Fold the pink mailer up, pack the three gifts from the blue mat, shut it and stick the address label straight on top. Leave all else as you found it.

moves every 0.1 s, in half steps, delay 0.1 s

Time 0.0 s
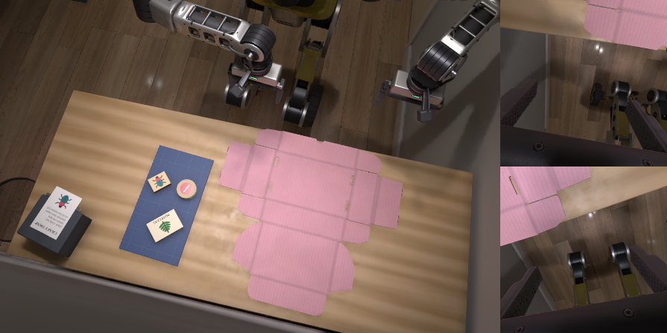C571 R506741385500600500405500531110e445696421 L597734370500600500405500531110e644683424

hold
R500496500 L500496500
R500484500e500484500 L500484500e500484500
R500468500e500468500 L500468500e500468500
R500456500e500458500 L500456500e500458500
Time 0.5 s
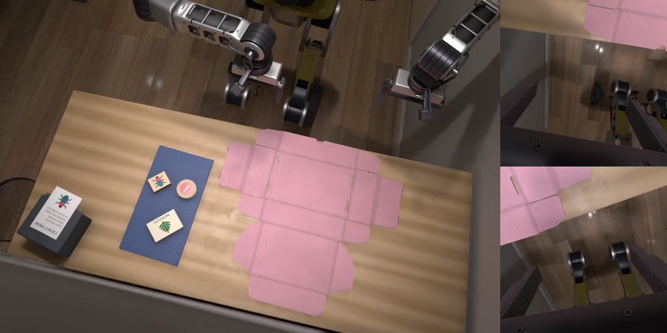C571 R506738385500600500405500531110e445695421 L597731370500600500405500531110e644682424

R500448500e502454499 L500448500e498454501
R500452500e500454500 L500452500e498454501
R500456500e500456500 L500456500e500456500
R500458500e500458500 L500458500e500458500
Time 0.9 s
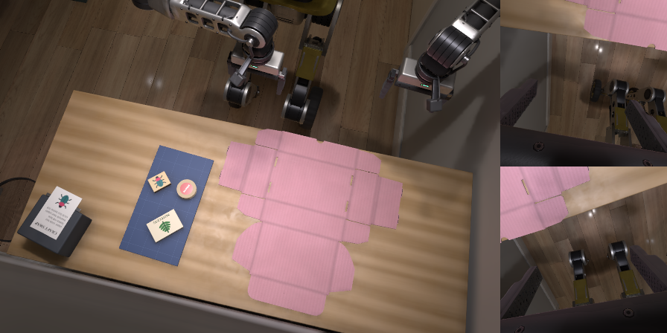C571 R506728385500600500405500531110e445685421 L597720370500600500405500531110e643672424

R500460500e500460500 L500460500e500460500
R500462500e500460500 L500462500e500462500
R500462500e500460500 L500462500e500462500
R500462500e500462500 L500464500e500462500
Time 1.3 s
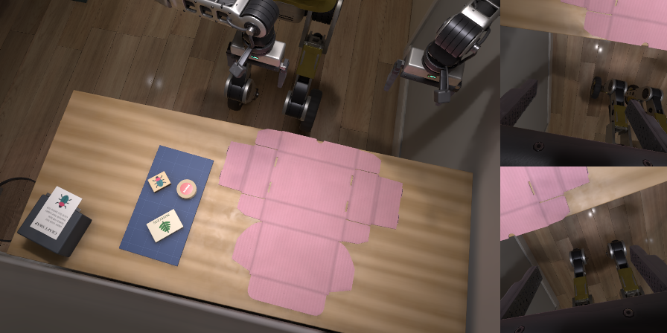C571 R506719385500600500405500531110e445676421 L597712370500600500405500531110e643663424

R500470500e499466498 L500470500e502464499
R500484500e497476499 L500482500e502476499
hold
hold
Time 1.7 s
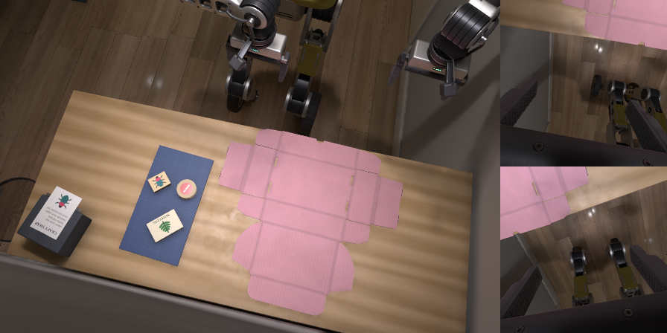C571 R506713385500600500405500531110e445669421 L597706370500600500405500531110e644656424

hold
hold
R496498495498502501500
R477502475490516508500
R458508454482530516500
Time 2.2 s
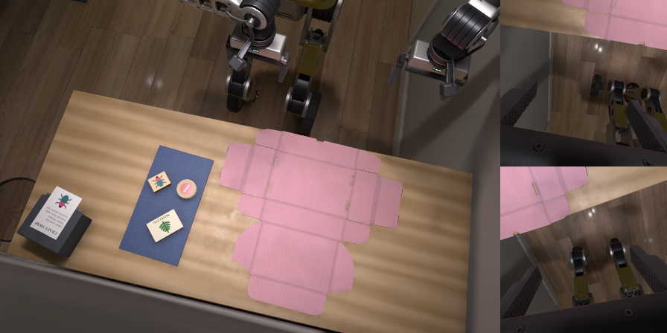C571 R506713384500600500405500532110e445669421 L597706370500600500405500531110e644656424

R448510445477536518500 L500500500
R446508444477538518500
R446508446477538518500
R448508445477538518500
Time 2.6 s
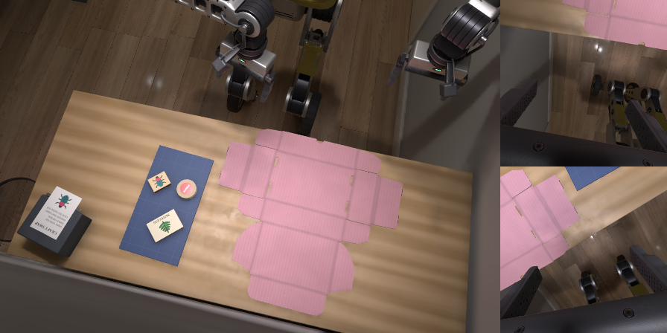C571 R496715374486598487416495555110e444667422 L597706370500600500405500531110e644656424

R448508445477538518500
R446508446476538520500e517490495
R444506447476536520500
R450504451479534517500
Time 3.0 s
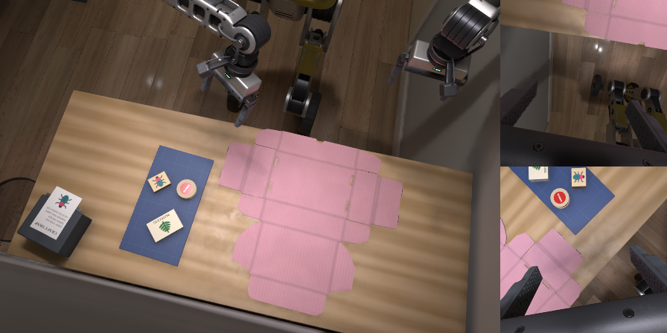C571 R482717360464590476439497579110e448665421 L597706370500600500405500531110e644656424

R469504471487522510500
R490502491
R500500500
hold
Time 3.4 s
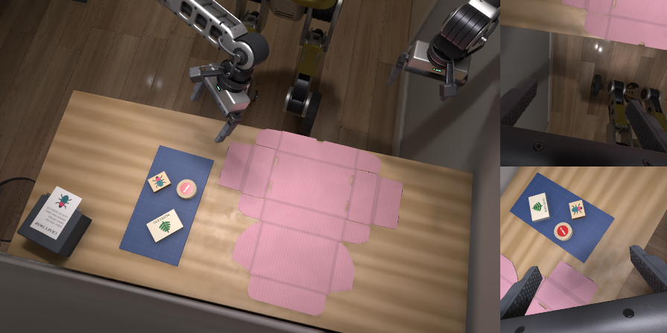C571 R477718355455586474450500587110e450666420 L597706370500600500405500531110e644656424

hold
L503500497
L509502494499496503500
L517504489496492506500
L527508481496488510500e514528509
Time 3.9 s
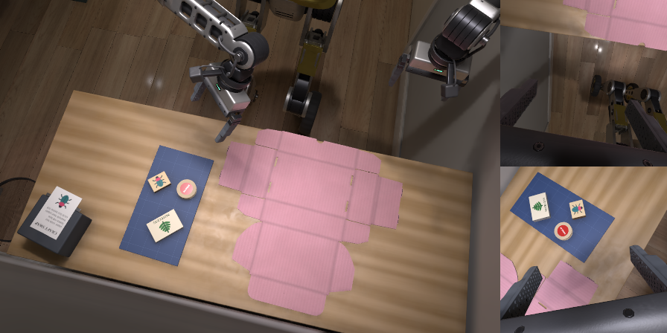C571 R477718355456586474450500587110e450666420 L598707369499600500404499529110e645659425

L535514473496486512500e517534510
L539520469495484515500e519546510
L542530466496482517500e518556508
L542540464497482519500e514564503
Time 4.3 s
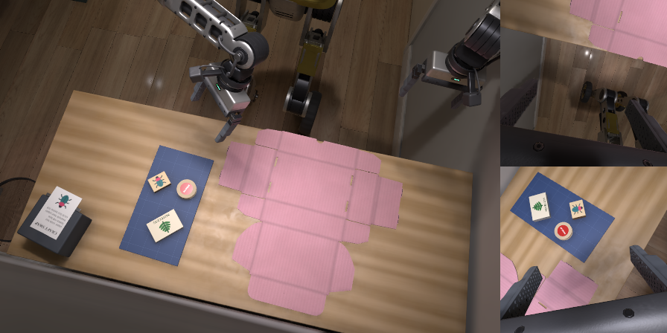C571 R477718355456586474450500587110e450666420 L604709364490599496402491520110e648665426

L536552460497482519500e512578497
L526562457499484520500e504586490
L510574455501488519500e495584476
L494582453502490516500e484584470
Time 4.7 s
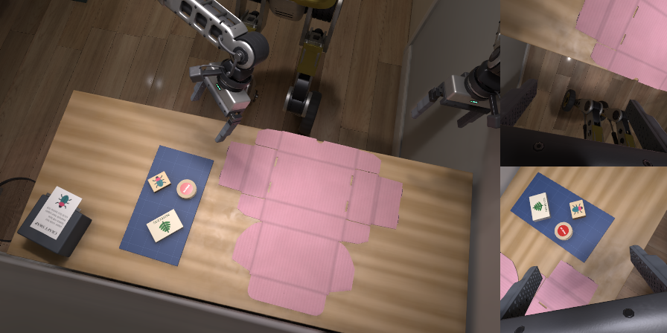C571 R477718355456586474450500587110e450666420 L612722354474596492403475506110e650686424

L473582448503496514500e472578455
L453584447504500511500e460574447
L435578444504506509500e449564441
L418568446501510504500e439552434
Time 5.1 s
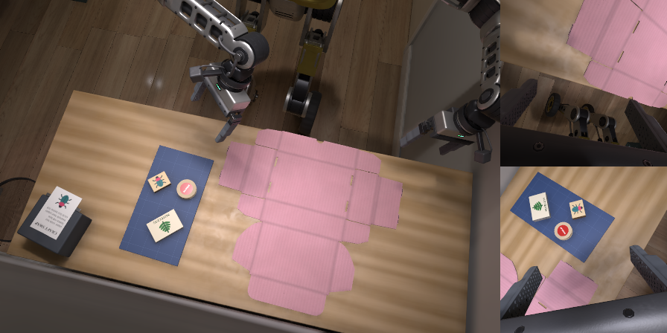C571 R477718355456586474450500587110e450666420 L607738344466594494406466503110e644699416

L406556447499514498500e431538430
L400542447498518494500e424524429
L400526447496520491500e421508432
L404512452493520488500e423494436
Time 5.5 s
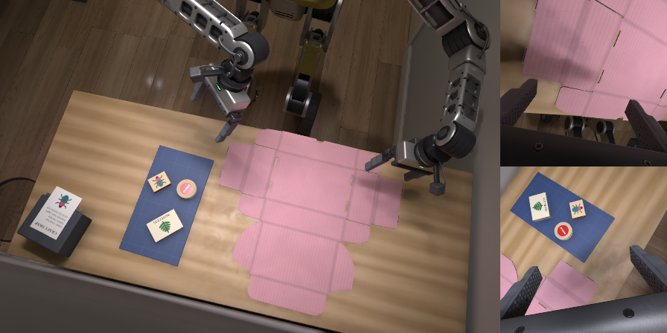C571 R477718355456586474450500587110e450666420 L585752331466594500407466515110e624708398

L410500456490520485500e427486445
L419490459489520483500e427480452
L430484463489518483500e434474459
L442478467487514484500e444474468
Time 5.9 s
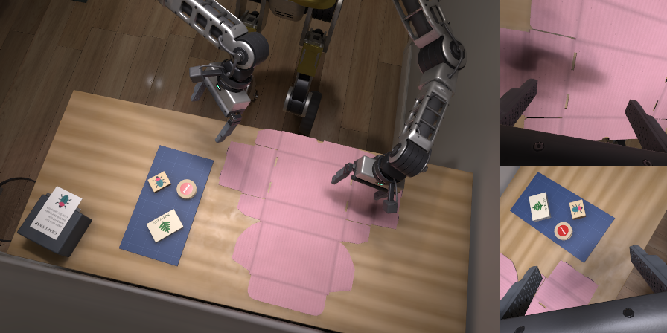C571 R477718355456586474450500587110e450666420 L568752323475597498407477529110e612705389

L454478471488512485500e454474477
L463480478491510488500
L474484484493506492500
L486490491496504495500
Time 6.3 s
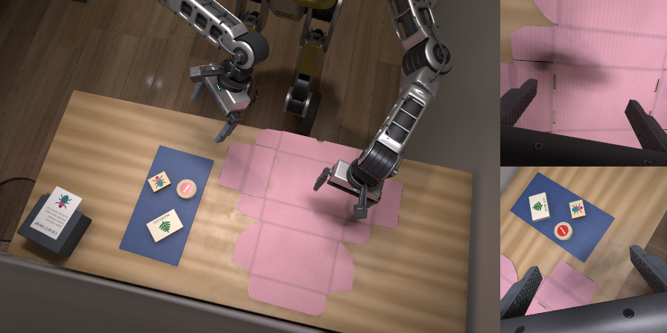C571 R477718355456586474450500587110e450666420 L557747317486599492409490539110e601700383

hold
hold
hold
B503500503
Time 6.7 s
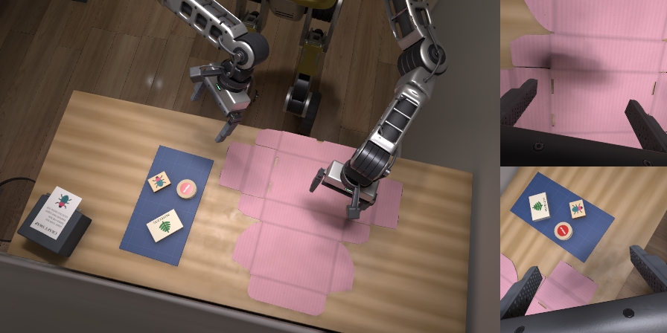C571 R477718355456586474450500587110e450666420 L555746316488599491409493541110e599699382

B514500516
L500500500 B529501533
R502504495 L503504497500500500500 B542502547
B545502551
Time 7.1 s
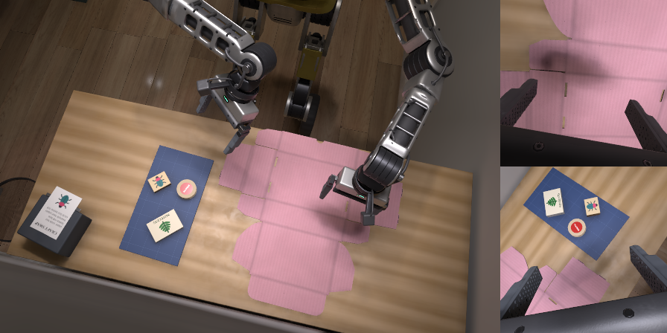C571 R485718340458586470443500582110e453666402 L566746308489599489406493533110e605699378

B539501544
R501498502 B525501528
hold
R497496503 L496496501
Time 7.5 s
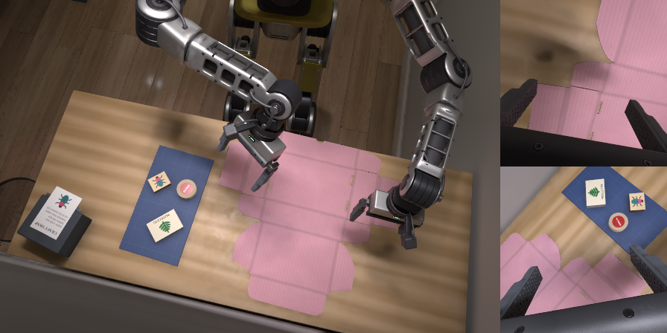C571 R496718325461586467435500576110e457666384 L580746300490599488403493524110e611699374

hold
R498500501
hold
hold
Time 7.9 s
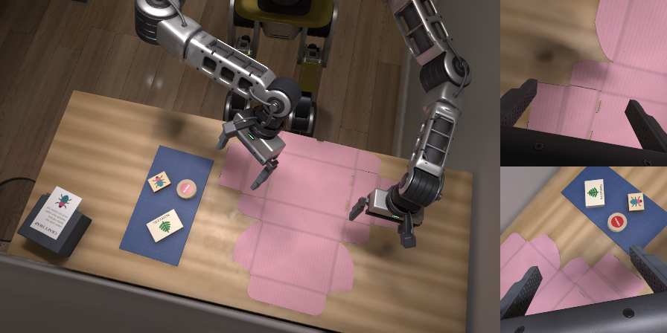C571 R495718326461586467436500577110e457666385 L579746301490599488403493525110e610699374

hold
hold
R506506498504494499500
R515514494509486494500e500526494
R524524490513476490500e495542493
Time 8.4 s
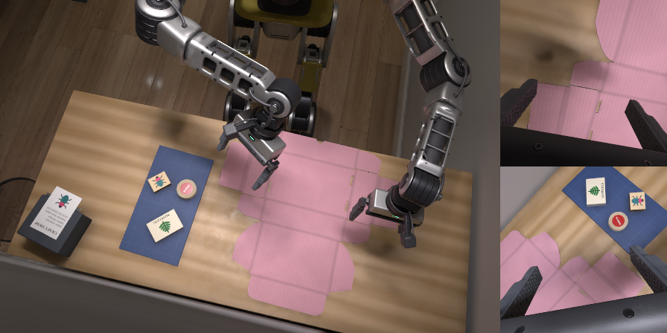C571 R496719326463587467433499574110e457667385 L579746301490599488403493525110e610699374

R525536488516468487500e493558492
R525544486520462486500e493570494
R519552484521458483500e496582495 Le501500502
R511560485519458482500e496588500
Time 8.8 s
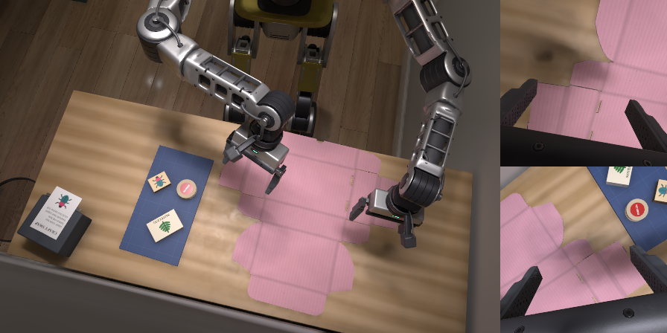C571 R501727323480594472417498555110e456679383 L579746301490599488403493524110e610699374

R499564487517462483500e492586507
R492562490515468483500e496576510
R489558494512474487500e498562512
R488548496507480491500e497544510
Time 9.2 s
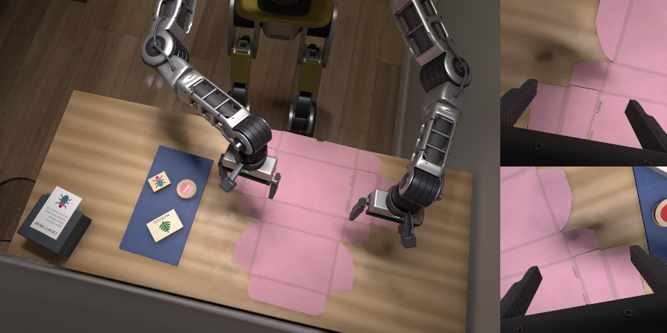C571 R501742320500598483405505530110e455700385 L579746301490599488403493524110e610699374

R491530499504488494500e498526505
Re499512503
R500502500
hold
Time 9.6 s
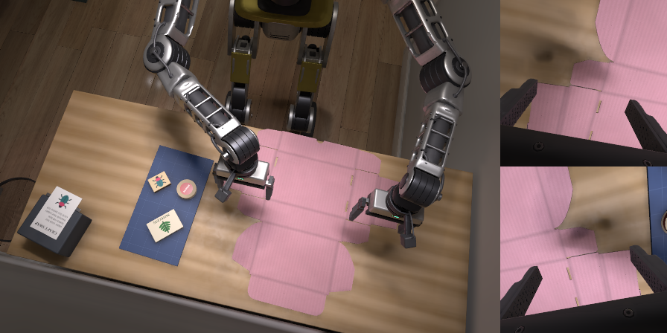C571 R500746320504599485403507525110e455703386 L579746301490599488403493524110e610699374

R500500500
R500502500500500500470 L500502500500500500470
R500524500 L500524500
R498552501501500502460 L499552498500500500460
R498566501501500502470 L499568498500500500470
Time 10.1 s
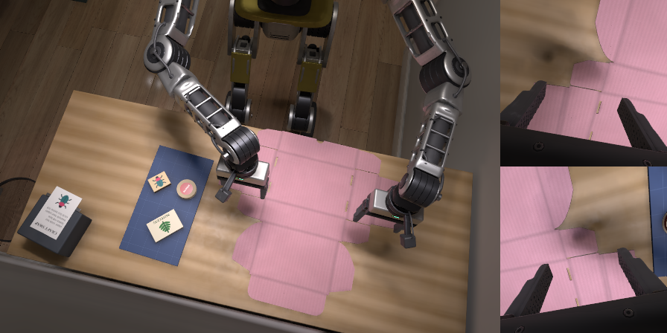C571 R499749320503599485403507525066e455706386 L579749301490599488403493525067e610701374

R501566502 L499566498
R501546502 L500544500
L500518500
hold
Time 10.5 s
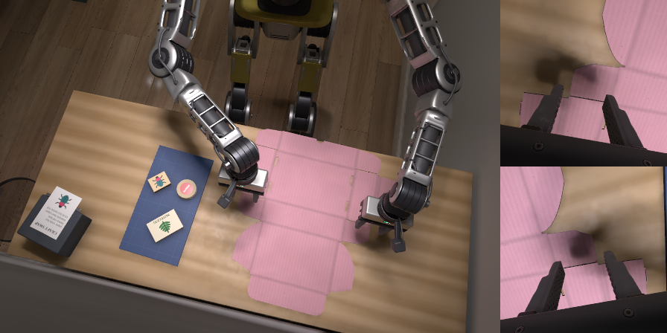C571 R499761320503599485403506525050e456710388 L579761300490599488403493525050e608705375

hold
R499528498 L498528501
R499554498500498500500 L497554499
R501554497 L497554499
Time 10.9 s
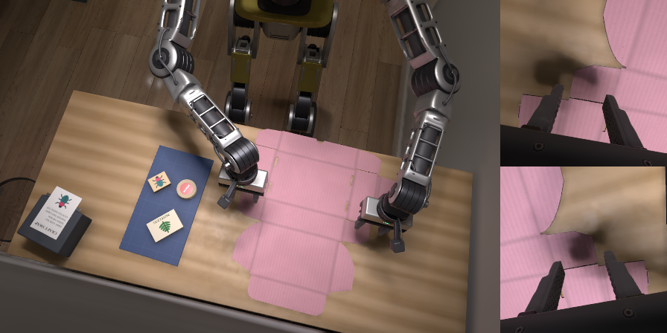C571 R499763320503599485403507525050e457711388 L578763300490599488403493524050e608706375

R504534499 L496534500
R512516497 L490516502
R518506497 L481506506
R524506495 L474506506
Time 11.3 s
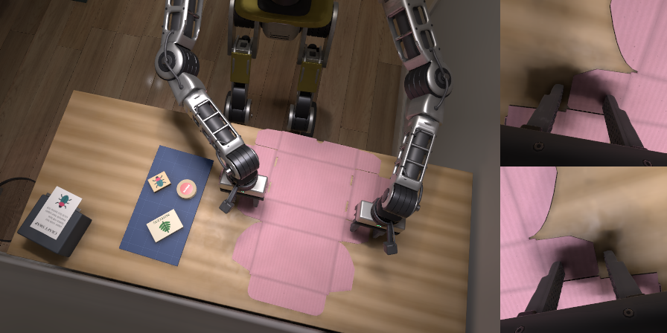C571 R500771320502599485403506524051e460713388 L577771300490599488403494524051e605709375

R526504494 L476504505
R520494496 L482494503
R518480497 L484482502
R521468498 L480468504
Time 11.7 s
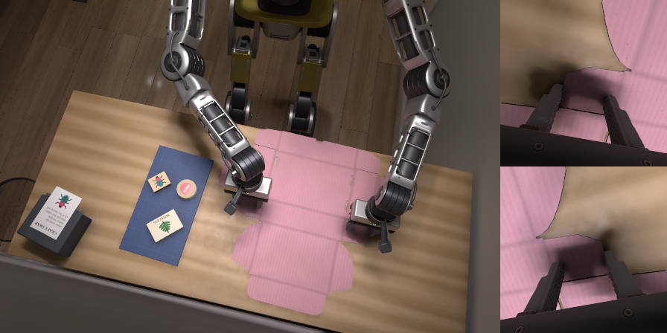C571 R502770319501599486403504524052e463712388 L575770301492599488403495524052e606709375

R525462497 L476464505e505482496
R529466497 L470466505
R535468495 L466470507
R538472493 L462474508
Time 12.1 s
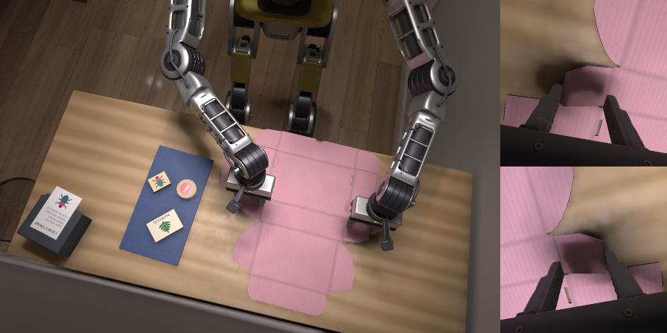C571 R504764319500599485403504524052e463710387 L574763301492599487403495524052e607706374

R538478493 L462482507
R531492496 L470494505
hold
hold
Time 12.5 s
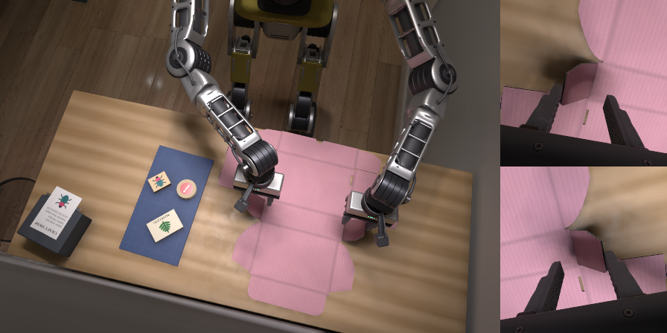C571 R508758318500599485403504524052e467706385 L570757303492599487403495524052e606704374

hold
R488500507499500486500 L513502495503502512500
R464496512496500480500e418520515 L537496490506502519500
R451512511496502478500 L547510488506500521500
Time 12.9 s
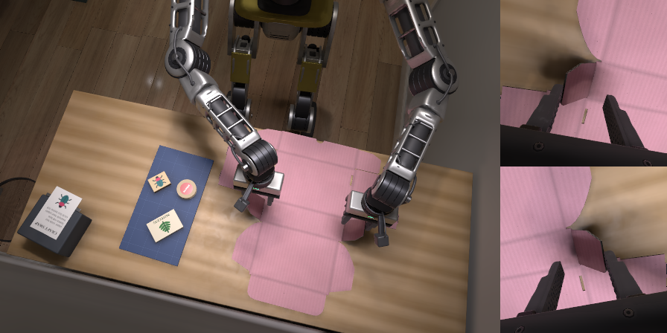C571 R506758319506599484403509524050e459709387 L572758302488599489404491525050e608704374

R463530510496500480495 L538528492504500520495
R479548506496500484500 L521548494502498516500
R496550500497500488492 L506550498502498510495
R514530497 L486532503502500506500
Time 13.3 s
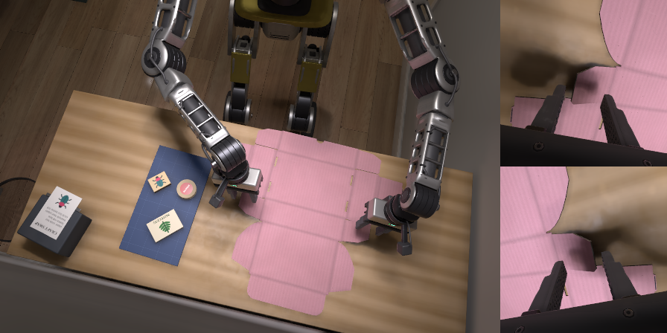C571 R499765320518597481405522524040e450716392 L578765300475596492405477523040e607708375

R526506494 L474508506
R529478493 L472478507
R528460493 L471460507
R536460492499500498500 L462458508
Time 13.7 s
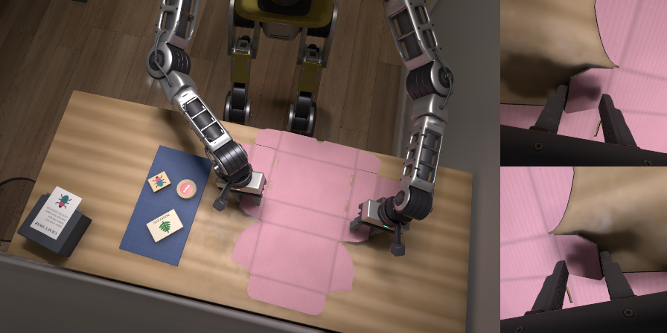C571 R504764319519596481406524524041e455714390 L573764301473596492406476523040e607708375

R543468489498500494497 L457468511500500504497
R549480489498500490500 L453480512503500512500
R549490487496500484500 L451492513505500517500
R544498487494500481500 L455500511506500519500e494506500
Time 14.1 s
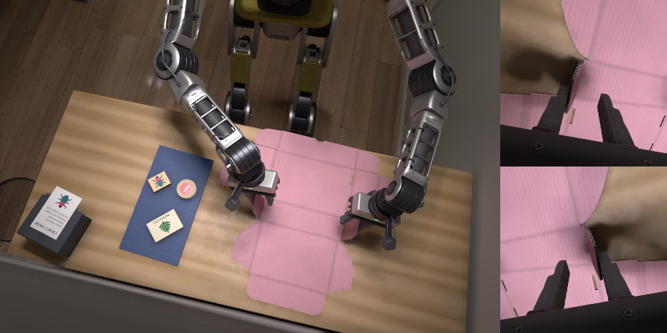C571 R512758317523595480407528524038e460712388 L565758303470595493407472523037e607708375

R539506491494500479500 L459504510506500521500
R536512492494500481500 L462512508506500519500
R534520493496500484500 L465520510504500516500
R531526492 L471526507
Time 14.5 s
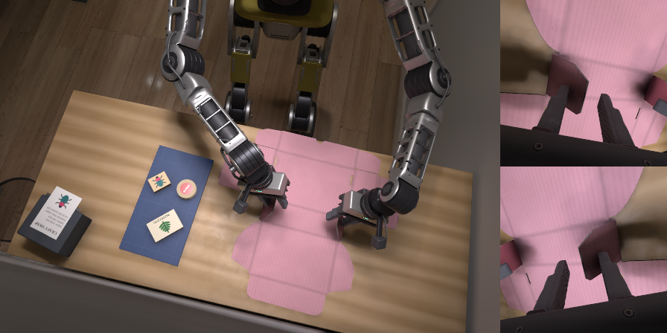C571 R522760315538589476412543522038e464715389 L555760306455589497412457522037e604711375

R526532494 L476532505
R517536495 L483536505
R509536496 L488536503
R506522498 L494524502
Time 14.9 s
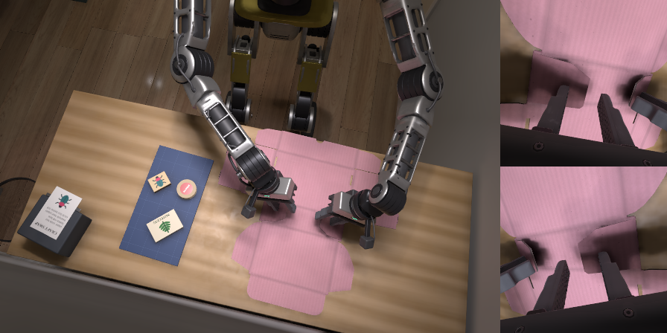C571 R527766313540589476413545522038e468716389 L551765307454588497413455521037e602713376

R502512499 L498512501
R494490502503500503500 L506490500501502497500
R483464505503500507505 L517464495500502494505
R464454508503500518500 L535452490495500483500
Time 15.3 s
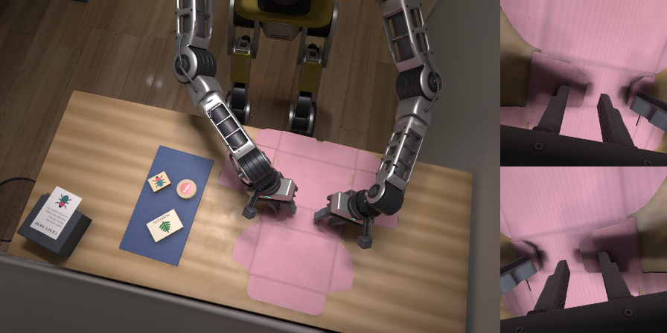C571 R527766314539589476413544522037e469716389 L551766307455589497413456522037e602713376

R454458510506500526503e481464486 L545456489492498473503
R452460510508500531500 L549460489491500467500
R448454516509500533504 L555456491493500466504
R445456539507500528500 L566456508494500474500e539466506
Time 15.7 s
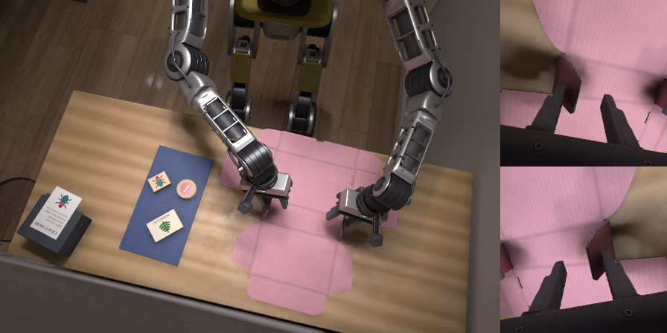C571 R518757315522595480407527523045e465709386 L560756305471595493406474524045e606707374

R443466563505500517500 L578466529495500483500
R458486583504500511500 L577484553498500490500
R477504593503500507500 L562504570500500494500
R495522597502500506500 L548522582500500496500
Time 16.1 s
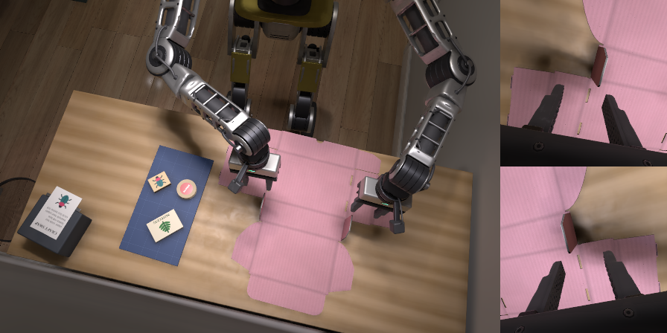C571 R507749328508598483404512524049e454709388 L575749310486598489404489524049e618703379

R508532596e465534527 L535530587499500496500
R514536595503500503500 L531534589
R516536595 L529534590501500497500
R515536593 L529534590
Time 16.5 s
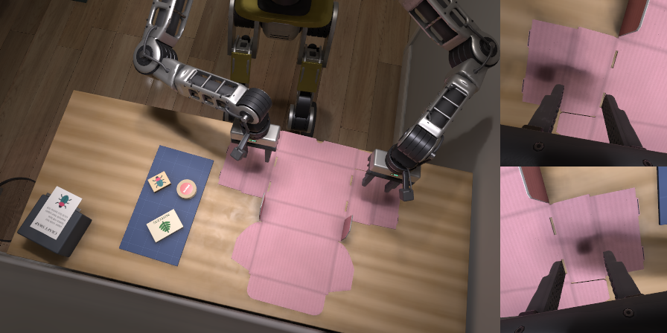C571 R507755348504599484403508524049e445716394 L584755329489599488403492524049e634704393

R513532587501500502500 L526532582
R509520555 L516520552
hold
R500502500
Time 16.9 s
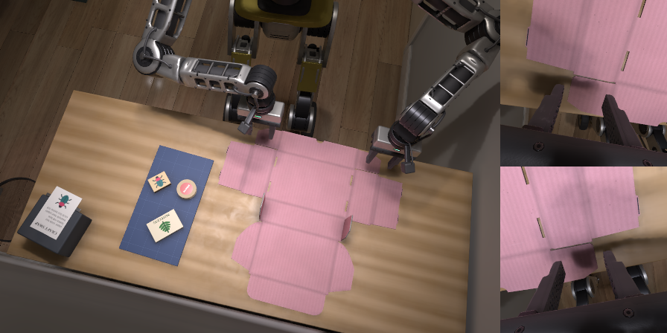C571 R510761365503599484403507524049e443723399 L590761345490599488403493524049e643702405

L499500498
R502504499 L500504500499500498500
R502526499 L500528500
R501550502 L497550499500502500500
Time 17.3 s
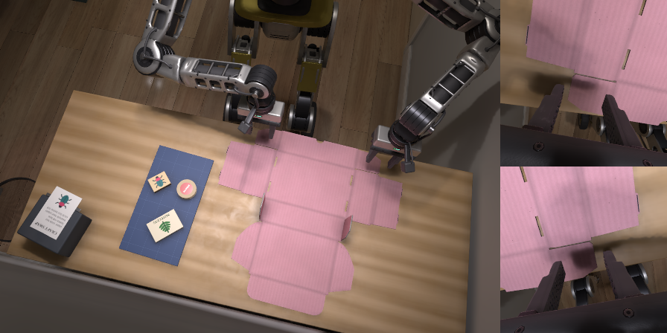C571 R510762365503599484403507524049e443724400 L589762345490599488403493524049e643703405

R501550502 L497548499
R504534499 L496534501
R511516496 L489518504e495504493
R518506497e515498490 L483506505e496500491
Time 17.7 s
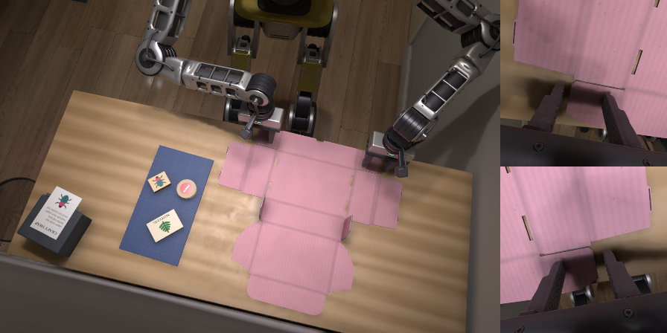C571 R511771365503599485403506524050e444727401 L589771345490599488403494525049e642705405

R526506494 L474506506
R526502494 L474504506
R520492496 L481494506
R516480498 L481482506
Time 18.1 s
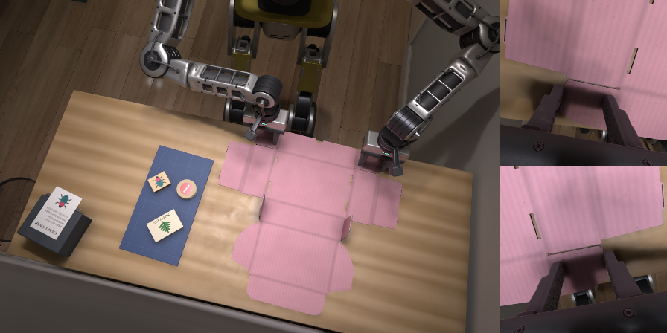C571 R513771365501599485403505525051e446726399 L587771346492599487403495524050e641705404

R518468497 L479470506
R522464496 L474466506
R528466495 L471468507
R532468494500500494497 L467472509
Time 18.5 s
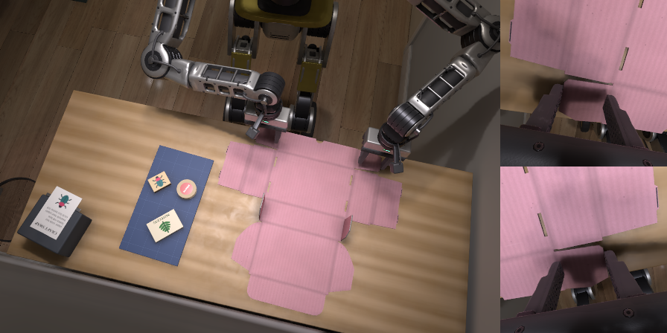C571 R514766364500599485403504525052e448724397 L586765346493599487403496524052e641704403

R536472492 L462476508
R538478492 L461482509
R530492495 L469494508
hold
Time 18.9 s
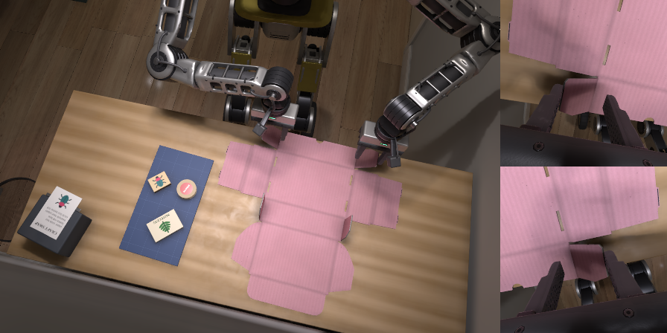C571 R519758363500599486403504525051e453721394 L581758347493599487403496524051e640703401

hold
hold
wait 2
R487500505497498486500 L514502497504502516500
R461496511496500478500 L538498492506502521500
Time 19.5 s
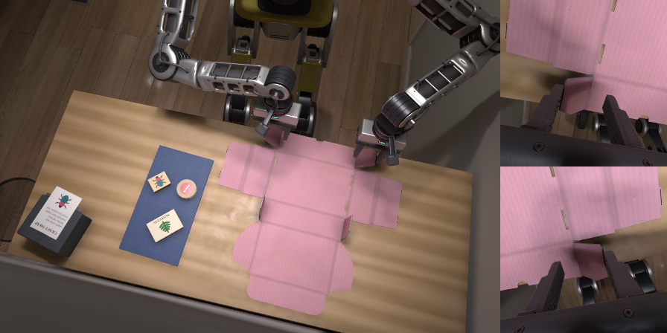C571 R519757363501599485403505525050e451722395 L581757347492599487403495525050e641703402

R452510510495502476500 L547510488504500522500
R463530510494500481496 L535530490504500520496
R481548506496500484500 L521548494504500516500
R496550500497500488495 L506550498504500511495
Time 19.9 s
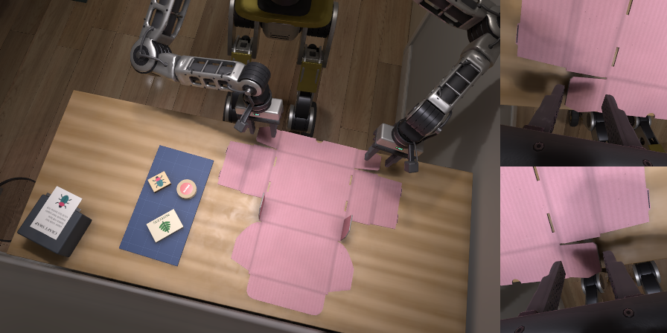C571 R511760365515597482405519524045e439725402 L588760346478597491405481525045e645701407

R511532496 L486530503
R524506495e517498489 L475506508
R529478493 L472480507
R529460493 L472462507
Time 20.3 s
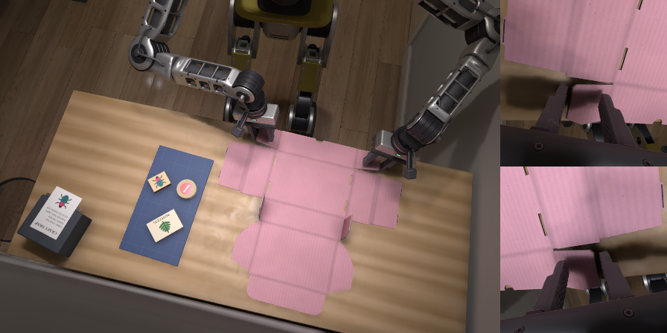C571 R513767365520596481406524524040e438728405 L587767346473596493406476524040e644703407

R536460492499500498500 L462460508499500503500
R543468489499500496497 L455468511500500504497
R549482487498500490500 L451480513502500510500
R549492487496500484500 L451490513504500516500
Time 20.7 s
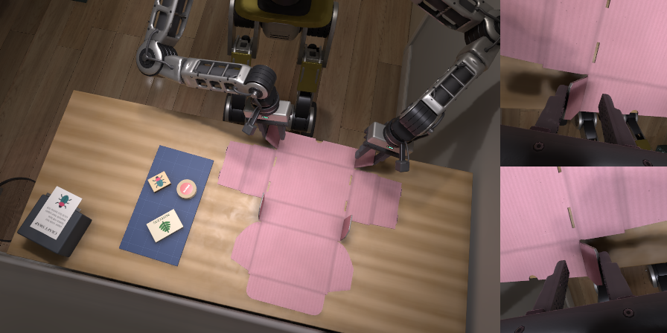C571 R522759363522596480406526524037e447726399 L578759348471596492407474524037e643703405

R543498489494500479500 L455498511506500521500
R539502491494500479500 L461504509507500523500
R538512492494500481500 L465514510506500519500
R536520492496500484500 L467520509503500514500
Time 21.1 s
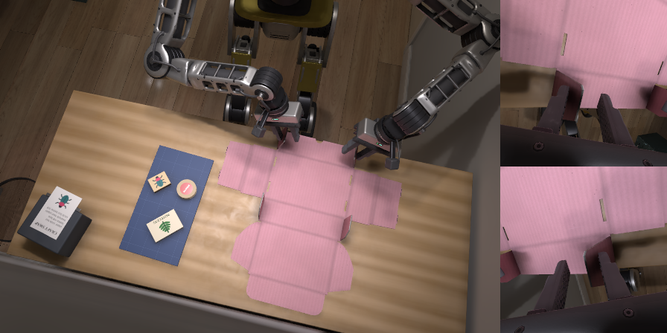C571 R531759360535591477411540523037e449730401 L568759351458590496411459523037e642706404

R529528493 L471526507501500508500
R524532495 L474532506
R517536495 L483538505e491512493
R511536496 L488536503
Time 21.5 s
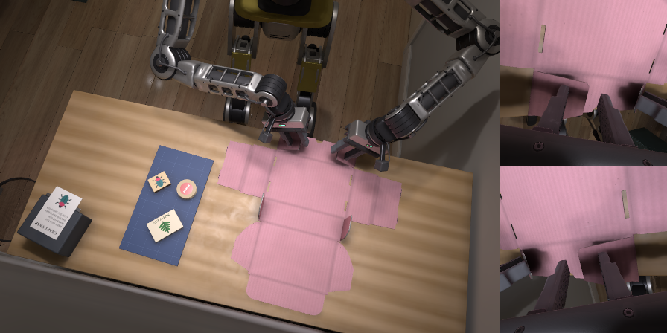C571 R537765359539589476413545522037e453733402 L562765352453588497414455522037e640709403

R506522498 L494522500
R502512499 L496512501
R494490502501500502500 L506488498501500497500
R483464505503500507505e491478482 L517464495500500494505
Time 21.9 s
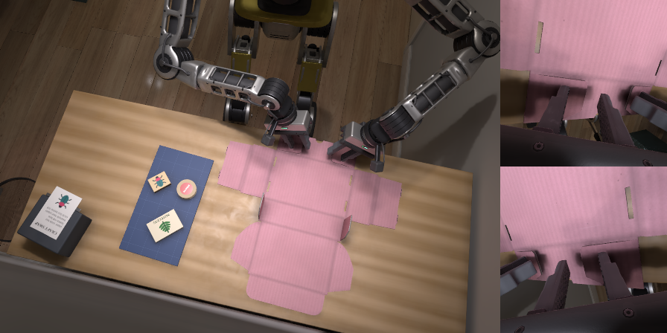C571 R538767359539589475413544522037e453733403 L562767352454589496413456522037e639709403

R464454508505500517500 L533454491495500483500
R455458511506500526503 L543458489493500472503
R451460513509500533500 L549460487492500469500
R448454510509500533504 L554456483493500466504
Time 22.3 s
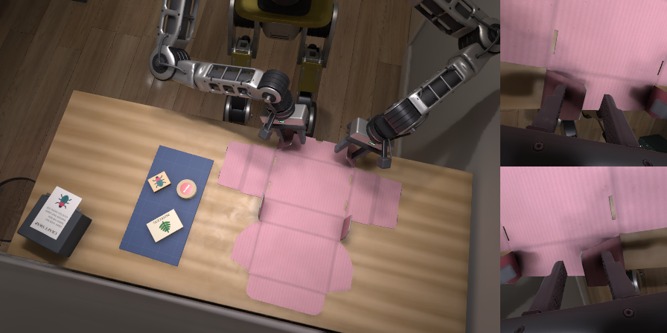C571 R531759360528593478409533523045e452727398 L568759351465594494408467523045e641705402

R432458501510498526500 L563460469498500473500
R412470490513498516500e452462493 L571470450503502481500
R405492477513498510500e438468505 L574490436507502486500
R408512470511500506500e441482515 L567510430506502489500
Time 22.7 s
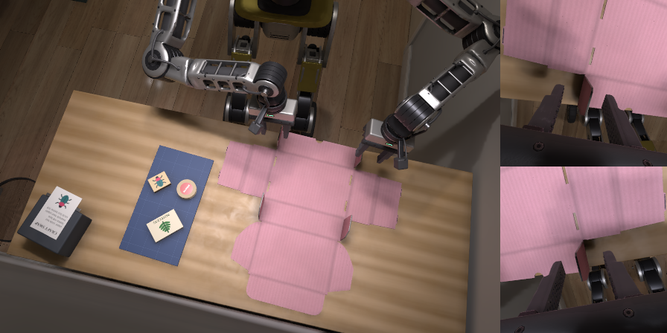C571 R514750360509599487404512524049e444717395 L584750342485599493404487525049e639701398

R416530462512500504500 L557532426507500491500
R423544457512498502500 L548546425508500493500
R424552455509498501500 L543552425506502493500
R430548459507500502500 L542548432506502493500
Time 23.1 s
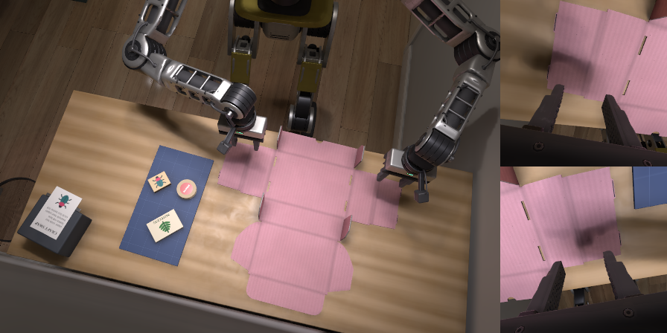C571 R498756353507600495403508524049e437716397 L594756328491600499403491524049e634703392

R457528474 L526530457
R486510491 L509512484
R500500500500500500500
hold
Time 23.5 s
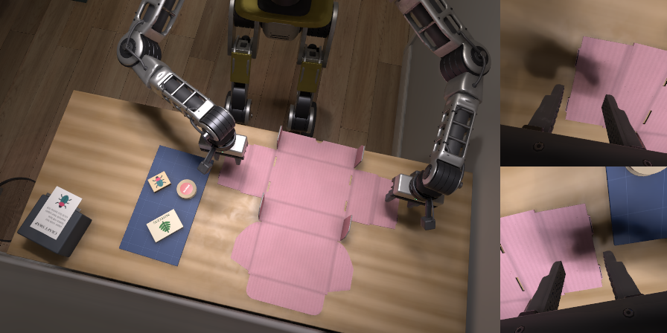C571 R488762347507600498403507524049e435717399 L600762319493600502403493525049e627705386

hold
hold
hold
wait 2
R500522500 L497522499
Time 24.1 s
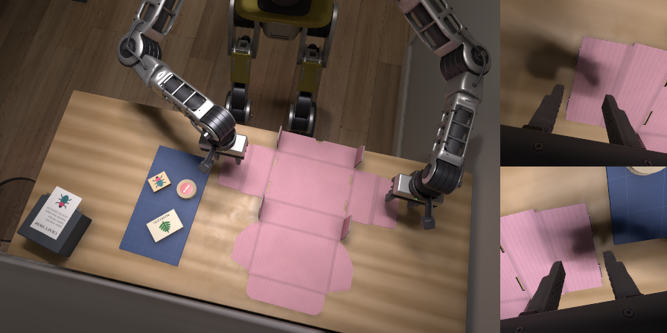C571 R488762347507600499403507524049e435717399 L600762319493600501403493525049e627705386

R500542500 L494542500
R500546500 L494546500
R504532499 L494532500
R512518497 L488518503
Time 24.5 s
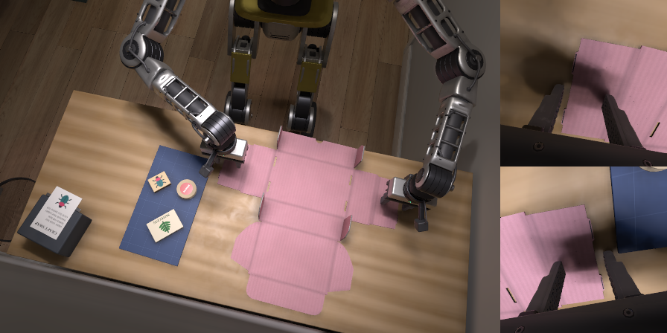C571 R488770347507600499403507524049e436719400 L599770319493600502403493525049e625708386

R518506497 L483506505
R520504496 L479504506e499496498
R517502495 L483502505
R514494497 L486496503
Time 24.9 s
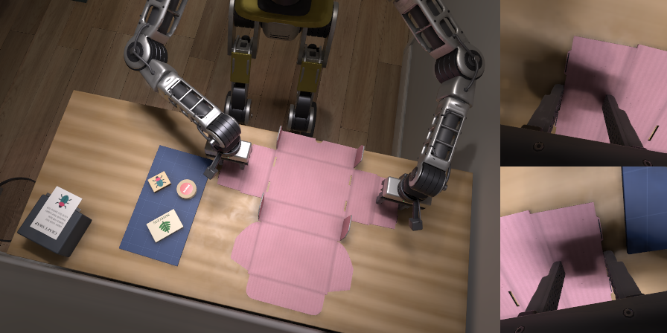C571 R491771347505600499403505525051e439720399 L597771319495600501403495525050e625708386

R514484497 L486486501
R518472497 L482472503
R523464497 L478464504
R530460495 L470464505
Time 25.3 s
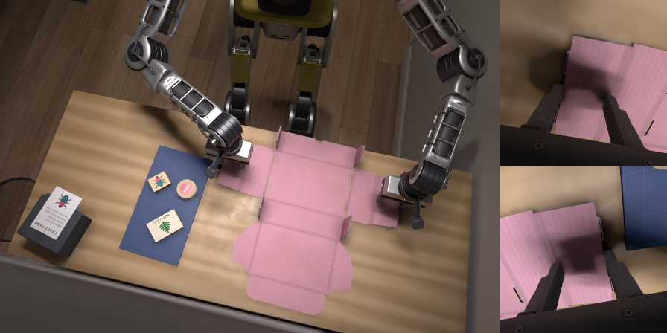C571 R491768346504600499403504525051e439719398 L597767320496600501403496524051e625707386

R536460494 L464464506
R542464492 L456466509
R550476491 L451478511
R554506489499498498500 L444508511501502502500
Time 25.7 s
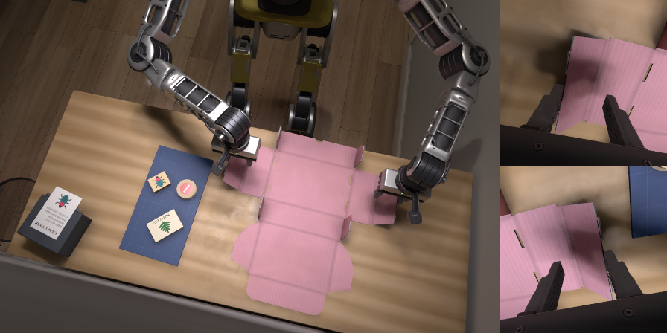C571 R496759345504600499403504525051e442716395 L591759321496600501403496524051e626704385

R554538489501498502500 L444540511501502497500
R546568490503498503500 L452570510501502497500
R536592494504500500508 L461592509504502500508
R501510487503500501510 L502514488503500501500
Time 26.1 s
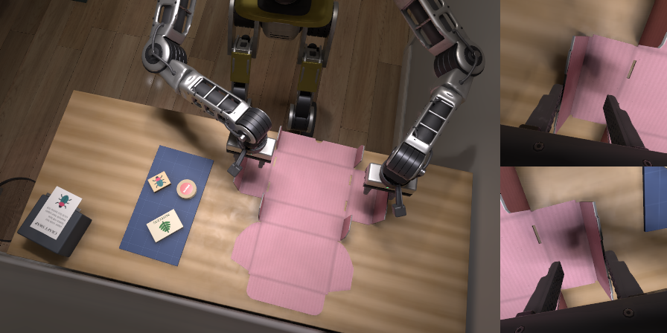C571 R503758343495600499403496525051e452713390 L586757322506600496403507523053e622705383

R482462481 L518482480500498500510
R494452500496500500490
L498500505500500500490
R500500494
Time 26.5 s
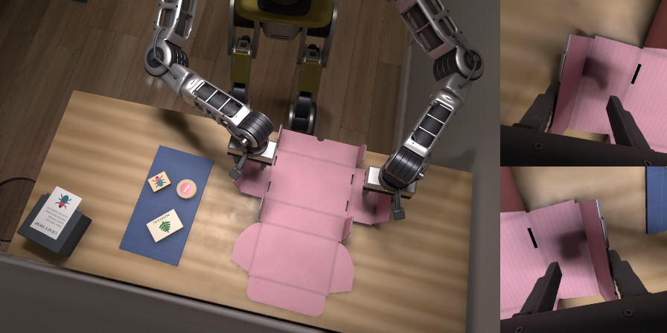C571 R503758342495600500403495525053e452713390 L586759321505600497403506523053e622705383

hold
hold
hold
R509496496499500492497 L493496503504502509500
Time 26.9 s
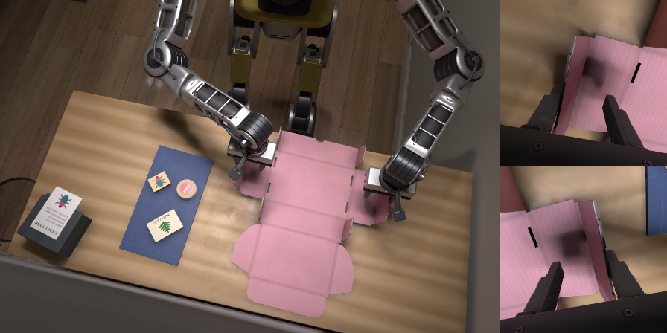C571 R503758342495600500403496525053e452713390 L586759321505600497403505523050e622705383

R517494495498498484500 L487492505508502516500
R521496494501498491500 L485496506506502509500
R522504496503500501500 L481504506501500497500
R516512496501500504500 L486514503
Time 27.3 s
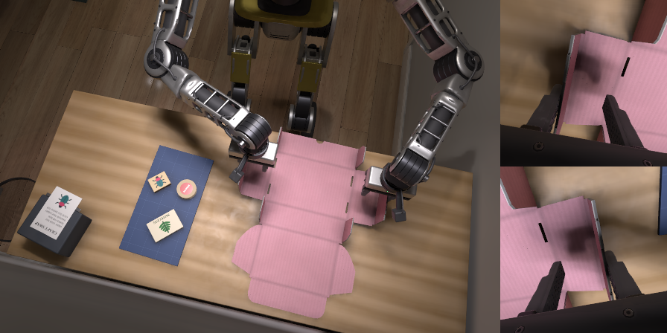C571 R507758340501600500403501524050e454713389 L583758322499600501403499524051e622705382

R506520500 L494520502
R502524499 L498526501
R502528499 L498528501
R502530499 L498530501
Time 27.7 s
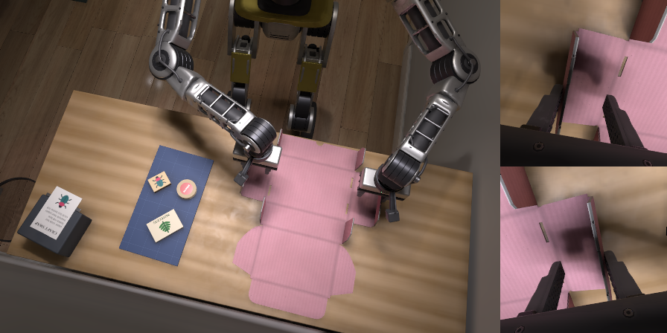C571 R507761340500600500403500524050e455714390 L582762322500600500403500524051e621707382

R500532500 L500532500
R500532500 L500534500
R498530501 L500530500
R501522502 L498522501501502502500
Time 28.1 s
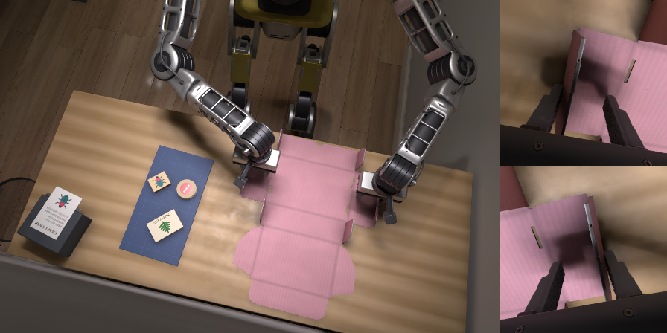C571 R506767340500600500403500524051e456717391 L583768322501600500403501524051e620709383

hold
hold
hold
R508480499 L490482502
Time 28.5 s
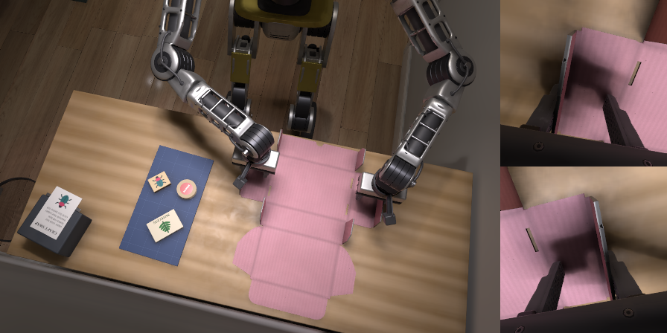C571 R506769341500600500403499524051e456718391 L583769322501600500403501524051e620710383

R514458497e504476490 L484460504e503480497
R524448495 L474448506
R534450493 L466450507
R544456491 L456456509
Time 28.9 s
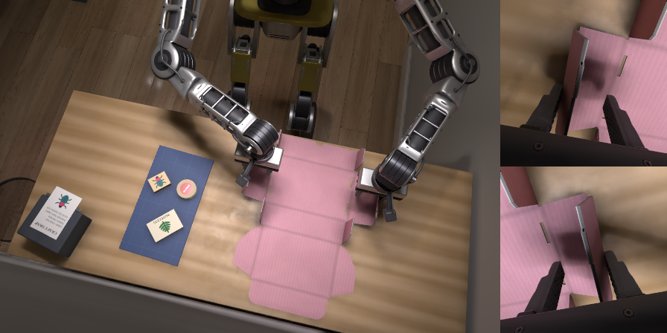C571 R510760340499600501403499524051e458713389 L580760323501600500403501524051e620706382

R551462488 L449464512
R553474488 L445474513
R543482489 L455482511
R494474502499500496500 L506474498502500506500
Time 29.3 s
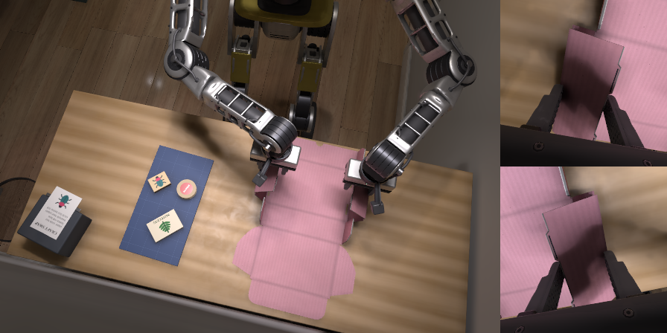C571 R518753337500600500403500524050e465709386 L571753325501600500403501524051e617705380

R441458515497500493500 L559460485501500508500
R433446516e421486506 L564444483500500506500
R461444515499500496487e445464498 L536444492501506502500
R501464530497500499500e466464496 L486468501497530499500
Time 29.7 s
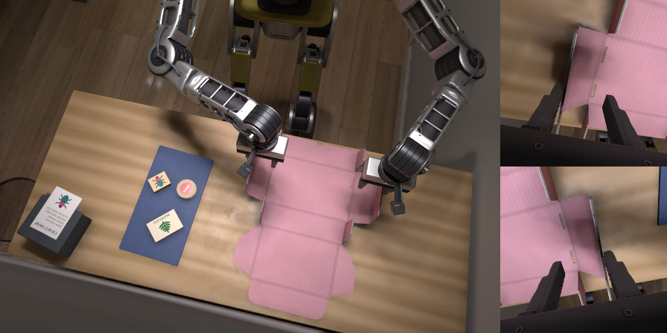C571 R510744340503600499403504524050e456707387 L579744322497600501403496525050e621701381

R529492551493500498485e479488502 L444498509492558497503
R541506561490500497500e491510506 L422516514491572499500
R542508563490500497490 L422524516493574503507
R540514564490500497500 L427532516494574507500
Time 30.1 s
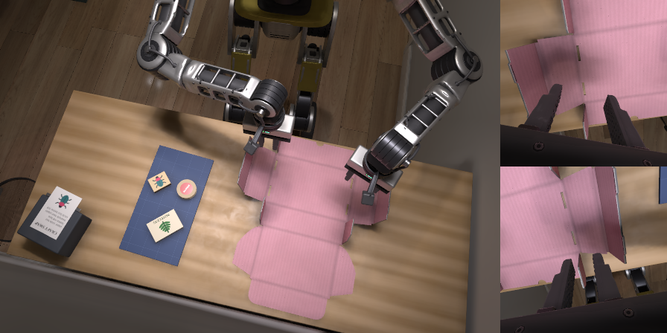C571 R515742351505600493403507524014e451704387 L568744325497600497422499563060e618700379

R537520565492500497494 L429536515496574510509
R532524565493500494500 L431540515494574513500
R528528564493500494494 L433542516495574515508
R523540558494500496500 L431544517498574516500e476518494
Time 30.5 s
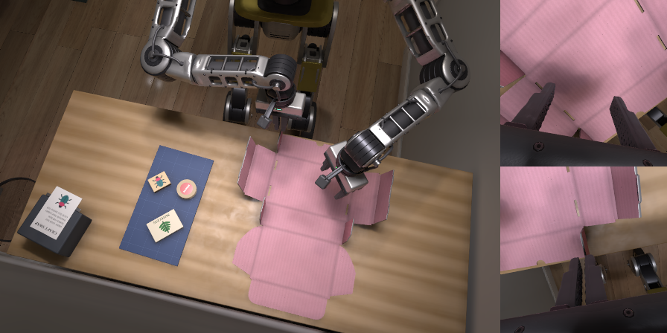C571 R524747366508599486403512523000e451712390 L551753329486599498474498597077e612706377

R518552546496500495500 L435548515497570514505
R511566528e496532517 L445562513496560512500
R505568513e496526517 L458576513497548510500
R501546504 L477576507498528507500
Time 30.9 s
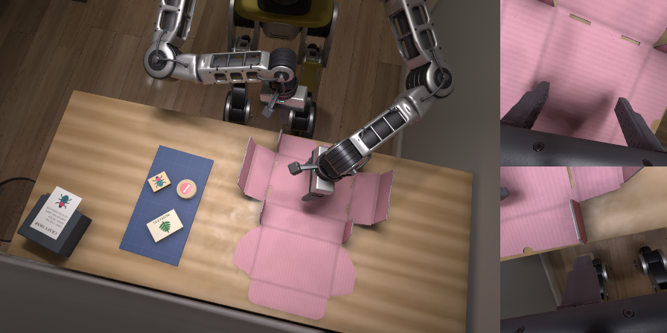C571 R527760373510598484404514523000e451719393 L539766332477597506520499598082e605712376

L493560503
L501536502
R499502496500500500500
hold
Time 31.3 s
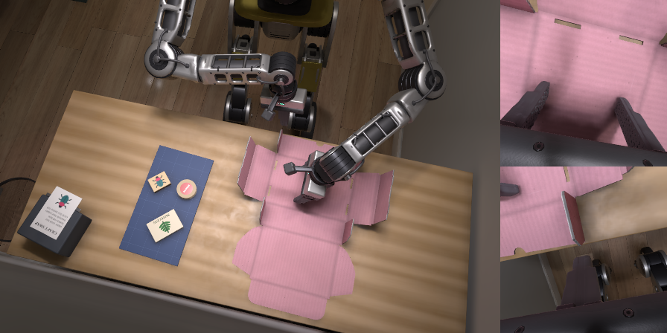C571 R527762374510598483404514523000e451719394 L538770332476597506524500597082e604713377

hold
L501536502
hold
R500500496
R499502492
R499502492
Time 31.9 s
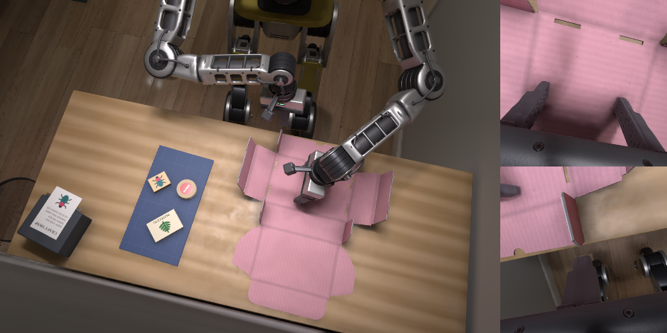C571 R527762374510598483404514523000e451720394 L538770332476597506524500597082e604714377

hold
hold
R499508487500502500500 L505536507
R497512475 L506536510
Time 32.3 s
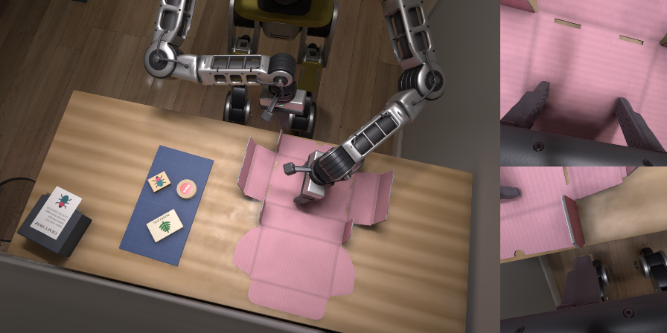C571 R526762372510598483404514524000e451720394 L538770332476597506524500597082e604714377

R494502468502500499500
R492486464504500500500 L506536510
R490476459504500500500
R487478456504500499500
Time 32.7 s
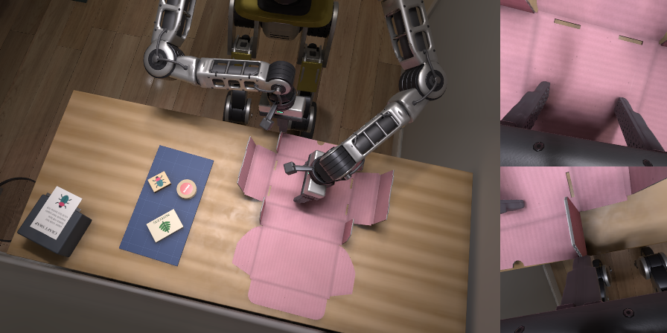C571 R526761368511598486404514523000e451719394 L538770332475597506524500597081e604714377

R484484455504502499500
R485490452504502500500
R486494448503500501500
R484498444504500500500
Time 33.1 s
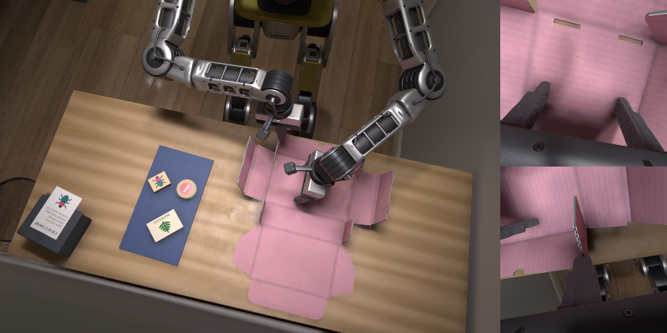C571 R524755359513599490404515523000e451714391 L538770332475597506524500597081e604714377

R484506444504500500500
R484510444504500500500
R486512448506500500500
R487510456
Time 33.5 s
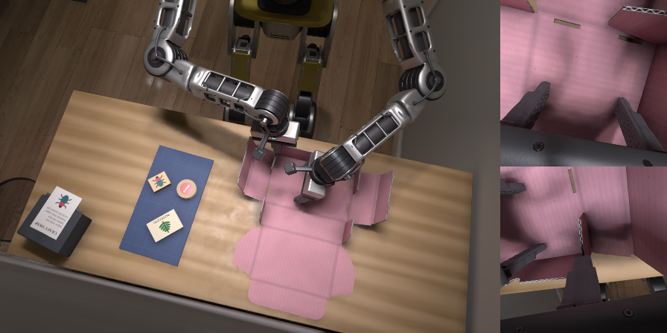C571 R521756350513599494404514524000e452713390 L538770332475597506524500597081e604714377

R494486485
R502460506496500501500e493478492
R492462469490502502500e497470488
R478480416484502504500
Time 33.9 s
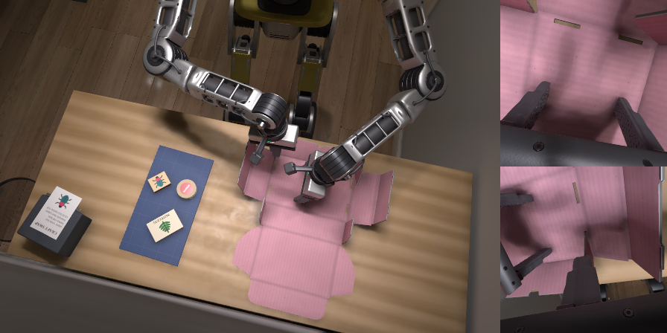C571 R520751347513599493404514524000e453710389 L538770332475597506524500597081e604714377

R470490387483502505500
R471494383483502505500
R472498382483502505500
R476500385483502505500
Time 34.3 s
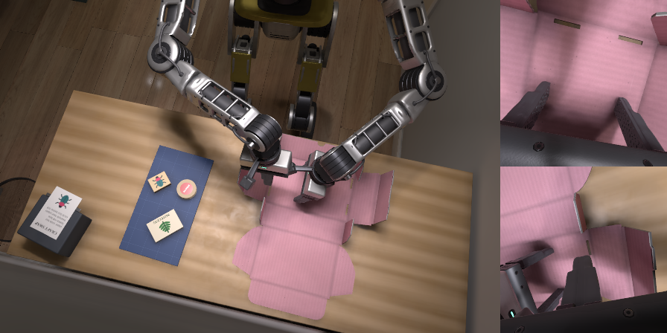C571 R514748324509598481404514524000e457704386 L538770332475597506524500597081e604714377

R479500399484502504500
R482500412486502503500
R487502423488502503500
R492502452
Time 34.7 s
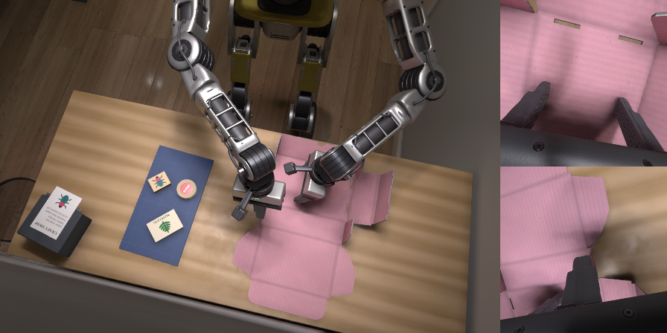C571 R509748304507595471404514524000e470698383 L538770332475597506524500597081e604714377

R497502482
R500502494
hold
hold
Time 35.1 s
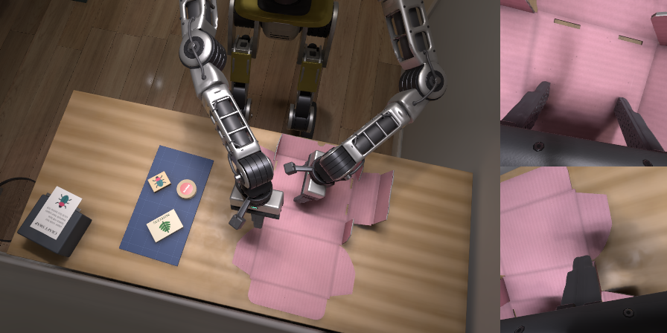C571 R508748300506595469404514524000e477695383 L538770332475597506524500597081e604714377

R501504497
hold
R501516497500500500500 L507536506
R501538497 L507536502
R501558497 L506536498
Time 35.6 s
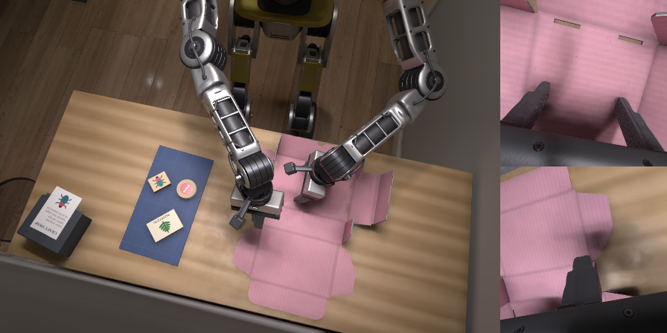C571 R508749300506595469404514524000e477695383 L538770332475597506524500597081e604714377

R499564498
R501556502
R503536507
R507514517
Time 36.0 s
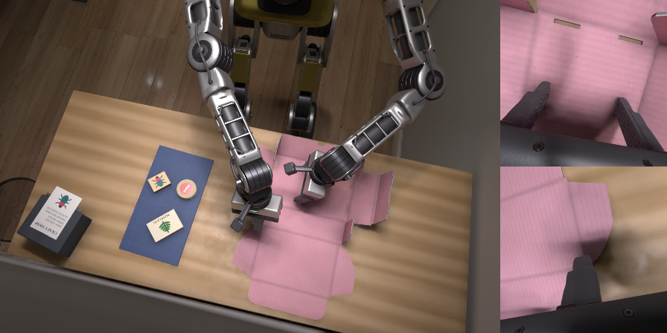C571 R509761301506595469404514524000e479701384 L538770332475597506524500597081e604714377

R508496525498500501500e434518502
R505486530e434510502
R509484533500500500500e448506504
R511488534500500500500
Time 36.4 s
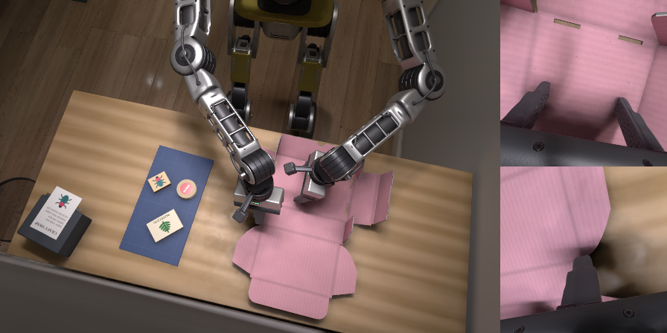C571 R509759305505594466404514524000e469703384 L538770332475597506524500597081e604714377

R512492536500500500500
R514496540500500500500
R514500546
R515506550503500501500
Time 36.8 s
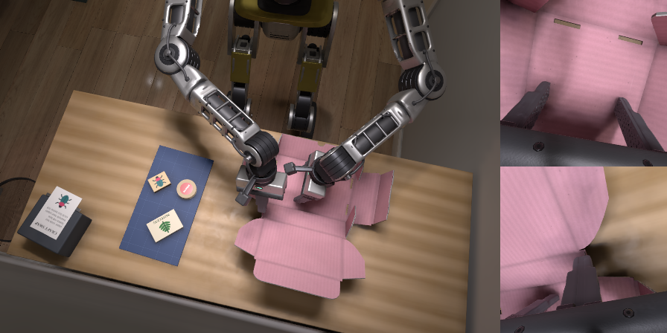C571 R511754312505592462404515523000e460705385 L538770332475597506524500597081e604714377

R514512552503500501500
R514520551501500502500
R512526547
R510526535503502501500e488510507
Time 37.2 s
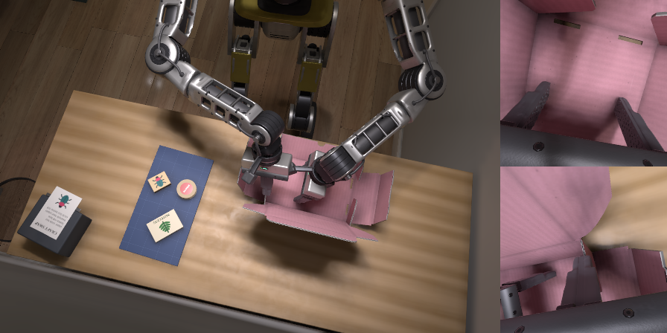C571 R514754323504592460404515523000e454707387 L538770332475597506524500597081e604714377

R504520516
hold
R499512496502500499500
hold
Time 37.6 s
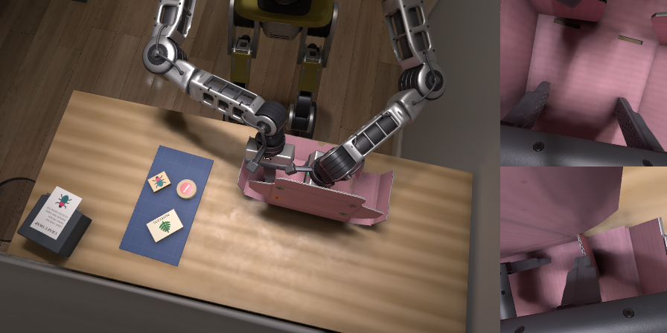C571 R516756328504592460404514524000e453709388 L538770332475597506524500597081e604714377

R498510494
hold
L506512498
L506480498499500498504
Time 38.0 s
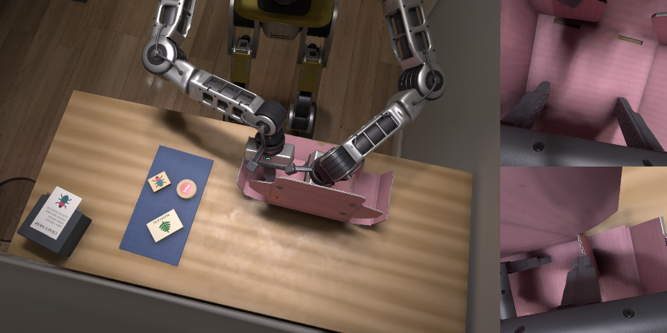C571 R516756328504592460404515524000e452709388 L538770332476597506524500597081e604714377

L521450498498500494500
R497510497501500502500 L536432499496500491500
L548436501497500488500
L551442499497500488507
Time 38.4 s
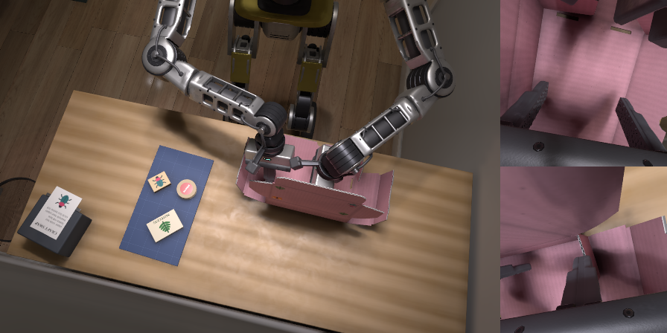C571 R516756328504592460404515524000e453709388 L544758332482598505524500597085e609708376

L555444502497500486500
L557448503497500486508
L565466507497500488500e539470512
L574486512500500489508
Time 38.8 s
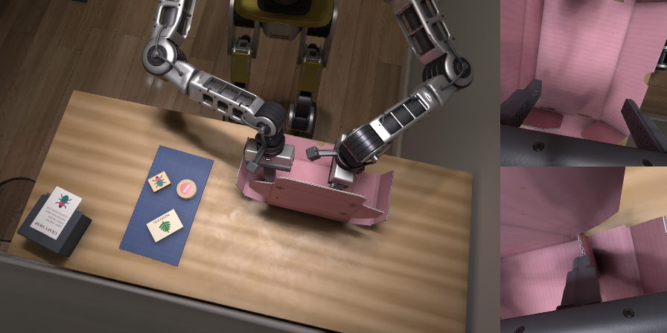C571 R516756328504592460404515524000e453709388 L555748332490599502524501597100e614703377

L577496515499500487500
L575502515497500488500
L560524511499500492500
L540550503500500496500
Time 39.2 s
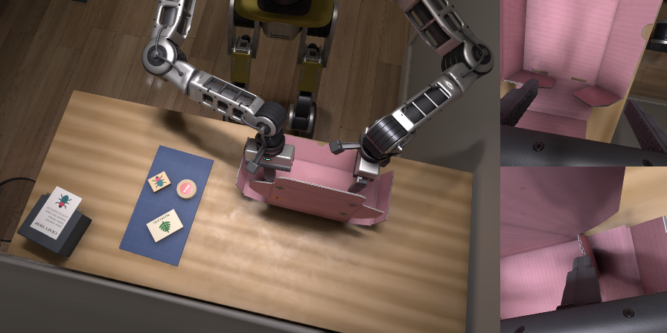C571 R516756328504592460404515524000e453708388 L571747336498600500524500597108e624700383

L515546488
L499522470499500498500
L491508461501500497500
L490508459506500498492
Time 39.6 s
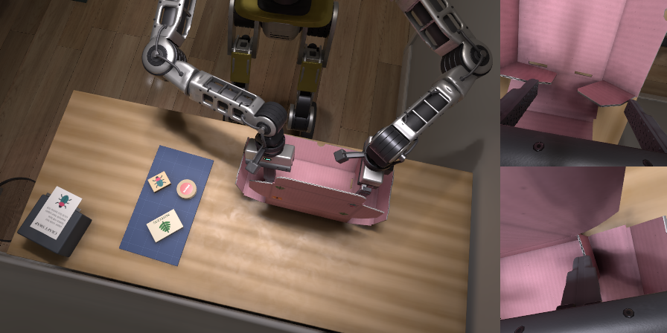C571 R516756328504592460404515523000e453708388 L574754331500600501524499597108e623702383

L490514463
L492520473502500499482
L496524484498500501500
L498526490492500501483
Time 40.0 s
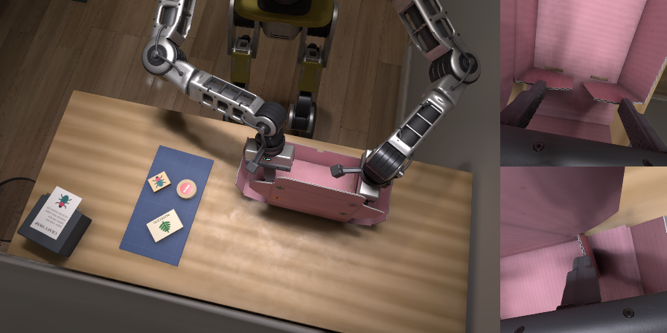C571 R516756328504592460404515523000e453708388 L572755325501600504524496597090e618702379

L500528494492500501500
R497508497 L501528497496500501484
R495478509513500501500 L501530502498500501500
R494436524529498503510 L502528506
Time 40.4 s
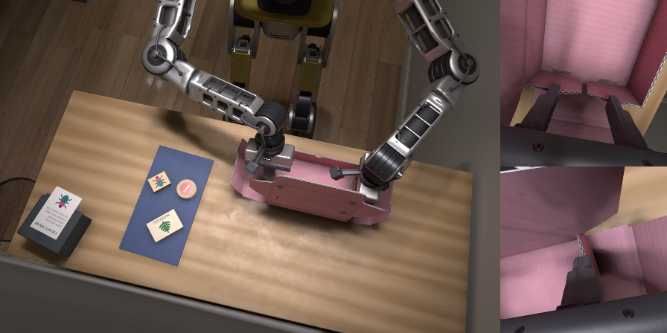C571 R515756328504592461404514524000e453709388 L572757324499600500524500597058e618703379

R479420534533496497507
R453436538530494490506 L502528506
R423464535524496484500
R409490530519496477506 L502528506502500499509
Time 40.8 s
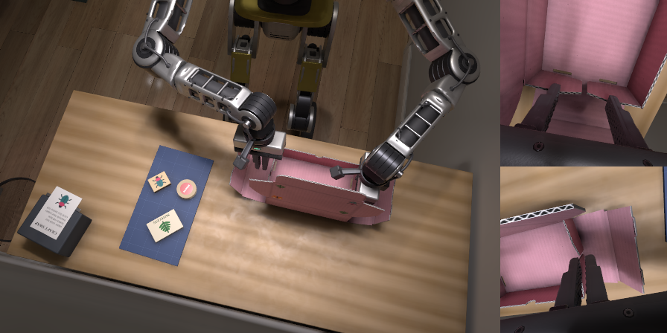C571 R505740337511598484404514523007e444703389 L572757324499600499524501597057e618703380

R404512525515496473500e402520556
R408524523510496470505
R429550517505498468500
R454580510497500467500
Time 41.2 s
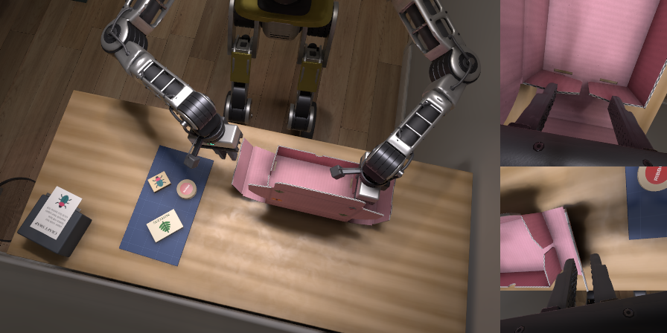C571 R488744342530595491408531523018e429706399 L572756323499600499524502597065e618703380

R475570503495500476500
R491532499
L502532506504500499500
hold
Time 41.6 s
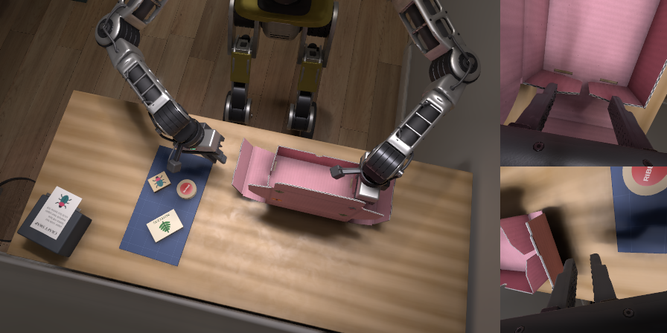C571 R483755344543590489413544521018e421714409 L572756323499600499524502597065e618703380

hold
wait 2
R501504497
hold
hold
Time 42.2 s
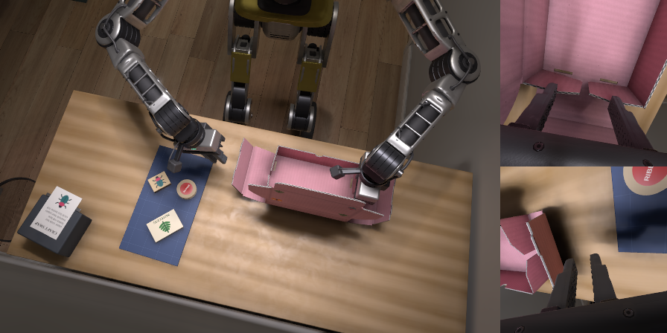C571 R484755344542590489413544521018e422714409 L572756323499600499524502597065e618703380

hold
R530530484496498480518
R557554471492498462536
R561544469492498458500
R553512470492500462511
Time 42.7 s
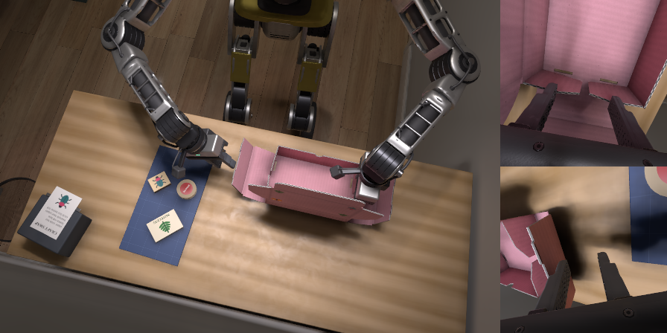C571 R491762340558581487421559519054e426722410 L572756323499600499524502597065e618703380

R553492470493500472500
R559486470496500484494
R568484466
R573486467501502504484
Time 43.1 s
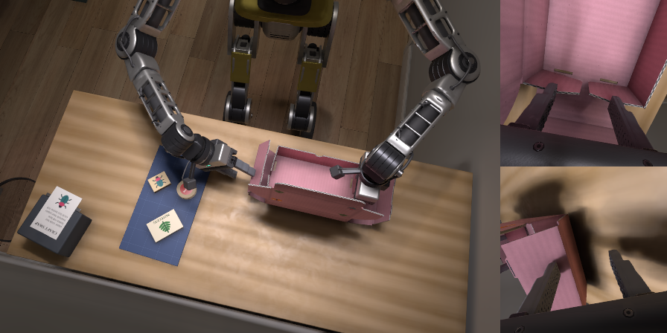C571 R501760335571569484433573515062e431725409 L572756323499600498524502597065e618703380

R579490471505502517500
R575496477507502534491e563456436
R551506486502508555500 L503526507
R517520495492514572490 L503520507
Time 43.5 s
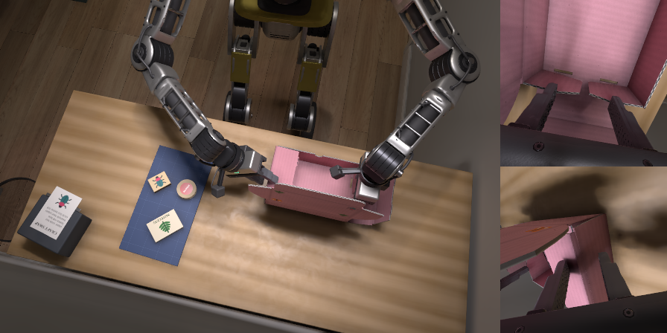C571 R518756329558580485422560518037e446717394 L572756323499600498524502597065e618703380

R502526499482516578500 L502514506
R501526502472514576490 L502508506
R494530502460510563500
R493528503455506548490
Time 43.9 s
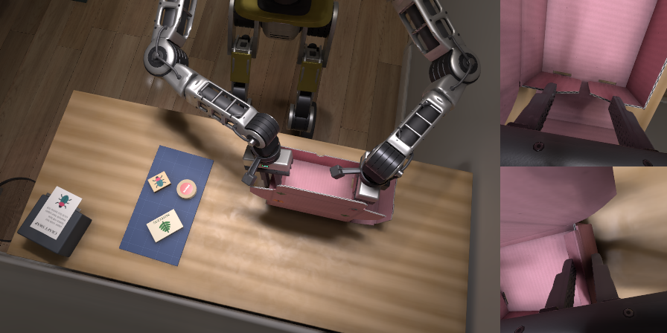C571 R518760329510595470404517522020e455710388 L572756324500600500524500597066e618703379

R486530503456504530490
R484536504461502515492e490518508
R486534503477500507500e490514506
Re493510505
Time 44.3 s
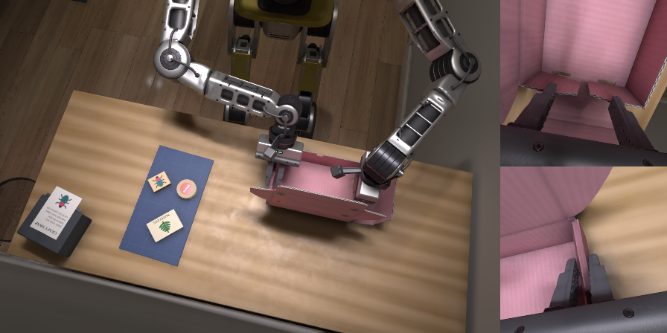C571 R517762329486577437403501522012e457711388 L572756324500600500524500597066e618703380

hold
hold
R492514501505502502496
hold
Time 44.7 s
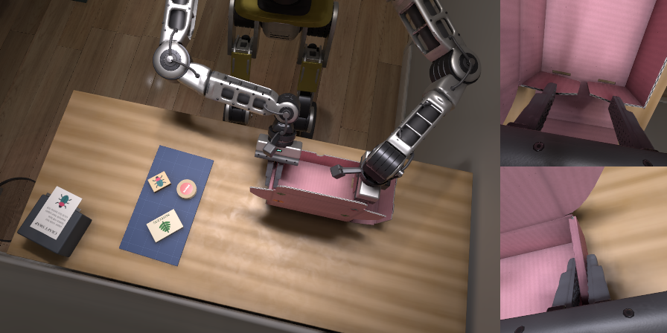C571 R517763329486576436402501522009e457712388 L572756324500600500524500597066e618703380

hold
hold
hold
R492534501504502505500
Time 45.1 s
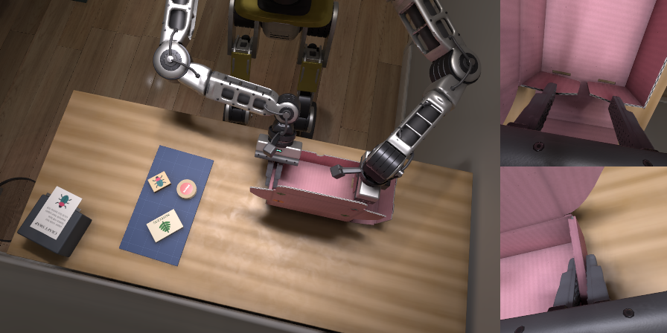C571 R517763329486576436402501522009e457712388 L572756324500600500524500597066e618703380

R492554501505502507500
R493568503507502506500
R494562502
R494560502
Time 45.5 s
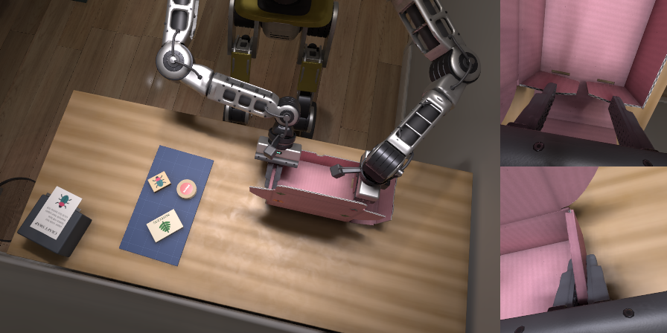C571 R517767329485575436402499522009e459713389 L572756324500600500524500597066e618703380

R493556503
hold
hold
R494550500
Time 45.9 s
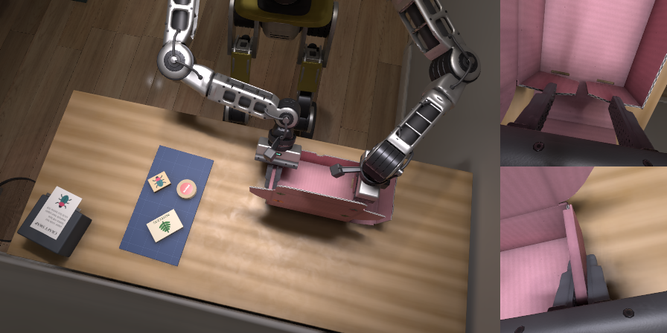C571 R517768330485577439402499522009e459714389 L572756325500600500524500597066e618703380

hold
R494540500500502504500 L501500497502498499494
R494512500504502500500 L500476500502494499500
R493490498509502496500e490486496 L501446504500484500485
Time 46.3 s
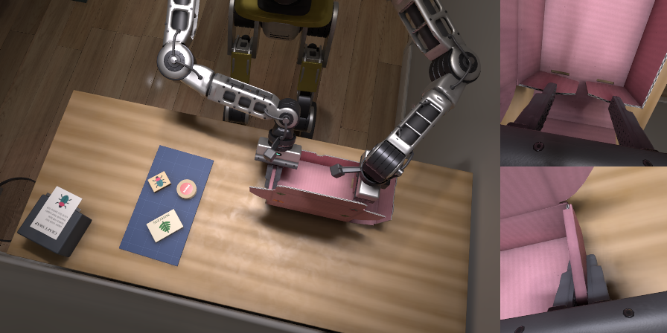C571 R517768330485578439402499522009e459714389 L572756325500600500524500597065e618703379

R494484496511502496500 L510424509500466500500
R491488499516500496500 L518426508501450502494e516466502
R473498496514498497500 L516460498504446505500
R450500488512496497500 L513492490509446505495
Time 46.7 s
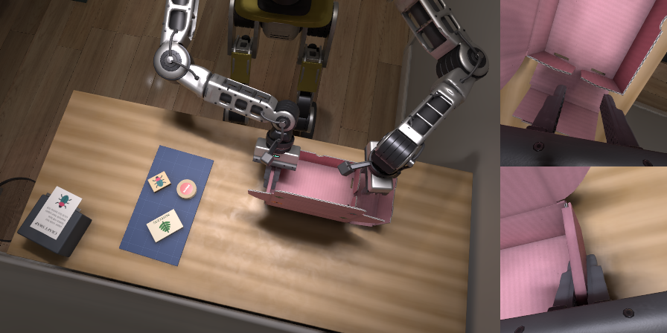C571 R515766329487584448403499522009e456711388 L575741326499600501495499600044e621697380

R441502487512496497500 L510504487511446506500
R441500487509498496500 L510504487510446509494
R444502488509498496500 L511502485508446510500
R450500488510496498500 L511502485509448507494
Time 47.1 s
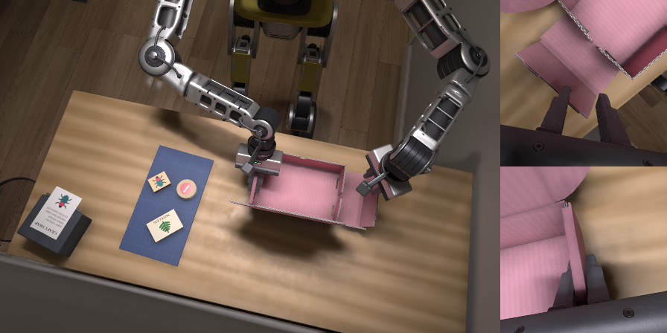C571 R502766326490588454402499520009e446710391 L577741323492599506456491589033e620698379

R469500493 L509502486509448507500
L509502486509446507495
L511502485509446507500
R501502502502500499531 L511504485509448507495
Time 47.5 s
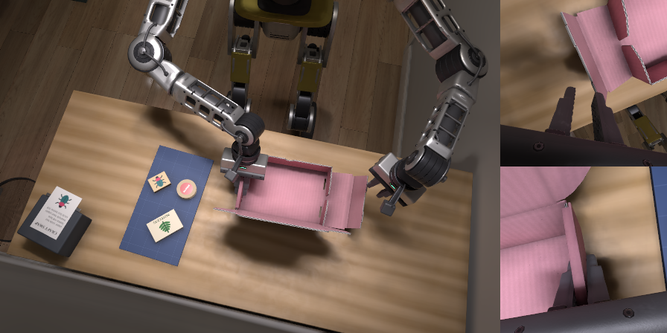C571 R497766325492590457402500518009e444709391 L579741320484598508429483568022e620698379

R502504506504500499500 L510506483508448510500
R501506508508502499540 L512512482509448512500
R502506510510500498535 L518528484510454515500e507510506
R502506510510500498540 L520544486510464520500e508514510
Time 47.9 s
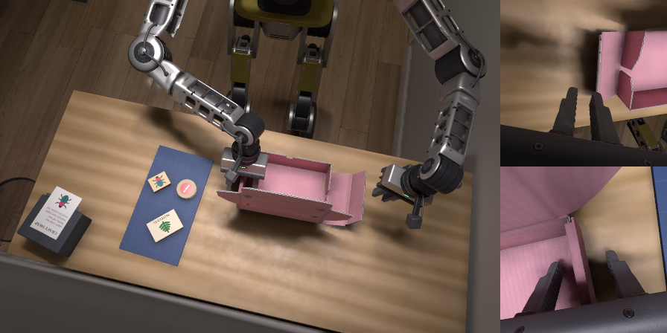C571 R497767326492592461402500519073e444709391 L582743316473596507409472529017e620700380

R502506510508500499535 L522560491509482522500
R504512509507500497500 L519562494504494522500
R501530504e504506500 L510538498501500514500
R501540502
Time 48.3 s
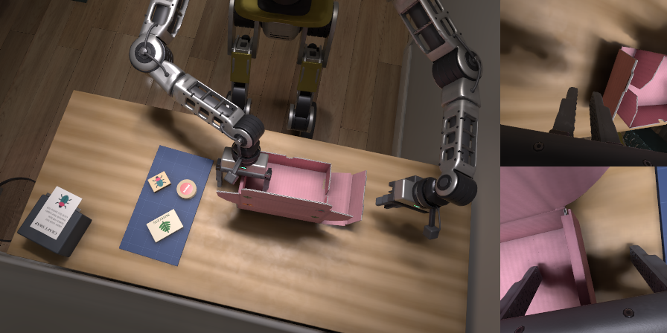C571 R498769328494594466402501519110e445710391 L586755314457590508411456516017e620705381

R498528501 L498500501
hold
hold
hold
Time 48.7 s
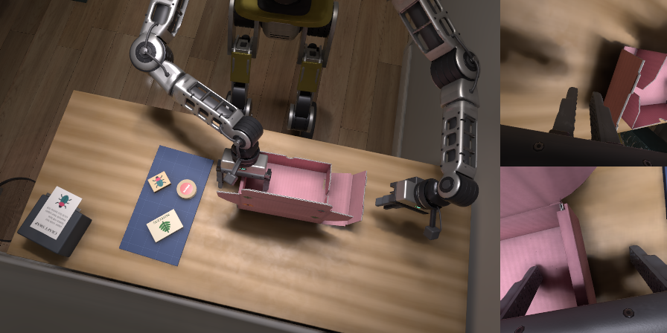C571 R498770328495594465402502518109e445710392 L586755315456590508412456516017e620705381

hold
hold
L500502494
L500504494
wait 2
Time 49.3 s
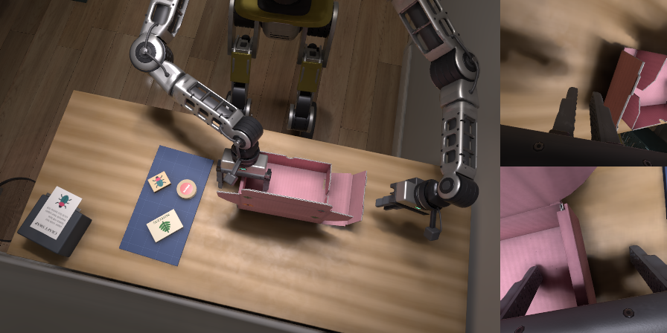C571 R498770328496594465402502518109e445710392 L586755314456590508412456516017e619705381

hold
L471532503505500517519
L444556509508500538537
L435542504508498542500
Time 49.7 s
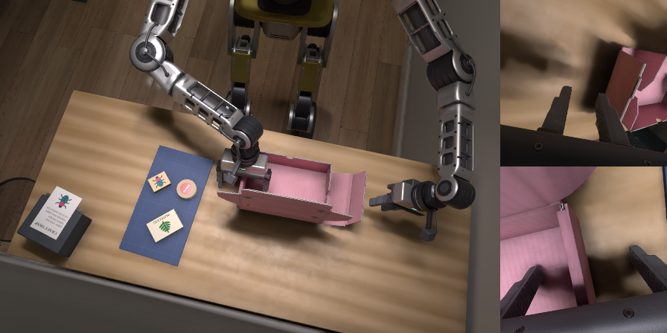C571 R498770328496594465402502518109e444710392 L580761316445583511419444515054e617709381

L443510497506498536508
L441492493504500526500
L436486495503500518494
L426484497
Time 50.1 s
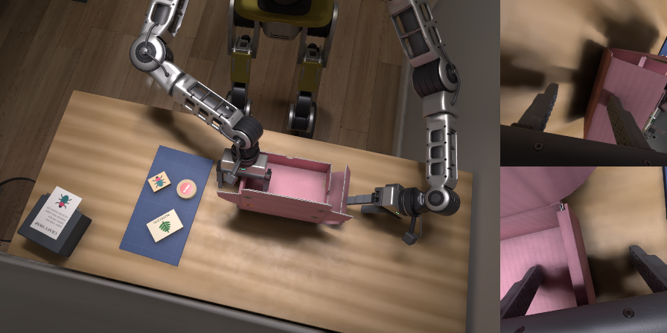C571 R498770328496594465402502518109e445710392 L569760315429570513432428513058e612712380

L420486499500500496490
L417490503496500480500
L421496506493498466491e497488493
L450506505480492450500e514480497
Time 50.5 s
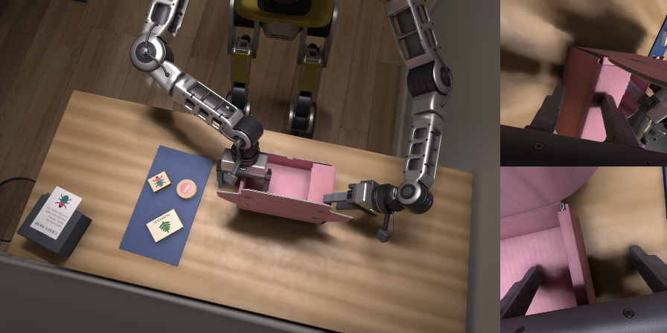C571 R498770328495594465402502519109e445710392 L552757317434574512427433514038e609714379

L483518500466486436490
L497526499453484435500
L497528499443486443490
L504532499441490459500
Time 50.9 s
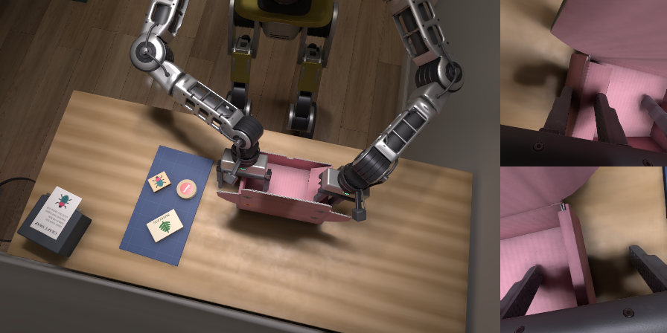C571 R498770328495594465402502519109e445710391 L550759317479595476403484518021e614709379

L502532499443494475490
L506530498447498491491
L508534499456500502491
L507534502478500504500
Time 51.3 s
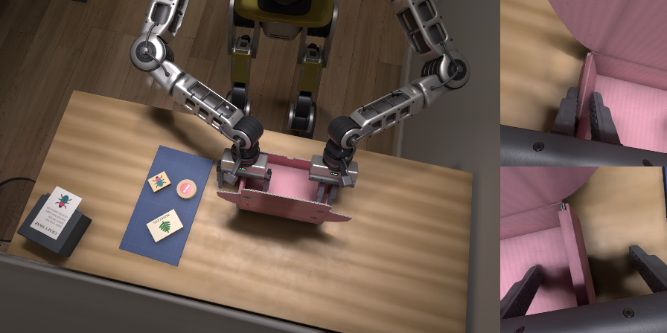C571 R498770328496593465402502519109e445710392 L551761316489578438402500518015e620714385

R497528503504500505500 L504528500496500501500
hold
hold
hold
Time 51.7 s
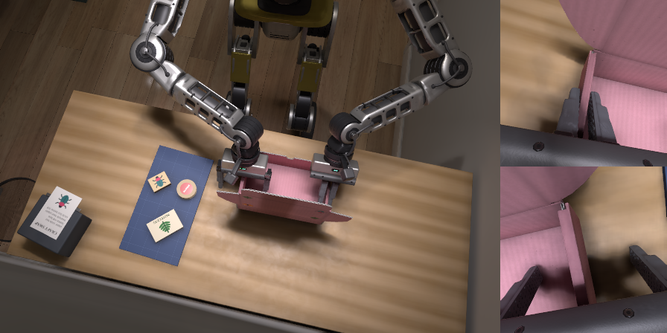C571 R498770328495593465402502519109e445710392 L551762316487575436402499518012e621715386

hold
hold
hold
hold
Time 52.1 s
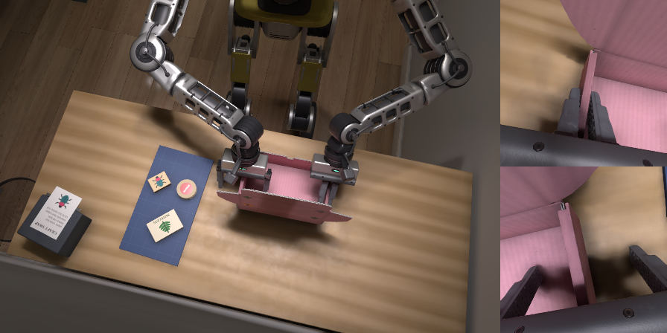C571 R498770328495593465402502519109e445710392 L551763316487576436402499518011e621715386

hold
hold
hold
hold
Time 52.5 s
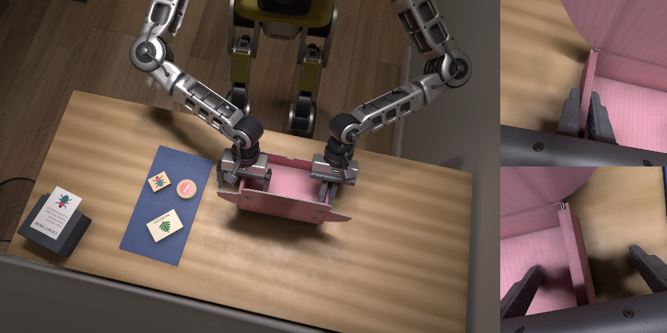C571 R498770328495593465402502519109e445710392 L551763316487576436402499518011e621715387

hold
hold
L501516502504500499496
hold
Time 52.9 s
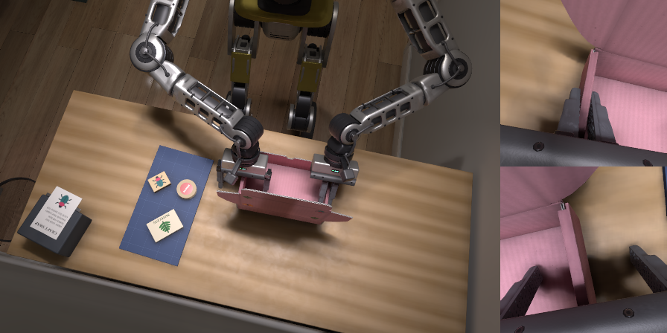C571 R498770328495593465402502519109e445710392 L552763316488576436402499518010e621715387

L501516502
L501516502504498499497
hold
hold
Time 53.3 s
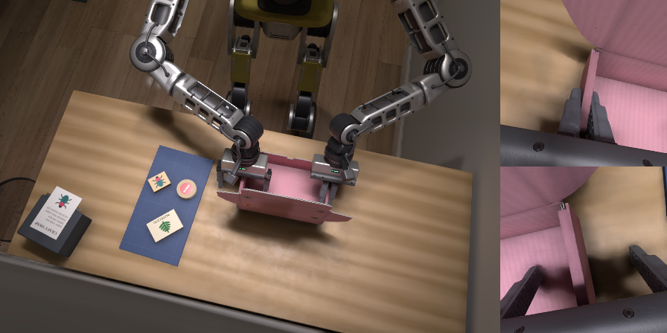C571 R498770328495593465402502519109e445710392 L552763316488576436402499518009e621715387

L499536503502500495500
L499556503501500491500
L499572503
L499576503507498495504
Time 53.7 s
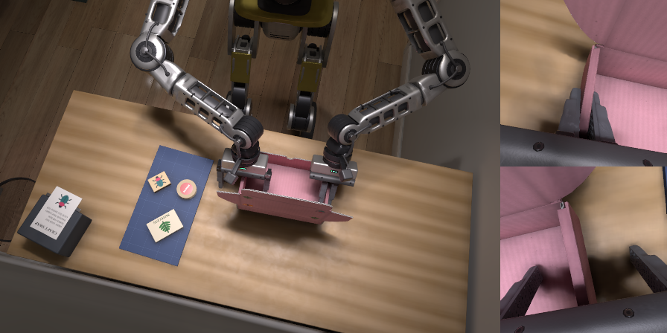C571 R498770328496593464402502519109e445710392 L552766316488575434402501519009e620716387

R496528501 L501564502506498493500
L500558500
hold
hold
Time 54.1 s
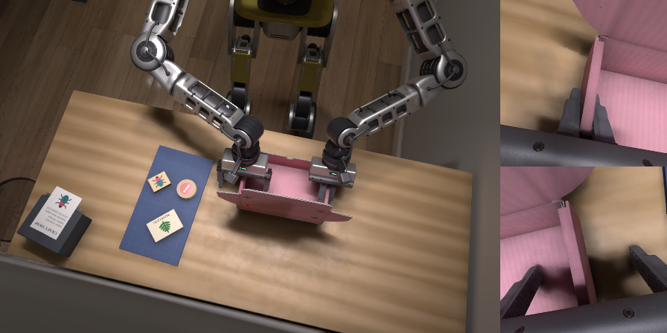C571 R498770328495593464402502519109e445710391 L552768316489577437402501519009e619717387

hold
hold
R496500501 L499520498498498501511
R496470501 L499486503501498504517e508488499
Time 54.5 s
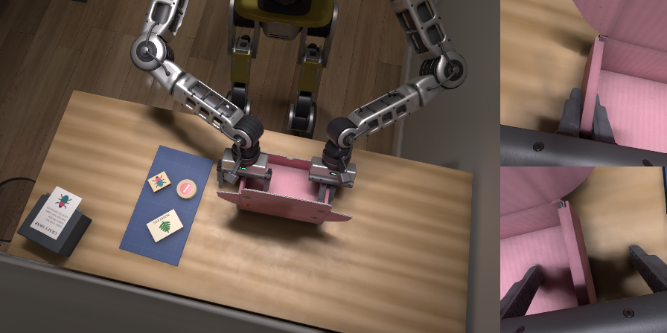C571 R498770328495594465402502519110e445710391 L552768317489578438402501519009e619717387

R498426501 L503446518509500501500
R496392506 L511406534515504494525
R474396515 L522400539518522484500
R444418522e440458517 L534406525513542478527
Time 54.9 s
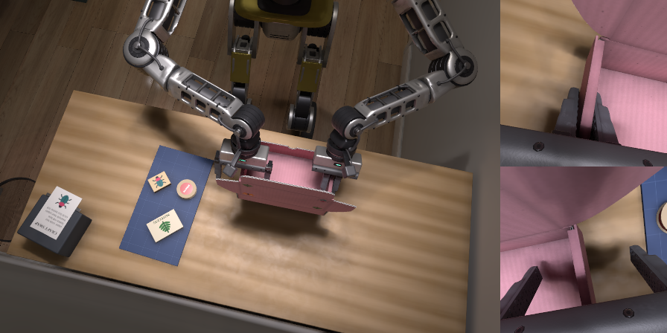C571 R497753329494594466402500518110e443704390 L553755322489584446402501522030e622711385

R417446531500498500500e423466533 L541420512507558474500
R402472530500494500500 L545430504500566472506
R396496505497484499500 L544438498498568473500
R400514475493470498497 L543442496498570473507
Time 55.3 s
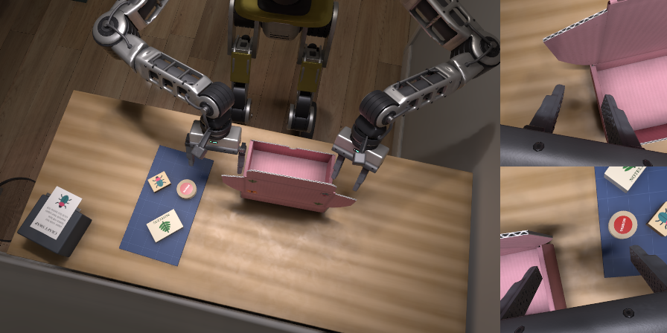C571 R479743335495594465401500515110e427697397 L562738324484588455423518561047e630699387

R410528447488458498500 L546442497497570471500
R421536430484452498496 L546442497495570472506
R425536424484450498500 L546442497496570474500
R427536426484450498500 L542448498497564475500
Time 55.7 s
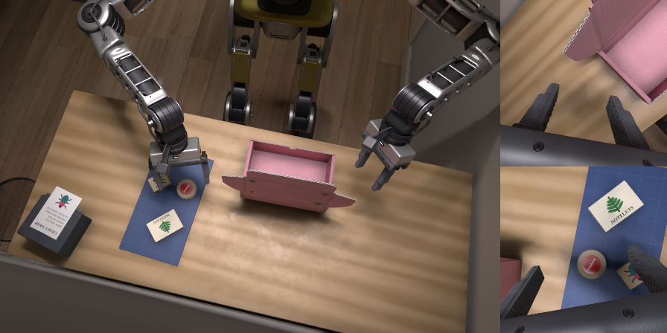C571 R460749323509590458401502483105e416699407 L571725324480590462468531590060e635691390

R431536428484452498500 L525468499498540484500
R435534433486454497500 L508490499500516494500
R456526455491468499500
R484512481
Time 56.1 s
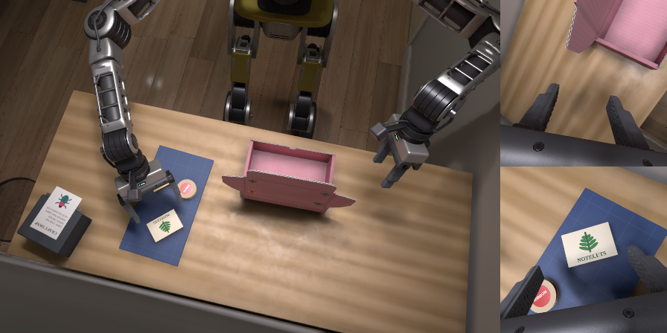C571 R445756309526585455413501451105e419703405 L576719323480592466495534594060e636688391

R501502497498498501500
hold
hold
R502502499
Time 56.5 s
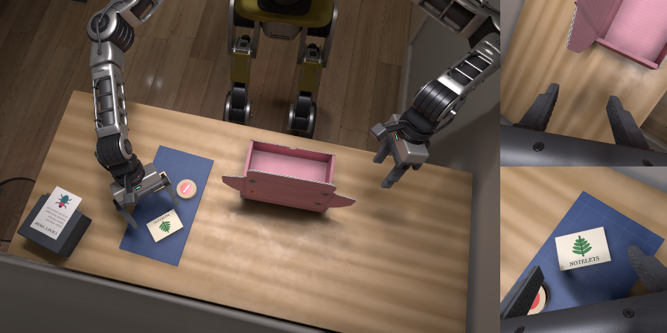C571 R444757308527585455414500449105e421704404 L576719323480592466494534594060e636688391

hold
L501500502
hold
L501500502
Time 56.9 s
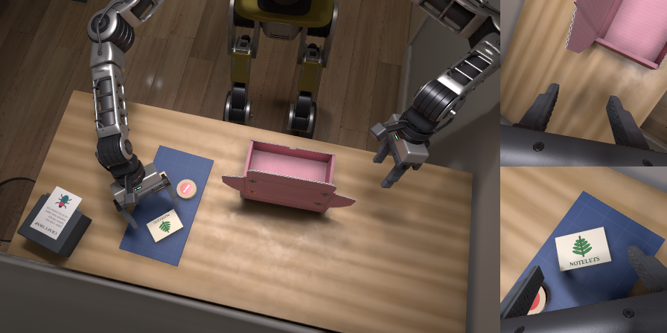C571 R444757308527585455414500449105e421704404 L576719323480592466494534594060e636688391

hold
hold
R510532483500498500500 L500502500
R520562468
R521562470
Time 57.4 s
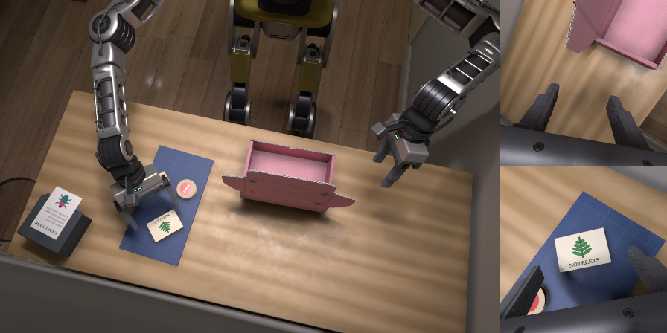C571 R446761305528585455415500448105e427707400 L576719324480592466494534594060e636688391

R512538480 L500500500
R503516492
R502506499
hold
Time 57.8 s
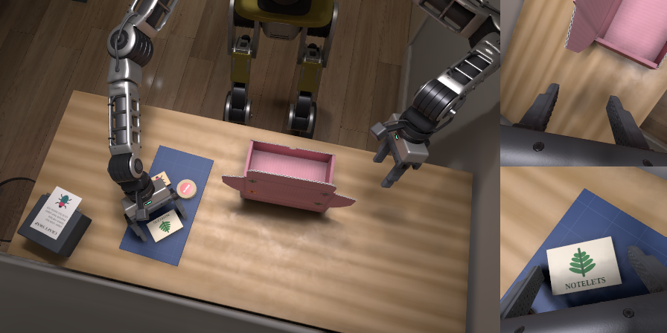C571 R448768302528585455415500448105e432708397 L576719324480592466494534594060e636688391

R500500500500500500467
hold
hold
hold
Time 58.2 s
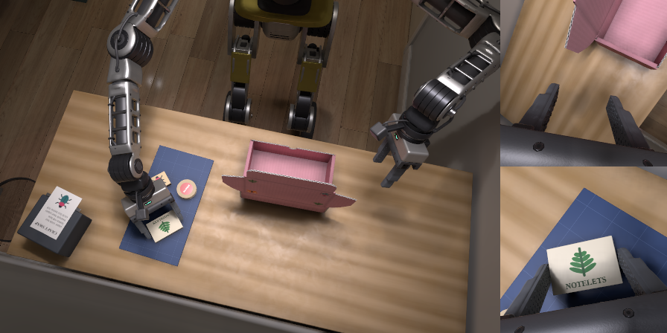C571 R448768302528585455415500448079e432709398 L576719324480592466494534594060e636688391

hold
hold
R500500500500500500490
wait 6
R499498503
hold
hold
hold
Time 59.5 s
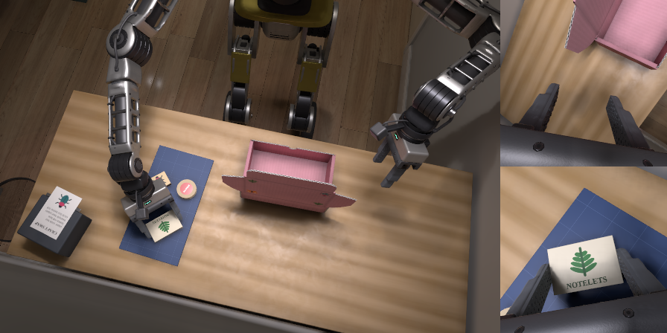C571 R448768302528585455415500448079e431708398 L576719324480592466494534594060e636688391

R501450514e462472517
R507402529e437458531
R521394548500508500500e432454540
R541418559500518500500e442466543
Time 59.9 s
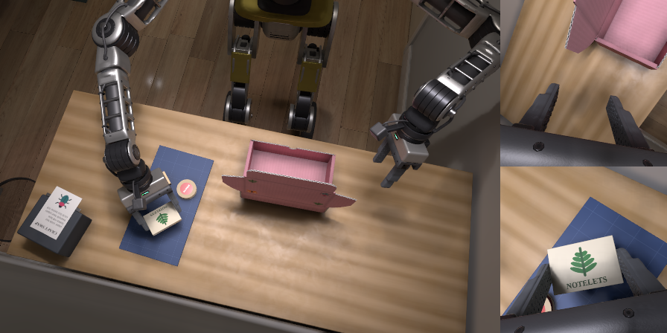C571 R449755306527585454414500449079e424704401 L576719324480592466494534594060e636688391

R563452572500530500500
R579480580502540499500
R584494583502544499500
R584498583500546500500
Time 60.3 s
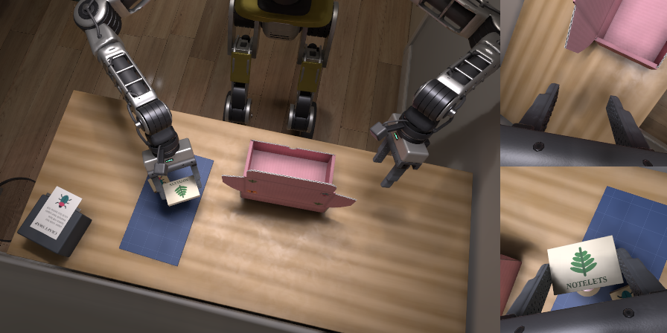C571 R463746322515585449404500471079e414699409 L576719324480592466494534594060e636688391

R584498583499546498500
R586498580501546497500
R594498568502542499500
R602500550500534500500e583518437
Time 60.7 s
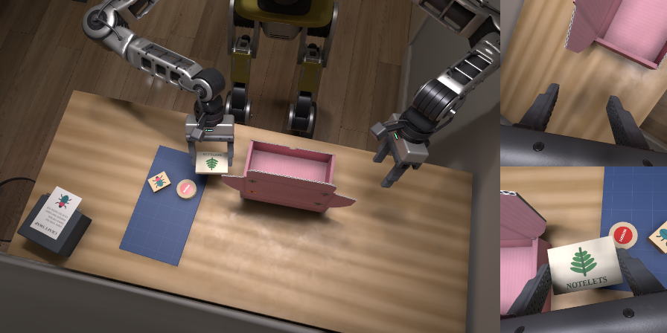C571 R481745340498585447400500505079e419702406 L576719324480592466494534594060e636688391

R609502515500520500500e597514436
R613504481500508500500e608510440
R616506462e611506449
R615508459e611500460
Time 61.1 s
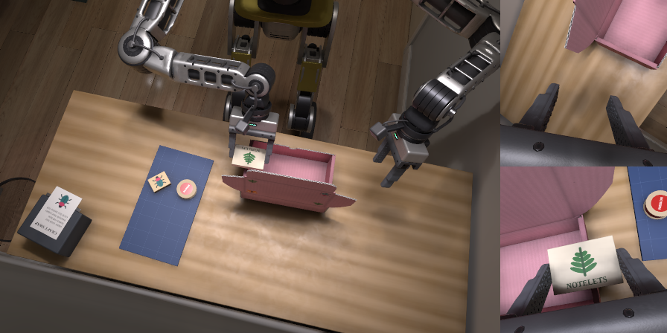C571 R508746339490585448402499518079e445706390 L576719324480592466494534594060e636688391

R606522458e606504473
R590544456e592510487
R551574456
R514592460
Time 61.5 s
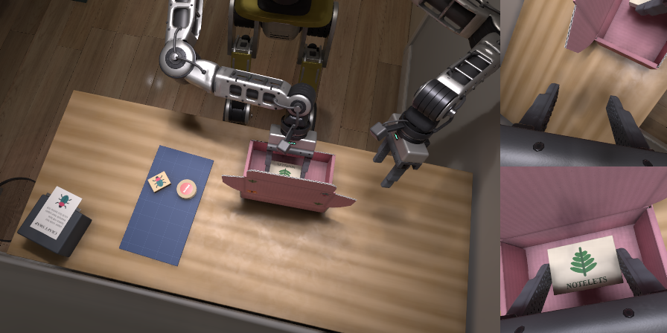C571 R527756330490585448402499518079e466708386 L576719324480592466494534594060e636688391

R495584472
R493556481
R496528491
hold
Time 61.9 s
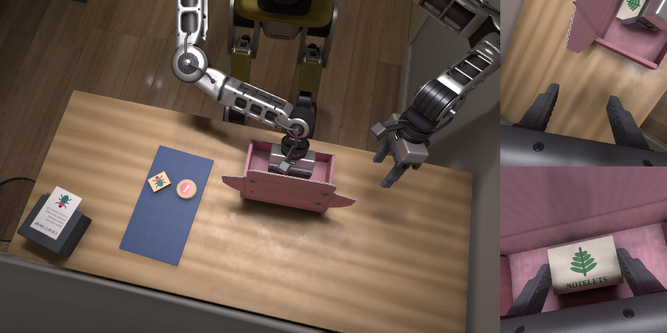C571 R526768326490585448402500518079e468713388 L576719324480592466494534594060e636688391

hold
R497500499
hold
hold
R500500500500500500511
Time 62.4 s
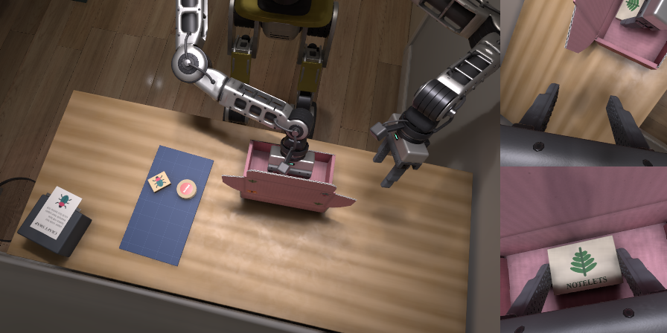C571 R526769326491585448402500517079e468714388 L576719324480592466494534594060e636688391

hold
hold
hold
R501474508
R503428525e482470488
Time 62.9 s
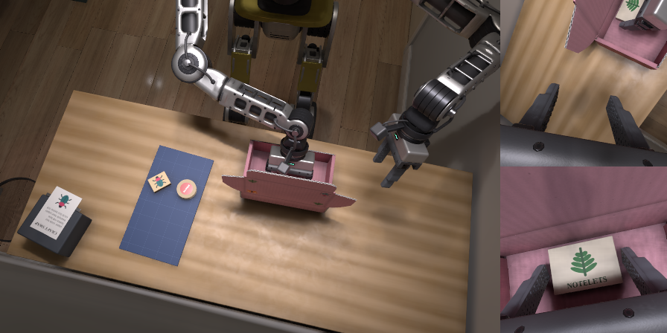C571 R526769326491585448402500517090e468714388 L576719324480592466494534594060e636688391

R491402538504500499500e464460486
R463410543508500499500e448466493
R431438543510502498500e422476505
R403468543514502499500
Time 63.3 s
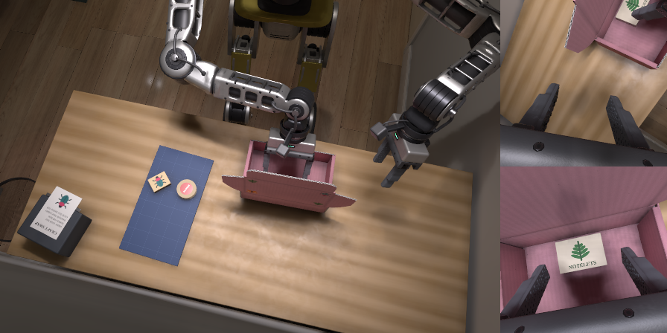C571 R522750334492586451401500517090e456706387 L576719324480592466494534594060e636688391

R388486542518500497500
R383492542518500497500
R381492536516496498500
R381496526514488499500e398486558
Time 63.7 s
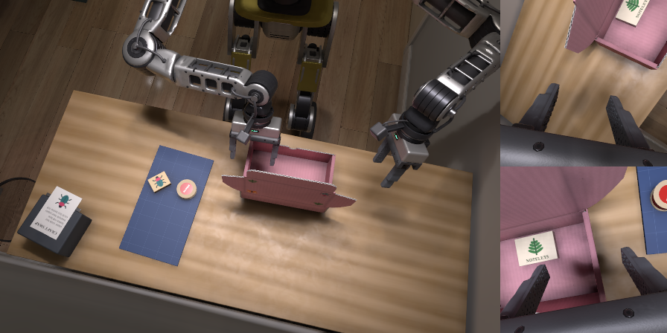C571 R501746342493591460402501518090e439706392 L576719324480592466494534594060e636688392

R381500509511474500495e403478564
R382502491504462500500e413478569
R383502482502456499493
R385504481500454500500
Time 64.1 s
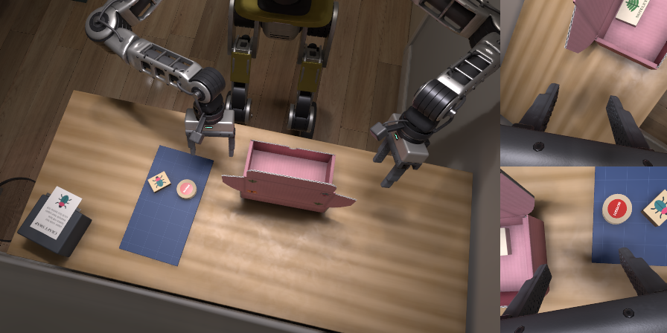C571 R476746344501594466400500499085e418702406 L576719324480592466494534594060e636688391

R386504478498452501497
R384506479499450503500
R398522476501456502500
R424554470501468502500
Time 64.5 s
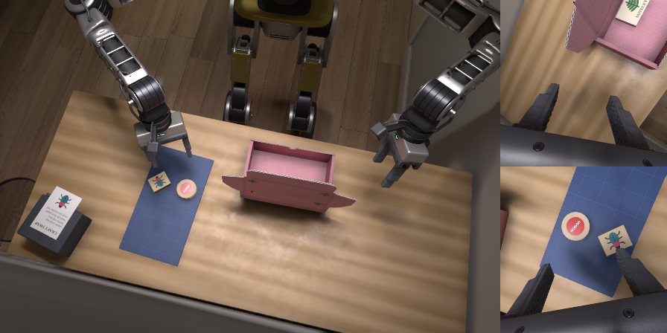C571 R451746340513594468406501465078e407699420 L576719324480592466494534594060e636688392

R453558473500482500500
R480532488498492501500
R497506497499498503497
R500500500501500502497
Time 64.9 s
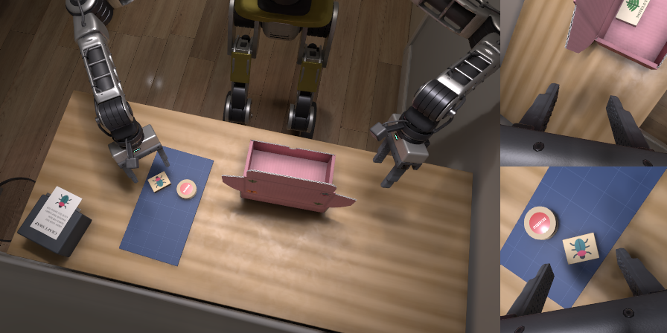C571 R439756335518594470413500450078e407701420 L576719324480592466494534594060e636688391

R502500499500500500500
hold
hold
hold
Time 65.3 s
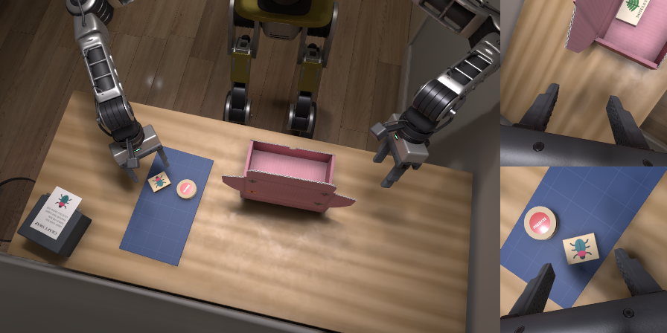C571 R439756335517594470413500450075e407701420 L576719324480592466494534594060e636688391

R509536490500498500500
R516568481
R516566481500498500500e522522479
R509542486
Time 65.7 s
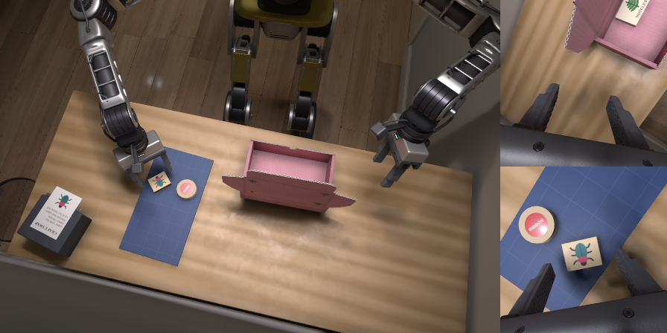C571 R441763333518594471414500449075e410705418 L576719324480592466494534594060e636688391

R504518494
hold
hold
R498500501500500500469
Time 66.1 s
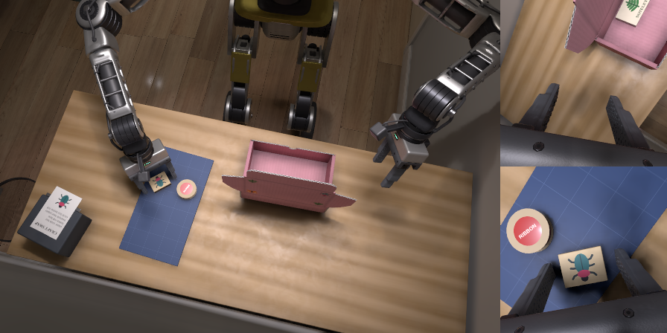C571 R442769332518594471414500449075e412706416 L576719324480592466494534594060e636688391

hold
hold
hold
hold
R500500500500500500493
R500500500500500500504
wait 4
R503454512
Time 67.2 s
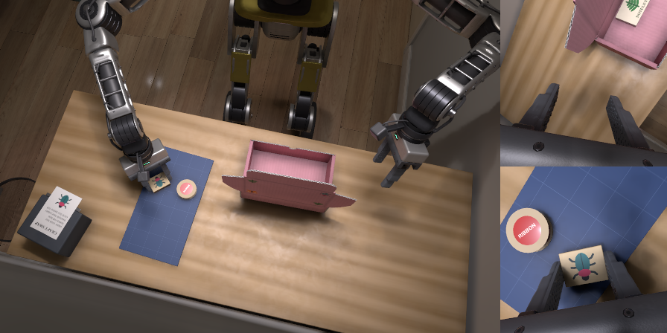C571 R442769332518594471414500449049e412706416 L576719324480592466494534594060e636688392

R508408527
R524396533500508500500
R547414533502520499500
R576448528502534499500
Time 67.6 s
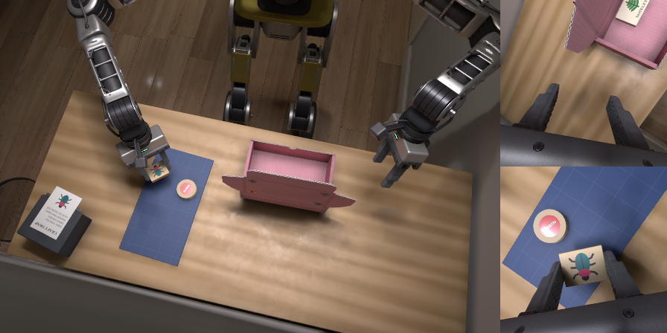C571 R444754336517594470413500451049e408701419 L576719324480592466494534594060e636688391

R598478524500544500500e521498466
R610492523500548500500e536506449
R612494522502550499500e549512440
R610496523502550499500
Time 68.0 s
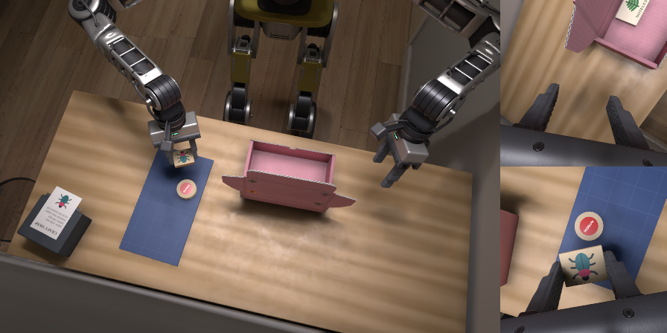C571 R467746342506594466401500483049e415701410 L576719324480592466494534594060e636688391

R609498521500548500500
R611500519500536500500
R613502513499524498500
R614506506499512498500e593510448
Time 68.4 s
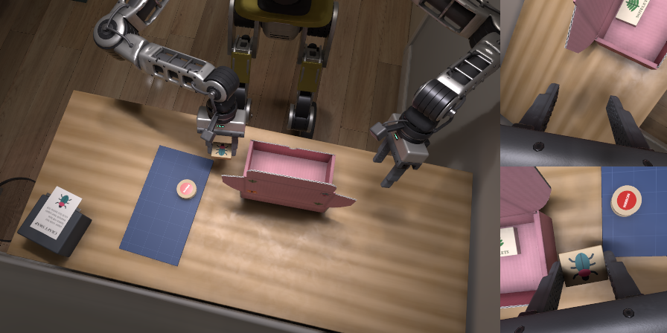C571 R488746346496594466401500512049e428704399 L576719324480592466494534594060e636688391

R613514503e594508456
R603530498e588510467
R583552493e577522482
R547576483e549534498
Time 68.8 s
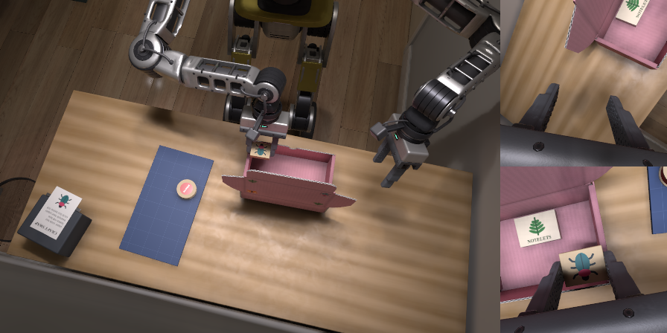C571 R514751347494594466401500517049e452708388 L576719324480592466494534594060e636688391

R515590479e521538509
R497578482
R495552487
R497524493
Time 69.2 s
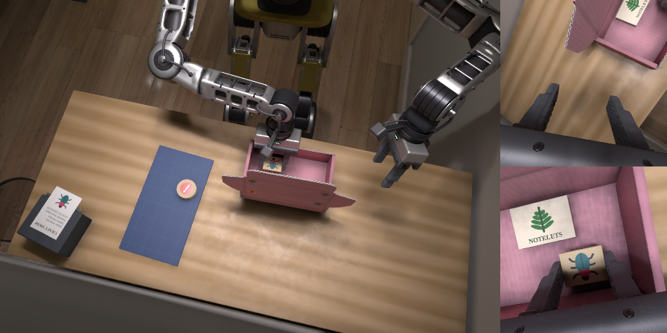C571 R518766343494594466401500517049e455713390 L576719324480592466494534594060e636688391

R499508498
hold
R498500501
hold
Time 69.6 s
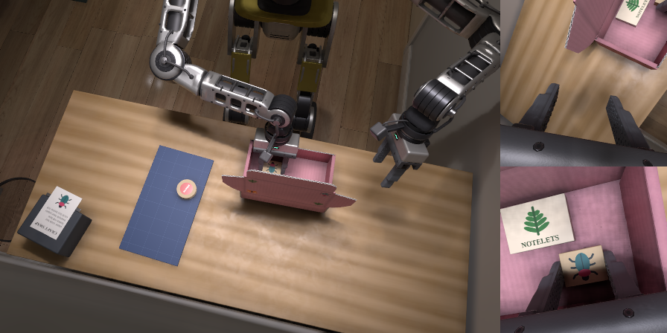C571 R518769342495594466401500517049e455715390 L576719324480592466494534594060e636688391

hold
R500500500500502500514
hold
hold
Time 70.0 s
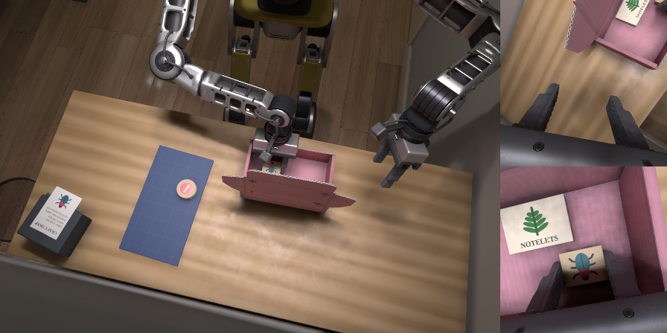C571 R518769342494594466402500518063e455715390 L576719324480592466494534594060e636688391

hold
R500474506
R503430518
R491404521
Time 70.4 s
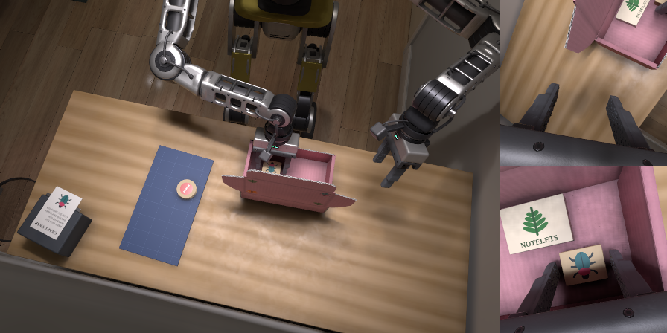C571 R518767343494594466402500518063e455714390 L576719324480592466494534594060e636688391

R465408520e461458494
R434432513e438464507 L479488506498502494507e492488486
R407462505e419478524 L444466516495506487500e472478468
R390482499e409484536 L417450524493512483508
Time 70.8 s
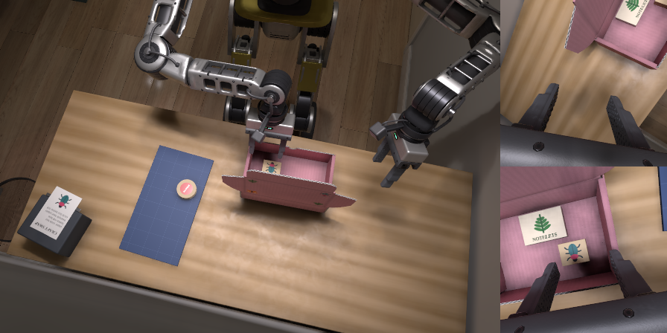C571 R508748347494594466402500518063e441706391 L573717325482592465496535594067e633686388

R385488492500498500500 L412448526493512481500
R390492483500496500506 L410450518493512483505
R395500468501494502500 L406454507494510485500
R397506457501492502506 L407470487496510489500
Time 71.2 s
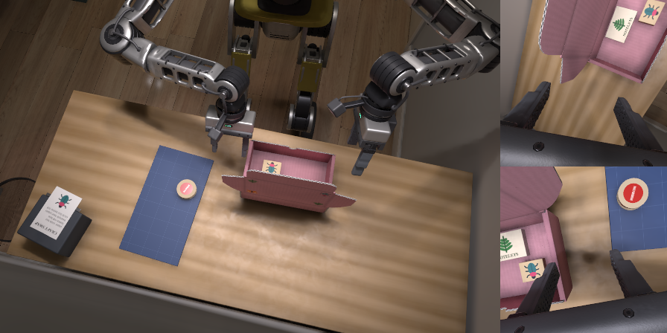C571 R484745344495594466401501516069e424703401 L553706329490592461510539591080e618679376

R397506453500492500500 L410490463497508493500
R412524453500492500500 L428524449
R436554452500494500500 L456562449500502500500
R463558465 L484570465500502500460
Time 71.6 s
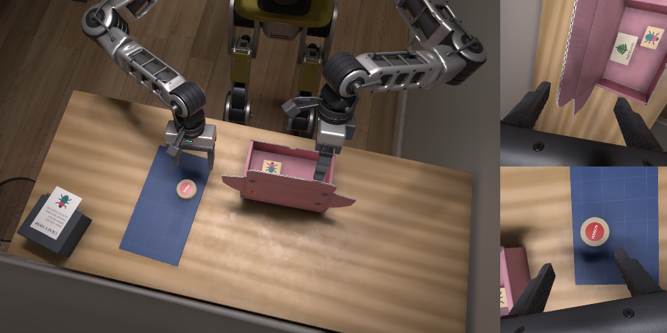C571 R465748336497594466401500510075e418702406 L537705323493592460515540590080e604678370

R485530484 L500542496498500501460
R497506497498500501503 L506514521496500501460
L508506531496500501460e523500508
L505508524498500501460
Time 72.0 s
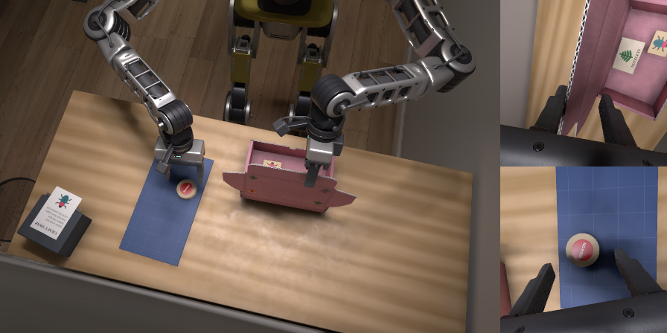C571 R460756331497594466400500509077e418705407 L535715321493591459516541590040e604683370

L501506513
hold
hold
hold
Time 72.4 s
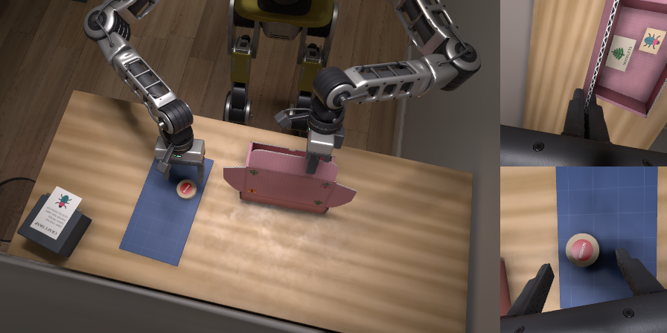C571 R460756331497594466400500509078e418705407 L536716324493591459516542590002e606683370

hold
R502534488 L504506511466500507500
R502566478 L508512525433500511500
R502564482e518518491 L508514531423500513500
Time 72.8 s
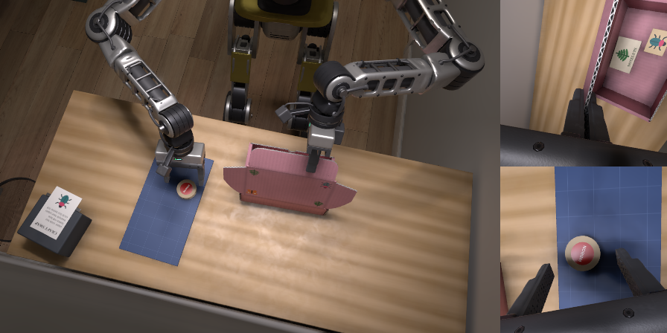C571 R461763329497594466400500509078e421708406 L537717327489578439514562577002e613686373

R499540487 L504514526427500512500e537532522
R499522492500500500468 L501514523432500512500e521532515
L502514521433500511500e509544512
L502514516433500511500e500558511
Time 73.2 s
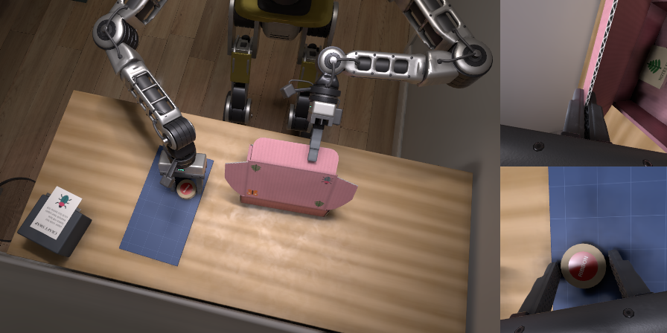C571 R460769327497594466400500509051e422709405 L538720332484543411507590542002e618691377

L502514510432500512500e491564510
L501514504432500512500e482564509
R500500500500500500493 L501514502429498511500e474560506
R500498500500500500504 L501514502431498510500e465556503
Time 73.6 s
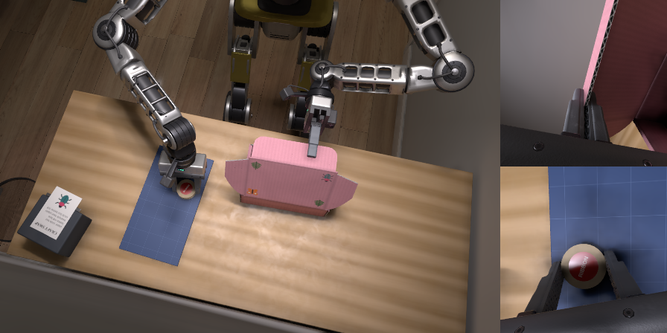C571 R460768327497594466400500509051e422709405 L538723334483494402498600494002e617704379

R502464510 L499510503452500508500e472536500
R504418522 L500502500482500503500
R505404535500502500500 L500490494522500496500e519490505
R511420543502504499500 L499484487556498491500e541486516
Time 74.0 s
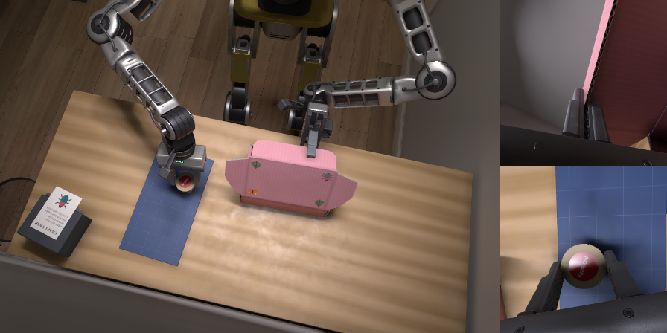C571 R461757330497594465400500509051e420706406 L538725334484469406495595470002e611712379

R515436550502506499500 L499480486573500488500e540490521
R519456559500508500500 L498480484573500488500e523492510
R520476567500510500500 L496482480568500488500e501494497
R519488559500510500500 L494484479565502489533e486490486
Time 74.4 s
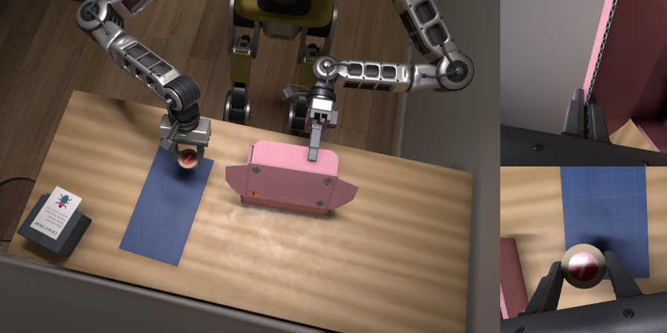C571 R465745342496594466401500514051e415701409 L537721330484521404504598521002e618709382

R511494532 L496486478558502490500e478476477
L495486483546500492540
R500500500 L498482494531500496518
L510474515522500500507
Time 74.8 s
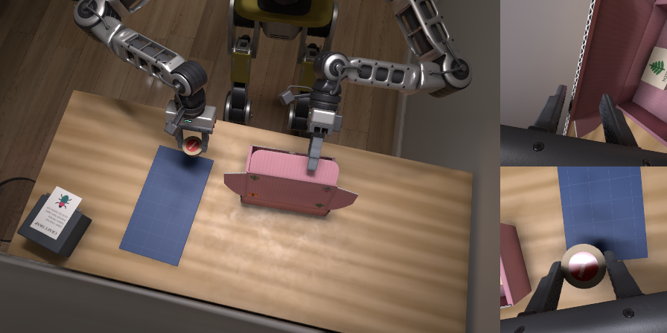C571 R466744348494594466402500518051e413701411 L536716326486559421510581558050e613703377

L530454538522502502500
L556448538531502507497
L586464511544504513500
L600488480554508517500
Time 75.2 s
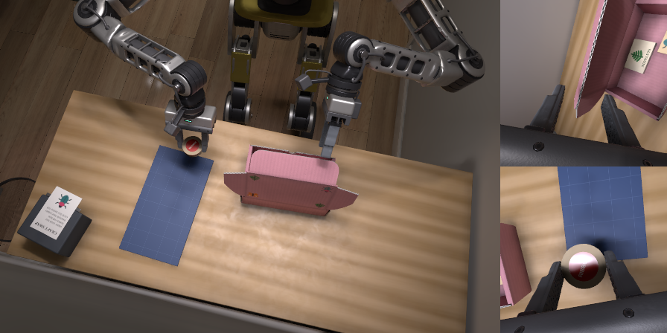C571 R466744348494594466402500517051e413701411 L545708332482572433508569572046e618698378

L589510458561514523500
L566524450560518526500
L542532449552518522500
L526536451544518519500
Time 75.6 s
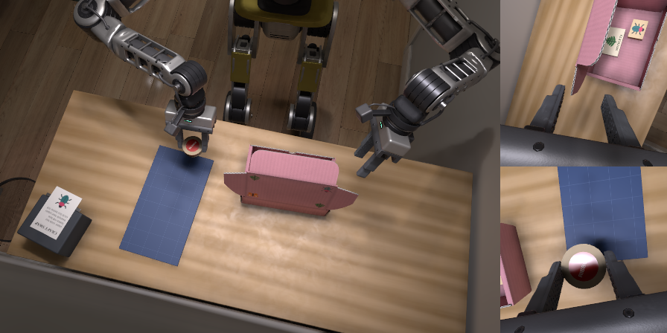C571 R467744348494594466402500517051e413701411 L563711322461589477510529595046e626696383

L520536453538518515500
L513524469525512509500
hold
L502500499500500500500
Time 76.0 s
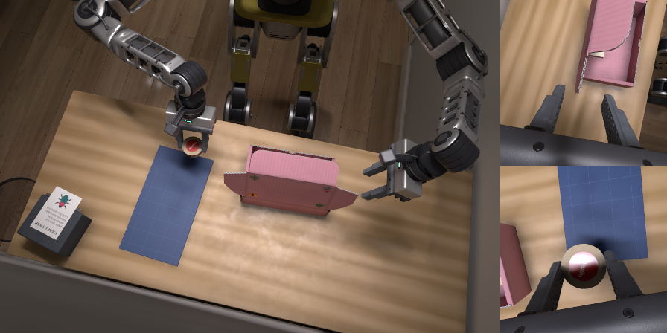C571 R467744348494594466402500517051e413701411 L566716315453588498518511598046e619695378

hold
R506502498
R544504491 L500502500
R590506482502498499500
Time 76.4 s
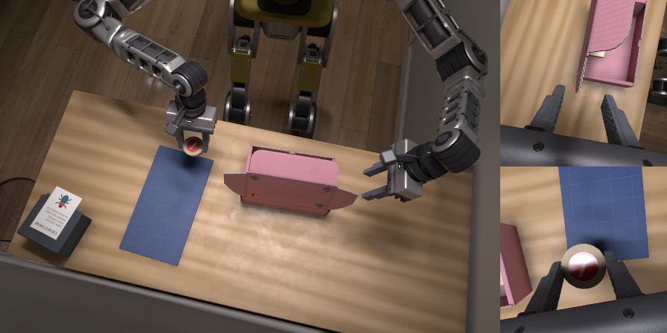C571 R470744347495594466402501517051e416701408 L566716316453588498517512598046e618696378

R613506477501496502500
R619506479
R618506488e590504440
R617504492
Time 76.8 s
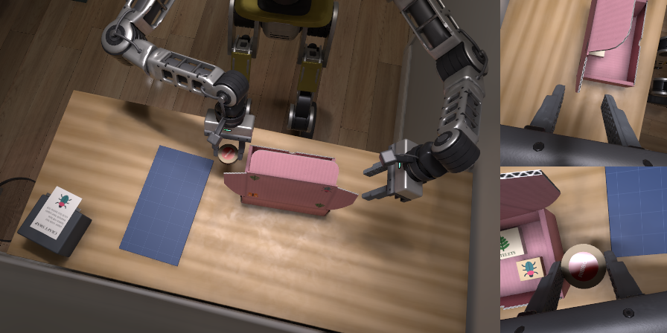C571 R495746343494594467401499516051e435704394 L566716316453588498517512598046e618696378

R618504494
R617506497
R617506497
R616506495e602492481
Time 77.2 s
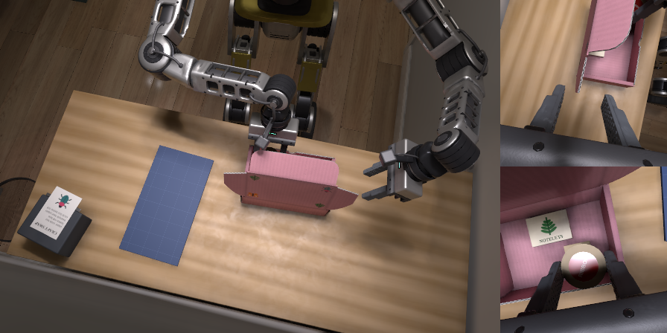C571 R518747342494594467401499516051e451705387 L566716316453588498517512598046e618696378

R608522491499498498500
R593544489
R555572482
R518592476
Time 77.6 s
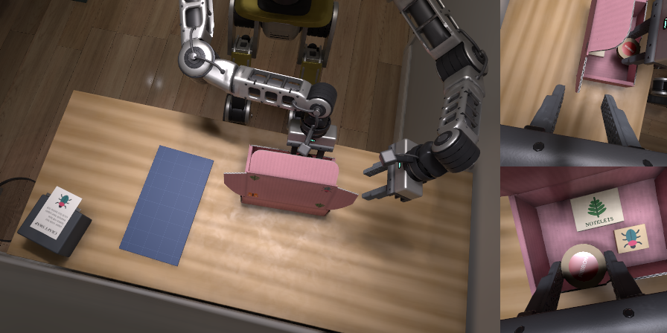C571 R540756339494594467401499515051e477706386 L566716316453588498517512598046e618696378

R497582477
R495556487
R497528493
hold
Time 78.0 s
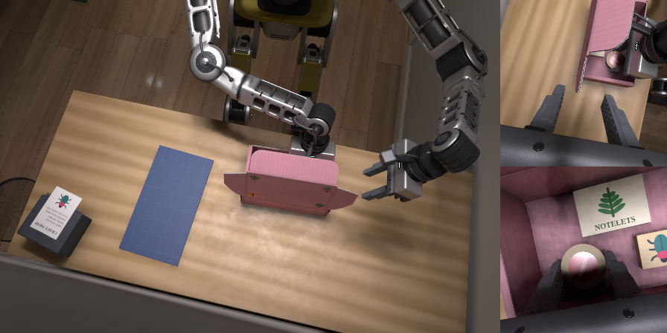C571 R540769336495594466401500515051e479712388 L566716316453588498517512598046e618696378

hold
R498500501
R498500501500500500513
hold
hold
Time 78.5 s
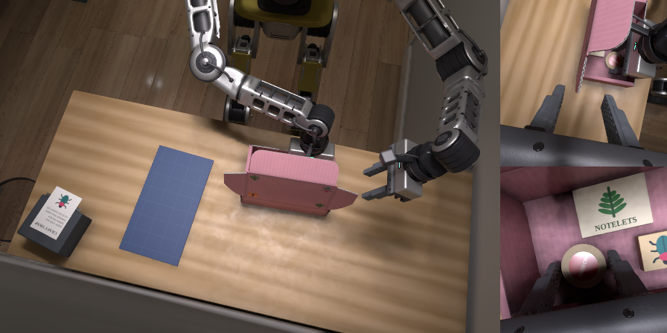C571 R540769336495594466401500515064e479712388 L566716316453588498517512598046e618696378

hold
R500496500
R502460510
R502416521e483462483
R485398523502494499497
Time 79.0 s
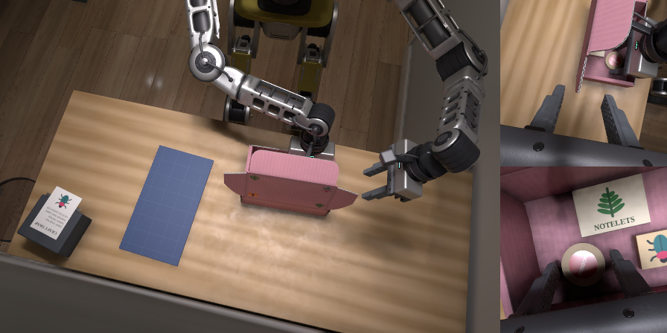C571 R540763337495594466401500515064e477708386 L566716316453588498517512598046e618696378

R467402520504486499493
R438422512503478497500
R416440505505468496495
R403448500507464495500
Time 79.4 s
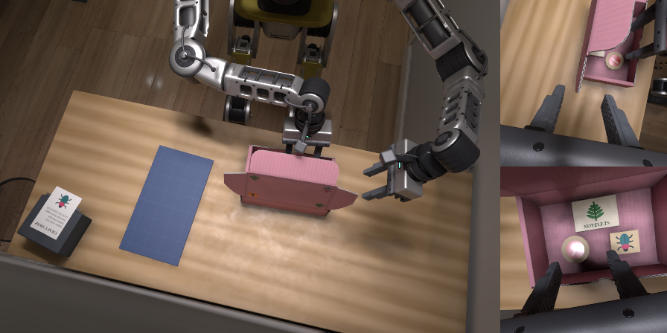C571 R533745341500594467400502505057e466703384 L566716316453588498517512598046e618696378

R401450500507462495495e393476519
R401450500505462496500
R403450500505458496500
R412450494500446496500
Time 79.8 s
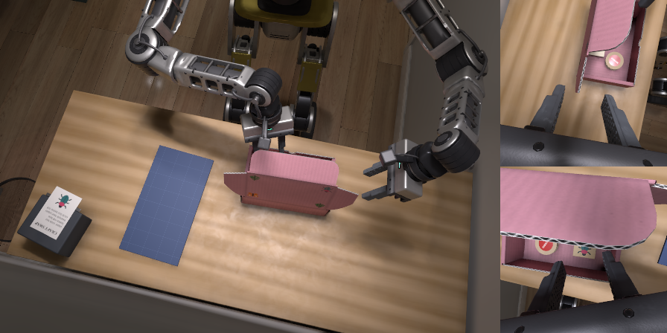C571 R512734341512595472403506478047e443699388 L566716316453588498517512598046e618696378

R423452490493434494500
R437456486491428493500
R445460485489426494500
R451462481485426495500
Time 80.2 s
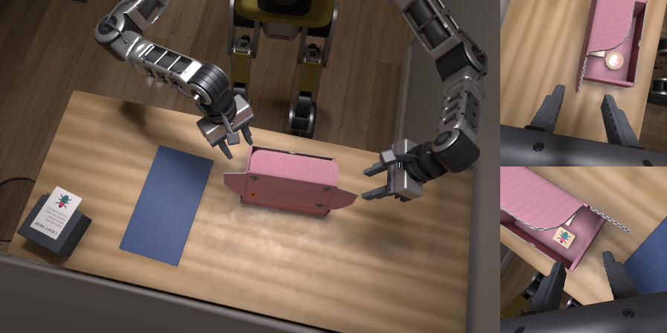C571 R493723339530593480428508431047e426695397 L566716316453588498517512598046e618696378

R456464475481426497500
R470474452474430500500
R489488429468436500500
R500498446477460501500
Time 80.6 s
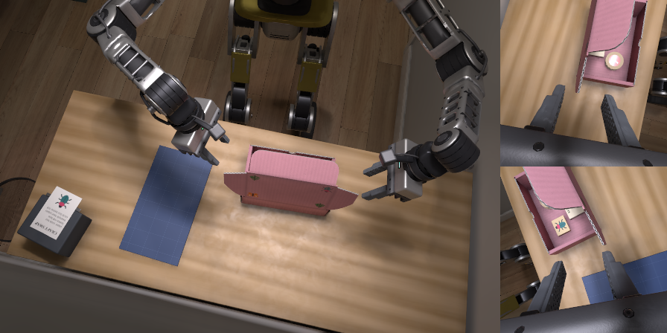C571 R485716333541590484467499406047e426693397 L566716316453588498517512598046e618696378

R502500478490484502500
hold
hold
hold
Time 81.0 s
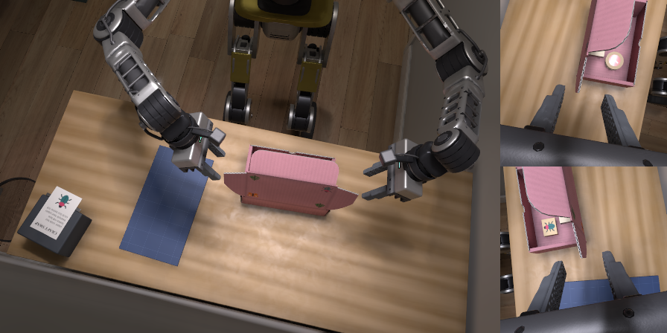C571 R486716326544588483485488402047e430693394 L566716316453588498517512598046e618696378

hold
R509520496 L491520493500498500500
R520540490500500500496 L481540486500496500496
R523550489 L478550487500496500500
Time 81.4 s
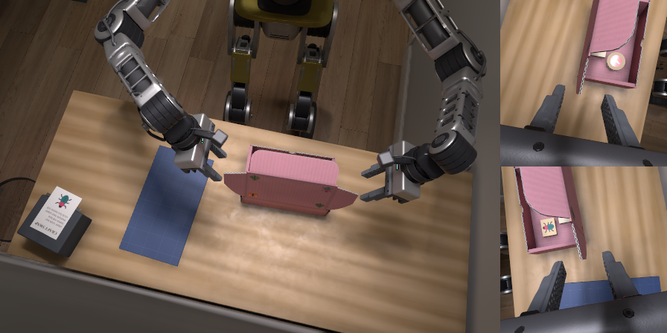C571 R488720325543588483485488402043e431695394 L564720314453588497516512598042e617698377

R524548490e512518497 L477546492
R525548492e512516497 L475546497
R522542491498500501460 L476544499500500500460
R513528495500500500460 L487530499500500500460
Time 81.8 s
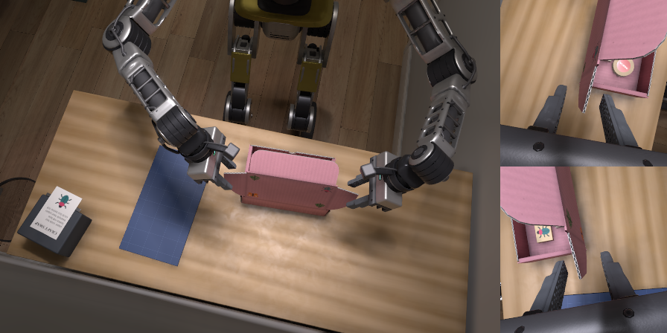C571 R492729323543589483485488402028e433698393 L559729313453588497515512598028e615701377

R504508499500500500487 L496510500500500500487
hold
R501504497
hold
R502504499499506498500 L498504501500494500500
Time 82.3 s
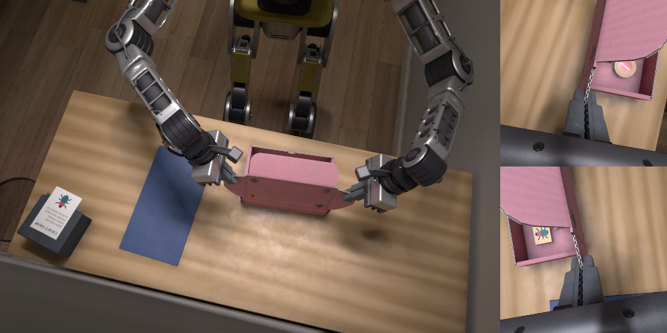C571 R493731323543589483485488402002e434699393 L558731313453588496515512598002e615702377

R503504507498530494500 L498506507500468504500
R506506515495558493500 L498506516497442508500
R511506522494578490500 L496508523498424512500
R513508523495586487500 L492508524499414513500
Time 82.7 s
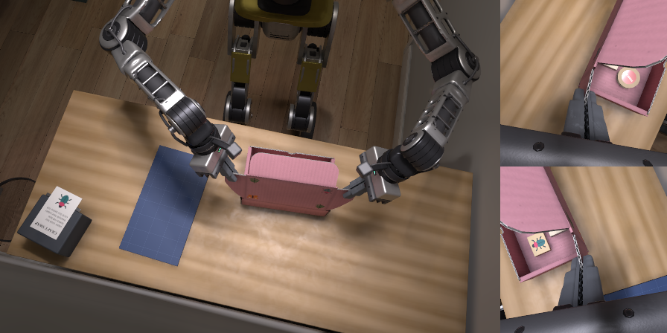C571 R494731325537585464450486415002e428703398 L558732316454586477477514596002e623707384

R518508519497590486500 L490508523500410515500e536512537
R519508516496592484500 L487508522500410515500
R522506513496590484500 L485508521500410517500
R522506511496586484500 L483506517500412517500
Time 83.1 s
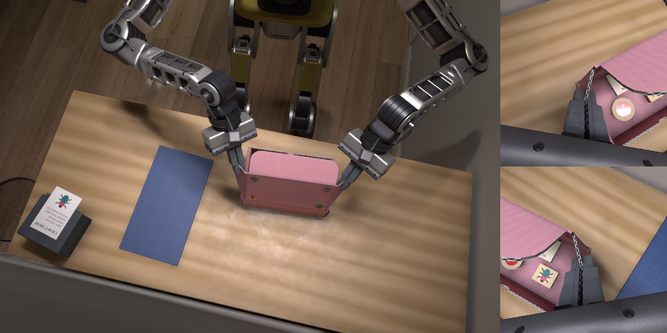C571 R497732329517581443410489458002e429706399 L556732320467581451427511567002e628709390

R520506507496580484500 L484506513502420516500
R517506504496570484500 L485506510500430515500
R514506503493556488500 L488506509497444514500
R509508505490542491500e534508489 L490508508494460511500
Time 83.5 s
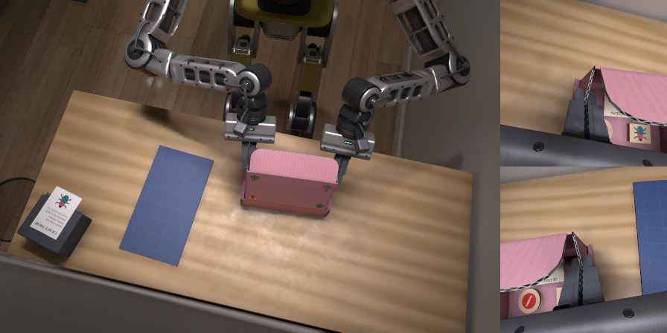C571 R501733330492577437401500512002e441711393 L553733323490577437401501517002e621715387

R505512513481524497500e511512500 L497512514485478510500
R502516521473510502500 L502518521475492508500
R501522525465502505500 L506524526466498507500
R502528527459502505500 L507528528460498507500
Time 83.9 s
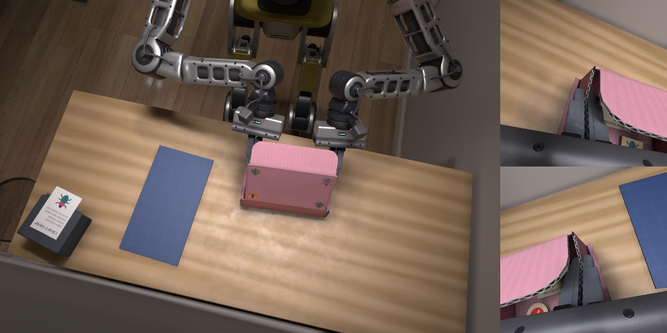C571 R503735334484565426403505526002e445714393 L552735326494565424400495504002e619720389

R502532527454502508500 L507534528455498507500e534528560
R501534525452502508500 L507536528454500508500
R501536523454502508500 L507538523454500508500
R501534519457502506500 L506536519457500506500
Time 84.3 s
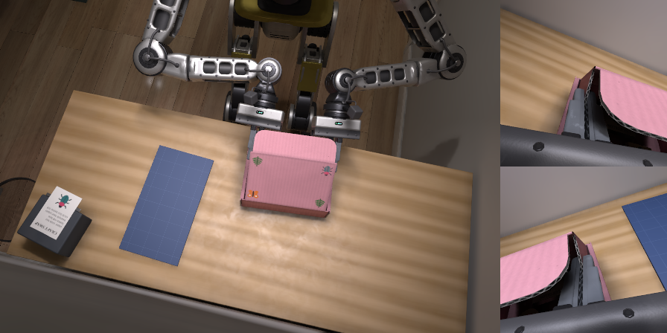C571 R504742339481536408403508523002e443722399 L553742332491535407401492506002e626727402

R500520511474502504500e507516508 L503522514474500504500
R499506503490502502500
hold
hold
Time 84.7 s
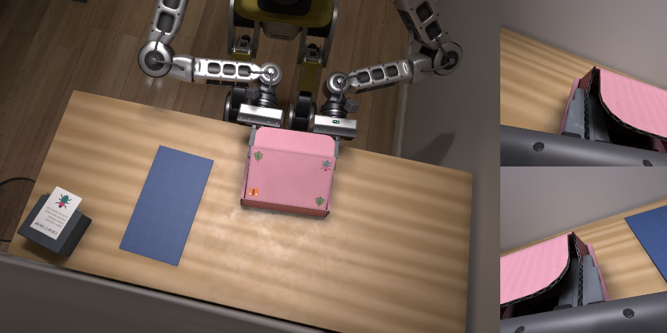C571 R504746342480520404403509522002e444726401 L553746334491519402401491508002e627731409

L504500511500504496514
L508496527501508491511
L520488539510508492500
L531480541521506494512e546450508
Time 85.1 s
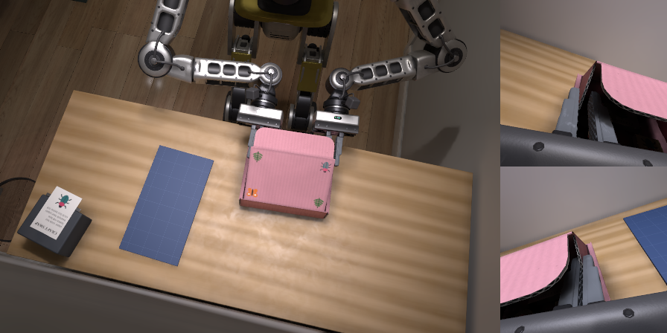C571 R504746341480520404403509523002e444726401 L555745338488521403401495511013e630730410

L536470525533506497500e547432494
L534460504544506502500
L532456494547506505528
L525450492547506509500
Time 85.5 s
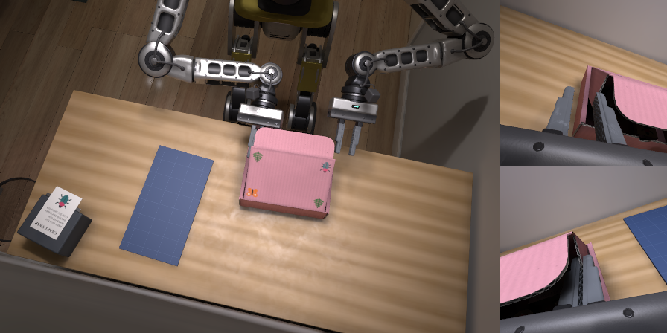C571 R504746341479520404403509523002e444726401 L562738342484546412401492514039e639717410

L517444493544506513500
L512440493545506515520
L496462478553510515500
L469494461566516515516
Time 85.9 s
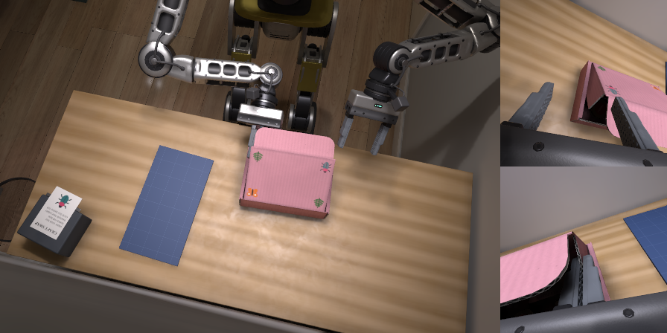C571 R504746342480520404403509523002e444726401 L566726340475570433403479514073e644702407

L446520450570522513500
L440534451565522511500
L440542453559520509511
L439556455552520507500
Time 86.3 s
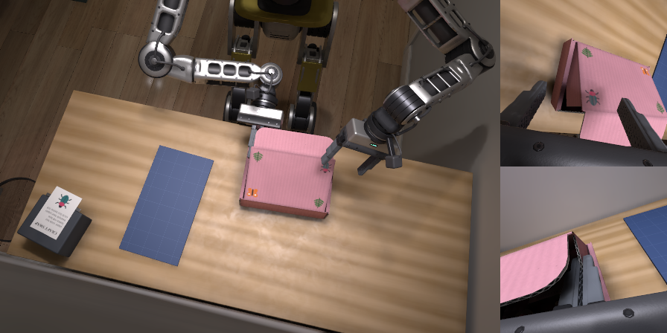C571 R504746341480520404403509523002e444726401 L555730329461589478408463514099e630705389

L438568462543516506500
L449578479527508502500
L466580496
L484566502
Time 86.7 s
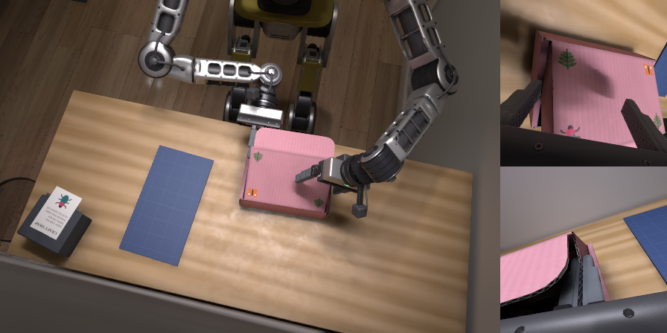C571 R504746341480520404403509523002e444726401 L542745323457590507411457512100e609708376

L492544501
L496532500
hold
hold
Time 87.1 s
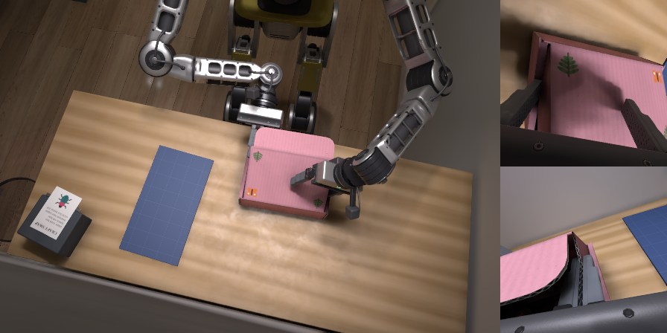C571 R504746342479520404403509523002e444726401 L541749324457590506410457512100e607711377

R502496510500494504514
R501492523501490508510
R491486542513490506500
R479480549527492504495
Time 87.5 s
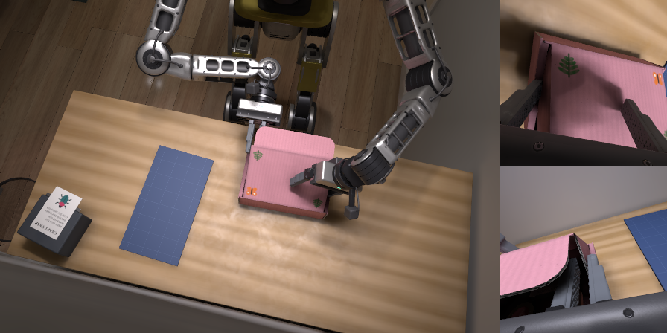C571 R504745346483521404402505519012e443726401 L541749324458591505410458512099e607711377

R464456540545492506500e452456498
R462430528559488509495e457444489
R491418521566486508500
R530422516566486508500e546446443
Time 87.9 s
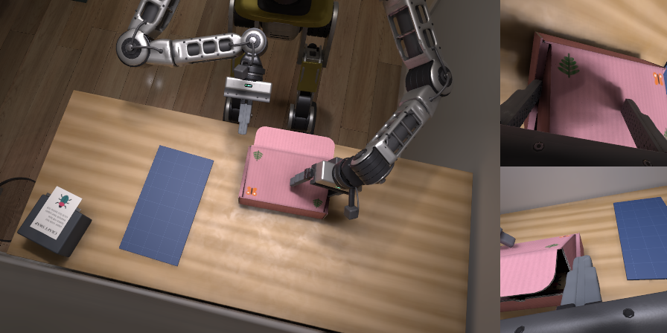C571 R497733354488553416401495512000e433718402 L541749324459591505410458512099e607711377

R573438510563488503500e585428426
R604462506561494497500e602416427
R617494497558496494500e600412443
R619520490552494496500e592418461
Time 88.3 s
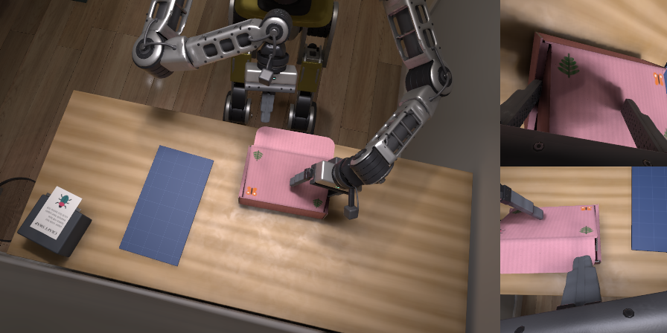C571 R518722357493587452400492500000e454699385 L541749324459591505410459512099e607711377

R616534484548492496500e589426475
R607534483543492496500e592452487
R566524487526496496500 Le505508507
R525512492
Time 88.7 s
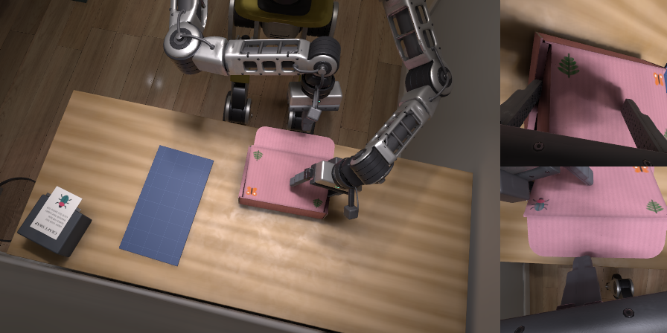C571 R538727354496597478400495494000e469689382 L541749324459591505410459512099e607711377

hold
hold
R498504494
hold
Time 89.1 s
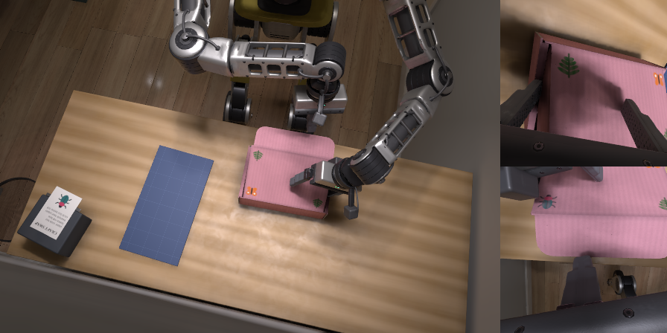C571 R539728354497598479400496494000e472688382 L541749324459591505410459512099e607710377

R500504494
R499506492
hold
hold
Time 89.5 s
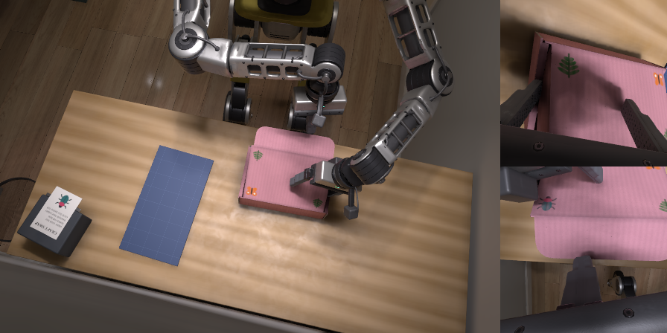C571 R539728353497598479400496493000e472689382 L541749324459591505410459512099e607710377

hold
R500520494502504499500
R500538489502508499500
R501544491
R502538495500502500500
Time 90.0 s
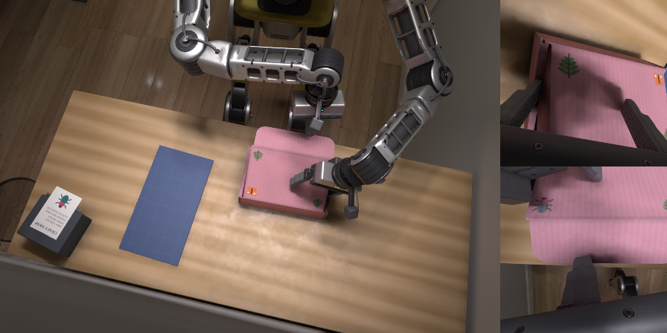C571 R539733352497598480400496497000e472692382 L541749324459591505410459512099e607710377

R500534494496502501500
R499536492493500503500
R499540487490500502500
R497542482488500503500
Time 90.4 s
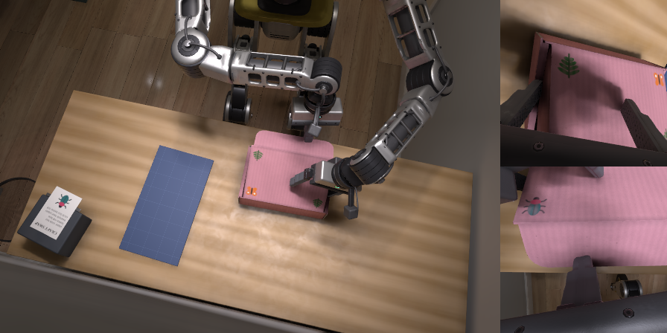C571 R539739352496597477400495498000e472694382 L541749324459591505410459512099e607710377

R497540475488500503500
R495538470487500501500
R496532467487500501500
R496526467490500502500
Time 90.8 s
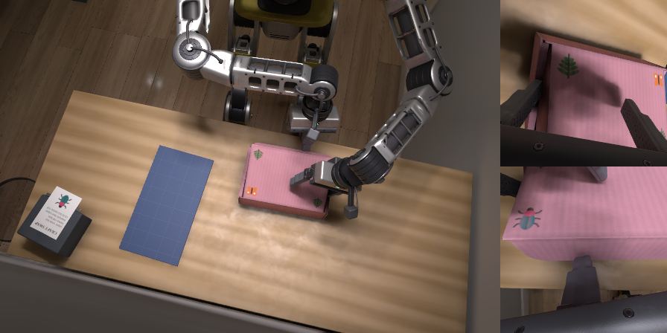C571 R538747348495595468400494498000e471698383 L541749324460591505409459512099e607710377

R495520470493500503500
R494514474494500502500 L498528501501502504500
R497512486 L496534501500502489500
R499510496 L494540502499502475500
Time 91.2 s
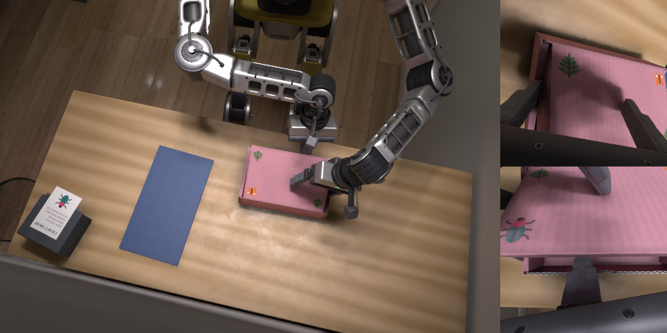C571 R537751343493592462400492498000e472699383 L541749324460591505409459512099e607710376

R500506504 L494544502496500469500
R503502512 L497544503497500471500
R503502514 L500542504498502473500
R502502510 L501540504498500479500
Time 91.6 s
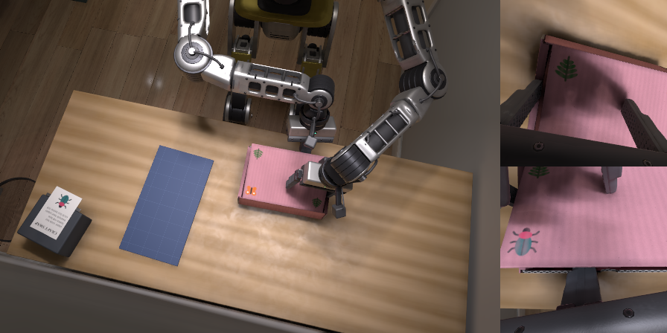C571 R537754345493592462400492498000e471701384 L540752323477597503404477513100e601708373

L501536504499500487500
hold
hold
hold
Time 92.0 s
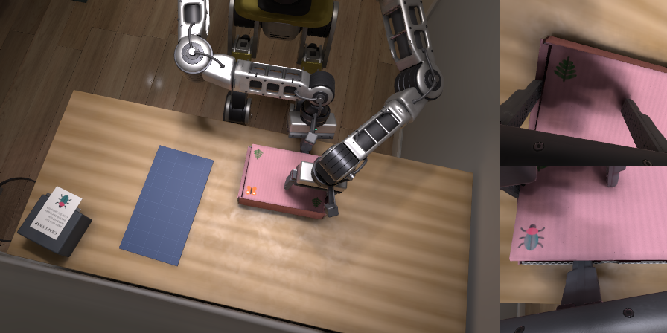C571 R538754347493592462400492498000e471701384 L540753323486599501402486514099e598707372

hold
R471476529490506502516e464486497
R438454561481508506522e438478496 L503530503501498497500
R408456560482498516500e425472500 L503534503500498489500
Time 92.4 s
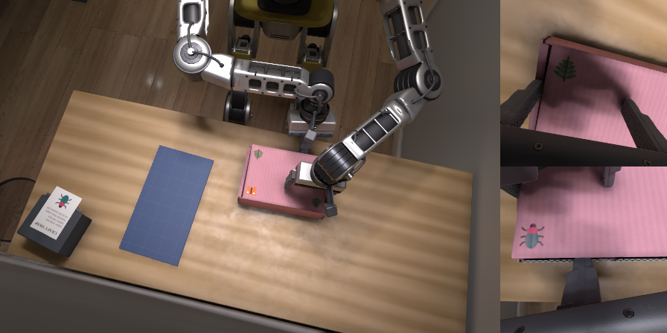C571 R536752350492591460400492500000e469700384 L539753323487599501402487514099e598707372

R388466538485490527500e420466504 L503538503500498483500
R374472518489484537500e419456508 L503538503500498485500
R369476507490480540500e419434513 L503530503501498491500
R367482497493480542500e422432520 L503506503503498497500
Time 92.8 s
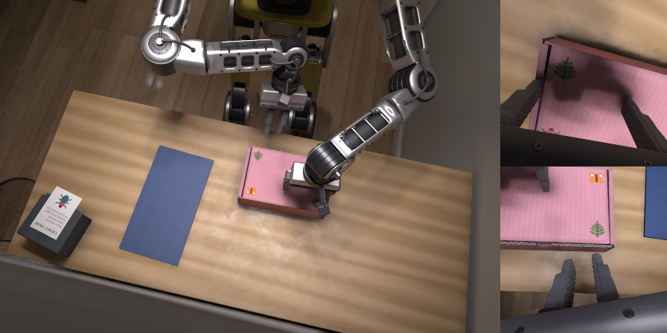C571 R513744359480583448403475496022e452693384 L539755323498600499401498514099e594706371

R368484488494482539503e417444531 L504482505e503500501
R369486479493484537500e417456539 L497464514e512486497
R371488474492484535500e420466547 L490460528496500501460
R375490468492484533500e418468554 L476476548490504502460
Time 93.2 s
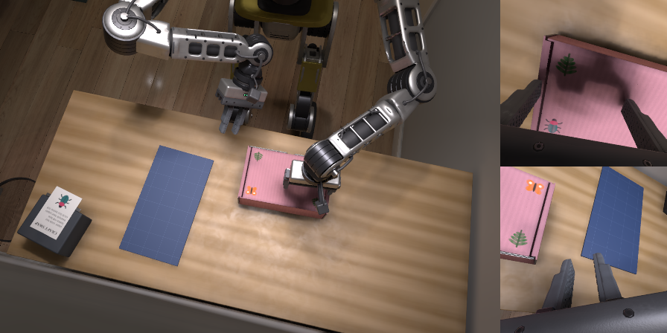C571 R482740356465570438418445484025e430679394 L539750326500600500401500514100e595704370

R376490465494484533500e425476560 L463496564486506503460
R376490465494484533500e431476564 L455514572486504503469
R376492465493484531500e435486569 L458526568492502501500
R380492464493484531500e432518579 L473534541496502501500
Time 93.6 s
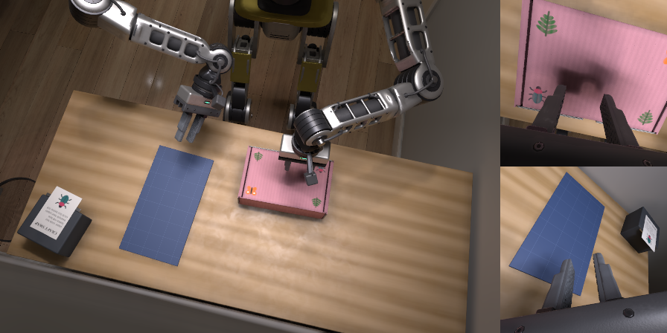C571 R458738350458559431434428479025e418675404 L532749338498600492401500517036e598706372

R380492464493484531503e432536589 L491540514
R378492464492484533500e440538593 L498536501
R379490466492484533500e457526582 L500522500
R378490464492484533500e466520576 L500500500
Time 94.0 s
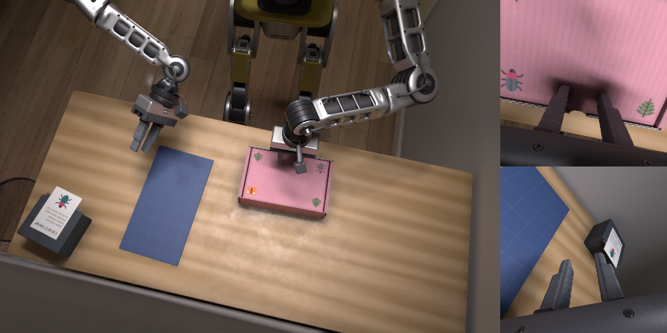C571 R432736342455545423455414476028e404680422 L529756343498599490402500518036e597710373

R379490462493482531500 L503476497
R381490465493482531500 L512442480
R391488470492484529500 L523420461
R432496482497492519500 L539436435
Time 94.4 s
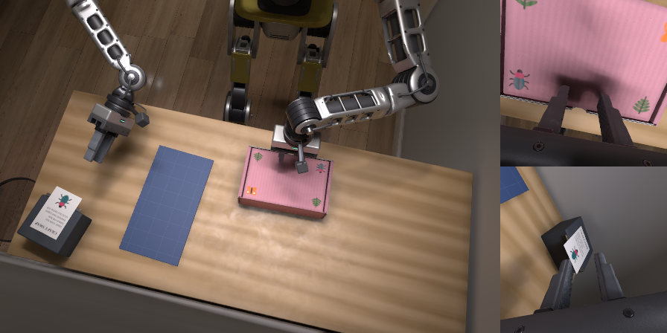C571 R402733334457528414484404477028e398684438 L530748340498599490402500518036e598706371

R477500492498498507500 L550460415
L554474408
L550480414
R500500500499500498500 L531488447
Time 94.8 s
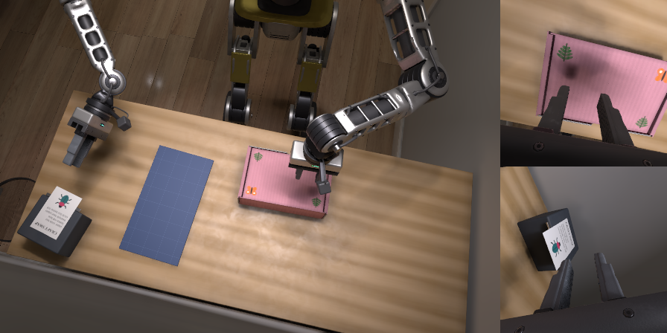C571 R396733332457524413490403478028e398684439 L539739325498600490402499518036e599701370

L510496481
hold
hold
hold
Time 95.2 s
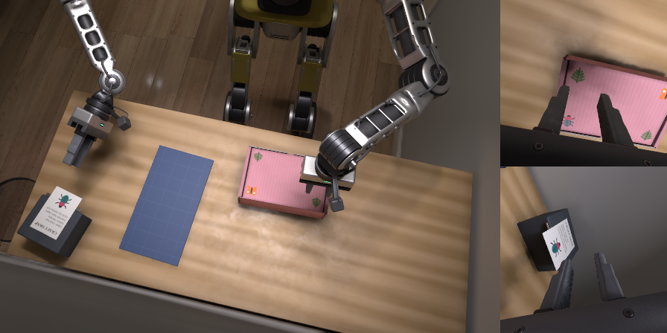C571 R396733332457524413489403478028e398684439 L543738318498599490402499518036e598699370

hold
R502500499
R503498503
hold
hold
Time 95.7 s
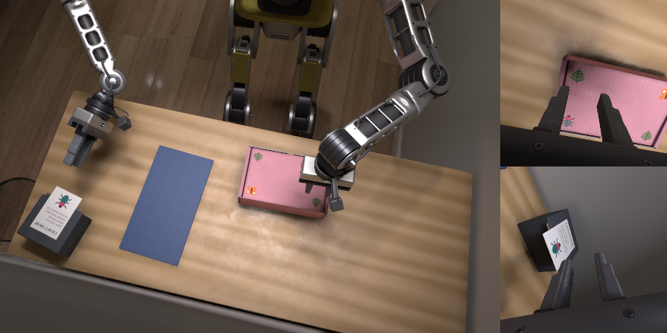C571 R397733332457524413489403478028e398684439 L543738318498599490402499518036e598699370

hold
R491548493494498502500
R479592485489498504497
R468600463484498508500
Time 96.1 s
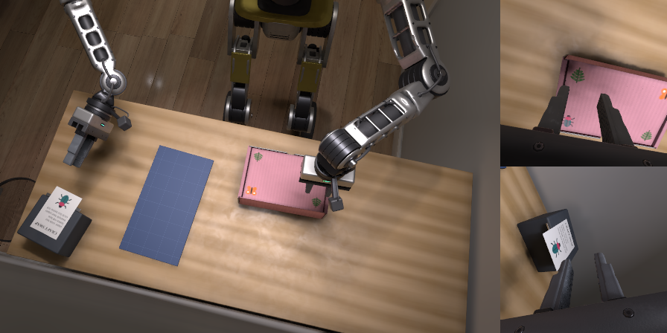C571 R396736332458523412490403480028e398686437 L543738318498599490402499518036e598699370

R465574445480498510500
R472542445483498507500
R479514452491500504500
R487500473496502501475
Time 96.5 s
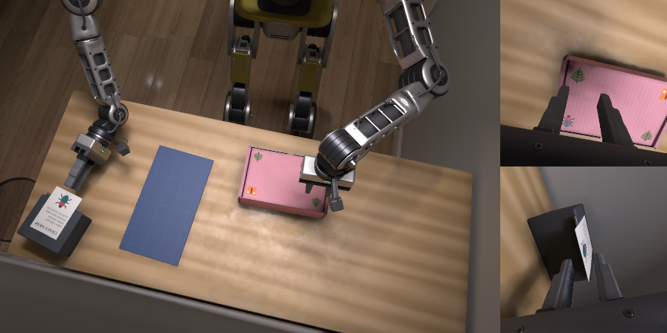C571 R389753322458509409496400492025e405698423 L543738318498599490402499518036e598699370

hold
R498500501502500499500
hold
hold
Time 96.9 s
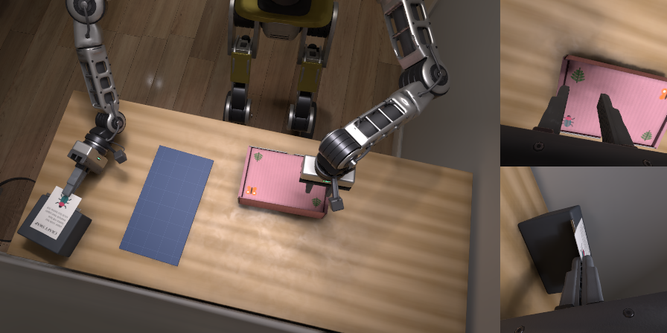C571 R388752318458507409497400494000e406699421 L543738318498599490402499518036e598699370

hold
hold
hold
hold
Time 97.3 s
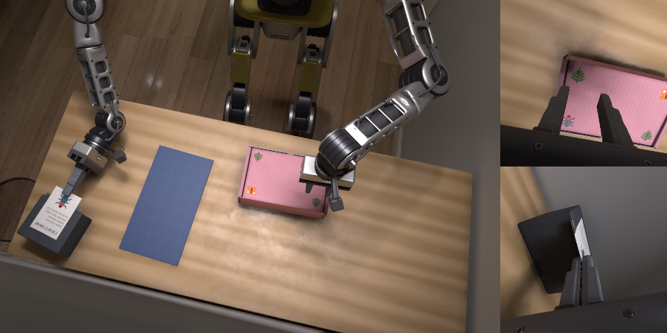C571 R388752318458507409497400494000e406699421 L543738318498599490402499518036e598699370

R500492504
R505476513e489476511
R522448534502500499500
R543426548
R571440543502498499500
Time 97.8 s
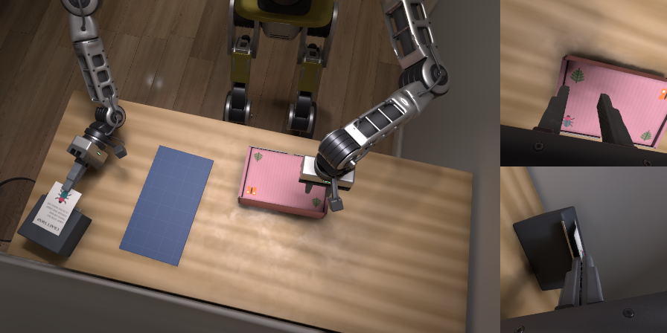C571 R390747322458508410497400493000e404694424 L543738318498599490402499518036e598698370

R598466530502494499500
R611486520502492499500
R615494514500494500500e510500472
R617498514500494500500e518506458
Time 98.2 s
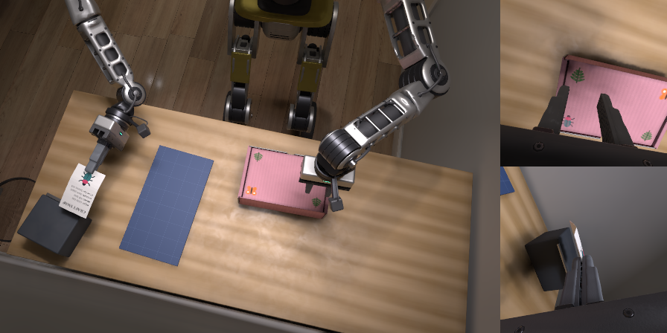C571 R409738329461510408496400491000e401691430 L543738318498599490402499518036e598698370

R617498514500494500500e524510452
R617500514502492499500e528514450
R617500514502492499500e534518446
R615500514502494499500e540522443
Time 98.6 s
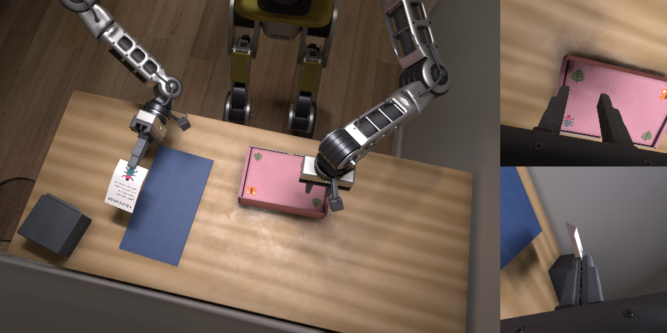C571 R437738333466511406496401490000e407693417 L543738318498599490402499518036e598698370

R615500513500494500500e548522438
R615500513500494500500
R617500514500492500500
R617500514502492499500
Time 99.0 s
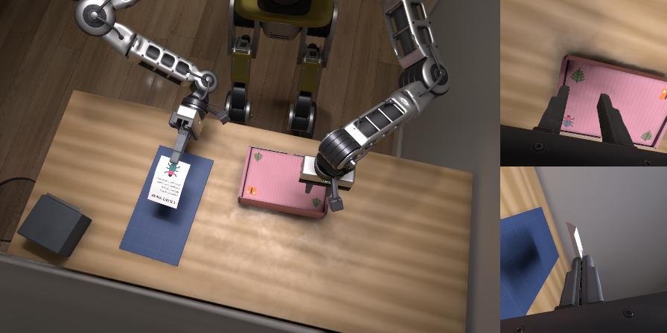C571 R459738335470511405497401489000e416698407 L543738318498599490402499518036e598698370

R615500514502494499500e577530446
R615500514500494500500e584524447
R615500514500492500500e589524454
R615500514502492499500e590524462
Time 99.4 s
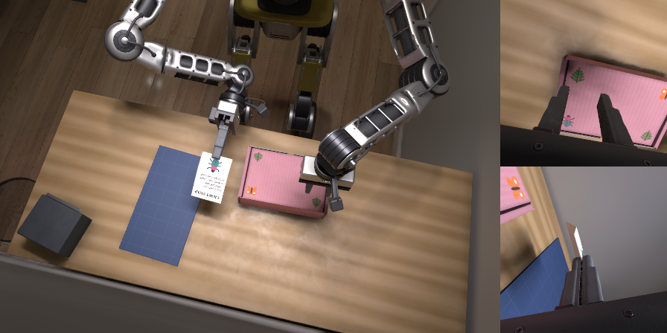C571 R488738339476512404497401488000e437705393 L543738318498599490402499518036e598698370

R615500514502494499500
R615498514502494499500
R615502513502494499500
R605514504500494500500e591518492
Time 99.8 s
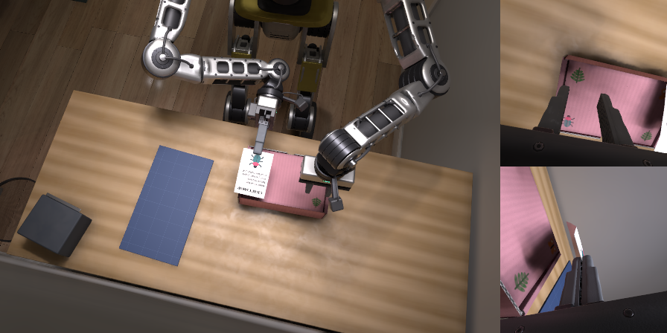C571 R510738342480513403497401487000e452710389 L543738318498599490402499518036e598698370

R588524495500494500500
R552518495
hold
R500502500 L500500500
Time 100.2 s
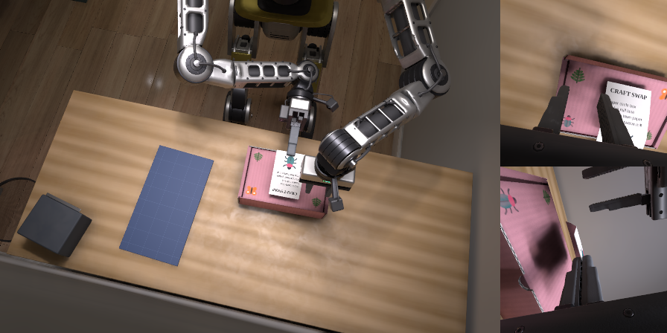C571 R529741342482514402497401487000e469714388 L543738318498599490402499518036e598698370

hold
R498504501 L496502501
R497522503500498500500 L470510505
R498542505 L442518512
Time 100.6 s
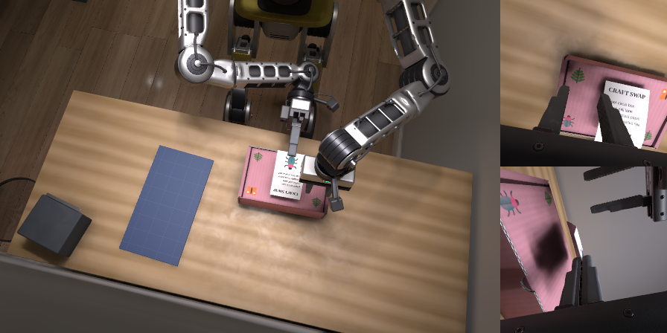C571 R528742342483514402497401487000e469715389 L542738318498599490402499518036e596699369

R497540503 L432526514
R499528503 L434532513500498500500
R500522500 L448546510
R500518500 L462556507
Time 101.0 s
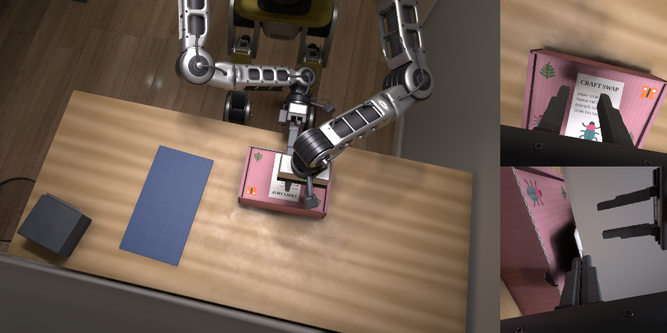C571 R528749342484514402497401487000e469718390 L530743321498600490401499517036e588701369

R500510500 L480552504e486516503
L494542502
L500528500
L502518499
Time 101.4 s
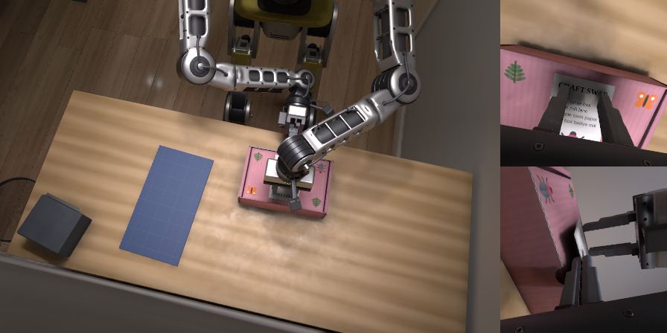C571 R528752342484514402498401487000e469719391 L525755322498599490401499517036e584705369

L502516499
hold
hold
R501500502500498500510
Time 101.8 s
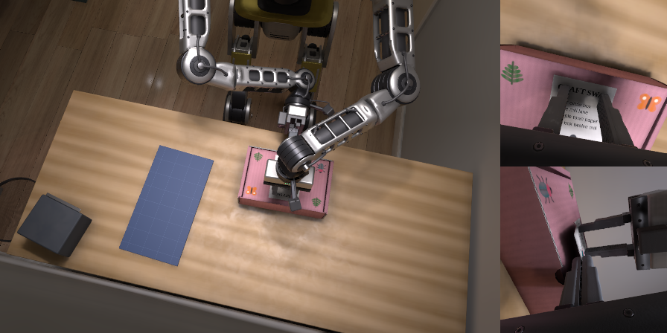C571 R528752342484514402498401487000e469719391 L525755322498599490401500517036e584705369

R501500502500498500509 L502514499500500500500
hold
hold
R499500509502500499500
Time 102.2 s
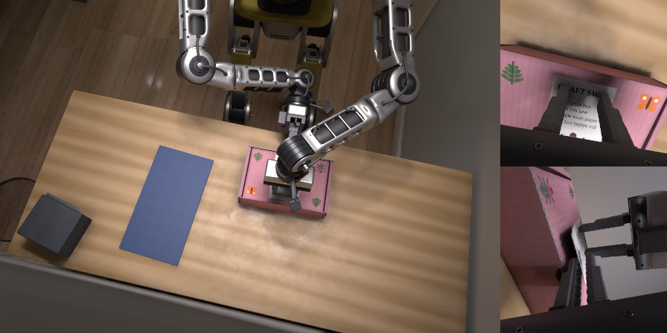C571 R528752343485514402498401487008e469719391 L525755322498599490401500517036e584705369

R500496526504502500500
R481490538514502499514e477492496
R443482540526500496500e433478494
R409472532535500495523e393466497 L502506499
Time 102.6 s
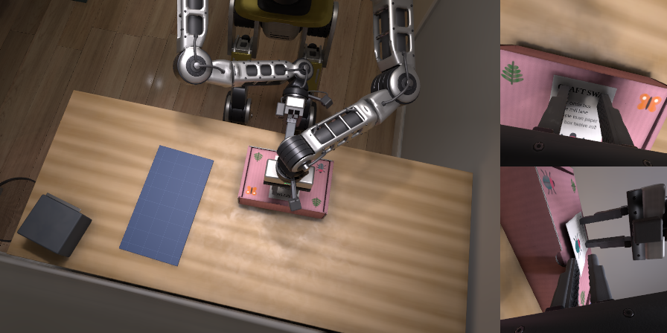C571 R523749350484524404496403476022e462717390 L525755322498599490401500517036e584705369

R394464525540500493500e376458508 L502490499
R391456518542500492512e369450522 L506480519
R389448512543502494500e371442534 L509478555
R390446509543502494512e379438548 L510502563
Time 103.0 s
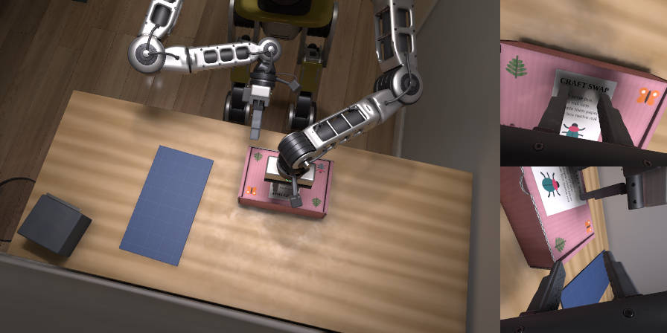C571 R502742354486549414492413451048e442710393 L525752325498599490401500517036e586705369

R392446509543502494500e388434559 L507530534
R417456507532502494500e417444552 L503536507
R461478505e462476528 L500520500
R491498499504500500500e494498507 L500506500
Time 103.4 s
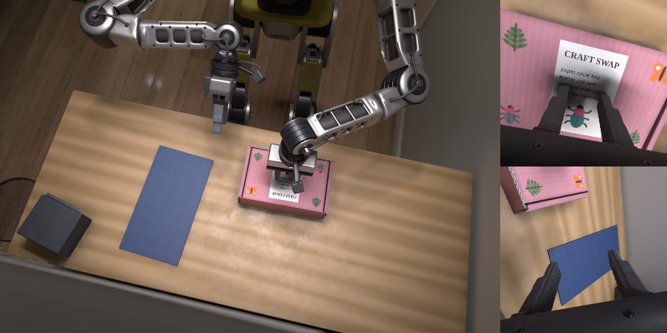C571 R483731356488570430488429431060e419697404 L527755332498599489401500517036e591708371

L500490500
L503480518
L508478553
L511502560
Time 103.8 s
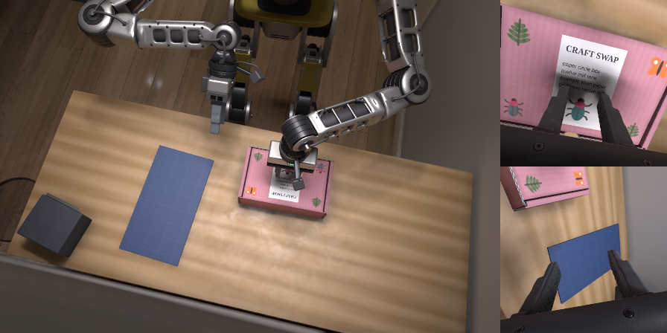C571 R483732356488571431488430430060e418697405 L527753334498599490401500517036e592707371

L506530532
R500500500 L501536508
hold
L500504500
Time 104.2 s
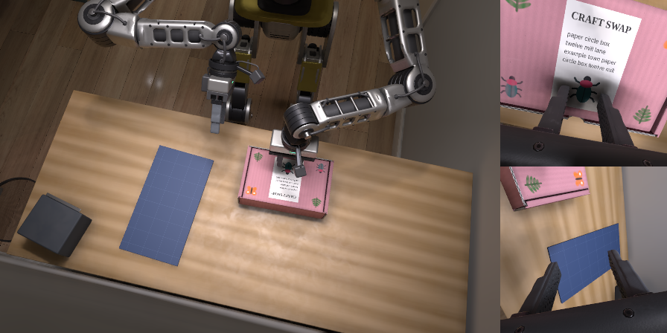C571 R483731356488571430488429430060e418697405 L528756341498599489401500517036e596711373

L500484500
L500474500
hold
hold
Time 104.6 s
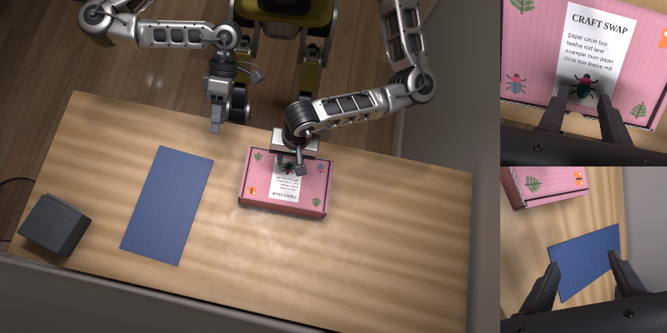C571 R483731356488571431488430430060e418697405 L528752341498599490401500517036e596709373

L499500498
hold
L513478499
L535442497
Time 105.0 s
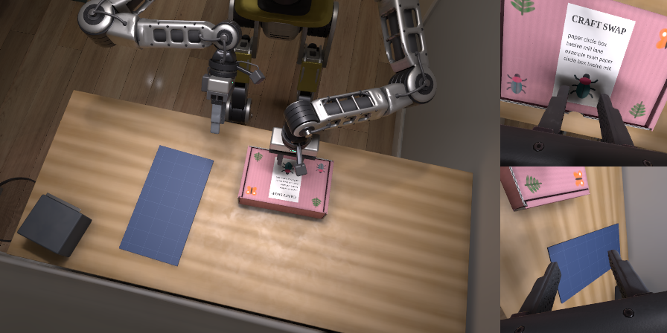C571 R483731356488571431488430430060e418697405 L528752341498599490401500517036e595709372

L559424496498500501508
L580436501496500501500
L595452505496500500516e585470524
L600462508496500500500e589472534
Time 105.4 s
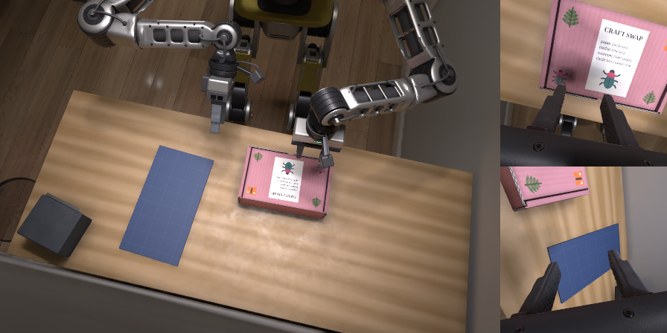C571 R483731356488571431488430430060e418697405 L545737341497599487401500517052e611702375

L600464508494500500508
L602466507494500500500
L579474505
L536488503
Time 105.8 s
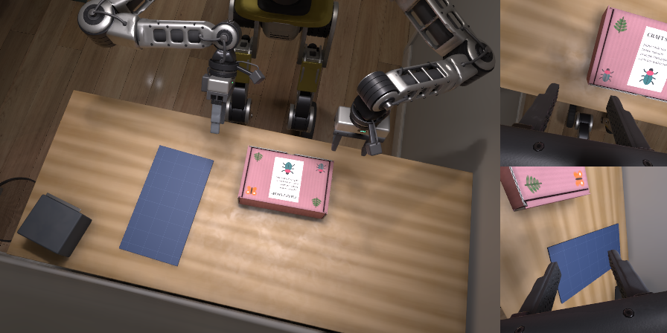C571 R483731356488571431488430430060e418697405 L566729342497598483401500517060e627698385

L506498500
hold
hold
hold
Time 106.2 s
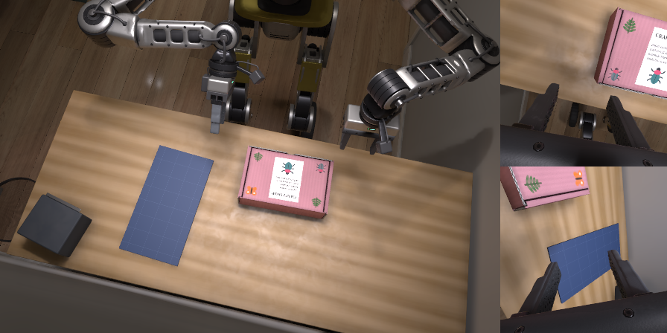C571 R483731356488571431488430430060e418697405 L567729342497599483401500517060e628698385

hold
hold
hold
hold
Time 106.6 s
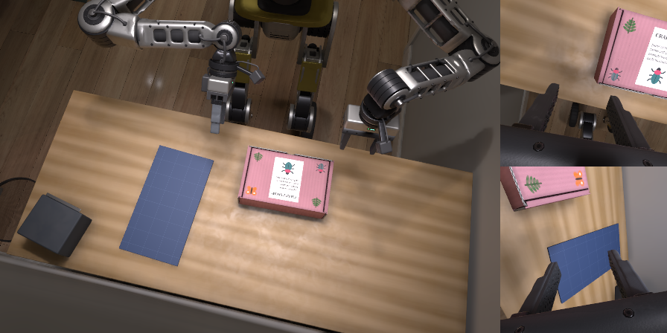C571 R483731356488571431488430430060e418697405 L567729342497599483401500517060e628698385

hold
hold
hold
hold
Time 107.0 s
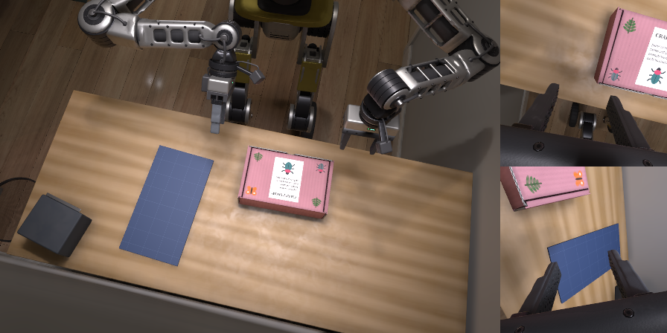C571 R483731356488571431488430430060e418697405 L567729342497599483401500517060e628698385

done
